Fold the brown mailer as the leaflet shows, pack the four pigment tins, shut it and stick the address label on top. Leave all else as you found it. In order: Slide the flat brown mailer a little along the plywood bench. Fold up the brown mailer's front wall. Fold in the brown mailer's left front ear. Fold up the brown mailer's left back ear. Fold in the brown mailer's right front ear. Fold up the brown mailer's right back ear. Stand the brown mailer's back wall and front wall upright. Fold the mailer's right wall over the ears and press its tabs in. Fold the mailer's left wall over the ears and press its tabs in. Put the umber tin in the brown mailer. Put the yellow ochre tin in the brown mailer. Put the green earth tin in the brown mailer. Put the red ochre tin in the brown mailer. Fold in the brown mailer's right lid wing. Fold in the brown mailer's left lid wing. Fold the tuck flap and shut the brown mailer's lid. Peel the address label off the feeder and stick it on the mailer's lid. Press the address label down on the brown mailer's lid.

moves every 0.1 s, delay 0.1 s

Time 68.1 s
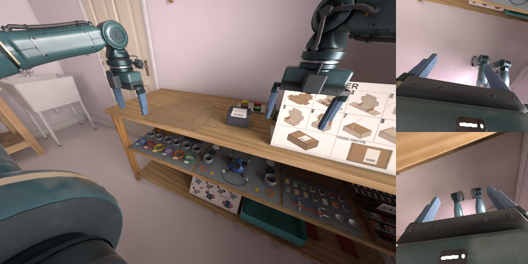C533 R560547327500600501587500451110e584505257 L439554360499600499587500451110e394513302 E529533

hold
R500499500 L500499500
R500495500e500495500 L500495500e500495500
R500490500e500490500 L500490500e500490500
R500485500e500485500 L500486500e500485500
R500482500e500482500 L500482500e500482500
R500478500e499479500 L500477500e500479500
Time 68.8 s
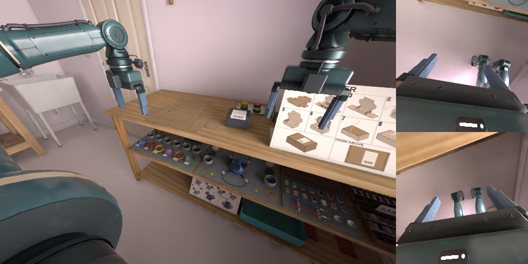C533 R560546327500600500587500451110e584504257 L439554360499600499587500451110e394512302 E529533

R500474500e498478500 L500474500e501477500
R500476500e499479500 L500477500e501478500
R500480500e500480500 L500480500e500479500
R500481500e501480500 L500481500e500480500
R500480500e500479500 L500480500e500480500
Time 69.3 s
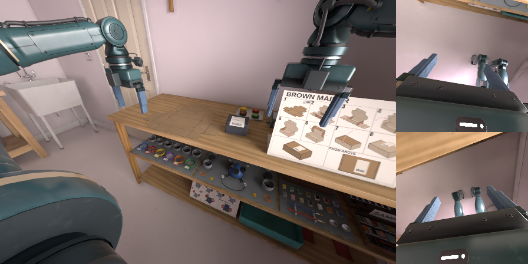C533 R560545327500600500587500451110e583503257 L439552360499600499587500451110e394511302 E529533

R500479500e500479500 L500479500e500480500
R500478500e500479500 L500478500e500479500
R500480500e500479500 L500480500e500479500
R500480500e500480500 L500480500e500479500
R500480500e500480500 L500480500e500480500
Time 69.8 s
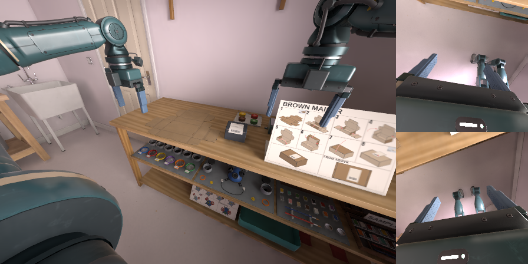C533 R560545327500600500587500451110e583503257 L439552360499600499587500451110e394511302 E529533

R500481500e501480500 L500480500e500480500
R500480500e500480500 L500480500e500480500
R500480500e500480500 L500481500e500480500
R500480500e500480500 L500480500e500480500
R500480500e500480500 L500479500e500480500
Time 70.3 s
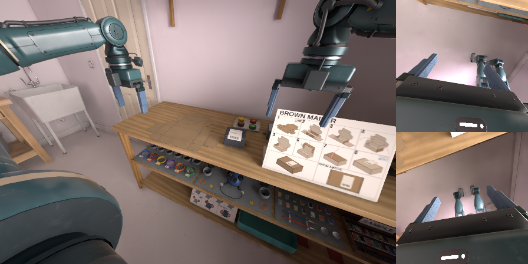C533 R560545327500600500587500451110e583503257 L439552360499600499587500451110e394511302 E529533

R500480500e500480500 L500480500e500480500
R500480500e500480500 L500481500e500480500
R500480500e500480500 L500480500e500480500
R500481500e500480500 L500480500e500480500
R500481500e500480500 L500481500e500480500
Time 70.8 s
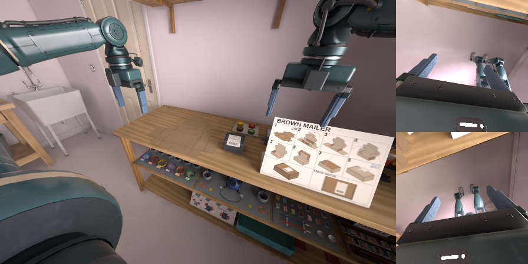C533 R560545327500600500587500451110e583503257 L439552360499600499587500451110e394511302 E529533

R500480500e500480500 L500481500e500481500
R500481500e501481500 L500482500e499481500
R500484500e502481500 L500485500e498482501
R500490500e502485500 L500489500e498487501
R500495500e501492500 L500494500e499493500
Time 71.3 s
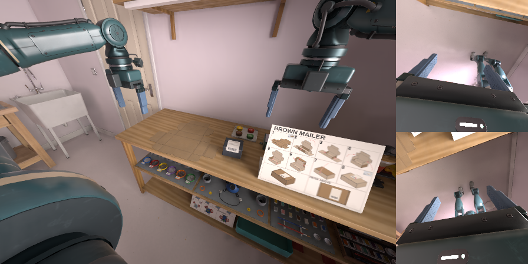C533 R560546327500600501587500451110e584504257 L439554360499600499587500451110e394513302 E529533

R500498500
hold
hold
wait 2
B501502500
B503505501
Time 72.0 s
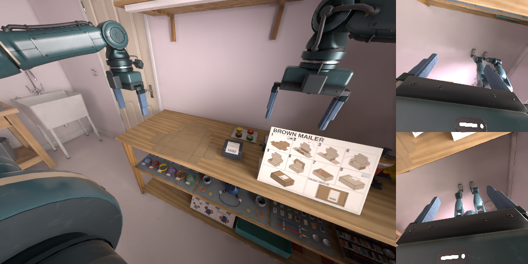C533 R560547327500600500587500451110e584505257 L439554360499600499587500451110e394513302 E529533

B504508501
B506510501
B507513501
B508516502
B510518502
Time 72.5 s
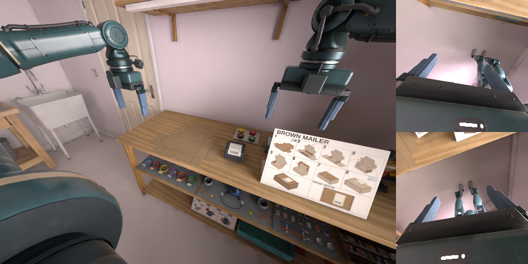C533 R560547327500600501587500451110e583505258 L439554360499600499587500451110e393513303 E529533

B511520503
B512522503
B513524503
B515527503
B516529503
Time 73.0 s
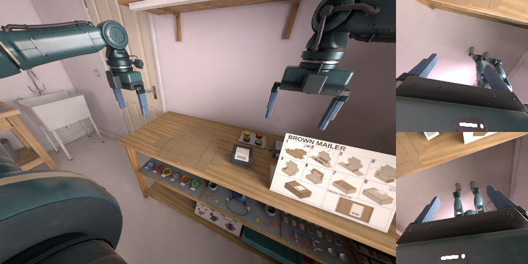C533 R560546327500600501587500451110e583505259 L439554360499600499587500451110e393513304 E529533

B517530504
B517532504
B518534504
B519535504
B520536504
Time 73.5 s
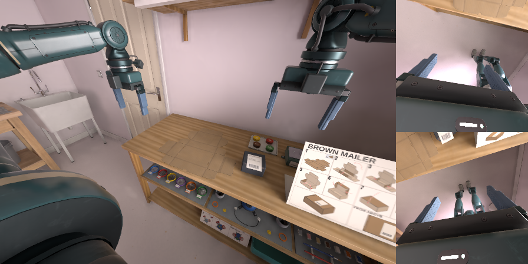C533 R560546327500600501587500451110e583505260 L439554360499600499587500451110e392513304 E529533

B520537504
B521538505
B521539505
B521539505
B521540505
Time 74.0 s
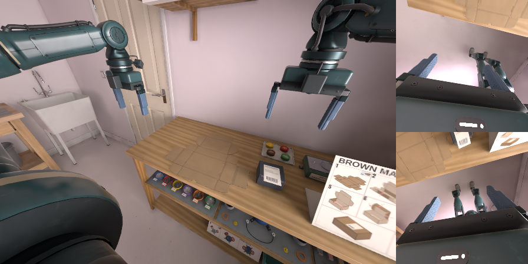C533 R560546327500600500587500451110e583505259 L439554360499600499587500451110e392513304 E529533

B522540505
B522540505
B521539505
B521539504
B521539504
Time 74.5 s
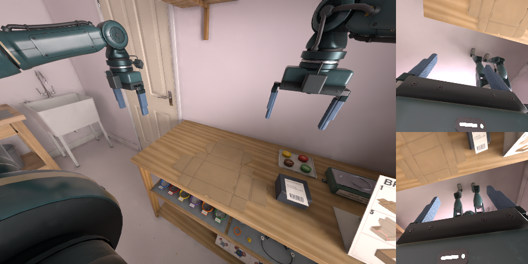C533 R560547327500600500587500451110e583505259 L439554360499600499587500451110e392513304 E529533

B521538505
B520537505
B520536504
B519535504
B518534504
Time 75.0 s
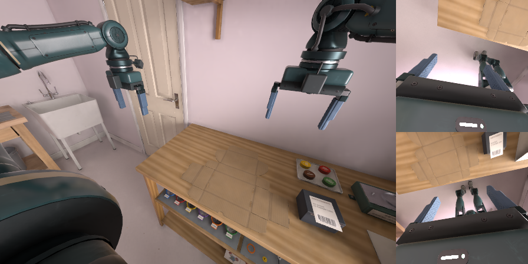C533 R560546327500600500587500451110e584505257 L439554360499600499587500451110e394513302 E529533

B517532504
B517530504
B516528503
B514526503
B513524503
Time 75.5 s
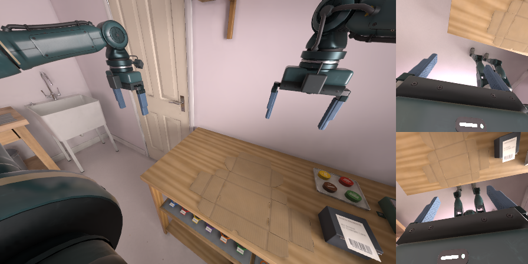C533 R560547327500600500587500451110e584505257 L439554360499600499587500451110e394513302 E529533

B512522503
B511520502
B510518502
B508515502
B507513502
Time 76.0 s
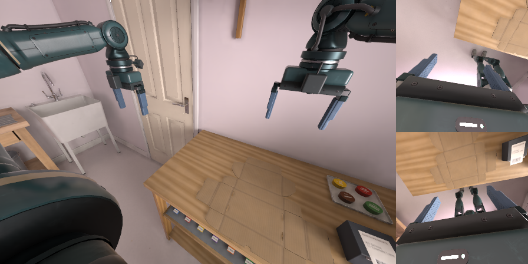C533 R560547327500600500587500451110e584505258 L439554360499600499587500451110e393513302 E529533

B505510501
B504507501
B502504500
hold
hold
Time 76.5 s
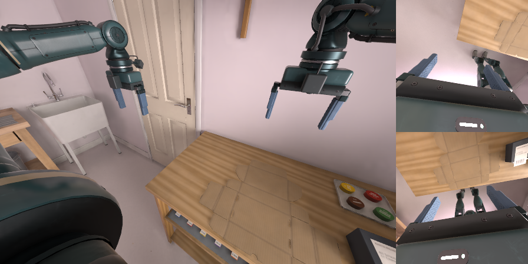C533 R560547327500600500587500451110e584505257 L439554360499600499587500451110e394513302 E529533

hold
hold
hold
hold
L502499501501500499500
L506497502502500498500
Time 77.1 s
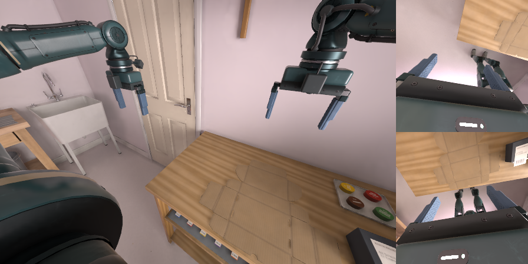C533 R560546327500600500587500451110e584505257 L439554361500600500587500451110e394513302 E529533

L510495504504501497500
L514493506506502495500
L517490507508502493500
L521487509510502492500
L525484510512503490500
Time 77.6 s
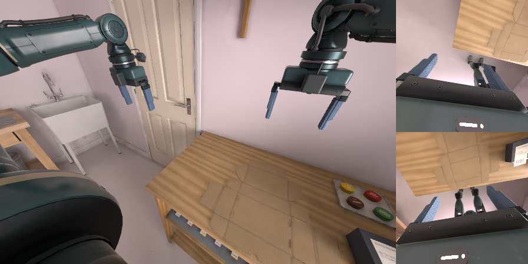C533 R560546327500600500587500451110e584505257 L447549364510599512585497448110e394513302 E529533

L527482511514504489500
L526480512516506489500
L523479514518509490500
L519480517521512491500
L514483520525515494500e489517497
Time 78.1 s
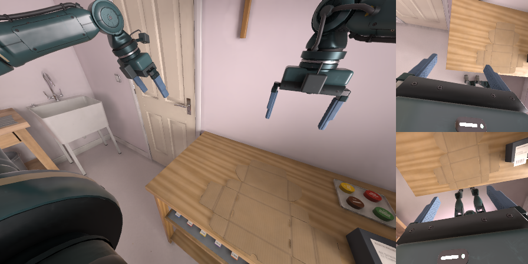C533 R560546327500600500587500451110e584505257 L460539371532586538576500435110e391516301 E529533

L507488522528517498500e487521496
L503492522530518503500e487524497
L502495521531519507500e489526499
L504496518532519510500e490529500
L508496515534520512500e492533502
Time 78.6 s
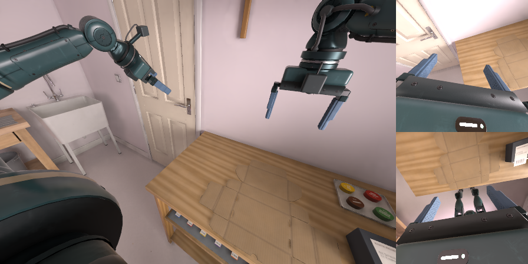C533 R560547327500600501587500451110e584505257 L464534383548556568545551426110e385529300 E529533

L513498512536520514500e494535503
L518504508535518515500e497536505
L521512503528514513500e501536508
Re500500500 L521523500515508507500e504533509
L520531499503503500500e506527510
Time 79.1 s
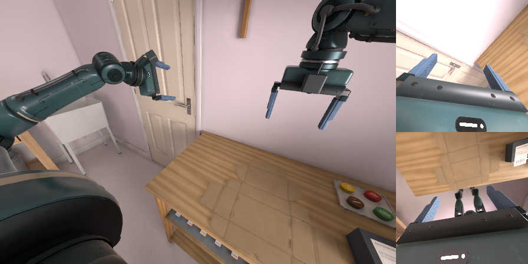C533 R560546327500600500587500451110e584505257 L472539386557533575515586451110e384548303 E529533

L523533497495500496500e509523512
L526534495492500494500e510520512
L532528493494501494500e512516514
L540517493501506493500e516518516
L551498492513513492500e518517517
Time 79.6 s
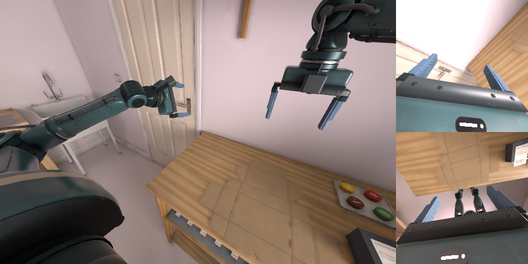C533 R560546327500600500587500451110e584505257 L489553383564530571521581446110e391559310 E529533

L556483489523519491500e519513517
L554473482528522492500e516509515
L549472474531523493500e517507514
L545473465533523493500e516506513
L542474453536523494500
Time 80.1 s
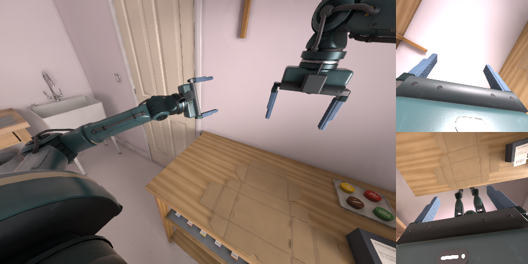C533 R560547327500600501587500451110e584505257 L517541371589488543520597485110e401565319 E529533

L538474440541524495500
L533474424550525497500
L525478413558523498500
L516488411562521497500
L507501416562521497500
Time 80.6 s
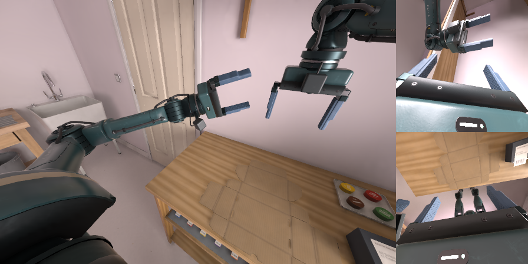C533 R560546327500600500587500451110e584505257 L533529330593472478536571561110e410560326 E529533

L500515424560521497500e511481509
L494527434558521497500e511477508
L489536446556522498500e511476507
L486541460553522500500e509478506
L483545473551522501500e508476504
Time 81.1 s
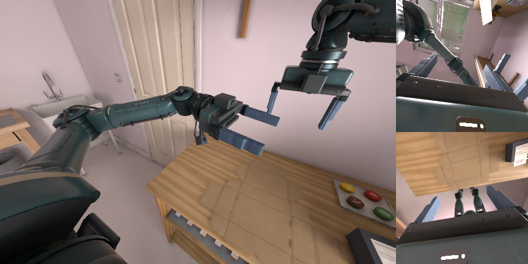C533 R560546327500600500587500451110e584505257 L529544297573519435568486572110e416549330 E529533

L480546487548522502500e508478503
L478543498544521503500e506478501
L478539508542520505500e504477500
L478534517539519506500e507480500
L479527523536517507500e505481499
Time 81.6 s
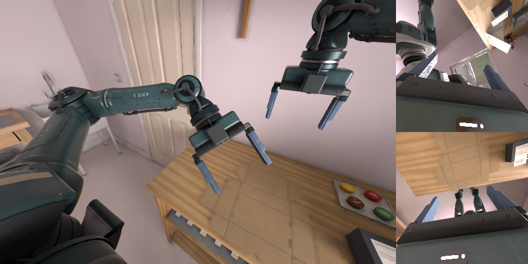C533 R560546327500600500587500451110e584505257 L518567297546574451588453512110e419537331 E529533

L479522527533516508500e504480498
L480516529530514509500e504481497
L481510529527512509500e503484497
L483505528525511509500e503487498
L485501526522509508500e503487497
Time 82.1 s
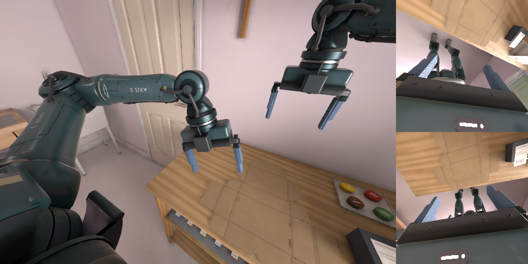C533 R560546327500600500587500451110e584505257 L507575312524596490590474466110e420528330 E529533

L487499524519507508500e501487497
L488498521516506507500e501489497
L490497518513505506500
L492496514510504505500
L495497510507502504500
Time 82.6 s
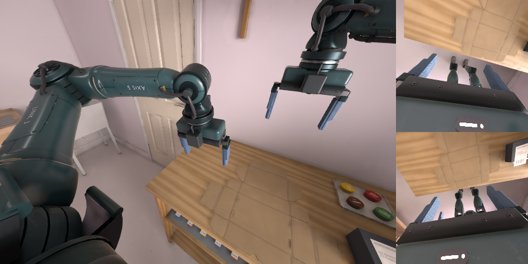C533 R560547327500600501587500451110e584505257 L502574323513598515588496452110e421524328 E529533

L497498506505501502500
L498499503
hold
hold
hold
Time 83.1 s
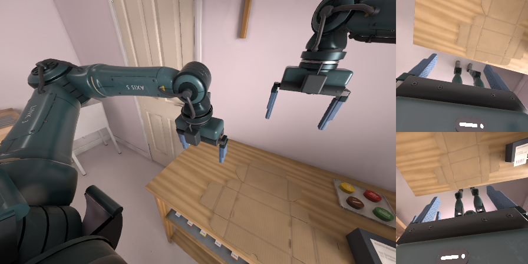C533 R560547327500600500587500451110e584505257 L501573325511597520587500451110e420523328 E529533

E498501
E481512
E452530
E418551
E395566
E389570
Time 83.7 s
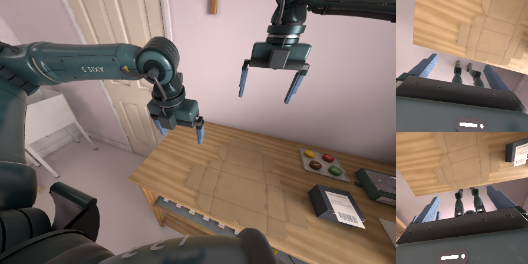C543 R529543342500600500597500477110e572501281 L473569323506597522597500477110e395519303 E513543

E404560
E436540
hold
hold
hold
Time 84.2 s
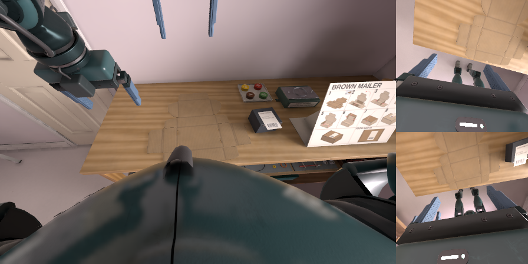C556 R489538348500600500599500511110e550496306 L443565311498597523599500511110e376515267 E493555

hold
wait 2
R506525503500497500490 L511521494500500500460
R513551507500494500500 L522542487500500501460e510505519
R517562509500493500500 L528550485499500501460e515507526
R516560508500494500500 L527549485500500500460e518511529
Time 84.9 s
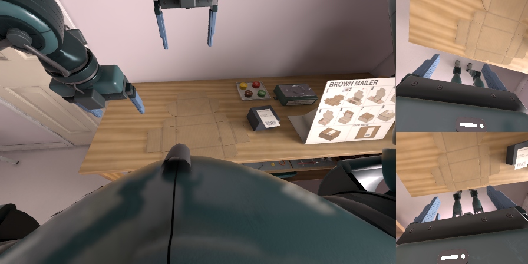C556 R492552350500600500599500517110e556503310 L448576307497597522599501512091e380517274 E493555

R515560507500494500500 L526550484500500500463e521514532
R515559507500493500500 L525549484
R516560508500493500500 L526549485
R516560509500493500500e508527508 L527549484
R515559508500493500500e506527507 L526549484
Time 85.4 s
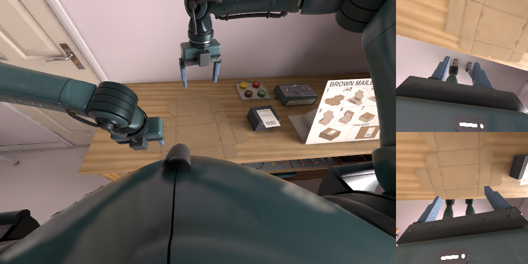C556 R501588355500600500595500531100e563517315 L464606298497598522599501512050e395528291 E493555

R515559507500493500500e504529507 L525549484
R515559508500494500500 L523547486
R515559508500494500500 L520544488500501500500
R513557507500494500500 L512538493
R512554506501494500500 L504531498
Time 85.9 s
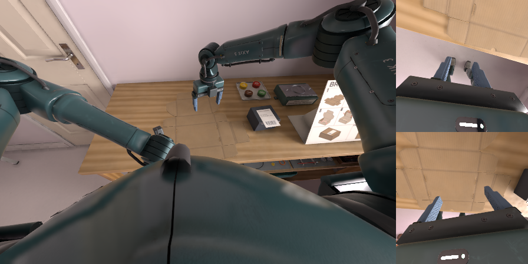C556 R508617358500600499591500541100e564535318 L475629291497598522599501512050e411547301 E493555

R507545504 L500517500
R503534501 L500505500
R501518500500500500500
R500506500
hold
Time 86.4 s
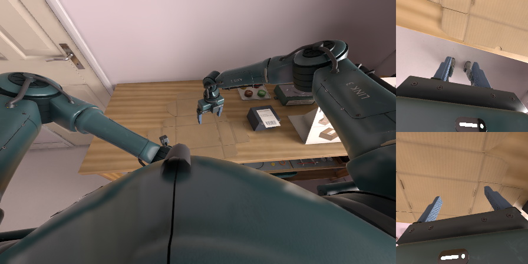C556 R511636360500600500589500545100e562545318 L476635291497598522599501511050e412551301 E493555

hold
hold
R500516499
R499531498e490516499
R499534497
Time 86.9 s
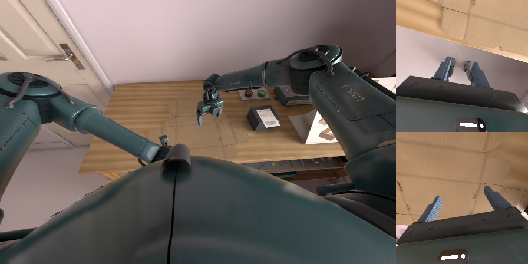C556 R511643359500600500589500545100e560549318 L476635291497598522599501511050e412551301 E493555

R499527499 L500502499
R501521498 L500512497
R500514496 L500523495
R494512490 L500528495
R486512484 L500528495
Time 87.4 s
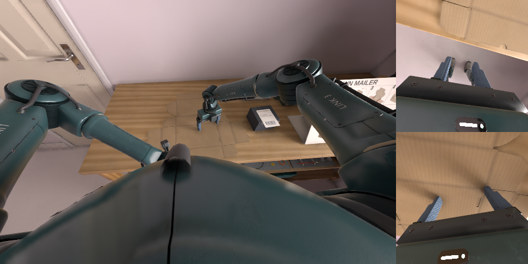C556 R510650359500600501590500544099e558554318 L476643289497598522599501512050e413557301 E493555

R479512478 L499526496
R477512476 L498525497
R477512476 L499522500
R478512477 L500517503
R478512476 L500510503
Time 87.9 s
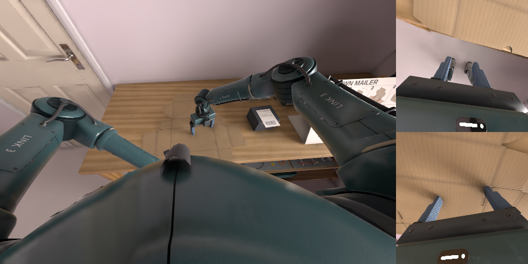C556 R500650351500600501590500544100e553553319 L475656288497598522599501512050e415565299 E493555

R479512477
R486512483
hold
R497512493
hold
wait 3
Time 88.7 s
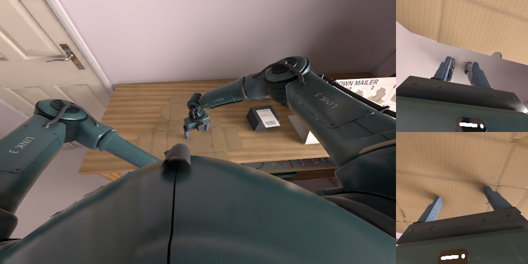C556 R495650347500600501590500544100e550552319 L475656288497598522599501512050e415565299 E493555

L499500501
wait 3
L498499517500501500500
L497496532500503500500
L498493528
L499490516
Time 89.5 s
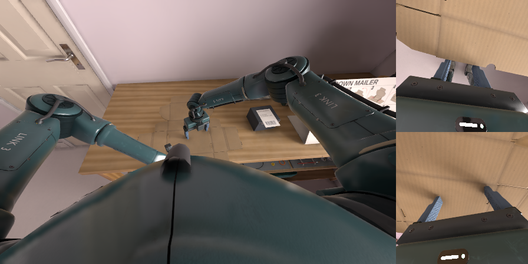C556 R495650347500600501590500544100e550552319 L475654296497598520600501509050e414561300 E493555

L500485515
L500481515
L500477518
L500475520
L500477524
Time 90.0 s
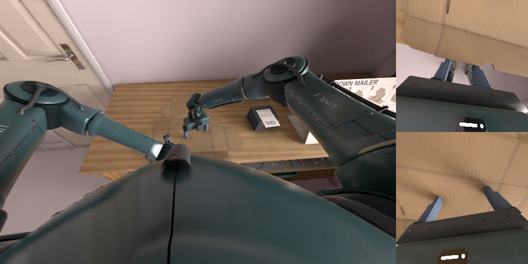C556 R494650347500600501590500544100e550553319 L474645301498598521600501508049e411553301 E493555

L499481525e498480502
L499484525504499500500
L499487524507499500500
L498493526509499500500
L497500528511500501500
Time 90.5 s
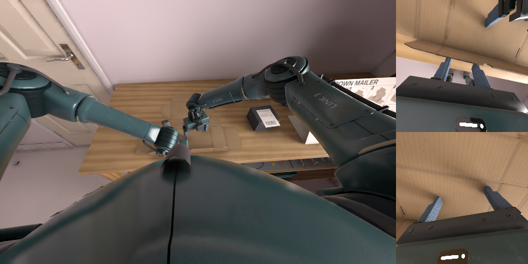C556 R494650346500600501590500544100e550552319 L474637313497596529600500509050e410546301 E493555

L497507528512500501500
L497512525512499501500
L497513520510499501500
L498513515508500501500
L498511510505500501500
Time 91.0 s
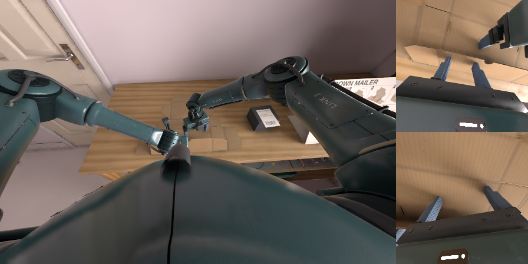C556 R494650346500600501590500544100e550552319 L473642325496588548600500508050e413551301 E493555

L498506504502500501506
L495493495495499500500
L493482483488499499500
L482485469484499499500
L471497458482500499500
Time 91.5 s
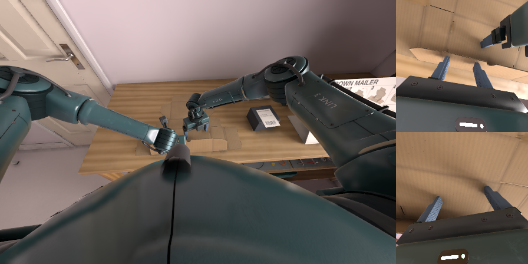C556 R494650346499600501590500544100e549552319 L468637318497593537600500509056e406545299 E493555

L461508458483500499500e459500477
L455515465485500498500e450514465
L451521474489500499500e450521458
L452522485493500499504e458517458
L463516504496500500500e476506474
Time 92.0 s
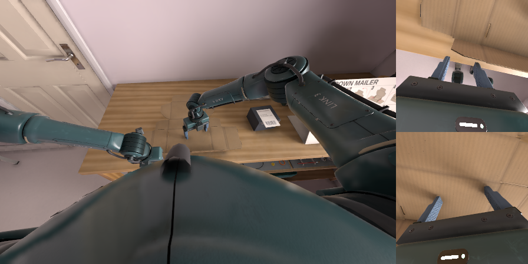C556 R495650346500600501590500544100e550552319 L445645301499599515600500509059e382551281 E493555

L477507523
L488501531
L494499530500499500508
L500497530
L506496529500500500507
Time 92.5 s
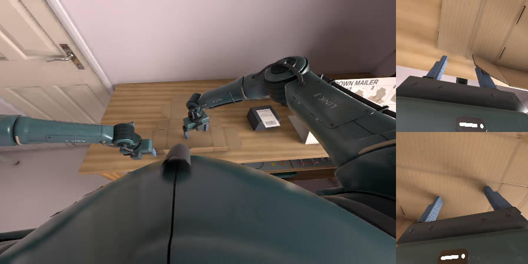C556 R494650346500600501590500544100e550552319 L438646315499599513600500509068e382549282 E493555

L514496527
L520497522500500500508
L523500515
L524502507500500500508
L523504499
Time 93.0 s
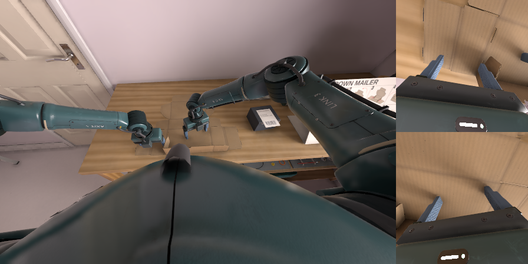C556 R494650346500600501590500544100e550552319 L448645325499599513600500509090e391550290 E493555

L521505494
L518506490
L514505489
L510504490e506501504
hold
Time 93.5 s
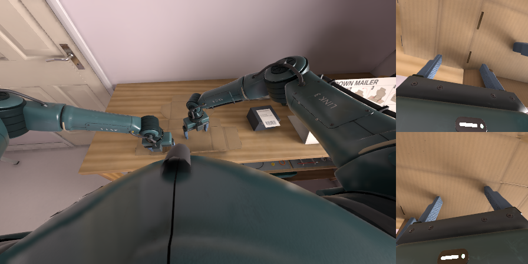C556 R494650346500600501590500544100e550552319 L457648320498599513600500509090e397553293 E493555

L498500505
L492500514
L487500520
L484499523
L484497526
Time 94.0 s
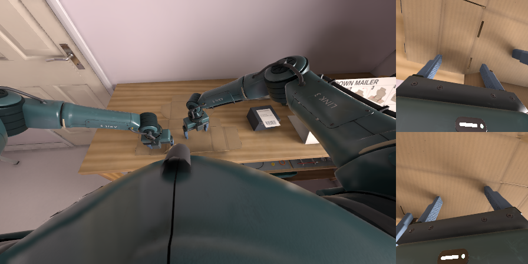C556 R494650346500600501590500544100e550552319 L452647327498599513600500509090e396551293 E493555

L486496530500500500480
L494496538498500499500
L499497547497500498500
L492500549498500496500
L481505546500500494500
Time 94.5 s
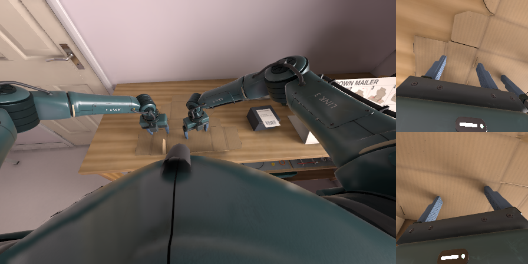C556 R494650346500600501590500544100e549552319 L448645348502599510600497509070e401553296 E493555

L481511533501500494500
L489514518
L496511507
L499507502500500500500
L500503501
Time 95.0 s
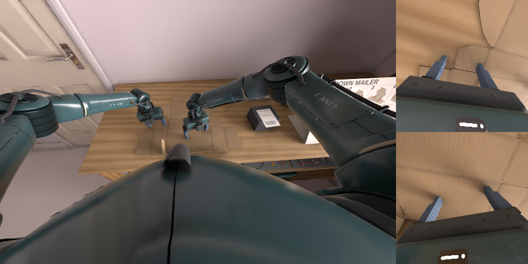C556 R494650346500600501590500544100e550552319 L442650357507599511599492509070e404559296 E493555

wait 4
L500502501
hold
hold
hold
L500503500
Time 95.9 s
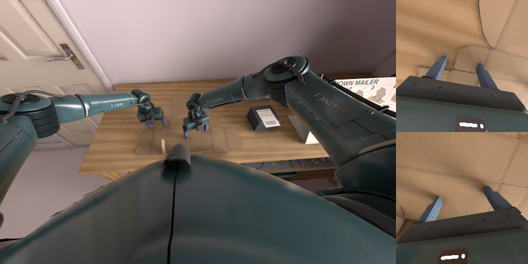C556 R494650346500600501590500544100e550552319 L443651358507599511599492509070e405559296 E493555

L500504500
L500504501
hold
hold
L508503507500502499500
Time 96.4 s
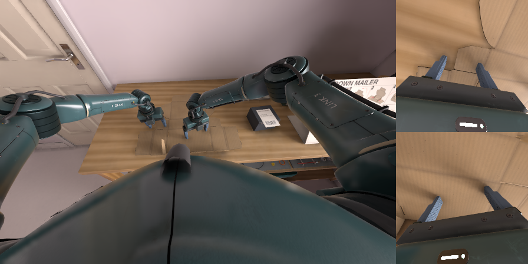C556 R494650347499600501590500544100e550552319 L443651358507599511599492509070e405559296 E493555

L516503512500503499500
L518503511
L513503506
L508503503
L506502502
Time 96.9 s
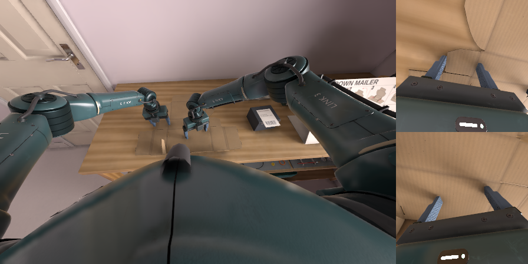C556 R495650347500600501590500544100e550552319 L448651361506599510600493507071e411561299 E493555

L506499502
L506494502
L507488502
L509485502
L511483502
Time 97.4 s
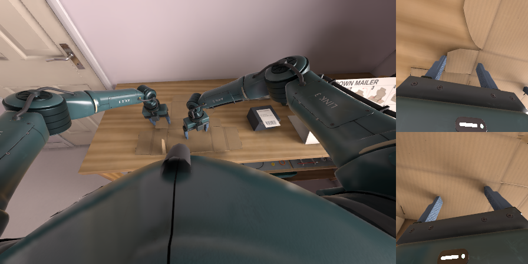C556 R495650346500600501590500544099e550552319 L449647361506599510600493507071e410558299 E493555

L514482502
L519482502
L519484502
L505491501
L487501500
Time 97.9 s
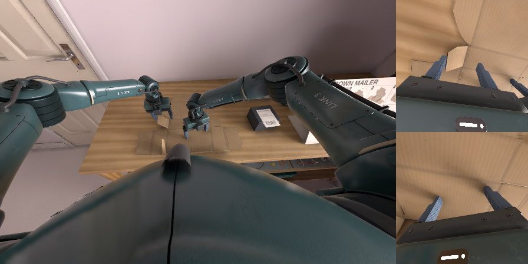C556 R494650346500600501590500544099e550552319 L453638361506599510600493507070e409553300 E493555

L477514499
L479524499
L490528501
L502525501
L510512501
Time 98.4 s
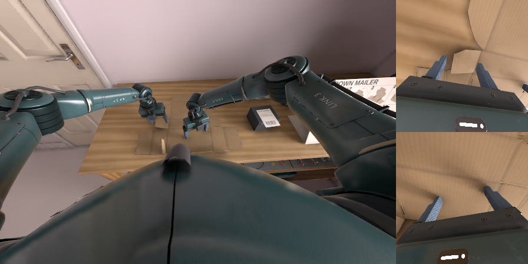C556 R494650346500600501590500544099e550552319 L446649361508599511599491507070e408559298 E493555

L510498502500500500494
L509489502
L508485501500500500487e501487504
L514483502
L520484502500500499494
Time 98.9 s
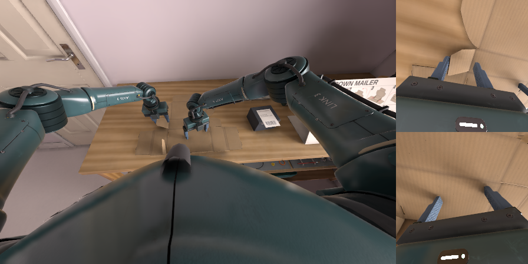C556 R495650346500600501590500544099e550553319 L451644361508599511599492506056e410556299 E493555

L521486502500500497500
L522489502500500494491
L522495502500500492500
L521501502500500491492
L519507503501500490500
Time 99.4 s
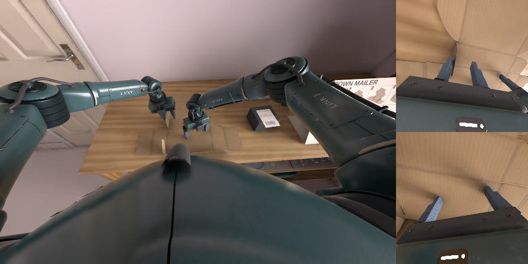C556 R494650346500600501590500544099e550553319 L463639362518598511598481507034e412555300 E493555

L517511503501500491500
L516515502500500493500
L516518502500500495500
L511518501500500497500
L506514501
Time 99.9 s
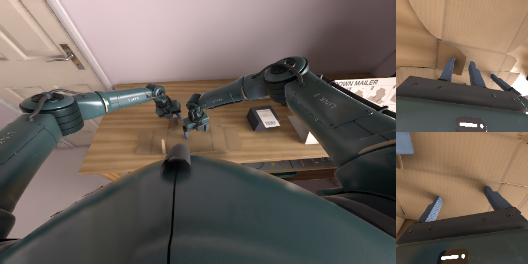C556 R494650346500600501590500544099e550552319 L471646362530595512595470507034e416563300 E493555

L503510501
hold
L498494501500500502500
R501509495499499500460 L495483501500500504500
R502492497 L492477501499500508500
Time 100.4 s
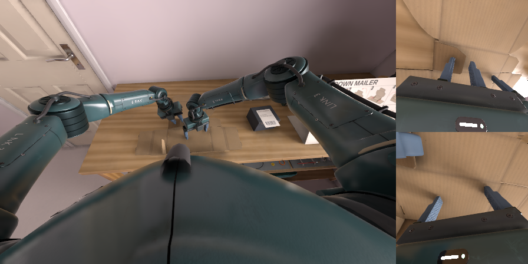C556 R494650346499600501590500544099e550552319 L471645362527596512596472507034e416561300 E493555

R505473498499501499500 L490475500499500512506
R516461500501508500500 L491473499499500514500
R529463494502516501500e534464501 L494475496499500514532
R537468492502520501500e538465497 L505490483497500511500e506486503
R538471490502520501500e540470493 L515507470495500508540e510495504
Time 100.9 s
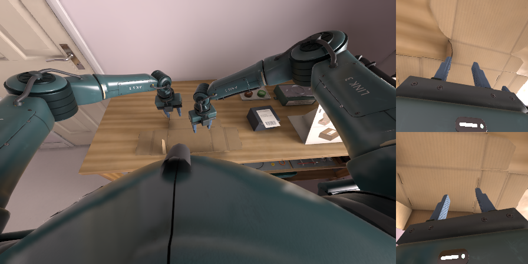C556 R505633343499600503597500526059e564537318 L468633359505599509600495507058e418550303 E493555

R535476484502516500500e545484489 L517520463495500505540
R534482479502513500500 L515525464497500503533
R531491471502507500500e540498486 L512531465
R528499464502502500500e537504485 L509532469
R527503460503500500500e537510483 L505528479
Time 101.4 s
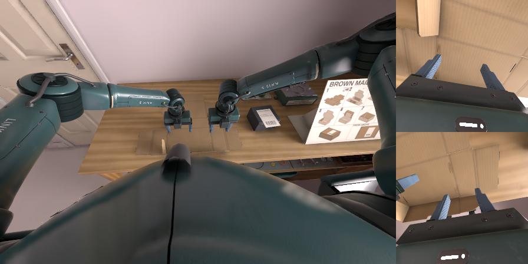C556 R523625330499600508600500507059e586532311 L476646340499600505600501507100e421554303 E493555

R527504459503500500500e538514480 L503522490
R526505460503500500500e536519478 L500516497
R523509463502500500500e531520479 L499513498
R517521474501500500500 L499513497
R510535484e508527493
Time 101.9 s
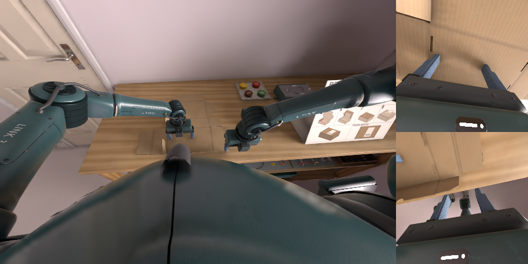C556 R536630311499599514600500506059e603541302 L476651338500600505600499507099e421557303 E493555

R504543491500500500500e500533497
R502544494e494531500
R500529497
R500510500
hold
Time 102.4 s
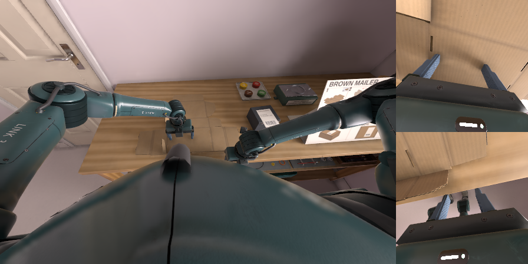C556 R537647307499599514600500506059e601553301 L476651338500600505600499507099e421557303 E493555

hold
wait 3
R500501502
R500501503
hold
hold
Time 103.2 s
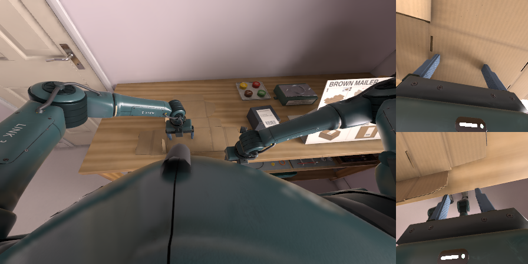C556 R537647308499599514600500506059e601553301 L476651338500600505600499507099e421557303 E493555

hold
R497501520
R495501538
R497500540
R499499533
R494498530
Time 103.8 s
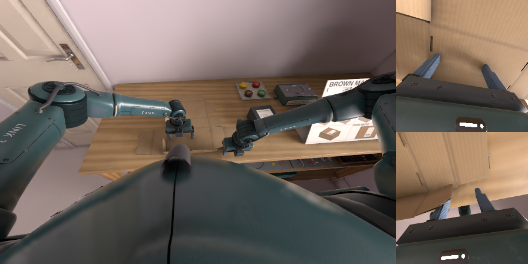C556 R536647321499599514600500507060e598551304 L476651338500600505600499507099e421557303 E493555

R487497528
R478497524
R472498519
R470500510
R472502502
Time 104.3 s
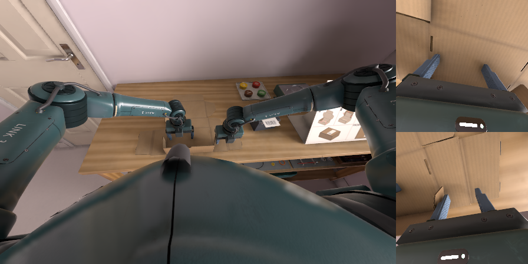C556 R526645333499599514600500507059e587552311 L476651338500600505600499507099e421557303 E493555

R474504495e478504509
R477505491
R482505488
R487505486
R492503489
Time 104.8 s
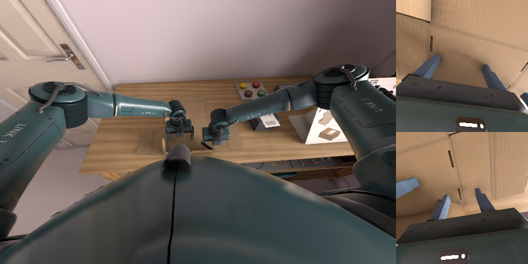C556 R514647329499599514600500506059e578555314 L476651338500600505600499507099e421557303 E493555

R496502495500500500500
R501501505
R506501515
R510500523
R511500526
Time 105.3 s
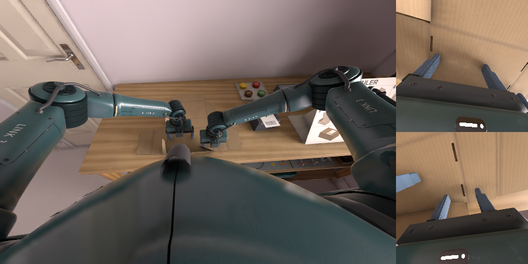C556 R514647330499599514600500506059e578555314 L476651338500600505600499507099e421557303 E493555

R511498529
R510497532500500500510
R507496540499500500500
R505497548498500501500
R510500553502500505500
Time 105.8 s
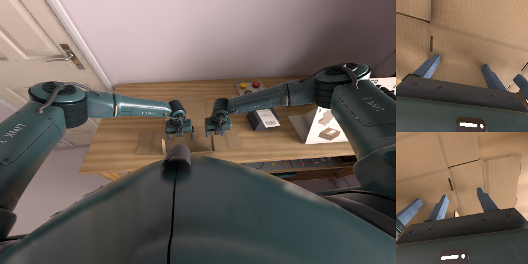C556 R519645351499599512600501506069e577553314 L476651338500600505600499507099e421557303 E493555

R515504550507500508500
R514510535507501506500
R506514517504500503500
R501511507
R500507503
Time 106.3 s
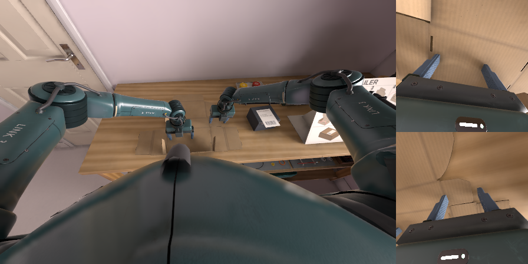C556 R524649366490597520599509507069e578558313 L476651338500600505600499507099e421557303 E493555

hold
hold
L499513497
R500504501500500501500
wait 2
R495503501
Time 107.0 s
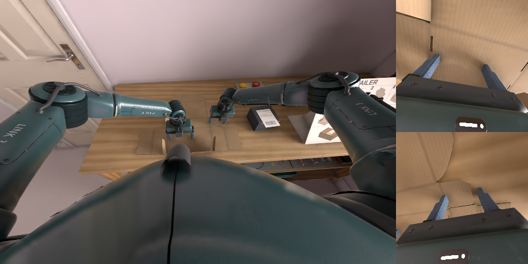C556 R524649366491597520599508506069e578558313 L476651338500600505600499507099e421557303 E493555

R489503500
R486502499
R488502499
R493502500
hold
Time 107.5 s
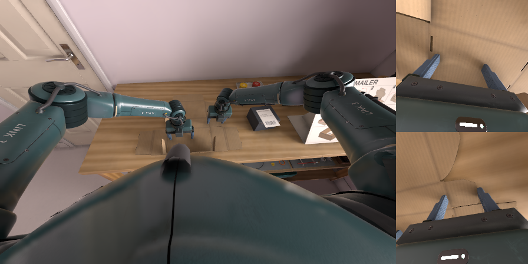C556 R521649366492598520600507506070e575558314 L476651338500600505600499507099e421557303 E493555

R494498500
R493493500
R492488500
R490486500
R487484499
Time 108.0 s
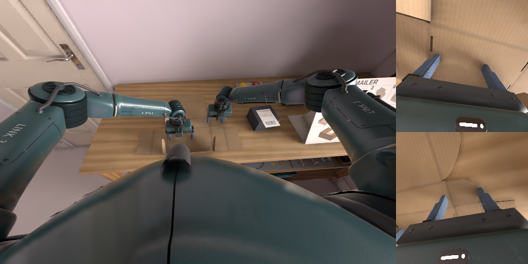C556 R520646366492598520600507506071e576556314 L476651338500600505600499507099e421557303 E493555

R484482499
R480482499e494489504
R481485499
R495492500
R513502501
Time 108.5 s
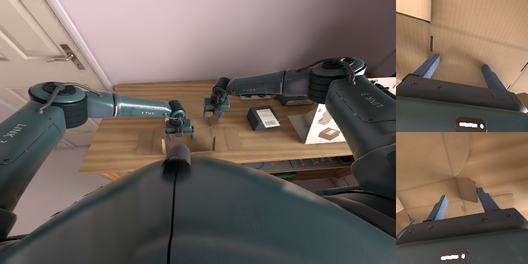C556 R515636366492597521600507506070e575550316 L476651338500600505600499507099e421557303 E493555

R523514502
R522524502
R509528502
R497525501
R490512500
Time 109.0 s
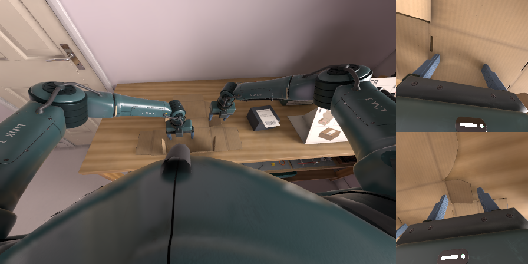C556 R522645366490597520599509506069e578556314 L476651338500600505600499507099e421557303 E493555

R490499500500500500494
R491490500
R491485501500500500487
R485483500
R482484499499500501494
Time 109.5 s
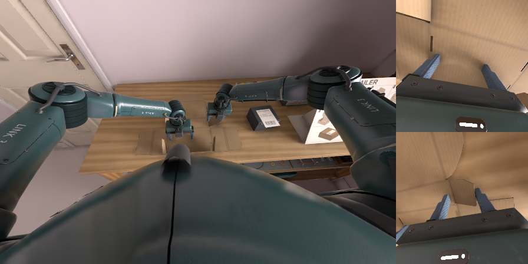C556 R517641366490597521599509506056e576554315 L476651338500600505600499507099e421557303 E493555

R479485499499500503500
R477489500499500506491
R478495500499500508500
R480501500500500509492
R481506500500500510500
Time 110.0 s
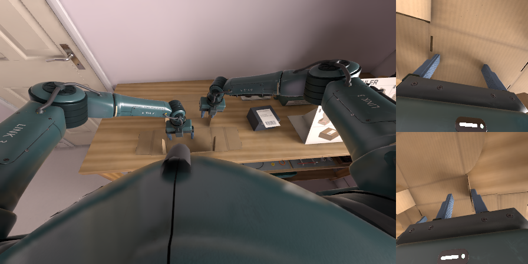C556 R507636365481596520598518506037e573554316 L476651338500600505600499507099e421557303 E493555

R482510500499500509500
R483516500499500507500
R483519500500500505500
R489518500500500503500
R494514500
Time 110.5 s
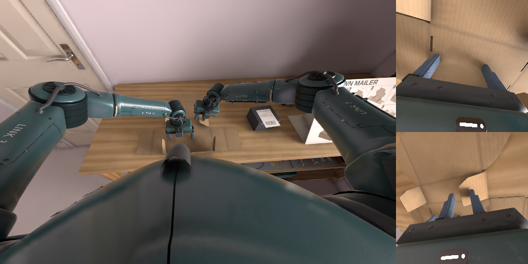C556 R497643365469593519595530506034e570561315 L476651338500600505600499507099e421557303 E493555

R497510501
hold
R502495502499500499500
R506485503499500497494
R513481506500500493500
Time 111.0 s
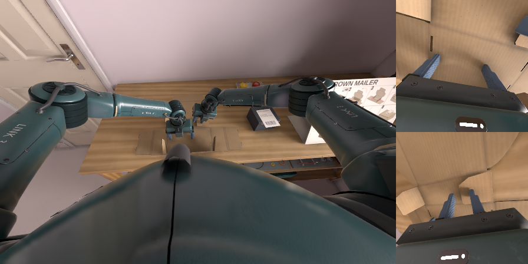C556 R497644365470593519595530506034e569560315 L476651338500600505600499507099e421557303 E493555

R520484508499499488487
R525489510497499485500e493482505
R526495511496499484494
R523500510495500486500
R519504508495500489500
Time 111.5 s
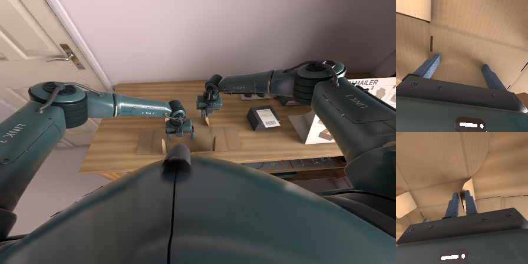C556 R510637369494599514600505506014e565553318 L476651338500600505600499507099e421557303 E493555

R511505505496500494500
hold
hold
hold
hold
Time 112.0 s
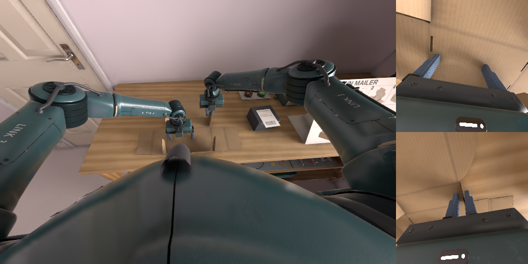C556 R512638370499599510600500506014e563554318 L476651338500600505600499507099e421557303 E493555

hold
hold
R500502501
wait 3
R500501501500500500497
hold
R500501501500500500497
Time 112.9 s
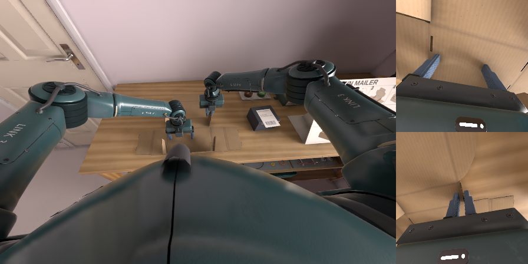C556 R512638370499599510600500506011e563554318 L476651338500600505600499507099e421557303 E493555

hold
R500501501500500500497
hold
hold
hold
R500500500500500500497
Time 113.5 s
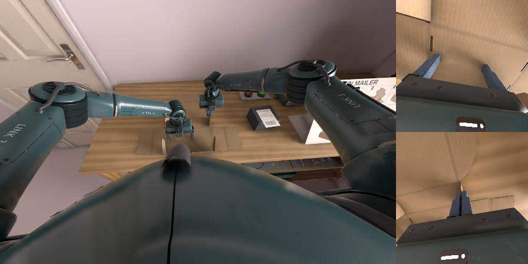C556 R512638370499599511600500506002e563554318 L476651338500600505600499507099e421557303 E493555

R501498497501500500500
R501495492502500500500
R501492488502499500507
R500490483502499500500
R500490479503499500500
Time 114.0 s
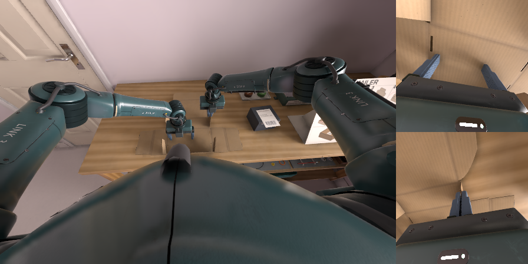C556 R513636365499599517600500505003e569550317 L477651338501600505600499505099e421557303 E493555

R500493476504499500507
R500497474504499500500
R501501473504499500500
R501506474503499500500
R501510476503499500500
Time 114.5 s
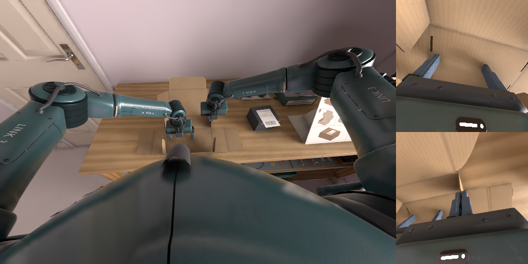C556 R513633355498596528600500505003e577546316 L477651338501600505600499505099e421557303 E493555

R501513477503499500500
R501515480502499499500
R501516483502499499500
R501516487
R502516490
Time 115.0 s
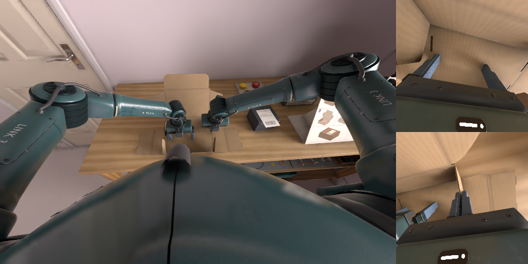C556 R514638346498594535600500505003e579550315 L477651338501600505600499505099e421557303 E493555

R502513494 L498502498500498501500
L499481498500496501500
L499460497500489499500
R501505500 L497448494501479497500
R501505500 L494453490501472496508
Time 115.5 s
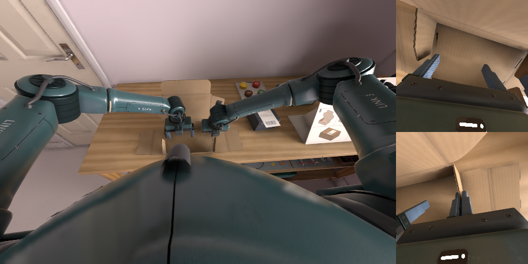C556 R514641343498594534600500506002e579551314 L476640336501600505598498517100e415548302 E493555

R501505500500500500507 L492461489501468495500
L490475487501465494500
L489491484502462494500
L487501483502460494500
L486505482502459493500
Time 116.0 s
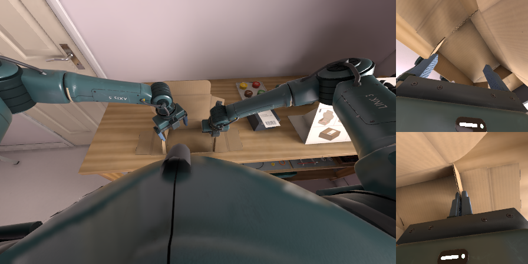C556 R514641343498594535600500506002e579551314 L471625329505599511568488573108e402542297 E493555

L486506483502459493500
L486506483502459493500e483507488
L486506482501459494500
L486505482501460494500
L489504487501469495500
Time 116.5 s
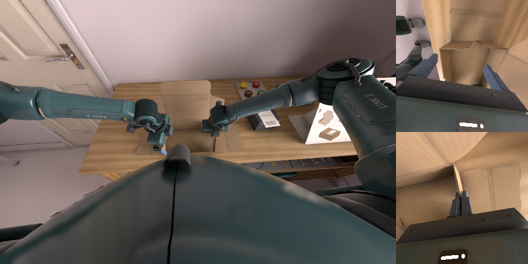C556 R514641343497594535600500506002e579551314 L463628319506598518497482598108e391547290 E493555

L495502494501484497500
L499501499
hold
hold
R502509498 L501517498500501500500
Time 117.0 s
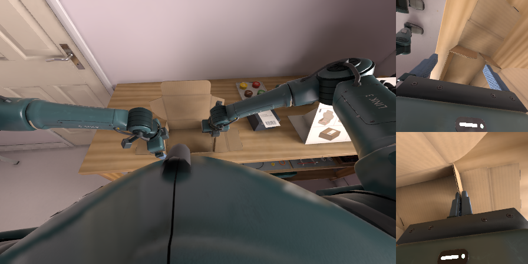C556 R514641343498594535600500506002e579551314 L461628316506598521475481595108e389548288 E493555

R502513496 L503530498500502500500
R502512496e496503501 L502520510
L500503524
L499496530
L499498529e510495508
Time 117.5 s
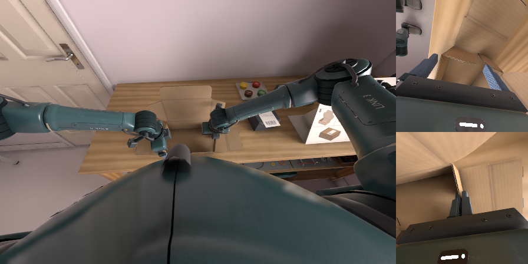C556 R514643342498594535600500506003e578551314 L461635323506598521477481595108e392552290 E493555

L499505521
R501505500 L499512511
L499514504
L500513501
L500511500
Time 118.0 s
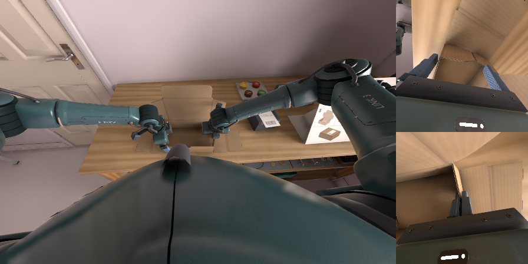C556 R515643343498594535600500506003e578551315 L461639329506597522477480595108e395553292 E493555

hold
hold
hold
R500502500499500500521 L499510499496501500500
R500496501499500500527 L499511498496501500497
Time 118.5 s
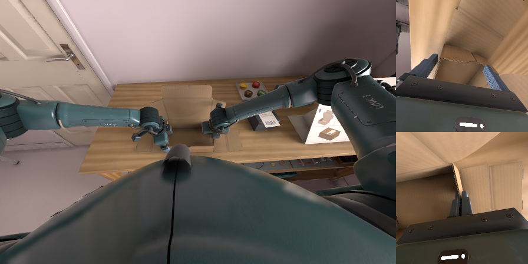C556 R515643342498594535600500505003e578551315 L461639330505597524477478595108e395553292 E493555

R501478501494502500500 L499511499
R504460502489504500540
R514461499487504501540
R526473497488504502540
R538488495489503504500
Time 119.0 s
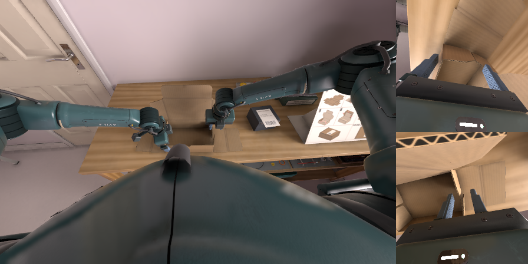C556 R521627341498598519600502499048e587541312 L461639330505597525477477595105e395553292 E493555

R544500494490503505500
R543514495492502504500
R537527497495501503500
R531540499497501501500
R526546500
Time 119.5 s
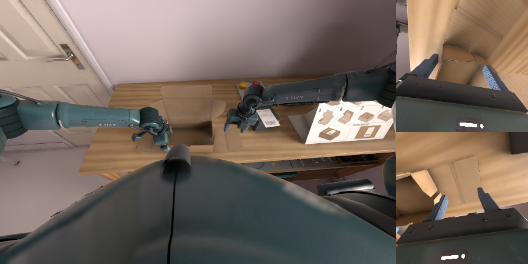C556 R542637338491599507600509495070e602545302 L461639330505597525477477595105e395553292 E493555

R517541501
R509531501
R503518502e495506503
R500508502
hold
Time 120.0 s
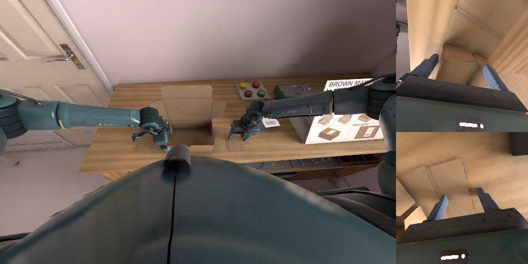C556 R547650339492600506600508495070e601551302 L461639330505597525477477595105e395553292 E493555

R500505502
hold
hold
R492504501 L499514497
R485503501 L498517496
R479502501
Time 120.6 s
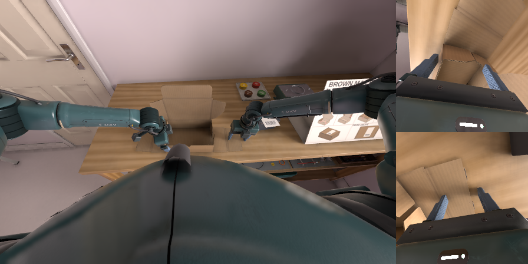C556 R546650339494600506600506495071e599551303 L461639330505597525477476594106e394554292 E493555

R481502501 L498517496
R487502501
R491501501
R491498501
R490493501
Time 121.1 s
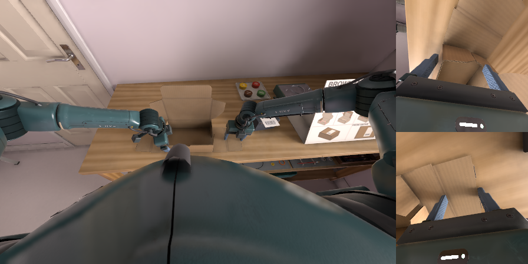C556 R542650339495600507600506495072e597552305 L460640330505596527477475594106e394554292 E493555

R490487502
R488484502 L499516495
R486482503
R483480503
R479480503
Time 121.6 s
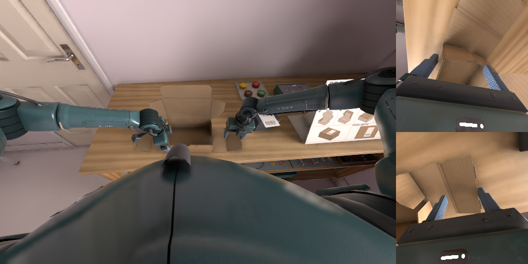C556 R540643338494600506600506495072e598548304 L460640331505596527477475594106e394554292 E493555

R479483502
R494490502
R513499503
R523513503e514502489
R521524501e508506493
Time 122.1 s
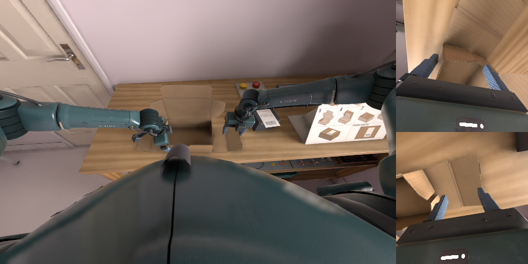C556 R542639338492599506600508495070e601546302 L460640331505596527477475594106e394554292 E493555

R509528501
R497525501
R490512501
R489498502
R489489502
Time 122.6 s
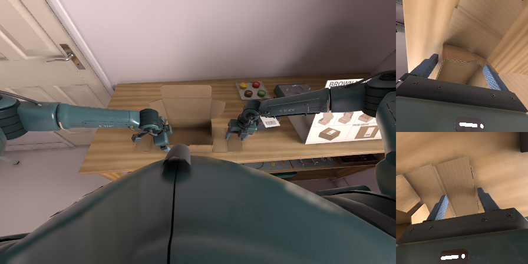C556 R542648338492599507600508495070e599550304 L460640330505596527477475594106e394554292 E493555

R488485502500500500485
R486484501500499500500
R485485501500499500470
R481488501500498501500
R483493501500498500474
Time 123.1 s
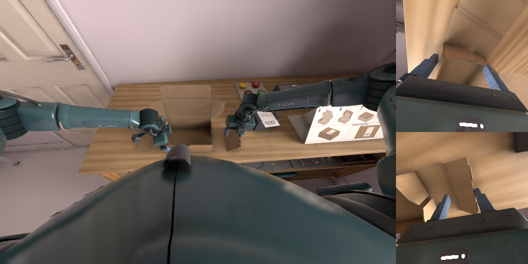C556 R537639338495600507600505497044e597546306 L460640331505596527477475594106e394554292 E493555

R489496501500499499500
R494498501500499499479
R497501501500498498500
R498503501500498498481
R501504501500499498500
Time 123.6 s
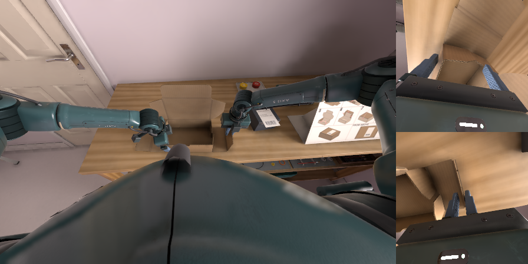C556 R534637338498600507600502499010e594546308 L460640331505596527477475594106e394554292 E493555

R504504501500499498500
R506504501
hold
hold
hold
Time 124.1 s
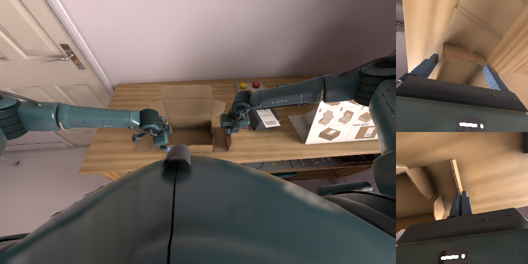C556 R534638338497600507600503500002e594546307 L461640331505596527477475594106e395554292 E493555

R502497500
R499491500499501497500
R497486500
R496483500
R492480500500500498500
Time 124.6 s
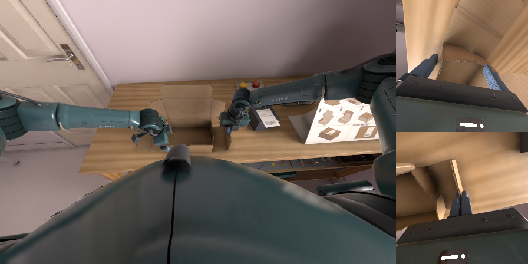C556 R533633338499600507600501499002e594543308 L460640330505596527477475594106e394554291 E493555

R488480501500500496500e488486508
R482480501500499495500
R478482502500499494500 L501516494
R475486502500499493500
R474489502500499493500
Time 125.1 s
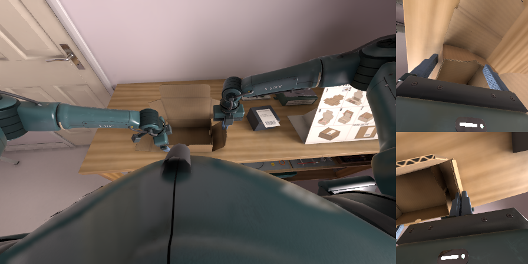C556 R523622338510599507599490499002e583537314 L460640331505596527477474594106e394554292 E493555

R475493502500499494500
R477496502500499496514
R488496502500500502500
R502495503500500506500
R515489504500500506500
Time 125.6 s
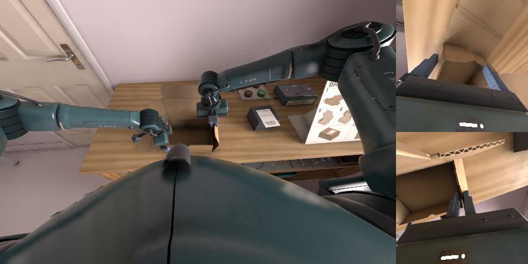C556 R515618338513599507599487499016e575536316 L461640331505596527477474594106e395554292 E493555

R525485503
R536488502499500499500
R545495502499499497500
R549504502500499496500e530494483
R548513501500500494500e525499485
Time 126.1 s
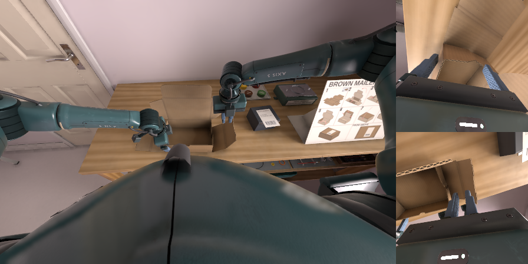C556 R533613338513599507599487500016e592532308 L461640331505596527477474594106e394554292 E493555

R541524501499500493500
R532535501499500493503
R517543502
R500544501500500499514
R483530501500500506500
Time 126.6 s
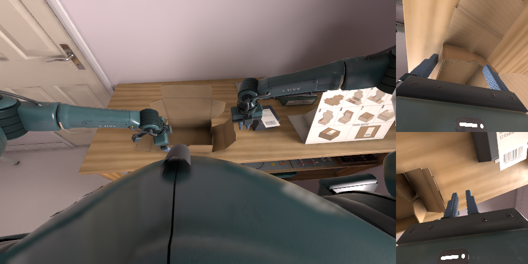C556 R549630338522597507598478500023e595541307 L460640331505596527477475594106e394554292 E493555

R471513502500500513518
R469501503502500515500
R471496503504500514519
R472492504505500512500
R473490504506500511519
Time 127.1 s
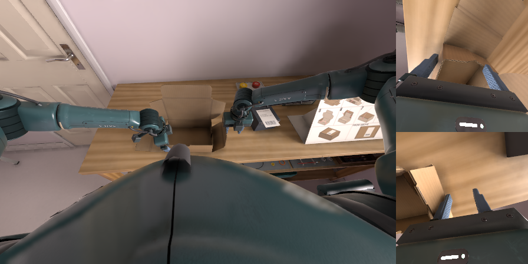C556 R535633339500599511600500499058e596544307 L460640331505596527477475594106e394554292 E493555

R474493505507501512500e501499499
R477496506507501513509e504501497
R480500507508502515500e509508493
R483505506508502515493
R484507506508502514500
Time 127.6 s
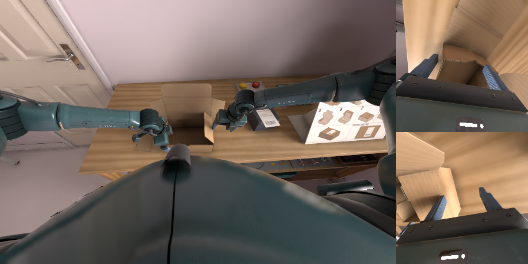C556 R523631341475593526597526499076e599546304 L460640331505596527477475594106e394554292 E493555

R484508506507502511482
R482506507507503505500
R481504507506503499491
R478504505505502496500
R480505504504502493496
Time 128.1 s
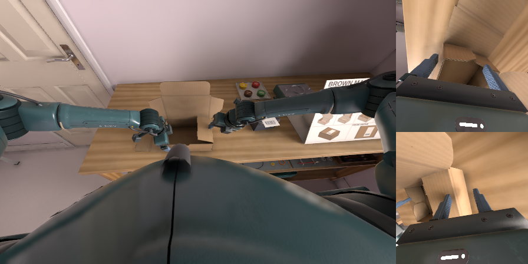C556 R515631343468587538594534499049e597552305 L461640331505596527477475594106e394554292 E493555

R484505504503501493500
R489505503502501494500
R495505502
R498504502500500498500
R500504502
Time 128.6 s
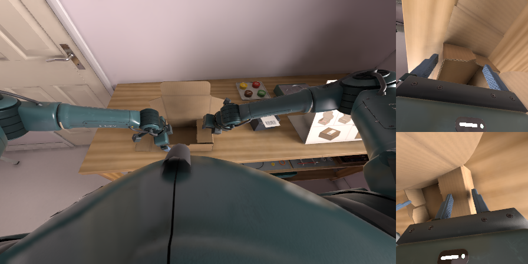C556 R510632344476587543596527499045e590554309 L461640331505596527477475594106e395554292 E493555

hold
R501504502500500498497
R499505504501500496500 L498517493
R498507506501499493500 L497518492
R497510506501499492500
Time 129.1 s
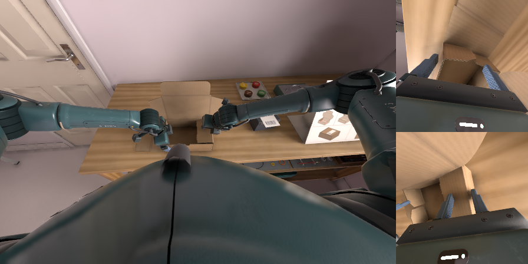C556 R509632344479588544597523501042e587554310 L461640331505596528477474594106e394554292 E493555

R497512505502500492500
R498515505503501492500 L498518492
R498517505504500493494
R500518505504500494500
R500518504504500495490
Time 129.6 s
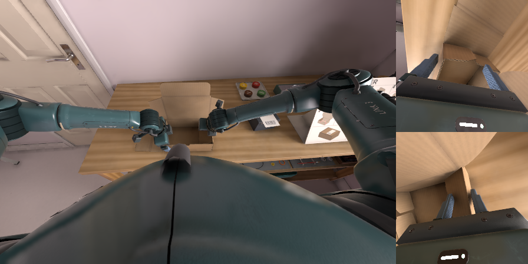C556 R509637346492586550600509501038e580557313 L461640331505596528477474594106e394554292 E493555

R502517503503500496490
R502514503502499497494
R501510502501500498496
R500506501500500499500
R499505501
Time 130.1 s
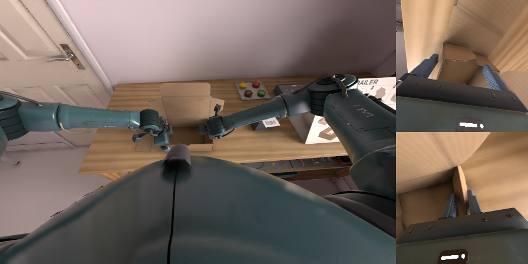C556 R511641347497584554600504500026e578559313 L461640331505596528477474594106e394554292 E493555

hold
R500504501500500500506
R504506502502500497500
R508508503504500494512
R511509504503500493500
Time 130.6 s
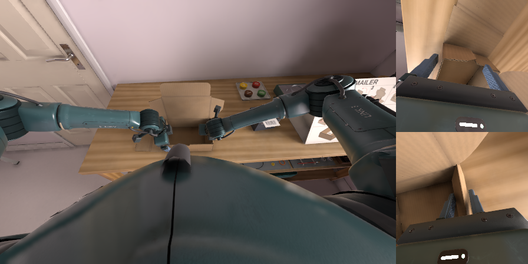C556 R512642347499583556600500501038e577560313 L461640331506596528477474594106e394554292 E493555

R513509503501500494500
R513513503500501494500
R512517502500501494493
R510517502
R509516502498501496476
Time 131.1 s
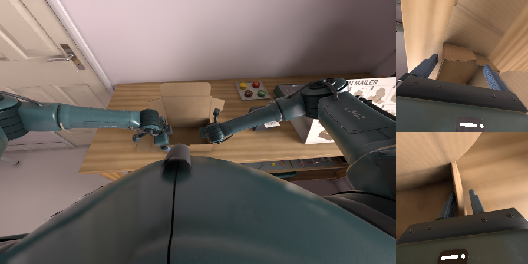C556 R514645347503581558600495502032e576562313 L461640331506596528478474594106e395554292 E493555

R509516502
R509516502
hold
R510514503501502497500
hold
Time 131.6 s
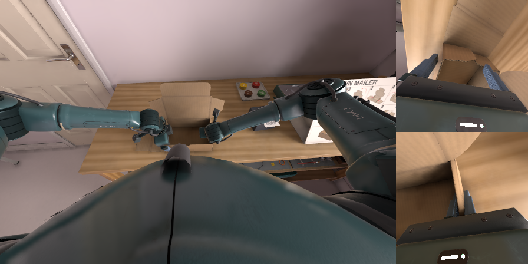C556 R513646347503582557600495502011e575562314 L461640331506596528478474594106e395554292 E493555

hold
hold
R510514503
R510516503
R510519503501501497515
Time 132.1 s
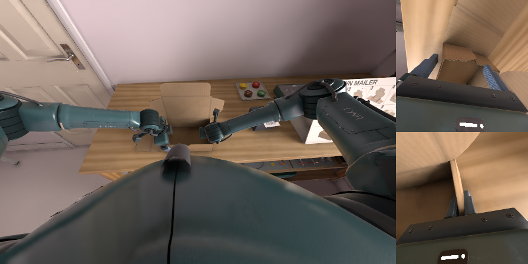C555 R513646347503582557600495502012e575562314 L461640331506596528478474594106e395554292 E493555

R509520503
R508519503
hold
hold
hold
hold
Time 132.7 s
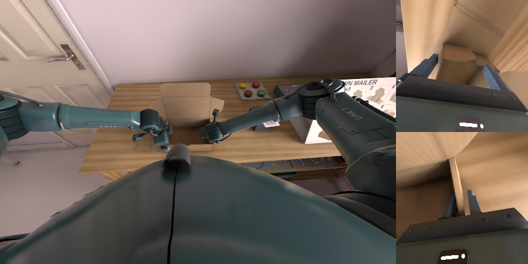C555 R513647347504583555600494502026e575562314 L461640331506596528478474594106e395554292 E493555

hold
R506511504503501498508
R506505504503501498514
R506498504504500498500
R507494504
R506496504
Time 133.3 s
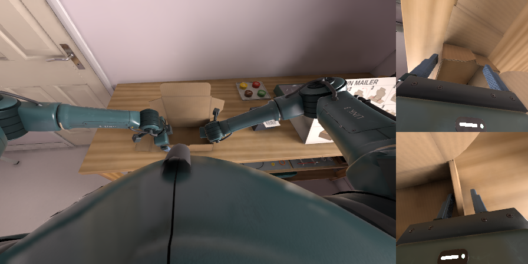C556 R515645347506582556600492501040e576561313 L461640331505596528478474594106e394554292 E493555

R501498503
hold
hold
hold
R501506501
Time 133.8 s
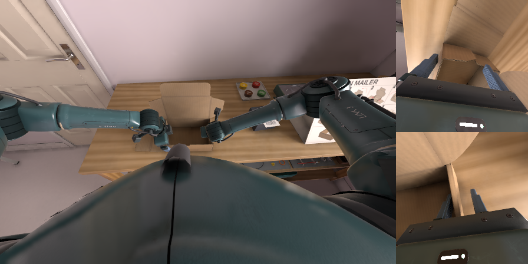C556 R515645347506582558600492501040e576561313 L461640331505596528478474594106e394554292 E493555

R502511501500500500495
R502513501
R502514501499500499495
R502514501
R502514502501500499495
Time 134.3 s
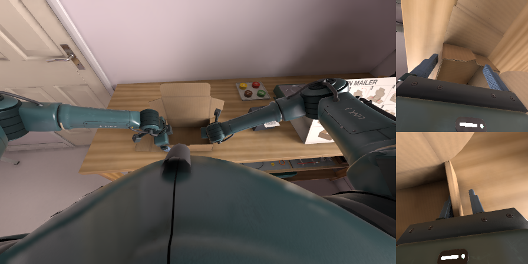C556 R515647347505582556600493502032e576562313 L461640331505596528478474594106e395554292 E493555

hold
R503513502501501498495
hold
R505513502502502497495
hold
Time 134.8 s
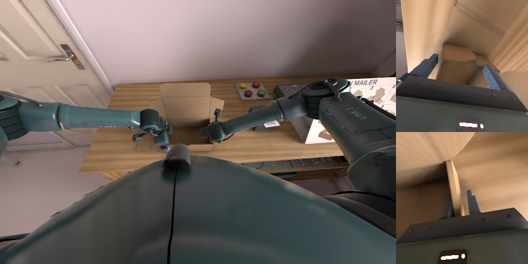C556 R514647347501583556600496503021e577562313 L461640331506596528478474594106e395554292 E493555

R506513503503503496495
hold
R508513503503503495495
hold
R509512503503503495495
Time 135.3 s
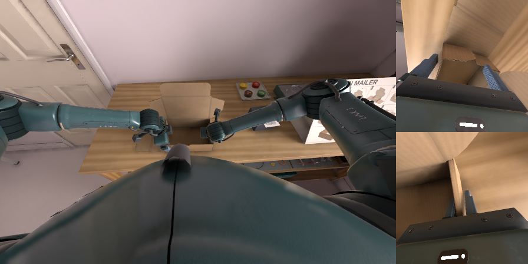C556 R514647347501583556600497504015e577562313 L461640331506596528478474594106e395554292 E493555

hold
R510512503503504495496
hold
R512512503503504495497
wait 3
R512513503
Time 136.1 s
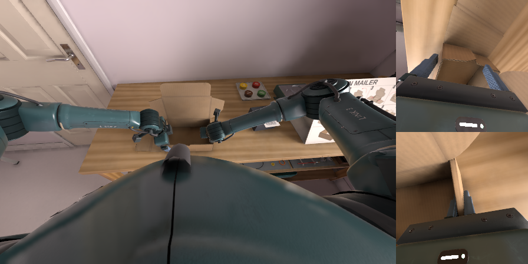C556 R513647347500583556600497504009e577562313 L461640331506596528478474594106e395554292 E493555

R512516503
R512519503
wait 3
R512521503
R511522503503503496500
R511523503
R511524503502503496500
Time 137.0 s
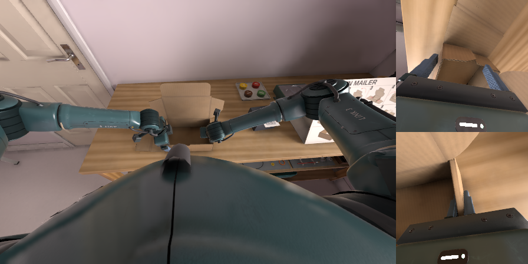C555 R513647348500583556600498503009e577562313 L461640332506596528478474594106e395554293 E493555

R511524503502502496500
hold
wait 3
R500503503499500500500
hold
hold
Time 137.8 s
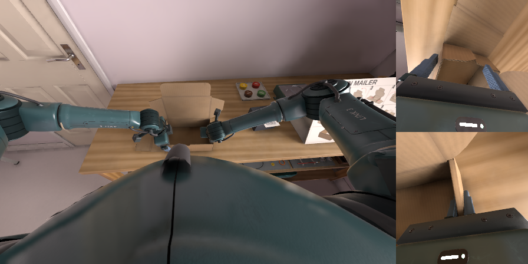C556 R513647347499585553600500502009e577562312 L461639331506596528478474594106e394554291 E493555

hold
R499501501500500500500
hold
hold
hold
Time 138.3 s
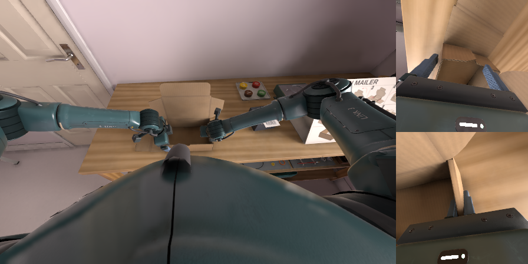C556 R513647347499585553600500502009e577562313 L461640331505596528478474594106e394554292 E493555

hold
R505512502503500496506
R510521503506501494500
R510523502505501494500
hold
R508522501
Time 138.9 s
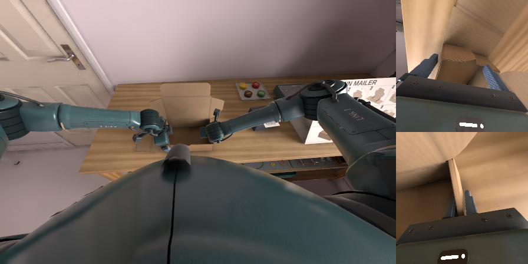C555 R514647348502583555600496502015e576563314 L461640331506596528478474594107e395554292 E493555

hold
hold
L497518493491499500495
R508521502
hold
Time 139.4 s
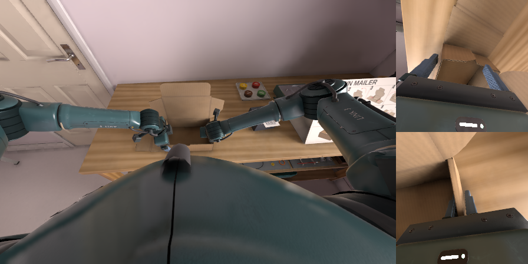C555 R514647348502584554600496502015e576562314 L461640331506596528478473594105e395554292 E493555

R509521502
R509523502
R510524502
R510525502
hold
L497517494
R510524502
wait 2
R508517502
R506510502
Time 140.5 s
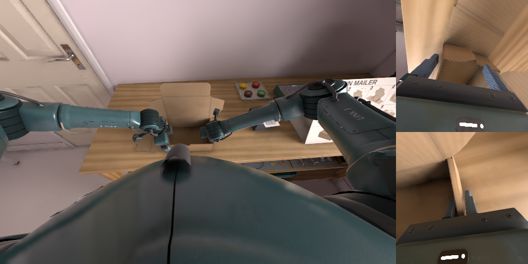C555 R514648348502584553600496502015e576562314 L461640331506596528478474594104e395554292 E493555

R503502502
R501496502
R501496502
hold
hold
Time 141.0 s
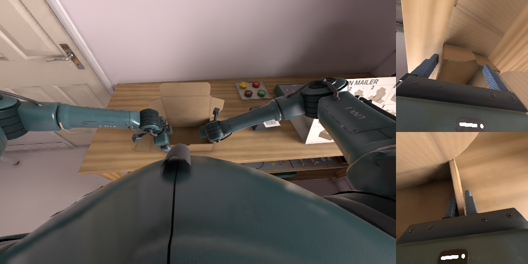C556 R513645347504583556600494502015e576562313 L461640331505596528478474594104e394554292 E493555

hold
R502500502501501499525
R503500502
R502500502500500500500
hold
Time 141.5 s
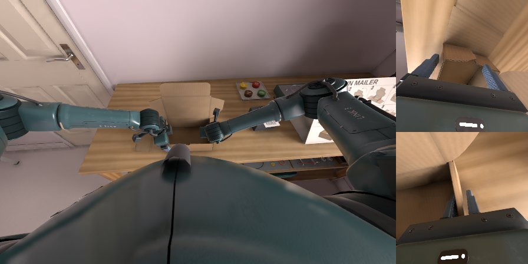C556 R514645347505582558600494501031e576562313 L461640331505596528478474594103e394554292 E493555

hold
hold
hold
hold
R499503502
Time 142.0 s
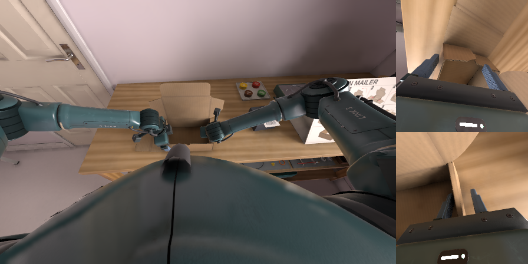C556 R514645347504582558600494501040e576562313 L461640331505596528478474594103e394554292 E493555

hold
hold
hold
R500503501500500499486
R500504501500500499473
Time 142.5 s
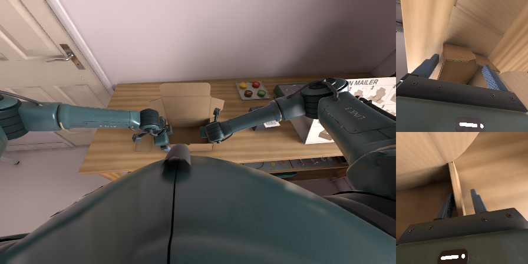C556 R514645347505582558600494501035e575562313 L461640331505596528478474594103e394554292 E493555

R500504502
R500505502
hold
R503505502
R504508502
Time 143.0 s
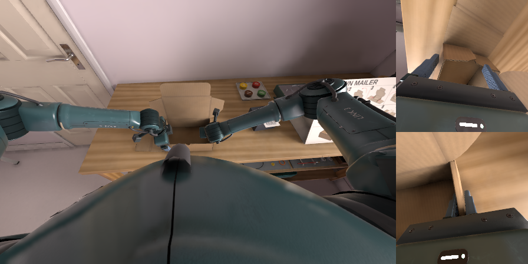C556 R513646347504582558600494502014e575562313 L461640331505596528478474594103e395554292 E493555

R504511502 L497518494
R505515502
R507518502 L497518495
R508522502500501498500
R509524502
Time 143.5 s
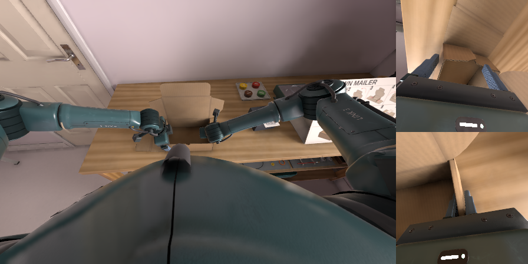C555 R513647348503582557600495502014e575563314 L461640332506596528478474594103e395554293 E493555

R509524502
hold
hold
hold
R509522504
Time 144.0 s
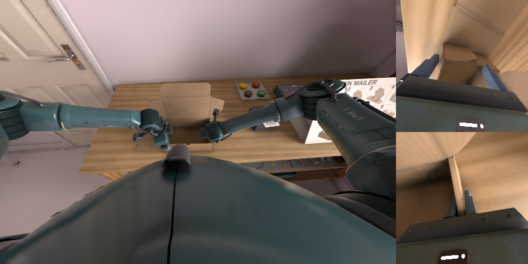C555 R513648347503584554600495502013e575563314 L461640332506596528478474594103e395554293 E493555

hold
hold
L497515497
L498513499
L498511500
L499510501
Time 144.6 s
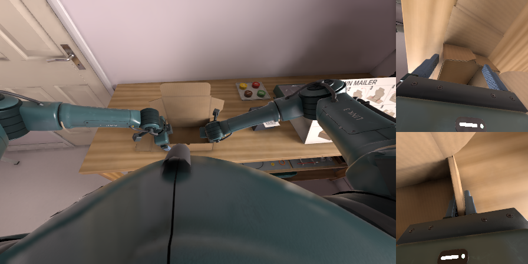C555 R514647347503584554600495502013e576563314 L461640332505596527478475594103e395554293 E493555

hold
hold
hold
hold
hold
R509521504505501497495
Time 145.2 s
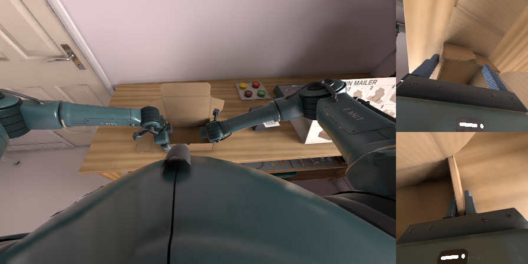C555 R514648347503584554600495502013e576563314 L461639332505597525478477595102e396554293 E493555

hold
hold
hold
R511520504505501496497
R511520504505501496497
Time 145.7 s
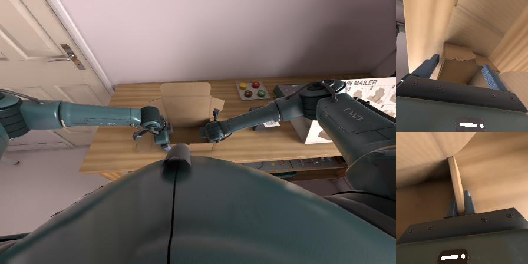C555 R513648347503584554600496502010e576563314 L461639332505597525477477595102e396554293 E493555

R511520504505501496497
R510520504505501496497
R511520504505501496497
hold
R510520504505501495516
R509519504
R508518504
R506517504
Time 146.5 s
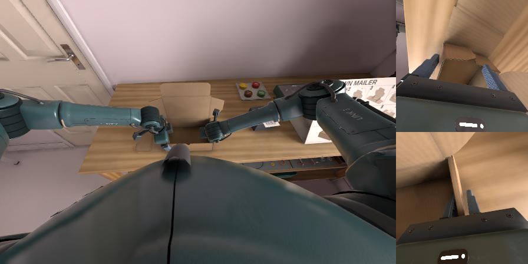C555 R514648347505584554600494502026e575563314 L461639332505597525477477595102e395554293 E493555

hold
hold
L496497500495503500500
L494483498494508500468
L496471497496519502500
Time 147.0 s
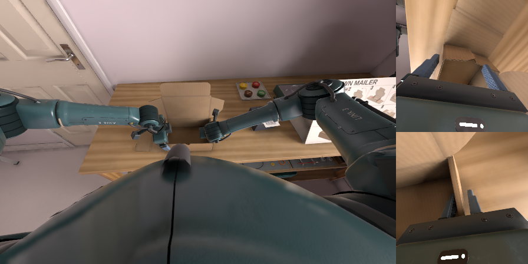C556 R514647346505584554600493502026e575563313 L460636330506597522483480596097e394551291 E493555

L495469496498530504500
L488481501498537505500
L481494506499541505500
L477500509499542506500e491489493
L475501510499543506500e493492494
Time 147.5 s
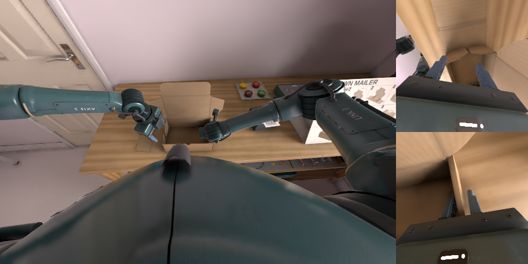C556 R514647347505584554600493502026e575563313 L452626331510598515549482585070e388542288 E493555

L476502510500543506500e493495494
L475503509500543506500e493497494
L475504510500543506500e494498495
L475507510500541506500e496500496
L474518507500532505500
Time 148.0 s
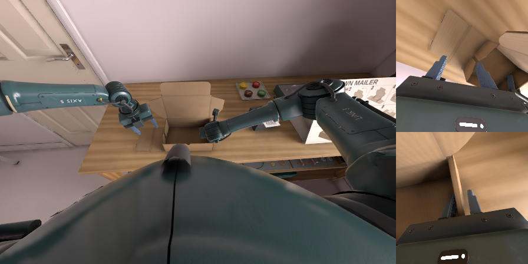C556 R514647347505584554600493502026e575563313 L438627336509599509596489524070e384540285 E493555

L475529505499520503500
L475541504499510501500
L476547503
L483542502
L492531502
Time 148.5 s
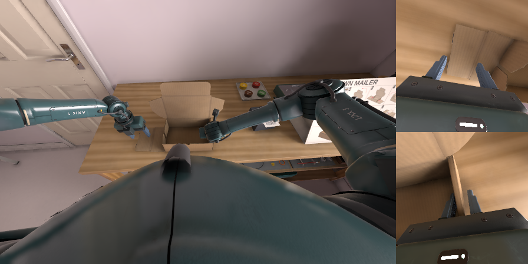C556 R514647347505584554600493502026e575563313 L426647336508599506599491506070e384550284 E493555

L498519502
L500509502
L500506502
L500506502500500500500
hold
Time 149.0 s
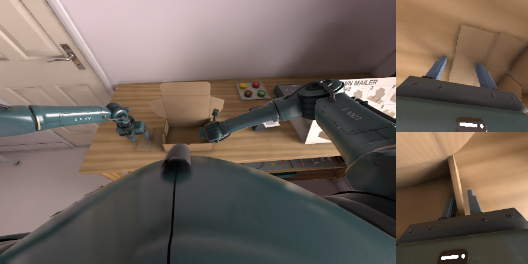C556 R514647347505584554600493502026e575563314 L425651337507600506600493506070e385553285 E493555

hold
L506504502
L512503502
L517502502500500498500
L518502502
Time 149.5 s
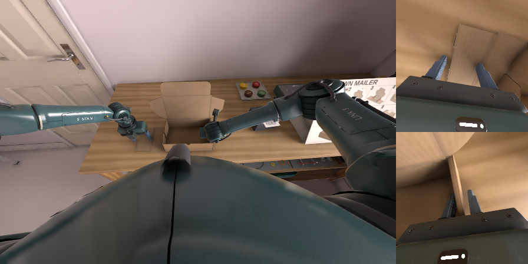C556 R514647347505584554600493502026e575563313 L428651337506600507600493506070e387553286 E493555

L512503501
L508502501
L508498501
L509494501
L510489501e499491501
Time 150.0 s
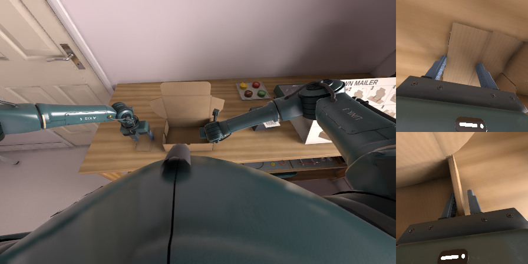C556 R514647347505584554600493502026e575563313 L429650337506600507600494506071e387552286 E493555

L512485501
L515483501
L519482501
L522482502
L522484501
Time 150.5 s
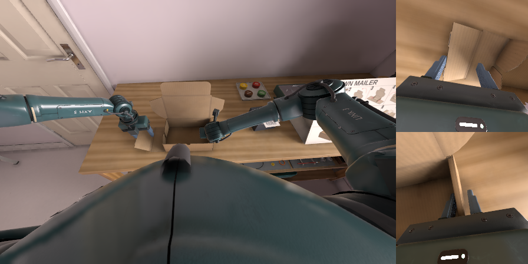C556 R514647347505584554600493502026e575563313 L433641337505600507600494506071e387546287 E493555

L506491501
L484500501
L475513501
L479524501
L491528501
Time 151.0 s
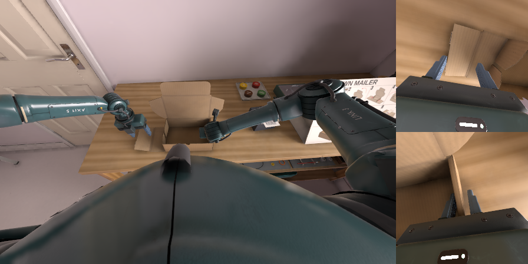C556 R514647347505584554600493502026e575563313 L427643337508599507599492506070e384548284 E493555

L502525502
L509513502
L511499502
L512490502
L512486503500500500486
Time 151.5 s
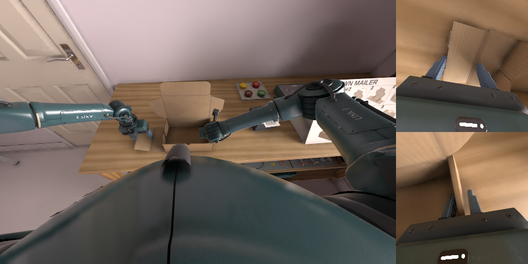C556 R514647347505584554600493502026e575563313 L430647336507600507599492507070e386550286 E493555

L513485502500501500500
L516486502500501500475
L518490501500502501500
L514493501500502501480e507493507
L509496502500501501500
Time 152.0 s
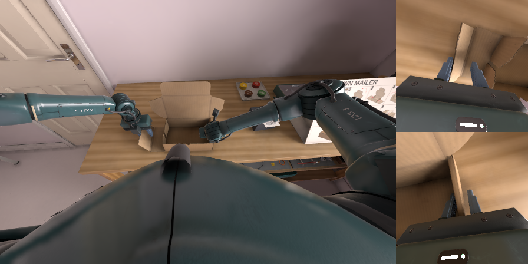C556 R514648347505584554600493502026e575563313 L436640336504600507600495504033e388546288 E493555

L505498502500501502481
L503502501499501502500
L502504501499501502480
L499505501499502502500
L496504501499502502500
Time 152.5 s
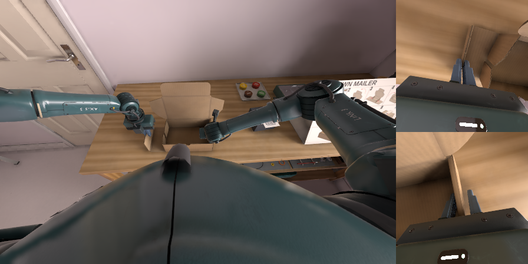C556 R514648347505584554600493502026e575563313 L437640336501600507600498502002e390546289 E493555

L495504501
hold
hold
hold
L497497501
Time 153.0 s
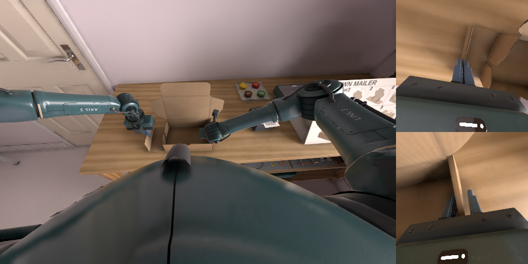C556 R514648347505584554600493502026e574563313 L437640336502600507600498501002e389546289 E493555

L499491501499500503500
L501486501
L503484501
L507481501499500503500
L512479502499500504500
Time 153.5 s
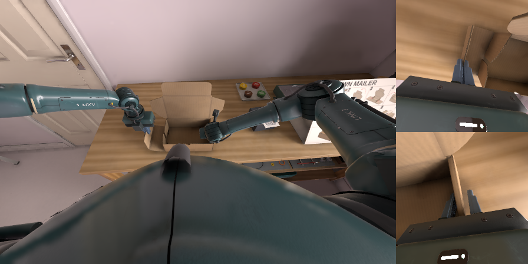C556 R514648347505584554600493502026e575563313 L439632336499600507600501502002e390542290 E493555

L518480502499500505500
L522483502499500506500
L526486502499501506500
L527489502500501506500
L526494502500501506500
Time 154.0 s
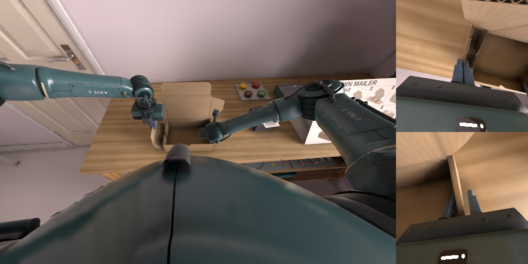C556 R514648347505584554600493502026e575563313 L450623336487599506599513502002e400536297 E493555

R506518504504501499500 L523497502500501504514
L512497503500501498500
L499495504500501493500
L485489504
L475485503
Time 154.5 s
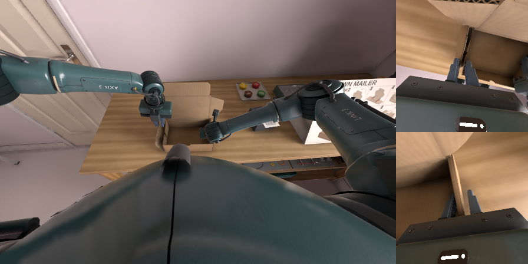C556 R514648347505584554600493502026e575563313 L453619337489599507599511502016e401535297 E493555

L464488502e475488483
L455495501499500502500
L451505501499500504500
L452513501499500506500
L459525502500500507500
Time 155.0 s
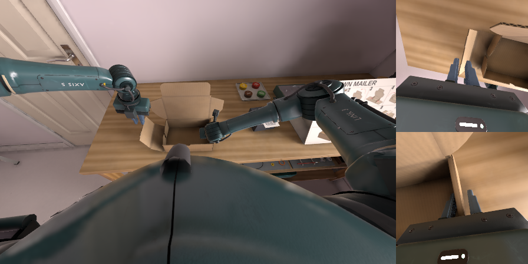C556 R514648347505584554600493502026e575563313 L430618337484598506599516501016e388532288 E493555

L467536502500500507503
L484543502499500505500
L500543502500500501513
L517530503500500494500
R506517504 L528514503500500487518
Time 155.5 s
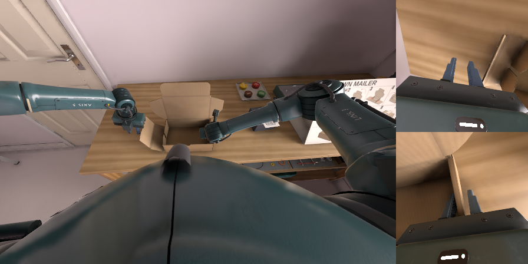C556 R514648347505584554600493502026e575563313 L424637336481598506598519501032e389542289 E493555

L532502504502500485500
L529497504504500486519
L528493504506500488500e494498495
L527491505507500489520e496495497
L527493507507500489500e496501496
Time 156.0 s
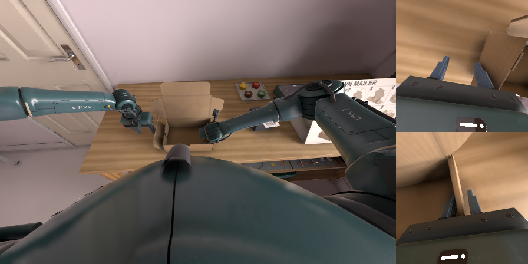C556 R514648347505584554600493502026e575563314 L440633338506599515600494502068e387542287 E493555

L523497508506499488510e494505494
L519502508508499486500
L516506506509498485492
L515508506508498486500
L515509507507498490486
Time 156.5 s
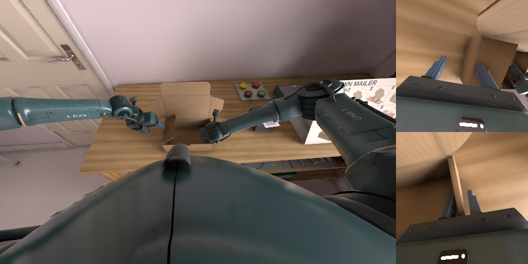C556 R514648347505584554600493502026e575563313 L450634340529591529595469502069e383548282 E493555

L516506507507498496500
L517506507506498501489
L520505506505498504500
L518505505504498507496
L514505504503498507500
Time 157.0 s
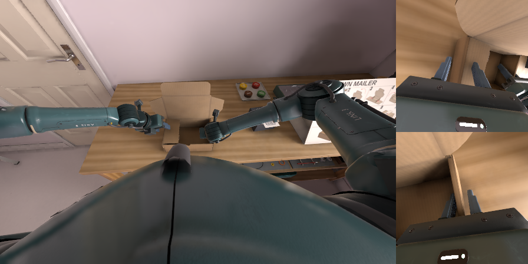C556 R514648347505584554600493502026e575563313 L458634342528587540595469501045e386552285 E493555

L510505504502499506500
L505504503
hold
hold
L501505503500499504497
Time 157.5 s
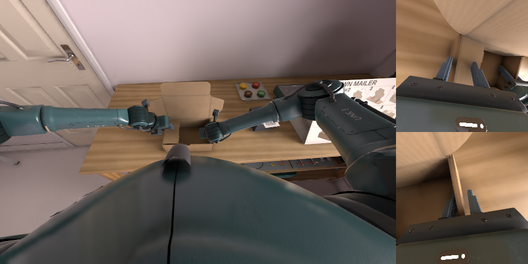C556 R514648347505584554600493502026e575563313 L461634342523587543596474501045e389554287 E493555

L502507503501499507500
L501509503502499508500
L502511503502499507500
L501514504502499507500
L501515505503500507494
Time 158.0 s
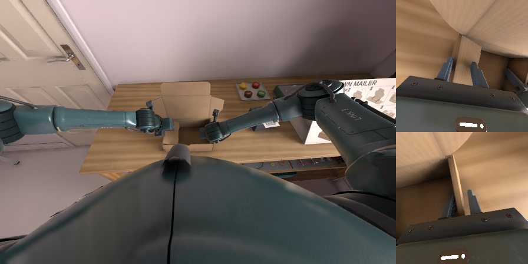C556 R514648347505584554600493502026e575563313 L462638343512588547599486502042e394556291 E493555

L500516505504500507500
L500515504504500505489
L498514503503500504500
L499513503502501503500
L499510502500501502497
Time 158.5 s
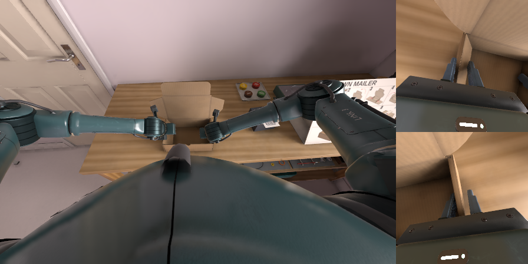C556 R514648347505584554600493502026e575563313 L460643344502585553600496502027e397560292 E493555

hold
hold
L501504502500500500500
hold
hold
R500502502500500500500 L500502502
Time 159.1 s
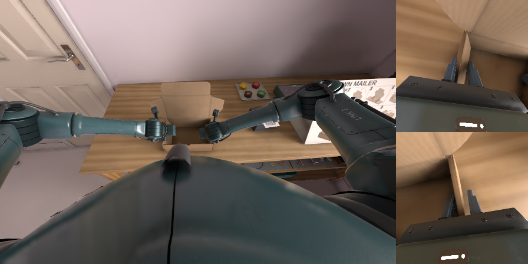C556 R514648347505584554600493502026e575563313 L460644344502584553600497502025e397561292 E493555

hold
hold
hold
hold
R505511500504500499500
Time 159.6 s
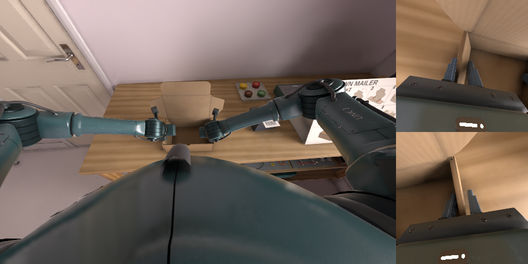C556 R514648347505585553600493502026e575562313 L460644343502585553600496502025e397560291 E493555

R508518499506501499500 L499501502
R508520498505501499500 L499502502500499500500
hold
hold
L499501502500500501500
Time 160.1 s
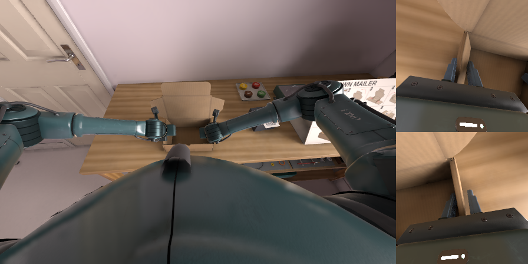C556 R514648348505583556600493501026e575563313 L460644344502585553600496502025e397561291 E493555

hold
L499502502500500501508
L496504503503500503500
L491506504505500506512
L489507502503500507500
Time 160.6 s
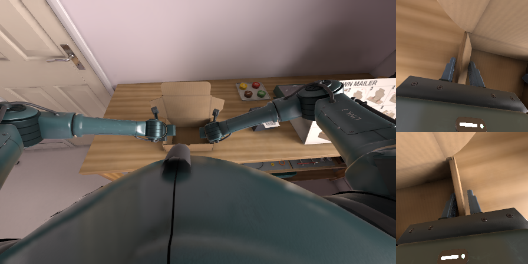C556 R514648347505583555600493501026e575563313 L459645344500583556600499502037e398562291 E493555

L488508502501499506500
L489512502500499506500
L491515502499499505494
L494516501
L494517501499499502494
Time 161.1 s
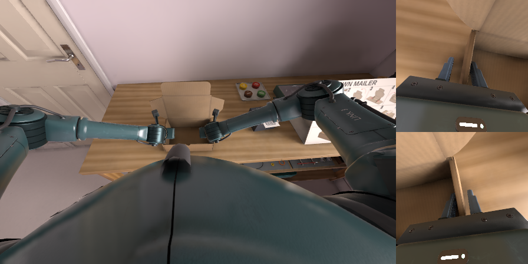C556 R514648348505583555600493501026e574563313 L456648345494581558600506502034e399563292 E493555

L494517502500500502494
L495515502
L493515502501499502494
hold
L492515502501498503494
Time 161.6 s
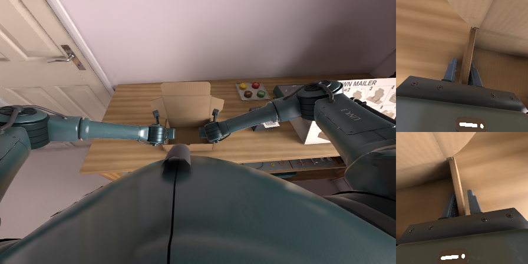C556 R514648348505583555600493501026e574563314 L456649345495582557600505501023e399563292 E493555

hold
L491514502502498504494
hold
L490513502502497505495
hold
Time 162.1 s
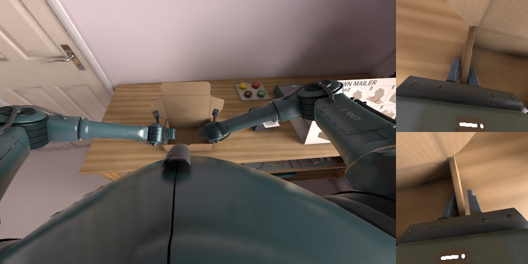C556 R514648348505583555600493501026e574563313 L457649345497583556600504499013e399563292 E493555

L489513502502497505496
hold
L487513502503496505497
hold
L487513502503496506497
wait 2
L487514502
L487517502
L487520502
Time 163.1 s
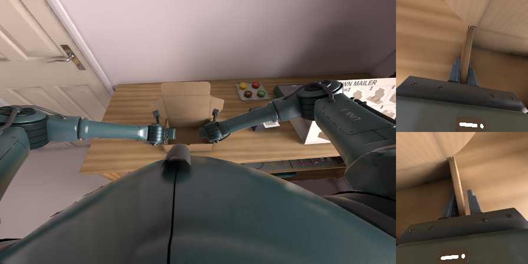C556 R514648348505583555600493501026e574563314 L457649345498583556600503499010e399563292 E493555

L487521502
hold
hold
L488520502502497506516
R507517498503500499524 L489520503
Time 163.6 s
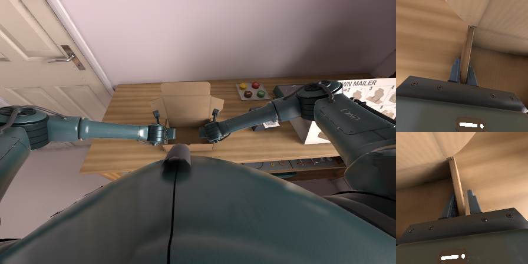C555 R514648348505583555600493501026e574563314 L457649345498583556600503499014e399563292 E493555

R507501495499500500500
R506481492495500502500 L492514502502498504527
R501462495493499504500 L495491498497498500500
R498454494490499504519 L498465494490498497525
R502457486489498503500 L501445492487498494500
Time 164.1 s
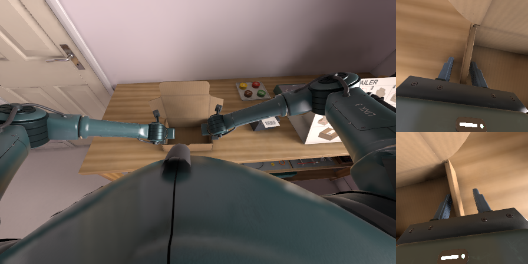C556 R515637343502590544600497502054e582553312 L455646342494587549600505502048e397557291 E493555

R509464477490497502500 L501446486485495493500
R518473466491494501500 L495459485487486490500
R522482460493493500500 L488475485489477488500
R516491471496495499500 L483483485489471487500
L482486484489471487500
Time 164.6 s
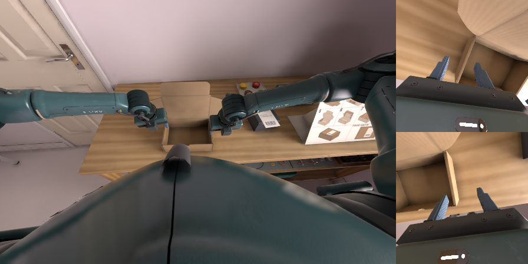C556 R522622328497596529599500511067e595544306 L452624335502597526596491528060e387546286 E493555

L481487485489471487500
L481487485489471488500
L483487485490471488500e481494478
L483487485490471487500
R500501500 L482487486490471487500
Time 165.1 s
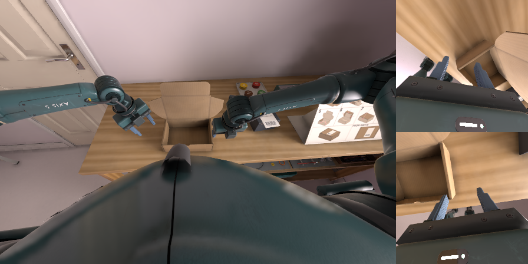C556 R523622327497596529599499511067e595544306 L442616327515598510562482576060e375544273 E493555

L482486487489471487500
L483486487489471487500
L483486487490472488500
L483486487490472488500
L484487488490473488500
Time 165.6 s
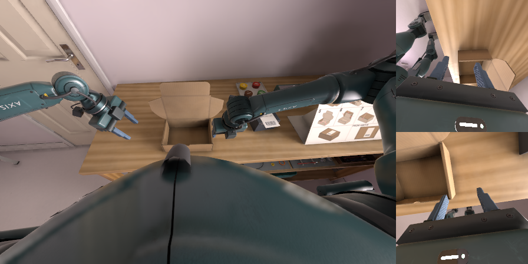C556 R523622327497596528599499511067e595544306 L432608320534594505509491599060e367544257 E493555

L490492493494483492500
L497497498
L500501500499500500500
hold
hold
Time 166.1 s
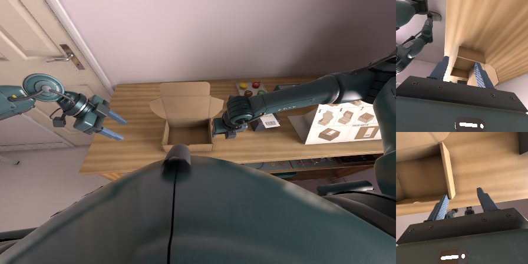C556 R523622327497596528599499511067e595544306 L428605318542591505488500599060e365543252 E493555

hold
hold
R501500499
R501499499 L500500500
hold
hold
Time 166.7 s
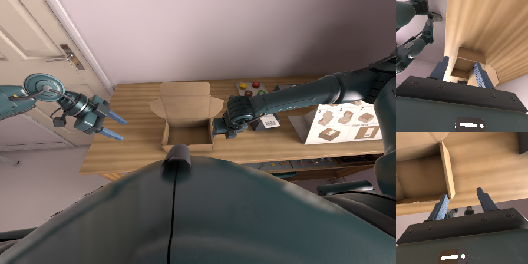C556 R523622326497596529599499511067e595544306 L428605318542591505489500599060e365543252 E493555

hold
B500499501
B499496506
B498492514
B497487522
B497482530
B496478537
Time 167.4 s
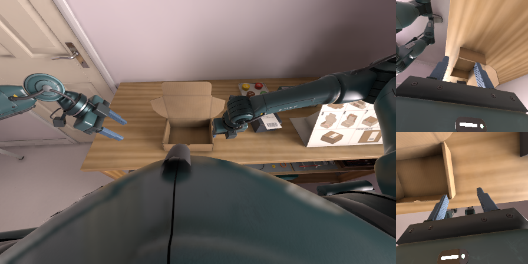C556 R523622326497596529599499511067e596544307 L428605318542591505489500599060e366543251 E493555

B496474543
B495471548
B495468553
B495466557
B495464559
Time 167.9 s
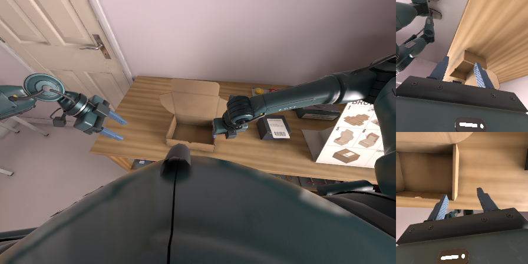C556 R523622326497596529599499511067e595544306 L428605318542591505489499599060e365543252 E493555

B494463561
B494462563
B494462563
B495463562
B495465559
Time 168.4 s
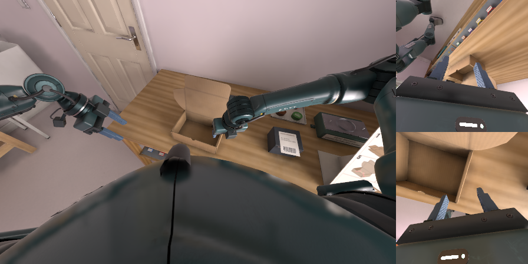C556 R523622326497596529599499511067e595544309 L428605318542591505489499599060e366543249 E493555

B495466556
B495468553
B495471549
B496475543
B496479536
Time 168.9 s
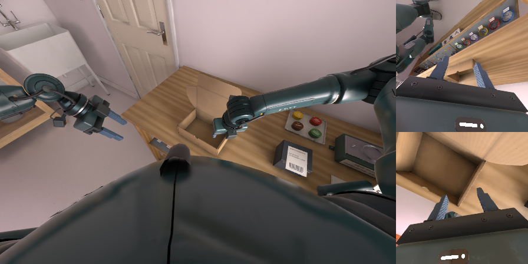C556 R523622326497596528599499511067e595544308 L428605318542591505489499599060e366543250 E493555

B497483529
B497487522
B498491514
B499496506
hold
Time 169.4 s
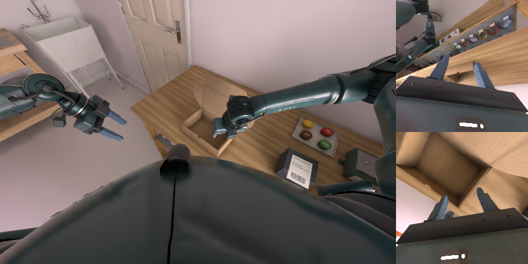C556 R523622326497596529599499511067e595544306 L428605318542591505489499599060e365543252 E493555

hold
E494500
E473498
E442494
E414491
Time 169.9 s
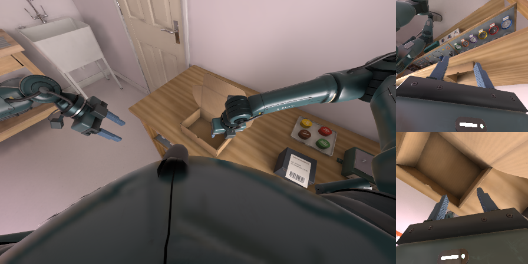C556 R517622328496596528598499517067e591544312 L423605313541591508483500598060e364544245 E490555

E402490
E410491
E438493
hold
hold
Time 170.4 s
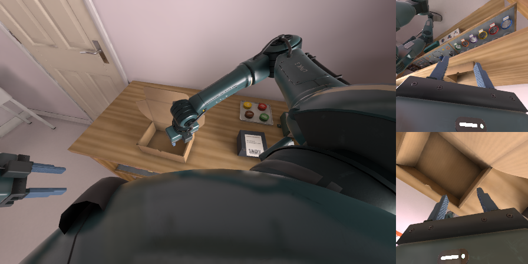C553 R474623327484596524582499557067e547545344 L395606274534591525442500582060e370544186 E465553

hold
hold
hold
hold
R526502513501506500500
R552504527502512500500
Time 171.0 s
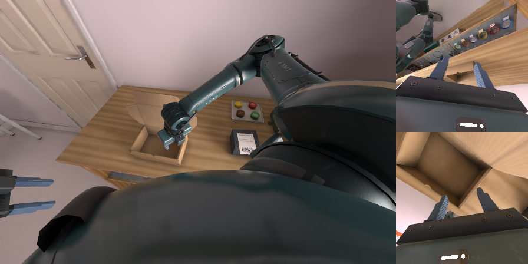C553 R476623329484596524582499557067e549545345 L394606271534591525440500580060e372545183 E463552

R564505533502514501500
R563505532502514501500
R561505532502514500500
R560506533502514500500
R557506536503514501500
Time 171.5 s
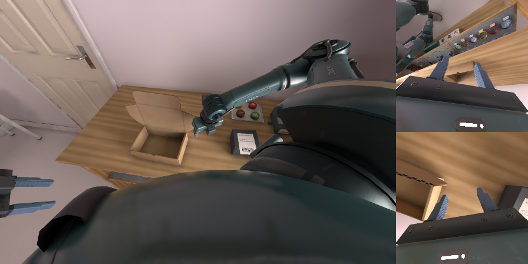C553 R509626346490594531594499533067e584545331 L393606271534591525440500580060e371545183 E463552

R554507539503514500500
R550507543502514500500
R546507545502513500500
R546508547502513500500
R545509547502513500500
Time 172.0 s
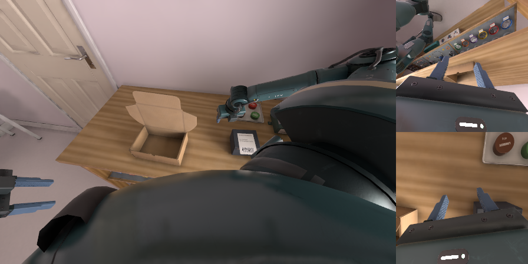C553 R537630369498593536600498509067e597544319 L393606271534591525440500580060e371545183 E463552

R545508547503513501500
R545507546503513501500
R545507547502513500500
R542507544502512500500
R525504526502508500500
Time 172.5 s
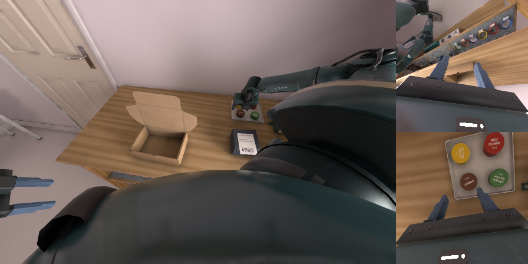C553 R561634394506592539599500484067e595544321 L393606271533591525440500580060e371545183 E463552

R508501509
hold
hold
hold
hold
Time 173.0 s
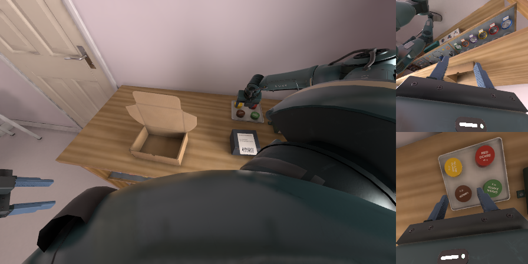C553 R563634397507591540598500482067e595545322 L393606271534591525440500580060e371545183 E463552

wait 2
R500518500
R500534500
R499536500
R499526501
R500514500
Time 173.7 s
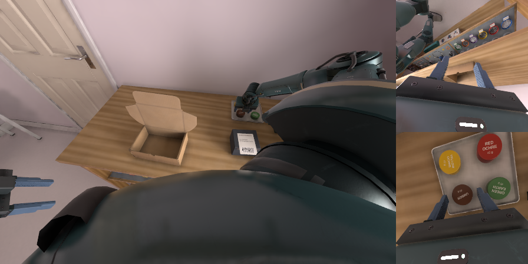C553 R563647397507591540598500482067e589549326 L393606271534591525440500580060e371545183 E463552

hold
R500500500
R500500500500500500477
hold
hold
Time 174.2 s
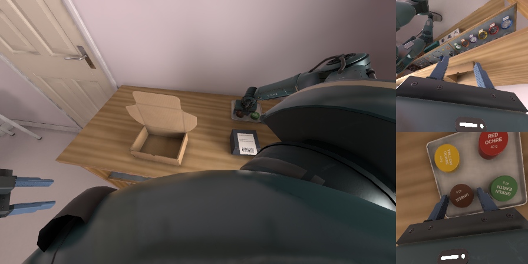C553 R563649397508591540598500482060e589549327 L393606271534591525440500580060e371545183 E463552

hold
hold
hold
hold
R500500500500500500490
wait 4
R496482497
R489465490
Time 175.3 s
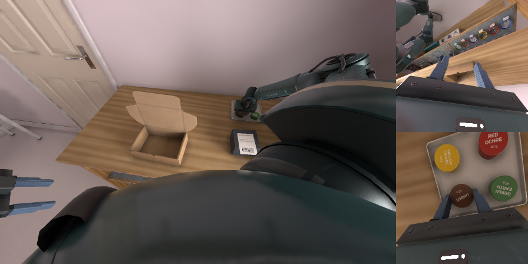C553 R563646396508591540598500482050e590548326 L393606271534591525440500580060e371545183 E463552

R475466475
R462477462
R455483455
R453484453499501500500
R453484452
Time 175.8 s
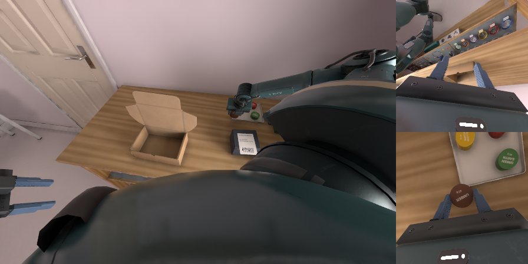C553 R543632377508591540598500481050e595545322 L393606271534591525440500580060e371545183 E463552

R453484452
R453484453e480502518
R453484453e471502523
R453483454500501500500
R453484453
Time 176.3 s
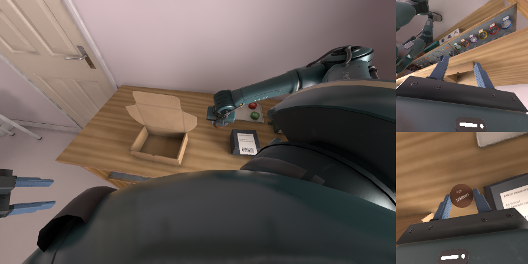C553 R517623351508591540598500480050e583547332 L393606271533591525440500580060e371545183 E463552

R453485453
R453485456
R451489465e432507520
R448496477500501500500
R444504493
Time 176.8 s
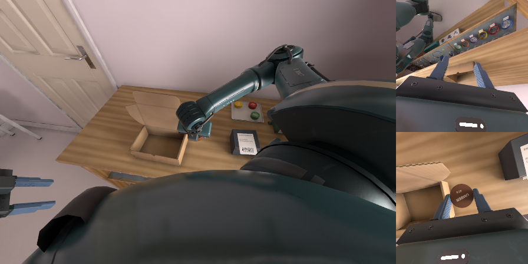C553 R490617331508591540598500479050e550551344 L393606271533591525440500580060e371545183 E463552

R442510505
R440514514
R440517519
R441519521
R445522521500500501500
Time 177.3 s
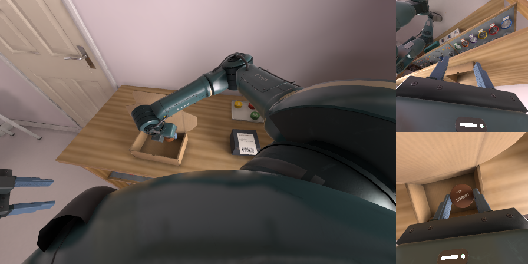C553 R458625338509591539598499479050e521556342 L393606271533591525440500580060e371544183 E463552

R457529522
R472537521
R484541518
R492540514
R497531508
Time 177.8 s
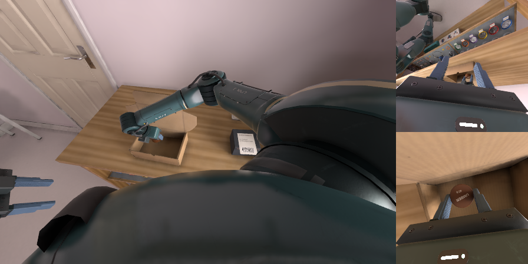C553 R443643347509592539598500478050e508566334 L393606271533591525440500580060e371544183 E463552

R500520504501499500512
R501510502
hold
hold
R500497500
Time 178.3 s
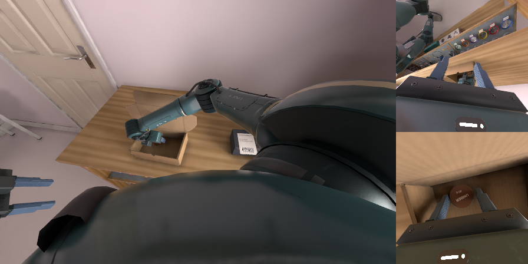C553 R443649347509591540598500479062e507569333 L393606271534591525440500580060e371544183 E463552

R502479498
R505460495500500500505
R514452488
R525455483499501500500
R543465485499502500500
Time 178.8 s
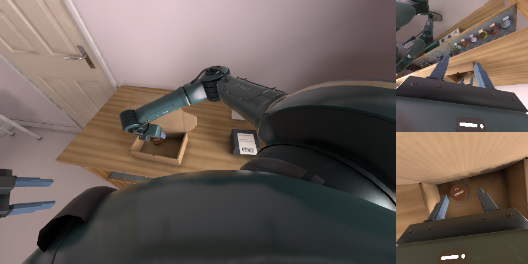C553 R449630343508591540598500479067e514559339 L393606271534591525440500580060e371545183 E463552

R558477489499503500500
R567484492498503500500
R570486494498503500500
R571487494498503499500
R570487494497503499500
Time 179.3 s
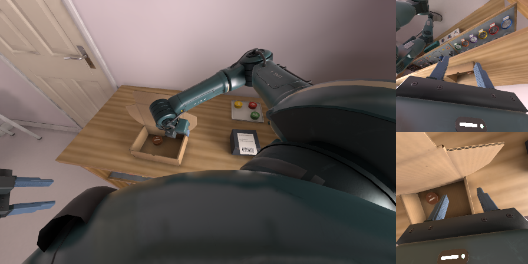C553 R484620338509592537597501474067e547552344 L393606271534591525440500580060e371545183 E463552

R567489499497503500500
R563493506498503500500
R556499519498503500500
R548504533498503500500
R540509545
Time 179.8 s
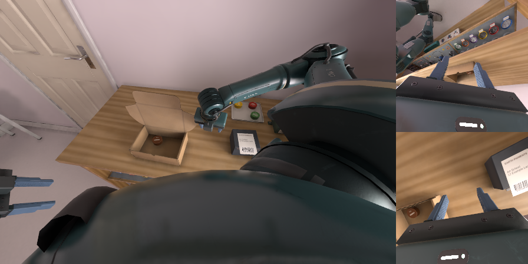C553 R518618348510594533595501469067e582546332 L393606271534591525440500580060e371545183 E463552

R536512551499502500500
R535513554499503500500
R535513554499503500500
R535513554499502500500
R535512555499502501500
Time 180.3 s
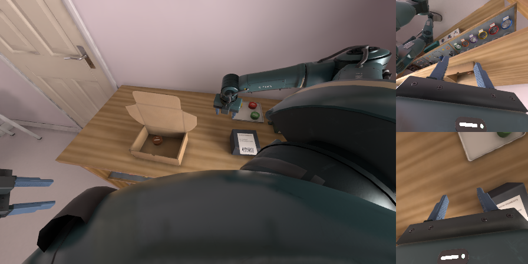C553 R537625377511595530594500465067e591545325 L393606271534591525440500580060e371545183 E463552

R535512555499502501500e494500506
R535513555499503500500e488500510
R534512555499503500500
R534513553499502500500
R530511548499501500500
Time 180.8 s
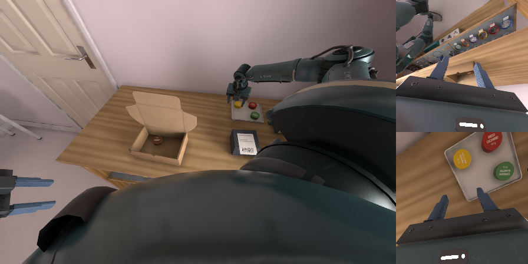C553 R557632406512596526592500461067e584547331 L393606271533591525440499580060e371545183 E463552

R526510542499501500500
R520508535500502500500
R510505519500501500500
hold
hold
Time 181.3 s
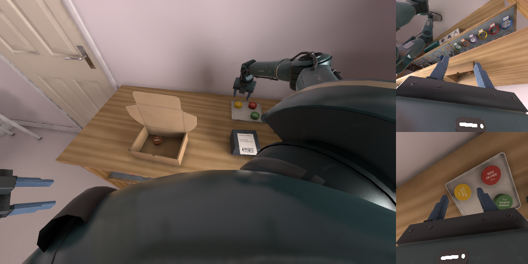C553 R564634417511596525591500459067e574552336 L393606271533591525440500580060e371545183 E463552

hold
hold
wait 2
R499499500
hold
hold
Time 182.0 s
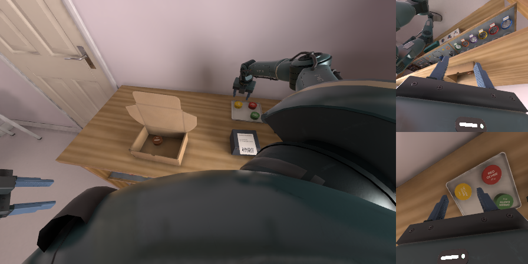C553 R564634417512596525591500459067e574552336 L393606271534591525440500580060e371545183 E463552

R500517500
R499533500
R499535499
R500527499
R500514500
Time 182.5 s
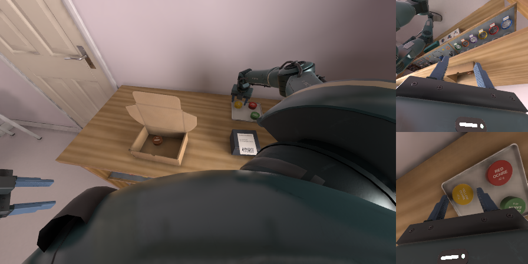C553 R564647417512596525591500459067e567560337 L393606271534591525440500580060e371545183 E463552

hold
R500500500
R500500500500500500477
hold
hold
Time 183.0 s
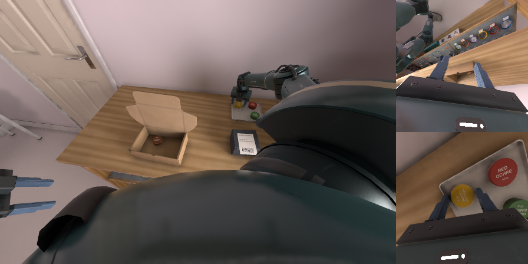C553 R563649417511596525591500459056e566561338 L393606271533591525440500580060e371545183 E463552

hold
hold
hold
R500500500500500500492
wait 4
R496482494
R491466486500499500500
R484467473500497501500
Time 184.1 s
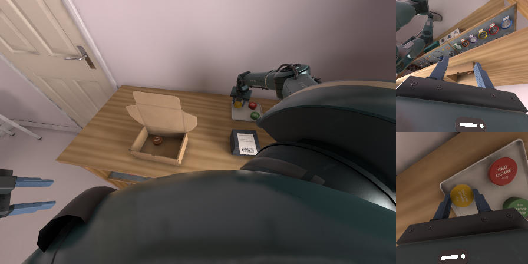C553 R562643415512596525591500459050e573554336 L393606271534591525440500580060e371545183 E463552

R475479460500495501500
R469485452499494500500
R465484446499494500500
R463483443499494500500
R462483442499494500500
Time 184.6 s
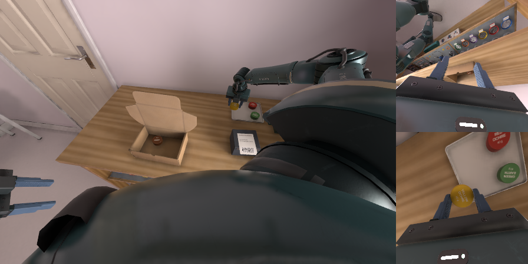C553 R547632392509596527595500468050e589546327 L393606271534591525440500580060e371545183 E463552

R461482441499493500500
R462482442500493500500
R462483442500493500500
R462483442499493500500e493497508
R461483443499494500500
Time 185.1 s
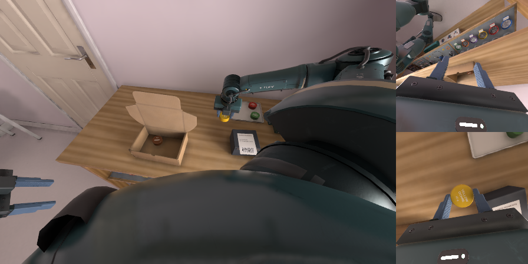C553 R526622360506596528598500481050e590545326 L393606271534591525440500580060e371545183 E463552

R461485446499494500500
R457491454499493500500
R451499467499493500500
R444507481500493500500
R438514493500494500500e432510525
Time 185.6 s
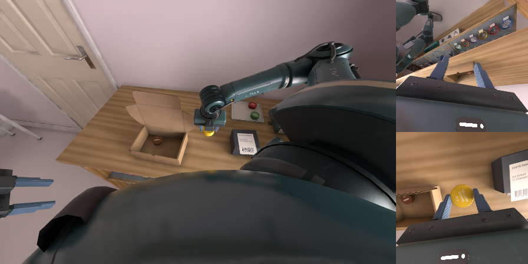C553 R502618337502596527600500493050e568548339 L393606271533591525440500580060e371545183 E463552

R436519499500494500500
R436520502500493501500
R444525505500494501500
R459533511500497501500
R473540514500498501500
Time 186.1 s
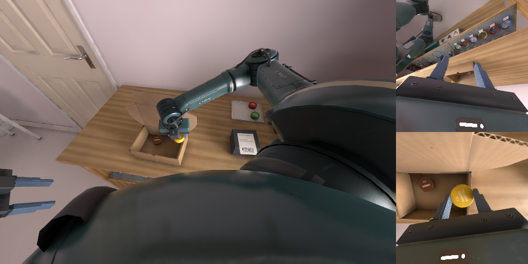C553 R470629338500596528600499503050e537556344 L393606271533591525440500580060e371545183 E463552

R485542515
R493537511
R498527506
R501515502500500500512
hold
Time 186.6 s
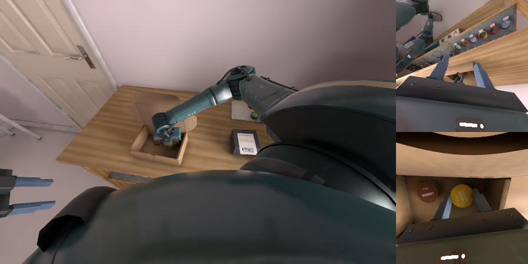C553 R463648343499596527600500504050e531564341 L393606271533591525440500580060e371545183 E463552

hold
hold
R501489499
R503468496
R511453491500500500506
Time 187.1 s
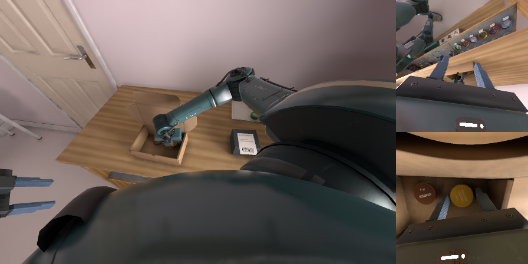C553 R464645342499596527600500505062e533561342 L393606271534591525440500580060e371545183 E463552

R522451485500501500500
R536458485500502500500
R552468491500504499500
R564475497500506499500
R568479501499506500500
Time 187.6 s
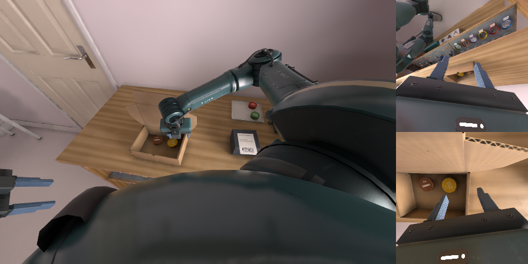C553 R482622337500596528600500501068e556550343 L393606271534591525440500580060e371545183 E463552

R567485506499506500500
R565492514500506499500
R561500523500506499500
R556508531500506499500
R555512537500506499500
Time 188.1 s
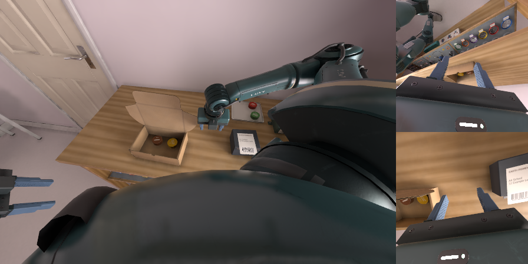C553 R517617344502596527599501490068e590545326 L393606271534591525440500580060e371545183 E463552

R554513539500506500500
R554513539500506500500
R554514539500506500500
R553514539500506500500
R554513540501505500500
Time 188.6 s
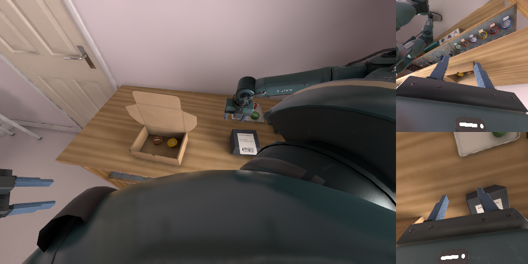C553 R547625365505596526598500479068e602542313 L393606271534591525440500580060e371545183 E463552

R554513539501505499500
R554513539500506499500
R552513539500506500500
R552513540501505500500
R542510530501504499500
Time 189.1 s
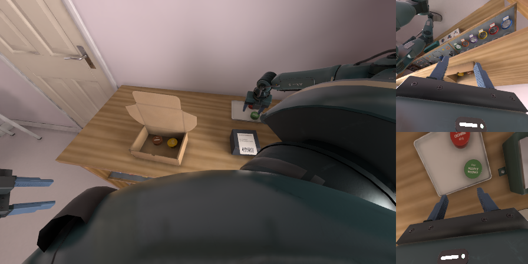C553 R576632386508596526595500469068e601542315 L393606271534591525440500580060e371545183 E463552

R520504515
R504501503
hold
hold
hold
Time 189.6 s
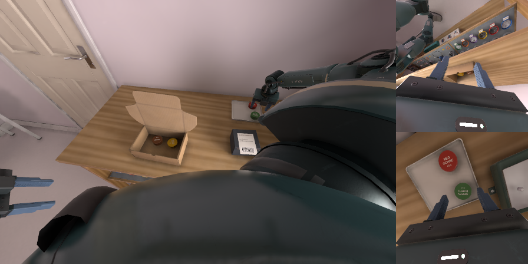C553 R585634392510596526594500466068e600543316 L393606271534591525440500580060e371545183 E463552

R500517500
R500533500
R500535500
R500526500
R500513499
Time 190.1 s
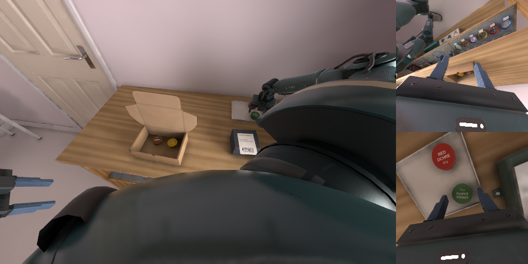C553 R585646392510596526594500466068e595547321 L393606271534591525440500580060e371544183 E463552

R500504499
hold
R500500500500500500477
hold
hold
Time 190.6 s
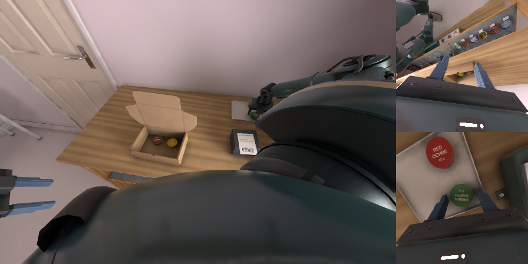C553 R585648392510596526594500466059e594548322 L393606271534591525440500580060e371545183 E463552

hold
hold
hold
hold
R500500500500500500490
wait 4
R495482497
R488466491
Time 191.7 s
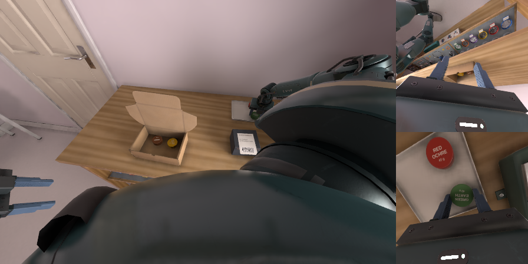C553 R584646391510596526594500466050e596546320 L393606271533591525440500580060e371544183 E463552

R474464479500499501500
R459472468
R452477463499499500500
R450479461499498500500
R450479460
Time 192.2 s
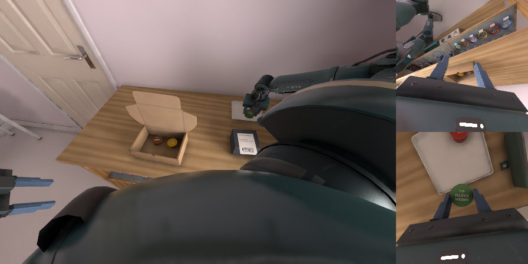C553 R563630375509596526595500468050e603541312 L393606271534591525440500580060e371545183 E463552

R450479460500499500500
R450479461499498500500
R449479461499498500500
R450480461
R449481461500498500500
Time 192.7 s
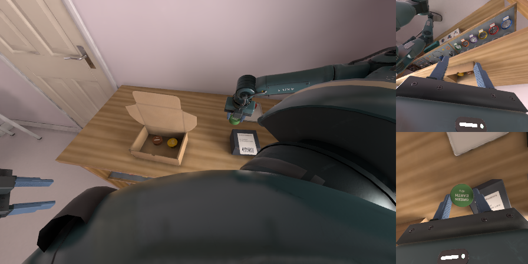C553 R535618354508596527596500471050e599543317 L393606271533591525440500580060e371545183 E463552

R449488462e470511532
R447495464499498500500e456511538
R443502473e446515540
R440508482499499500500
R438511489500499500500
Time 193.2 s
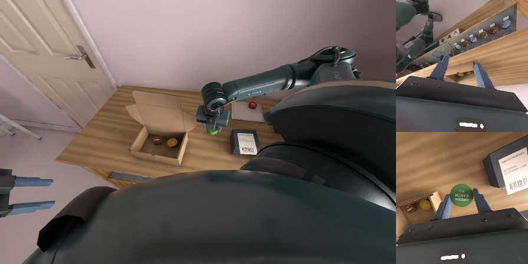C553 R502617337508596526596499474050e574550337 L393606271533591525440500580060e371544183 E463552

R437511493500498501500
R436511494500498501500
R436511495500498501500
R437512495500498501500
R436512494500498501500
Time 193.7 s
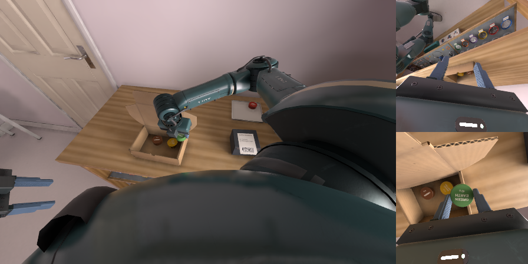C553 R471622335507596526597499476050e538559343 L393606271533591525440500580060e371544183 E463552

R437513495
R442516496501498501500
R454525499
R467535501
R480540503
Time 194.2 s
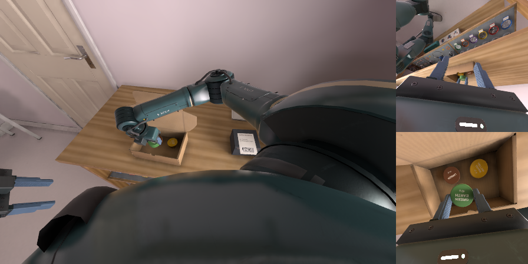C553 R443634333507596527597500478050e511566336 L393606271533591525440500580060e371544183 E463552

R488539503
R495530503
R499520501500499500512
R500509501
hold
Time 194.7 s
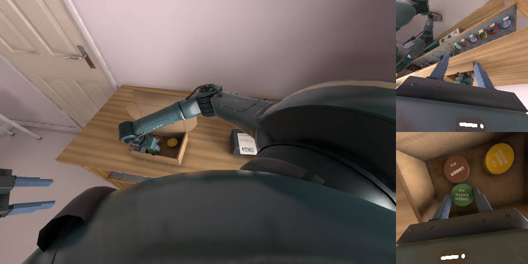C553 R440648334506596527598500479062e507572331 L393606271533591525440500580060e371544183 E463552

R501501500
R501497500
R503479500
R507460499500500500505
R517453499
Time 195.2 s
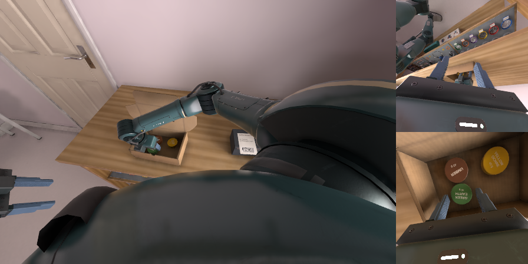C553 R442637333506596527598500479067e509568334 L393606271534591525440500580060e371544183 E463552

R530455499
R546466502500501500500
R559479504501501499500
R567486506501501499500
R569488506501502499500
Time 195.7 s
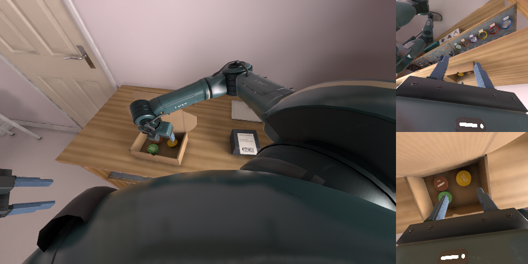C553 R467623334506596529598501478067e534559343 L393606271534591525440500580060e371544183 E463552

R569488506501502499500
R569488506501501499500
R568489508501501499500
R567491511502502499500
R562495518
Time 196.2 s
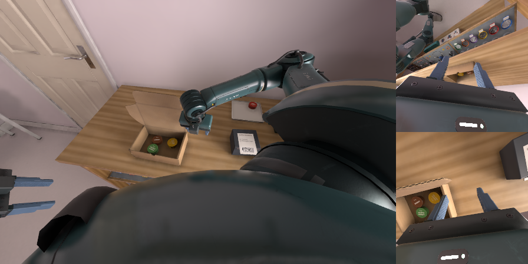C553 R507616339507595532597501475067e572551337 L393606271534591525440500580060e371544183 E463552

R556500526501501499500
R551505535501501499500
R547509542502501499500
R545512545502501499500
R544512546
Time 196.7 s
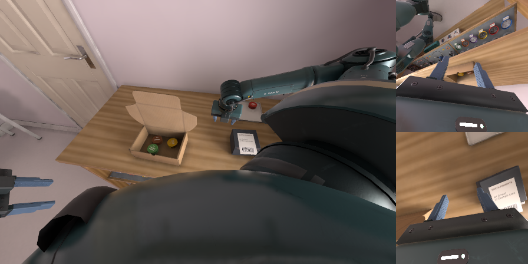C553 R532619358509594534597500474067e595544321 L393606271534591525440500580060e371544183 E463552

R544512547501501499500
R544511547502502499500
R544511546
R544512546502501500500
R543511547502501500500
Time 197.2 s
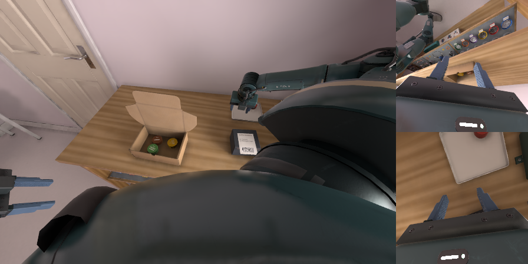C553 R556626383510593535596500472067e599543317 L393606271534591525440500580060e371544183 E463552

R543511547502501499500
R543512546502501499500
R543512546502501499500
R542511546502501500500e481509518
R539511542502501500500e476510521
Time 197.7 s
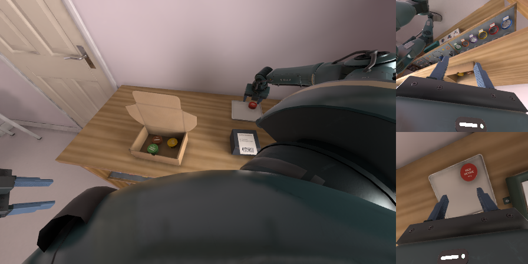C553 R583633410512592538595500469067e593547323 L393606271533591525440499580060e371545183 E463552

R524506529
R507502511
R499500501
hold
hold
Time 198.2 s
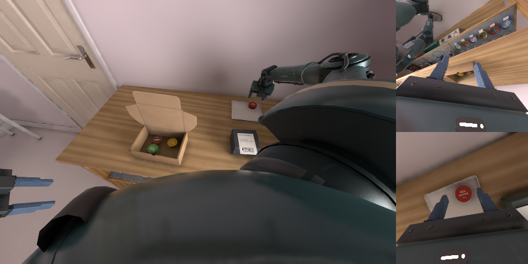C553 R587634415512591539595500469067e588549327 L393606271533591525440500580060e371544183 E463552

hold
hold
R499518500
R499535500
R500537500
R501527500
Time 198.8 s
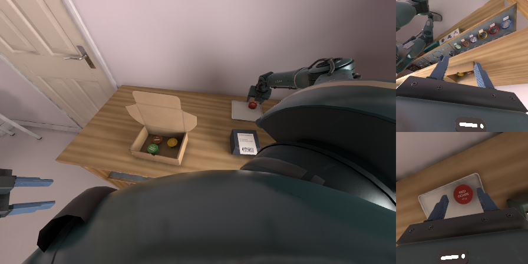C553 R587645415512592538595500469067e583555330 L393606271534591525440500580060e371544183 E463552

R500514499
hold
R500500500
R500500500500500500477
R500500500
hold
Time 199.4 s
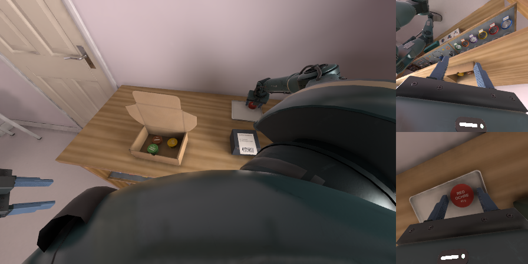C553 R587649415512591539595500469060e581557331 L393606271534591525440500580060e371544183 E463552

hold
hold
hold
R500500500500500500491
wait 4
R495482496
R489466490
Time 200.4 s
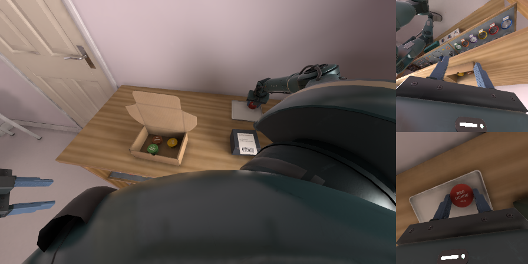C553 R586648415512592538595500469050e583555330 L393606271534591525440500580060e371544183 E463552

R476467476500499500500
R462479463
R454486457500499500500
R451487454
R449487452499499500500
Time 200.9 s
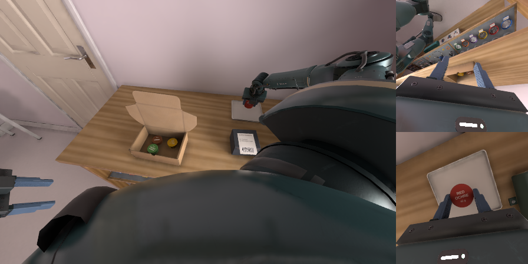C553 R569634398512591539596500471050e596545321 L393606271534591525440500580060e371544183 E463552

R448486451499498500500
R449486452
R449487452
R448487451499499500500
R449487452499498500500
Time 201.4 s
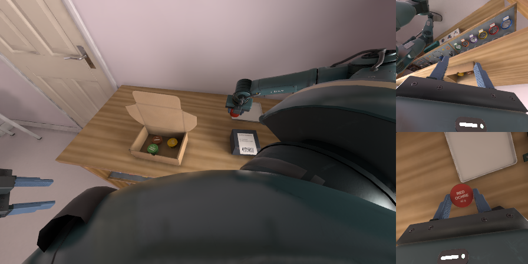C553 R538626370511591539596500473050e595545321 L393606271533591525440500580060e371544183 E463552

R449487452e477507521
R450487452500499500500e470508525
R450486453500499500500e460510528
R450487453499499500500e451512529
R449490455500498500500e441512529
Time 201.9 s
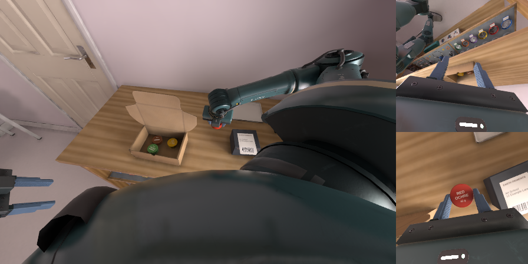C553 R513619347510591540597500475050e576550335 L393606271533591525440500580060e371544183 E463552

R447493459e433515525
R445501469500499500500e430516518
R442510478499499500500e430518509
R441519487
R441526493500498501500
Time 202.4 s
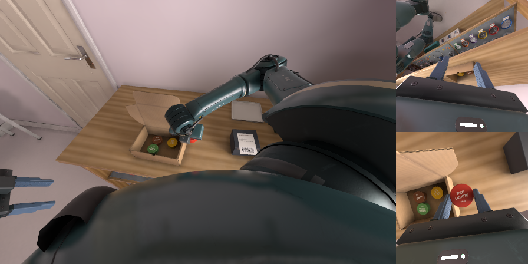C553 R483620329510591539597500477050e539560343 L393606271533591525440500580060e371545183 E463552

R449534498
R461540501
R475543503
R486544503
R493535502
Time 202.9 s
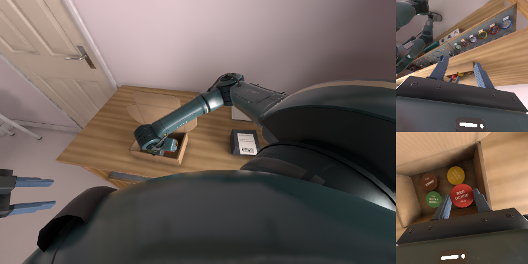C553 R461642329509591540598500478050e521571337 L393606271533591525440500580060e371545183 E463552

R498524501500499500512
R500512501
hold
hold
R501499500
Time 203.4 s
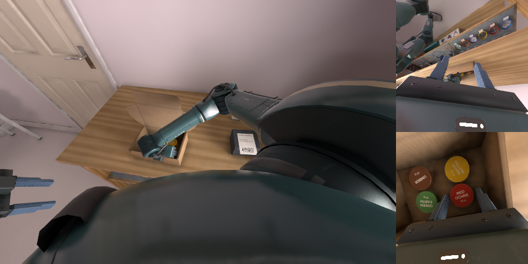C553 R460649329509591540598500479062e520574336 L393606271534591525440500580060e371545183 E463552

R502485500
R503467500
R507458499
R513459498500500500505
R513466498499493500500
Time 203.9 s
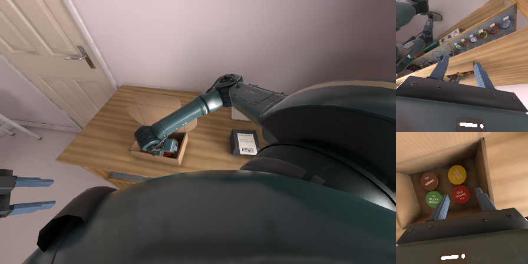C553 R464631329508591540598501480067e524566340 L393606271534591525440500580060e371545183 E463552

R510476499497483499500
R507485499496476498500
R505492500495472499500
R504494500494471499500
R504494500495471499500
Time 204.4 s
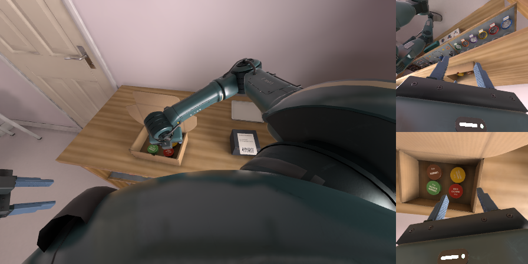C553 R468624328494594533597499523067e536557343 L393606271534591525440500580060e371545183 E463552

R505494499495470499500
R505494499495471499500
R503496499496480499500
R501498500
R500500500500499500500
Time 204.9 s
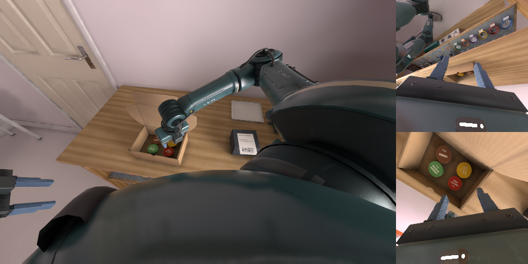C553 R469622328484596522580500559067e546553344 L393606271534591525440500580060e371545183 E463552

hold
hold
R500500500 B501501497
B502505491
B503510482
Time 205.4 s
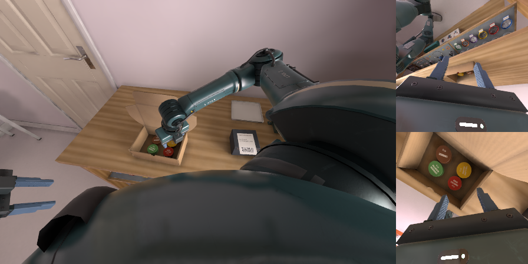C553 R469622328484596522581500559067e546553344 L393606271533591525440500580060e371545183 E463552

B505515473
B507519465
B509522458
B510525452
B512529446
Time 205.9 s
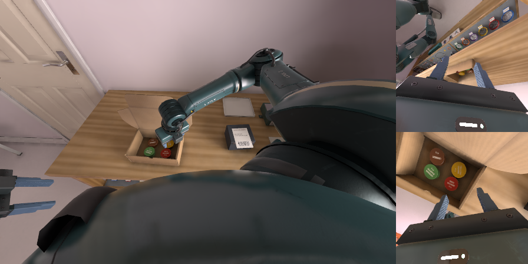C553 R469622328484596522581500559067e546553344 L393606271533591525440500580060e371545183 E463552

B513532442
B513534438
B514535435
B515536432
B516536430
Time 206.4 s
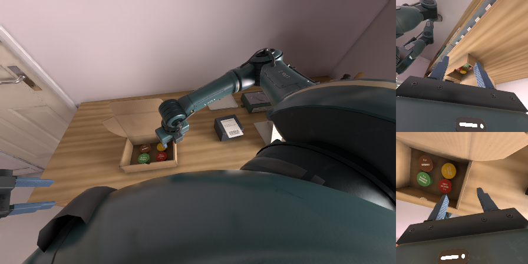C553 R469622328484596522581500559067e546553344 L393606271533591525440500580060e371545183 E463552

B515536431
B515536432
B514535435
B514533438
B513531442
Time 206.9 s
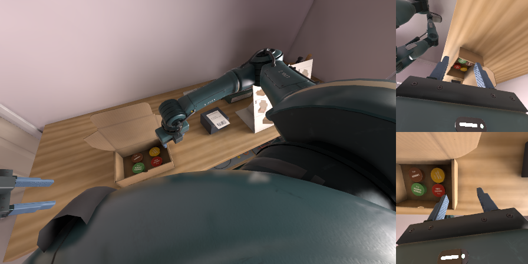C553 R470622328484596522581500559067e546553344 L393606271534591525440500580060e371545183 E463552

B511529446
B510526452
B508522459
B507518466
B505514474
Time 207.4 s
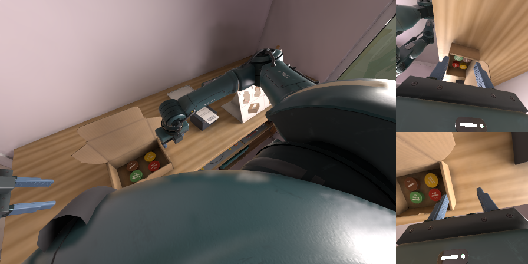C553 R470622328484596522581500559067e546553344 L394606271534591525440500580060e372545183 E463552

B504510481
B502506489
hold
hold
hold
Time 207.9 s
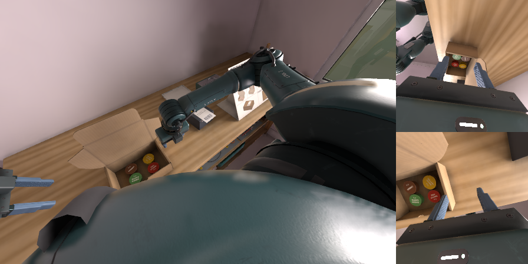C553 R469622328484596522581500559067e546553344 L393606271533591525440500580060e371545183 E463552

hold
hold
E507501
E528502
E561503
E594504
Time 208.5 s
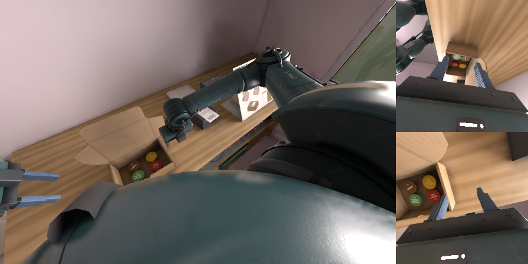C553 R480622330486596524586500551067e557553339 L398606282536591522449500586060e367544196 E469553

E617505
E624505
E615505
E589503
E554502
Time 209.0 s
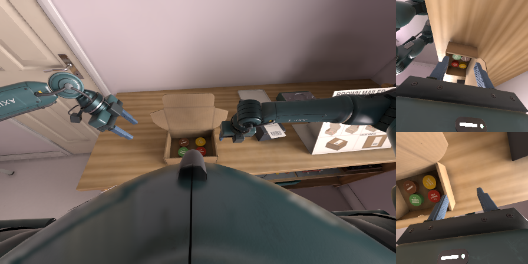C554 R540621322502596527600500492067e609552284 L445605328542591497507500600060e371544276 E504554

hold
hold
hold
hold
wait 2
R507491504496511506492 L519491512498500490484
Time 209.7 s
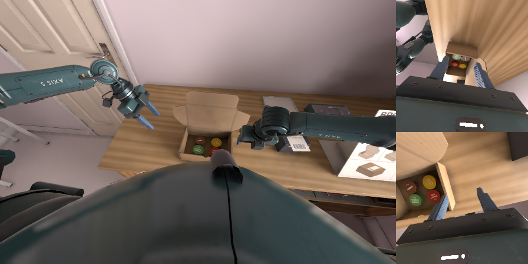C555 R548621318505596527599500483067e613552274 L454605333542591494516500599060e376544287 E509554

R514482508491522511500 L537483525497500480500
R517478510490527514500 L543481531496500477500
R516478511490527514500 L540484531497500479500
R514478512490527514500 L533498527499500487500
R512479514490526513500 L527513522
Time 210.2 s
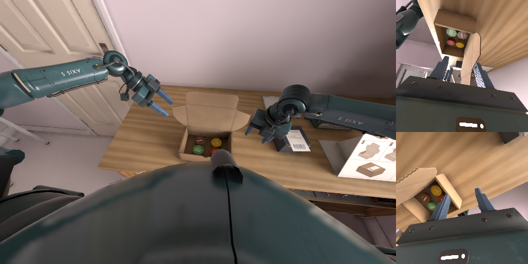C555 R555611322491599513582515444059e618548268 L473598346569572489516500599055e386550298 E509554

R509481516490526513500 L525521511
R507482519490526514500 L525525501
R504484521490526514500 L525526497
R501484524490527514500 L523525496500499500460
R499485526490527513500 L515516498500500500460e510505506
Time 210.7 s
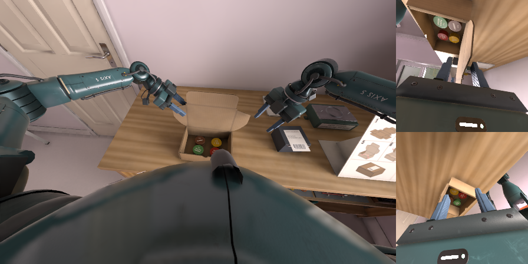C555 R559601332469595504540517410059e618548268 L487610349570571489516500599039e396556305 E509554

R499486527490526513500 L505505499500500500465e504500503
R497489526490526514500 Le499498500
R496493525491525513500
R494502522494518509500e493502509
R491511519496510505500
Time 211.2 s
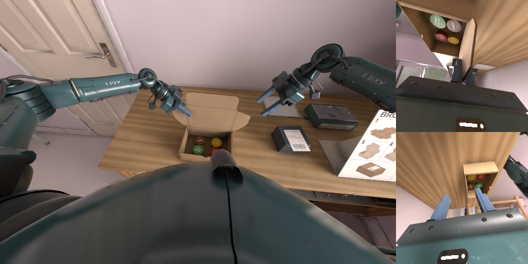C555 R557596347447585508488502401059e614549273 L489612349570571489515500599003e396556306 E509554

R487519516498504502500
R485526514
R484530513
R485529512
R491518508
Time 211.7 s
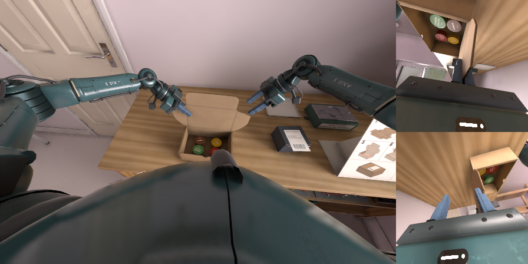C555 R550608354446584508485499401059e606556281 L489613349570571489515500599002e396556306 E509554

R497506503
R500500500
hold
hold
hold
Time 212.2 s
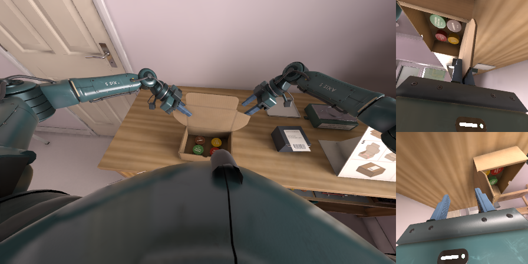C555 R549611355446584508485500401059e605556281 L489613349570571489515500599002e396556306 E509554

hold
R501499499 L500499499
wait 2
L500499500
hold
R500501495
R501502486
R501503479
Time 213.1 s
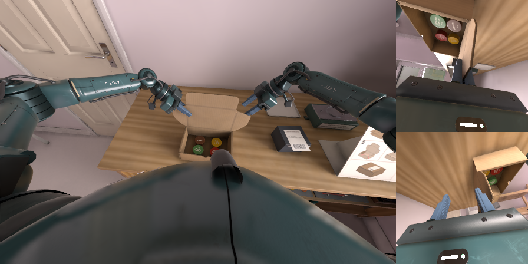C555 R549611354446584508485500401059e607556279 L489612348570571489515500599002e396556306 E509554

R500503478
R495503480
R489502482500500500500
R484501485
R481501488
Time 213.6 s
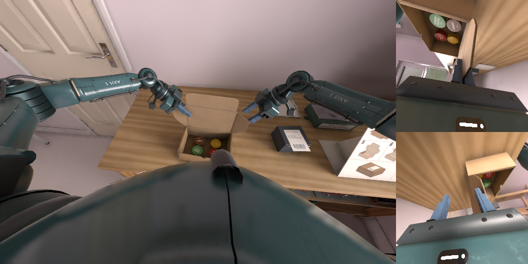C555 R547612344447584509484500401059e612556274 L489612348569571488517500599003e396556306 E509554

R479500492
R479500495
R481500497500500501489
R482500499
R484500502500500500478
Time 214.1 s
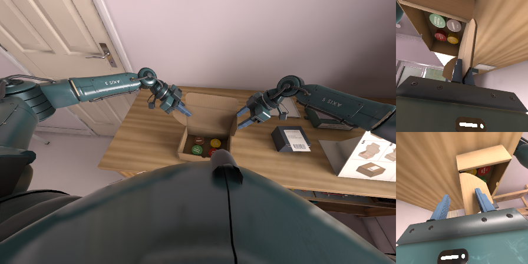C555 R536612340446584508485500401049e610557276 L489612349569571488516500599003e396556306 E509554

R487499504
R491499506500501501482
R494499506500501501500
R494498507501500500482
R492496506501500500500
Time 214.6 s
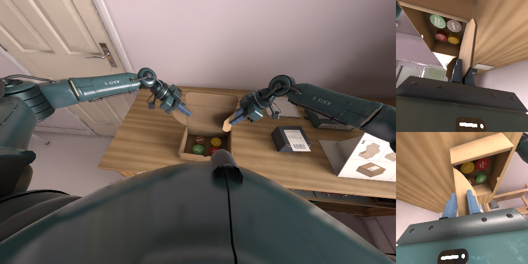C555 R532612342447584508484500401018e607557279 L489612349570571490515500599002e396556306 E509554

R491495503
hold
R497498501500500501497
hold
hold
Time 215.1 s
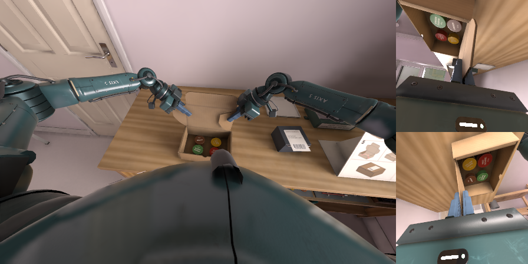C555 R530611343447584508485500401006e606557280 L489612349570571489515500599002e396556306 E509554

R499498502
hold
R499498502500501501490
hold
hold
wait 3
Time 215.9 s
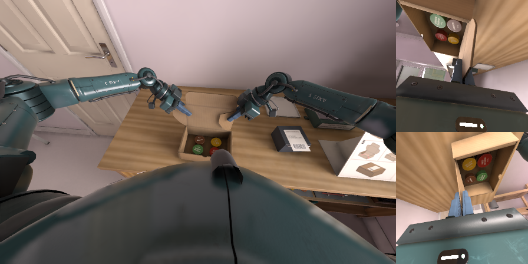C555 R530611343447584508485500401005e606557280 L489612349570571489515500599002e396556306 E509554

hold
L500499499500500500540
L496496499500500500540
L484485501500500500540
L473474504500500500540
L470470509500500500537
L472475514
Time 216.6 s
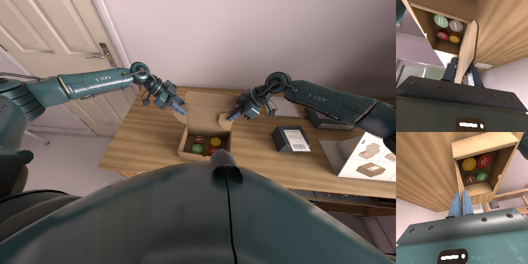C555 R530611343446584508484500401005e606557281 L480603351570571489515500599041e391552302 E509554

L478486526
L485498534
L495512528
L503523517
L508529507
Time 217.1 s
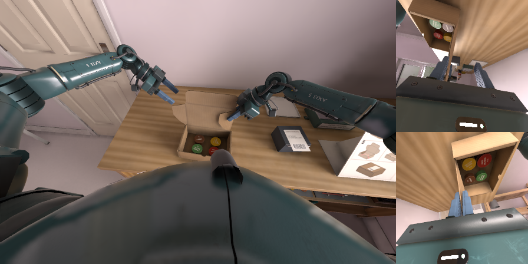C555 R530611343446584508484500401005e606557280 L473602363570571489516500599060e397553307 E509554

L510530501
L506526492
R500500500 L498510486e488500491
L495509479e483497488
L495510476
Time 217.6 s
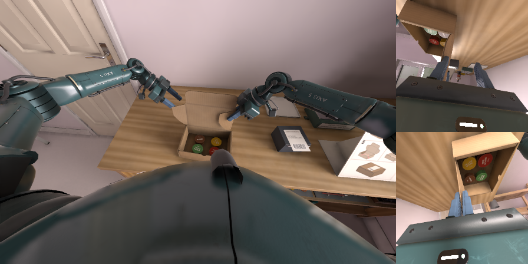C555 R530611343447584509485501401005e606557281 L475612361571570490514500599059e395556305 E509554

L500511476
L506511476
R500500501499502500500 L512502481
L515501483
L516501486
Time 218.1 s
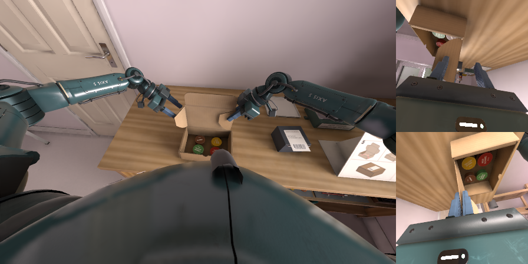C555 R530611343446584508486500401005e606557280 L478614351570571489515500599060e391556302 E509554

L516500488500501500489
L516500491
L516499495500500499482
L514499498
L511499501500500500482
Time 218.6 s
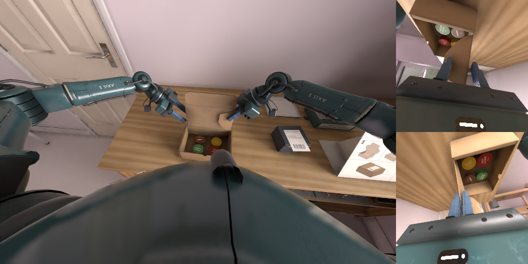C555 R530611344446584508484500401005e606557280 L486614346570571489516500599036e394557304 E509554

L508499504
L508499503500500500481
L508497502
L508494499500500500493
L506495499
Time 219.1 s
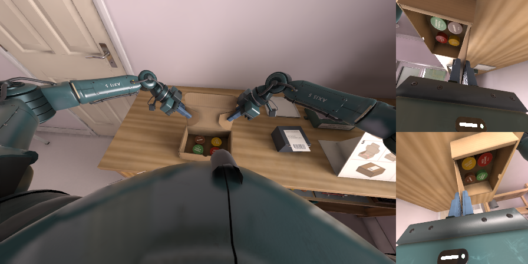C555 R530611343446584508486500401005e606557280 L489614348569571489516500599007e396556306 E509554

hold
hold
L504498499
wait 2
R497500500500500500535
R499496499500500500540
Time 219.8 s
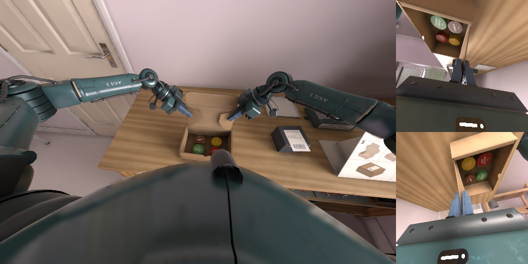C555 R531611343446584508485500401005e606557280 L490613348569572489516500599006e397556306 E509554

R508484498500500499540
R519470498501500499537
R525462501
R524460504500500500513
R513460510499500498500e499478505
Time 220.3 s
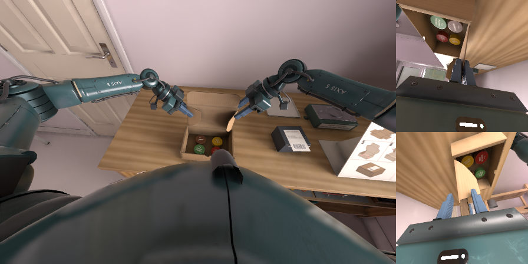C555 R538597343446584508486501401050e611550277 L491613348569571489516500599006e397556306 E509554

R500461516499500495500
R488462520499500492500
R481465522499500491500
R473476521499500493500
R466489519499500496500
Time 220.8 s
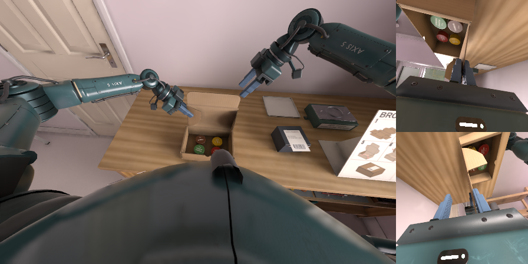C555 R534577353456590507486500401050e598538289 L491613348569571489516500599006e397556306 E509554

R461502516
R460511514
R468522509
R479527503501500500504
R487518490
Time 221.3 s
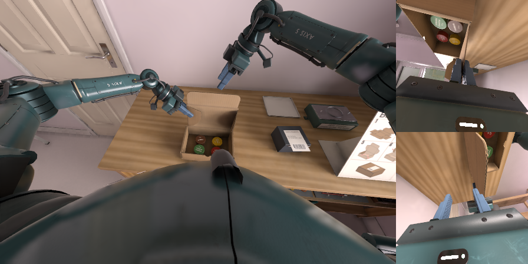C555 R516582360458591505486499401050e584541297 L491613348570571489516500599006e397556306 E509554

R491505479500500500508
R493501477
R493503481500500500506
R493509484
R494515485
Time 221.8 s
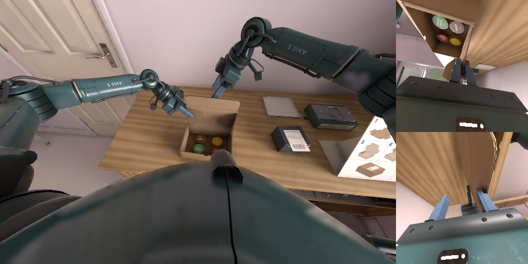C555 R511586351459591507486501401066e588542295 L491613348569571489517499599008e397557306 E509554

R496520486e507506496 L502497502499498499500
R497523488
R498524490
R499525492500500500490
R499521493 L501496500
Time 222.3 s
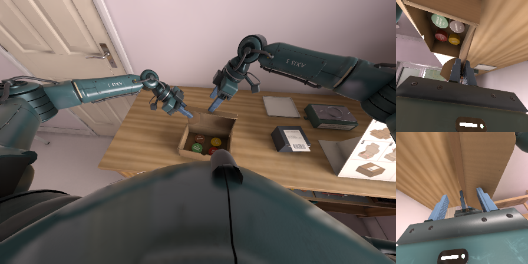C555 R510594345458591505486499401064e591545294 L491613348569572489516499599009e397556306 E509554

R499517494501500500487
R499512494
R499508495
R500506497
hold
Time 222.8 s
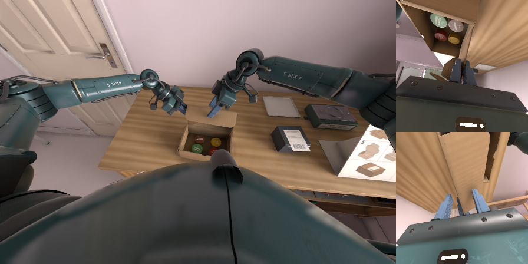C555 R509599342458590506486500401047e592547293 L491613348569571489516500599007e397556306 E509554

hold
hold
L499498501500499499533
L495495502500498499540
L485485503499498499540
L475476504499499500540
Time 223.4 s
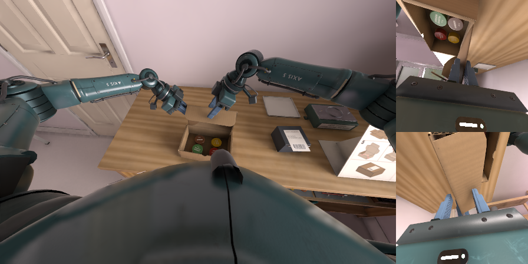C555 R509600342458590506486500401047e592547293 L489611348570571490515499599021e395555305 E509554

L470471509500500500535
R501502500500501499497 L472475514500500501500
R500504494501504499500 L484491525500501505500e508491508
R499506488502506500500 L497509533501502509500e526495521
R499509483502505500500 L510522531501502511500e535498525
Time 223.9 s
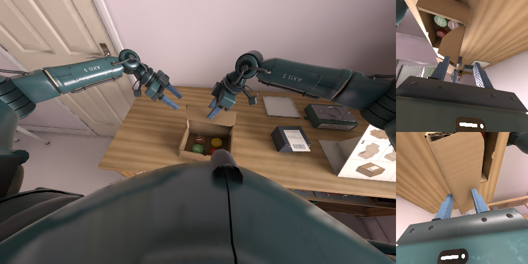C555 R509600340458591508482501402044e594547292 L478601357567574490515500599060e396550307 E509554

R498512480502502499500 L518529523502501511500e536504522
R498514479503501499500 L526533510502501510500e534506518
R498516480504502499505 L532535500502501509500e532508514
R498519481503502499500 L534537495502501509500
R498520483502501499504 L534537494502501508500
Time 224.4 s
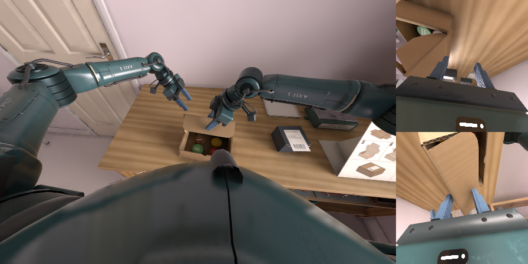C555 R507606329459590516478507403049e597549290 L490617364552585490518500598060e414553316 E509554

R499521486502501499500 L534537494502501508500
R500520489502502499500 L533536494502501507500
R501518492503502498500 L533537493501500504500
R502516494505502498500 L530535491
R503514496506503498500 L520525488
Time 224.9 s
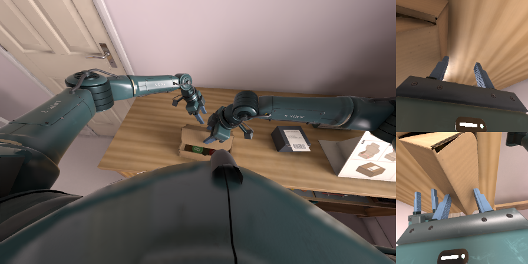C555 R506616322462589523475514404053e598553288 L510639359542590492520500598060e434562318 E509554

R503513496507504498503e501506498 L509512488
R503513496510505498500 L503505491
R503513496512506497500 L501503493
R504513496512506497500
R504512498511506497500
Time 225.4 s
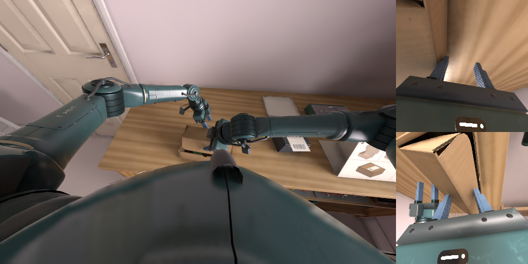C555 R507622319467586539469529410053e598560286 L512642356542590492519500598060e435564318 E509554

R504510498510505498496
R503508498509504498500
R503508498506503499500
R502507498504502499496
R503506499
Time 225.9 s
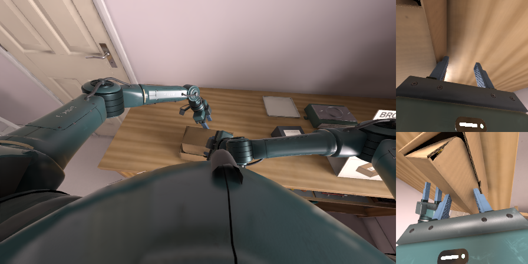C555 R508626318472579554463543418050e597567284 L512642356542590492519500598060e434564318 E509554

R502505499
hold
hold
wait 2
R500500500500500500500 L500500500
hold
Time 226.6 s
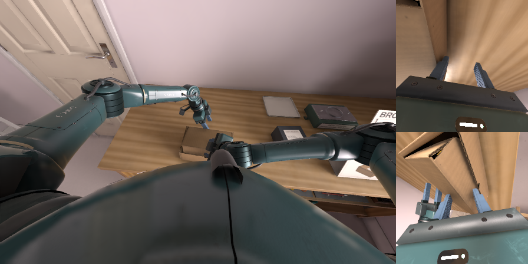C555 R508627317472579555463545418050e597568284 L512643356542590492519500598060e434564318 E509554

hold
hold
hold
R501502502499501500500 L500501500
R502503502
R502503503499501499500
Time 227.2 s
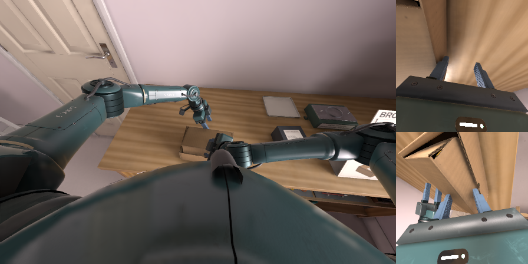C555 R508627317472579555463544418050e597568284 L512643356542590492519500598060e434564318 E509554

hold
L500501500
hold
R501501502500500500504
R499502499496499501500
R496501496492497502512
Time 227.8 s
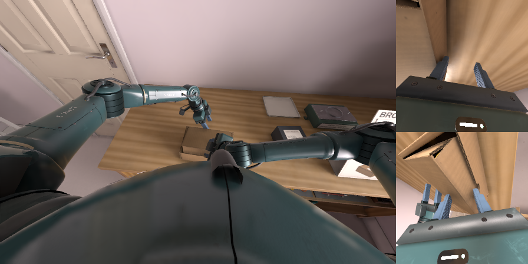C555 R508628317473580553464543417054e597567284 L512643356542590492519500598060e434564318 E509554

R496501493489495502500
R498501491488494502515
R499502491488494502500
R499503491488495503505
R499505492490496502500
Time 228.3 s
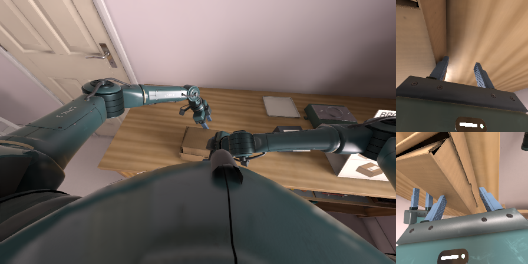C555 R507628313465588533471524407080e599562285 L512643356542590492519500598060e434564318 E509554

R499508494494497501500
R499512496
R499513497
R500513497499500500500e498504500
R500511498
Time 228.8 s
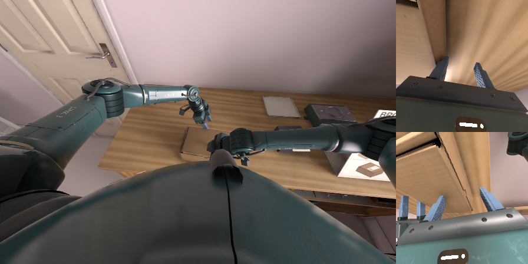C555 R507633311463589525474516405080e598564285 L512643356542590492519500598060e434564318 E509554

R500508500
R500506500
R500506500
hold
hold
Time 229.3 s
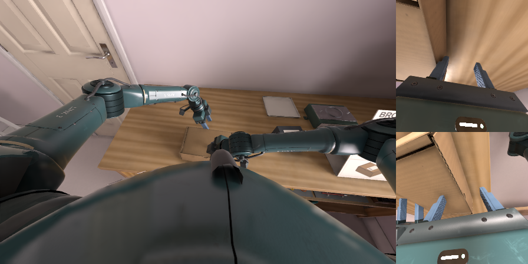C555 R507635311463589526474517405080e598565285 L512643356542590492519500598060e434564318 E509554

R501479500499500500500 L500475504
R503456501499500500462 L498451507
R511455502502500499500 L484448501
R522471500504499497500e518476492 L469461490500499500500
R531487500505499495500e523483485 L455473482
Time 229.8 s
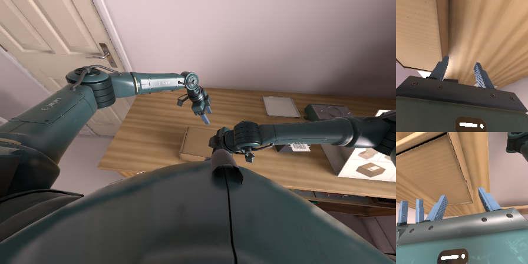C555 R510620310464589528474519405065e604555283 L507625356542591492519500598060e423553319 E509554

R537497500505500495500e525488479 L447479477
R540502500505500495500 L444482474499499500500
R540502500506499495500 L443482474
R540503500506499494500 L443482474499499500500
R540502500506500494500 L443482474
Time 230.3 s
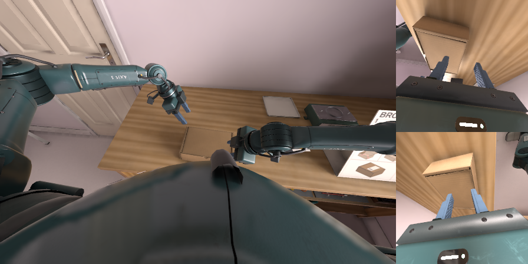C555 R531619310472589537477531408042e617550269 L479614344542591493517499599060e392545305 E509554

R539502500506500495500 L443482474
R540502500506500495500e519491467 L447483476499499500500
R540503499506500494500 L467490484
R540502500506500494500 L489497494
R540503501505499495500
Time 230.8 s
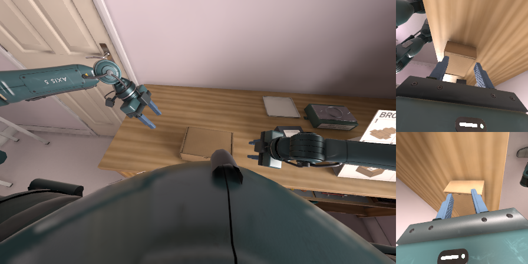C555 R553620310482586547482544412042e627547251 L455606333542590494515500599060e377542288 E509554

R540503500505499495500
R540502500506500494500
R540502500506500494500
R540502500506500495500
R540502500506500495500
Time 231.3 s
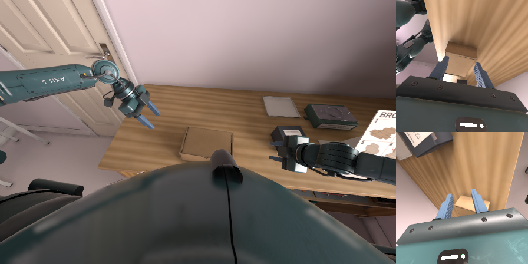C555 R575621310490582556488555417042e631545231 L455606333542590493516500599060e377542288 E509554

R539502500506499495500
R539501500506499495500
R540501500506500494500
R540502500506500494500
R540502500506500495500
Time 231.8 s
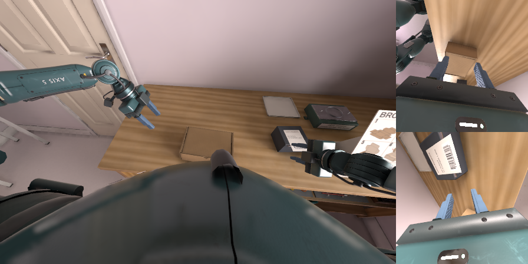C555 R596622310497576565495564424042e631543216 L455606333542590493516500599060e377542288 E509554

R537501500505500495500
R523500499503500497500
hold
hold
hold
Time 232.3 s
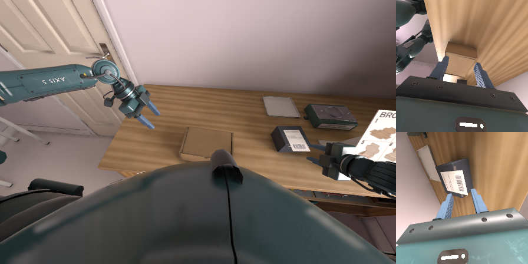C555 R609622309501572569499569428042e630542212 L455606333542590493516500599060e377542288 E509554

hold
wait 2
R500500501
R499501501
hold
hold
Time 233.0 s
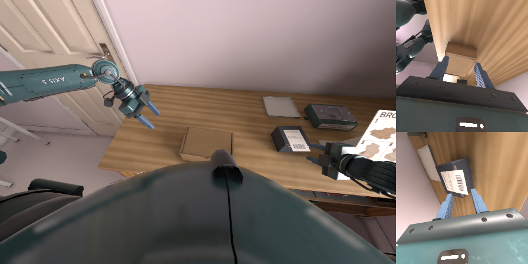C555 R609623309501572569499569428042e630542212 L455606333542590493516500599060e377542288 E509554

R500500500
hold
R501504504
R503512512
R503516516
R503515515
R503513512
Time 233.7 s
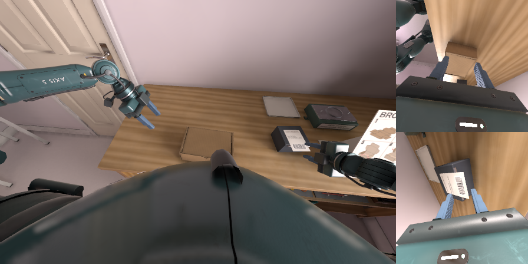C555 R610628315501572569499569428042e631544221 L455606333542590493516500599060e376542288 E509554

R501510510
R500508510
R500508510
R500506508e498511503
R500496505
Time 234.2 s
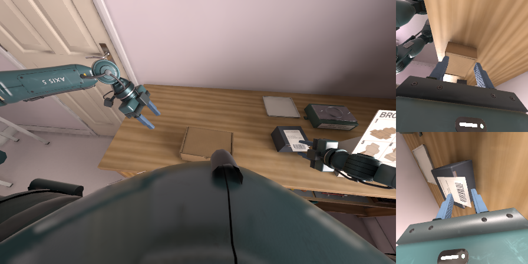C555 R610633320501572569499569428042e631548227 L455606333542590493516500599060e377542288 E509554

R500489500
R500489501
R500497500500500500486
R501502497
R501504496501500500476
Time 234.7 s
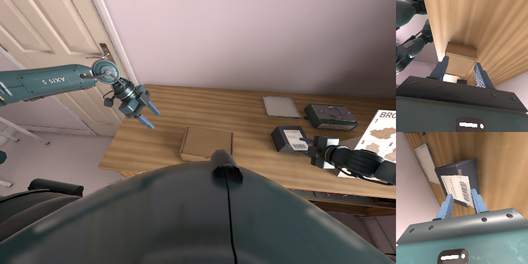C555 R610630320501572569499569428029e631547225 L455606333542590493516500599060e377542288 E509554

R501504497
R501503499
hold
hold
R500501501500500499486
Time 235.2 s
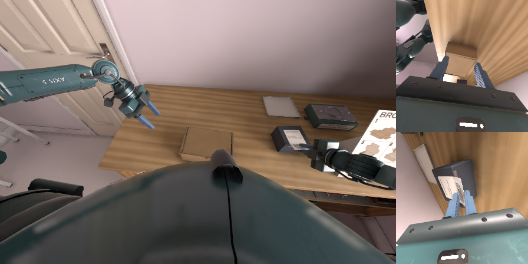C555 R610631319501572569499569428014e631547224 L455606333542590493516500599060e377542288 E509554

hold
R500501502500500500500
hold
hold
R500512496
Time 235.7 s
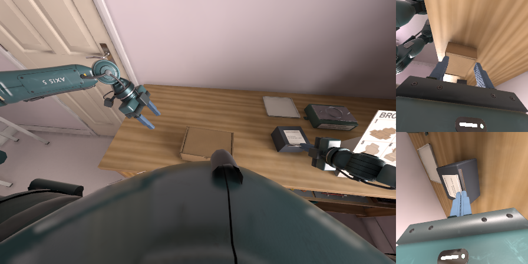C555 R611629320502570572500572430000e631547224 L455606333542590493516500599060e377542288 E509554

hold
hold
hold
R500506495
R500497495
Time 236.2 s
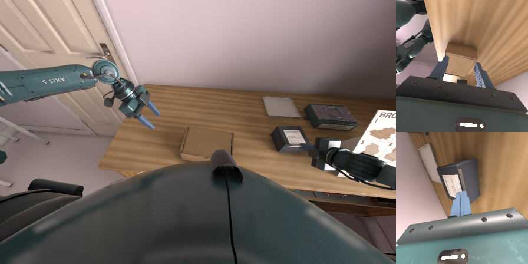C555 R611629320502570572500572430000e631547223 L455606333542590493516500599060e377542288 E509554

R500487495
R500478496
R499471502
R500464507
R500458509
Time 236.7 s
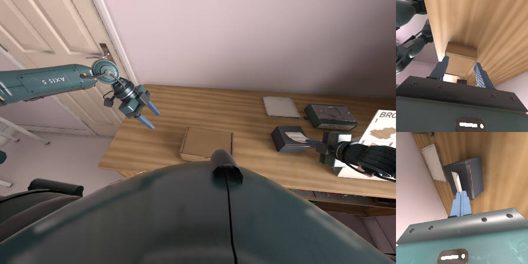C555 R610616320501572569499569428000e631543218 L455606333542590493516500599060e376542288 E509554

R500454510
R499466508
R500485504
hold
hold
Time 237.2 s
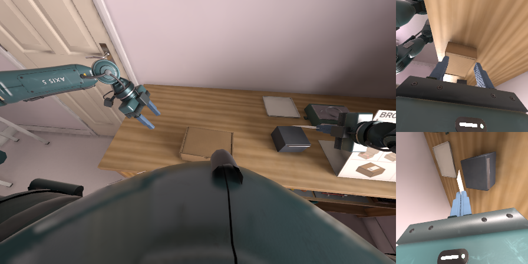C555 R610602323501572569499569428000e631541216 L455606333542590493516500599060e376542288 E509554

hold
hold
hold
hold
R500501500
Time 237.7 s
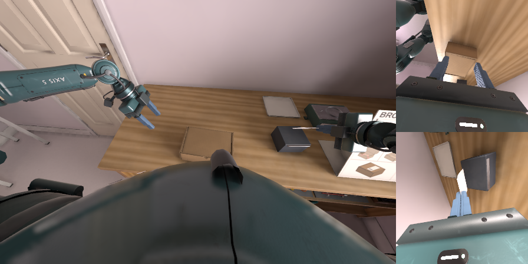C555 R610602323501572569499569428000e631541216 L455606333542590493516500599060e377542288 E509554

hold
hold
R496500500
R474500501500501500500
R449501503500502500500
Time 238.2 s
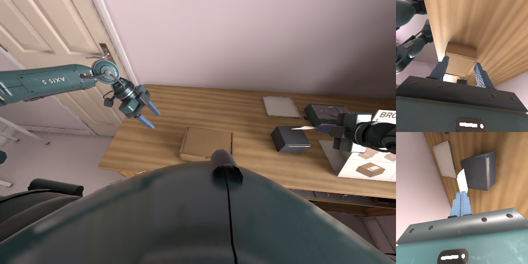C555 R606602323502572569499569428000e631542218 L455606333542590493516500599060e376542288 E509554

R438500504500503500500
R437500504500504500500e498515547
R437500503501503500500e493516554
R437500504501503500500
R437501503500503500500
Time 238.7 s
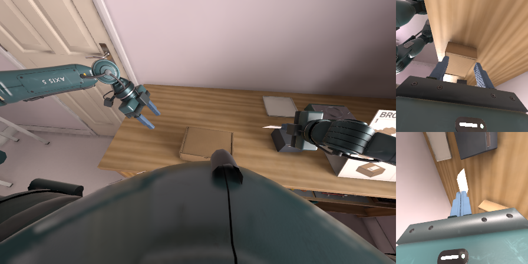C555 R571602325506571570494570429000e628550244 L455606333542590493516500599060e376542288 E509554

R437500503500503500500
R437500504500503500500e461522567
R437500504500503500500e452521564
R437500504500503499500e445519559
R437501503500503500500e438509554
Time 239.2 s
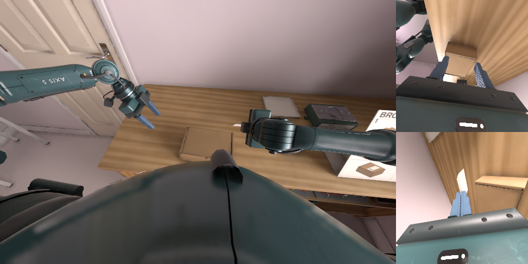C555 R537602328510571569490570429000e606562278 L455606333542591493516500599060e377542288 E509554

R436500503501503500500e436492551
R441500503e438478543
R463500501500501500500e459481525
R488500500
hold
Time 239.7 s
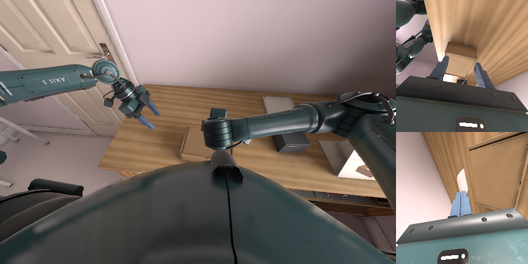C555 R514603329513571569487571430000e581557296 L455606333542590493516500599060e377542288 E509554

hold
R500513499e498495502
R499525497e494492504
R499526492e490492505
R499522487500500500500e489494505
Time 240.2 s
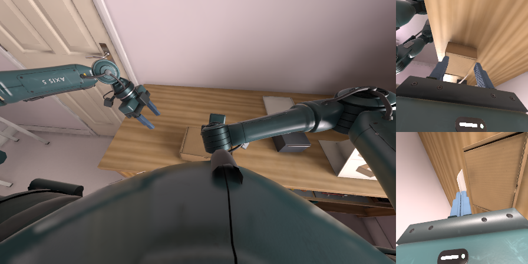C555 R514611327512571570487571430000e579554298 L455606333542590493516500599060e377542288 E509554

R498519484e488499504
R497518483e489506502
R497518484e490509501
R498519487e489505502
R499518490e488500503
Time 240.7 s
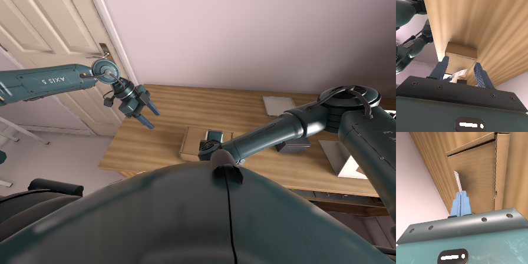C555 R512621319512571570487571430000e573556299 L455606333542590493516500599060e376542288 E509554

R499517492
R499515494
R500514496
R500512498
R499511499498500500514
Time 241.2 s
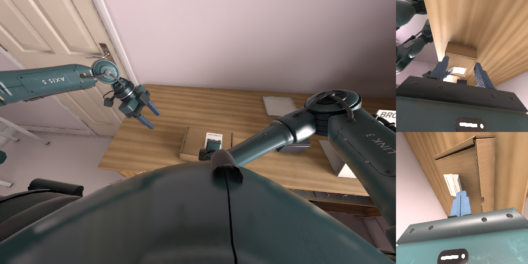C555 R512629316512571570487571430000e570559299 L455606333542590493516500599060e376542288 E509554

R500506502487500501500
R502501506476500503522
R502499510471501505500
R502499511470501506519
R501501511471500506500
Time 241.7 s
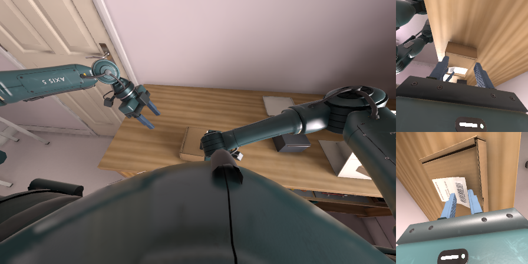C555 R513630320508593536484536408037e579554298 L455606333542590493516500599060e376542288 E509554

R501503510471500506503
R501505506470500506500
R500506502472500505500
R499507500483500503500
R499509499
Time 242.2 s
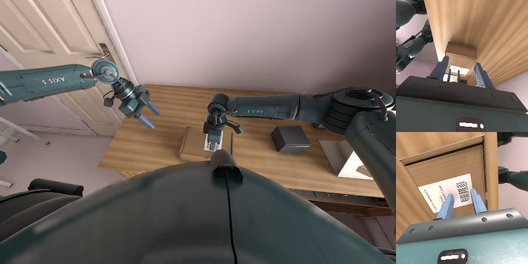C555 R513633323498599488482488402040e578557297 L455606333542590493516500599060e377542288 E509554

R500510499
R500512499499499500500
hold
R500512498
hold
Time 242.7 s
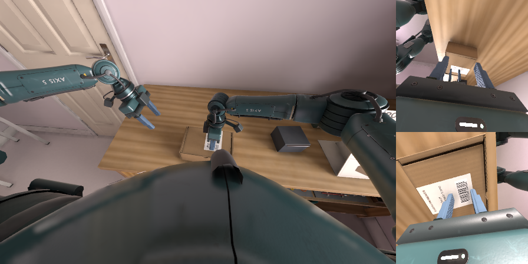C554 R513633324498599489482489402039e578557298 L455606334542590493516500599060e376542289 E509554

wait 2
R500504499498499500505
R500496501499499500523
R496494513505500499500
R491495522510500498500
R491502519509500498500
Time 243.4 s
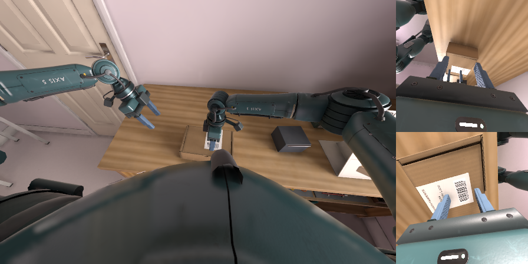C555 R512631327499600494482494402062e576555299 L455606333542590493516500599060e376542288 E509554

R495509512506500499500
R499515504
R501517499
R502516498
hold
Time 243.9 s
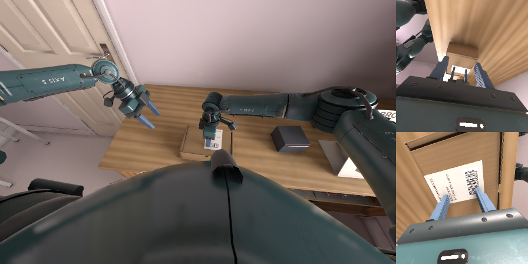C554 R510634333501600504482504402062e573556300 L455605334542590493516500599060e376542289 E509554

hold
R502514498
R501509499
R501503500
R500497501
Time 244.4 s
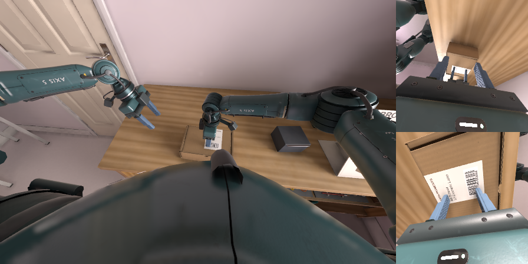C555 R510634332501600503482503402062e574556299 L455606333542590493516500599060e377542288 E509554

R502492502
R512491499
R524495495
R525502494
R519508495
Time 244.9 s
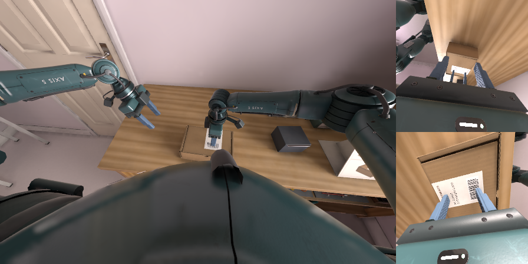C555 R518632330500600501482501402062e581554297 L455605333542590493516500599060e376542288 E509554

R511515496
R505518497
R502516497
hold
hold
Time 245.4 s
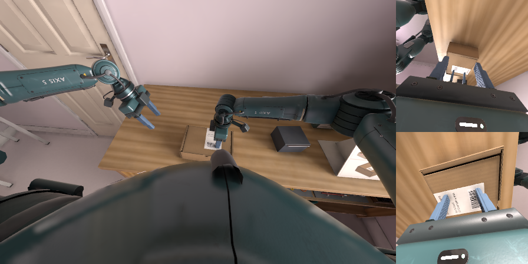C554 R520634331500600504482504402062e583555297 L455606334542590493516500599060e377542289 E509554

L500501502
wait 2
R501502499
R500488500497500500538
R500470501
R502458498e509473500
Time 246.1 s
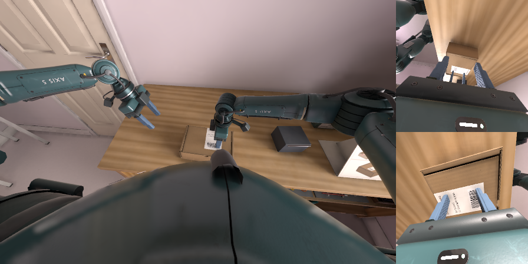C555 R520630330500600502482502402071e584552296 L455606333542590493516500599060e376542287 E509554

R512461489e517475495
R522469482
R530475476
R533478472
R534479471
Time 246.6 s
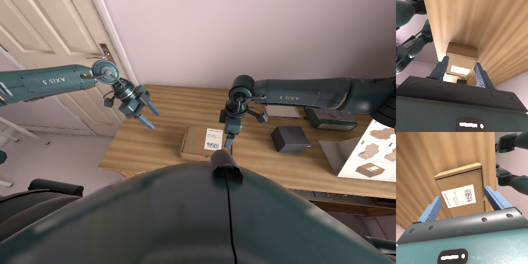C555 R531612321500600502482502402100e599542288 L455606333542590493516500599060e376542288 E509554

R534480471
R534480471
R532481474
R520488483
hold
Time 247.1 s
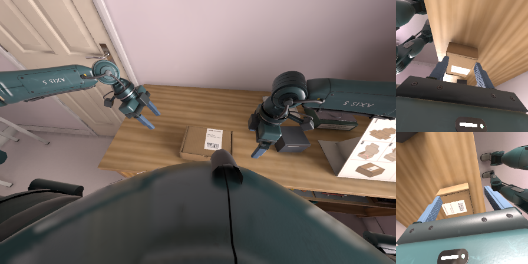C555 R548602306500600502482502402100e615537273 L455606333542590493516500599060e376542288 E509554

R500500500
hold
hold
hold
hold
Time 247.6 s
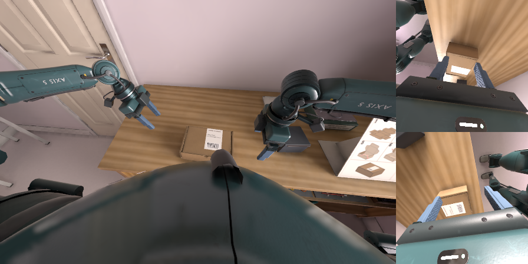C555 R549601306500600501482502402100e615537273 L455606333542590493516500599060e376542288 E509554

hold
hold
hold
hold
hold
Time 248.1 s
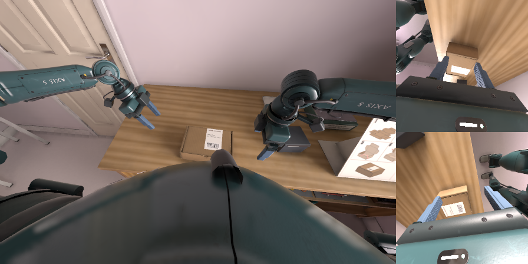C555 R549601306500600501482501402100e615537273 L455606333542590493516500599060e377542288 E509554

hold
hold
hold
hold
hold
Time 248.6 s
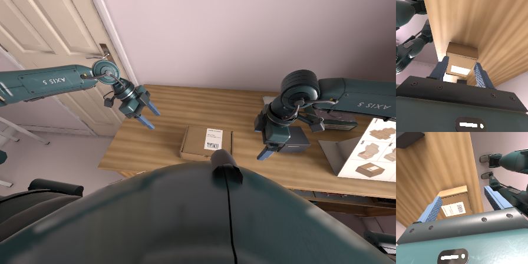C555 R549601306500600501482501402100e615537273 L455606333542590493516500599060e377542288 E509554

done
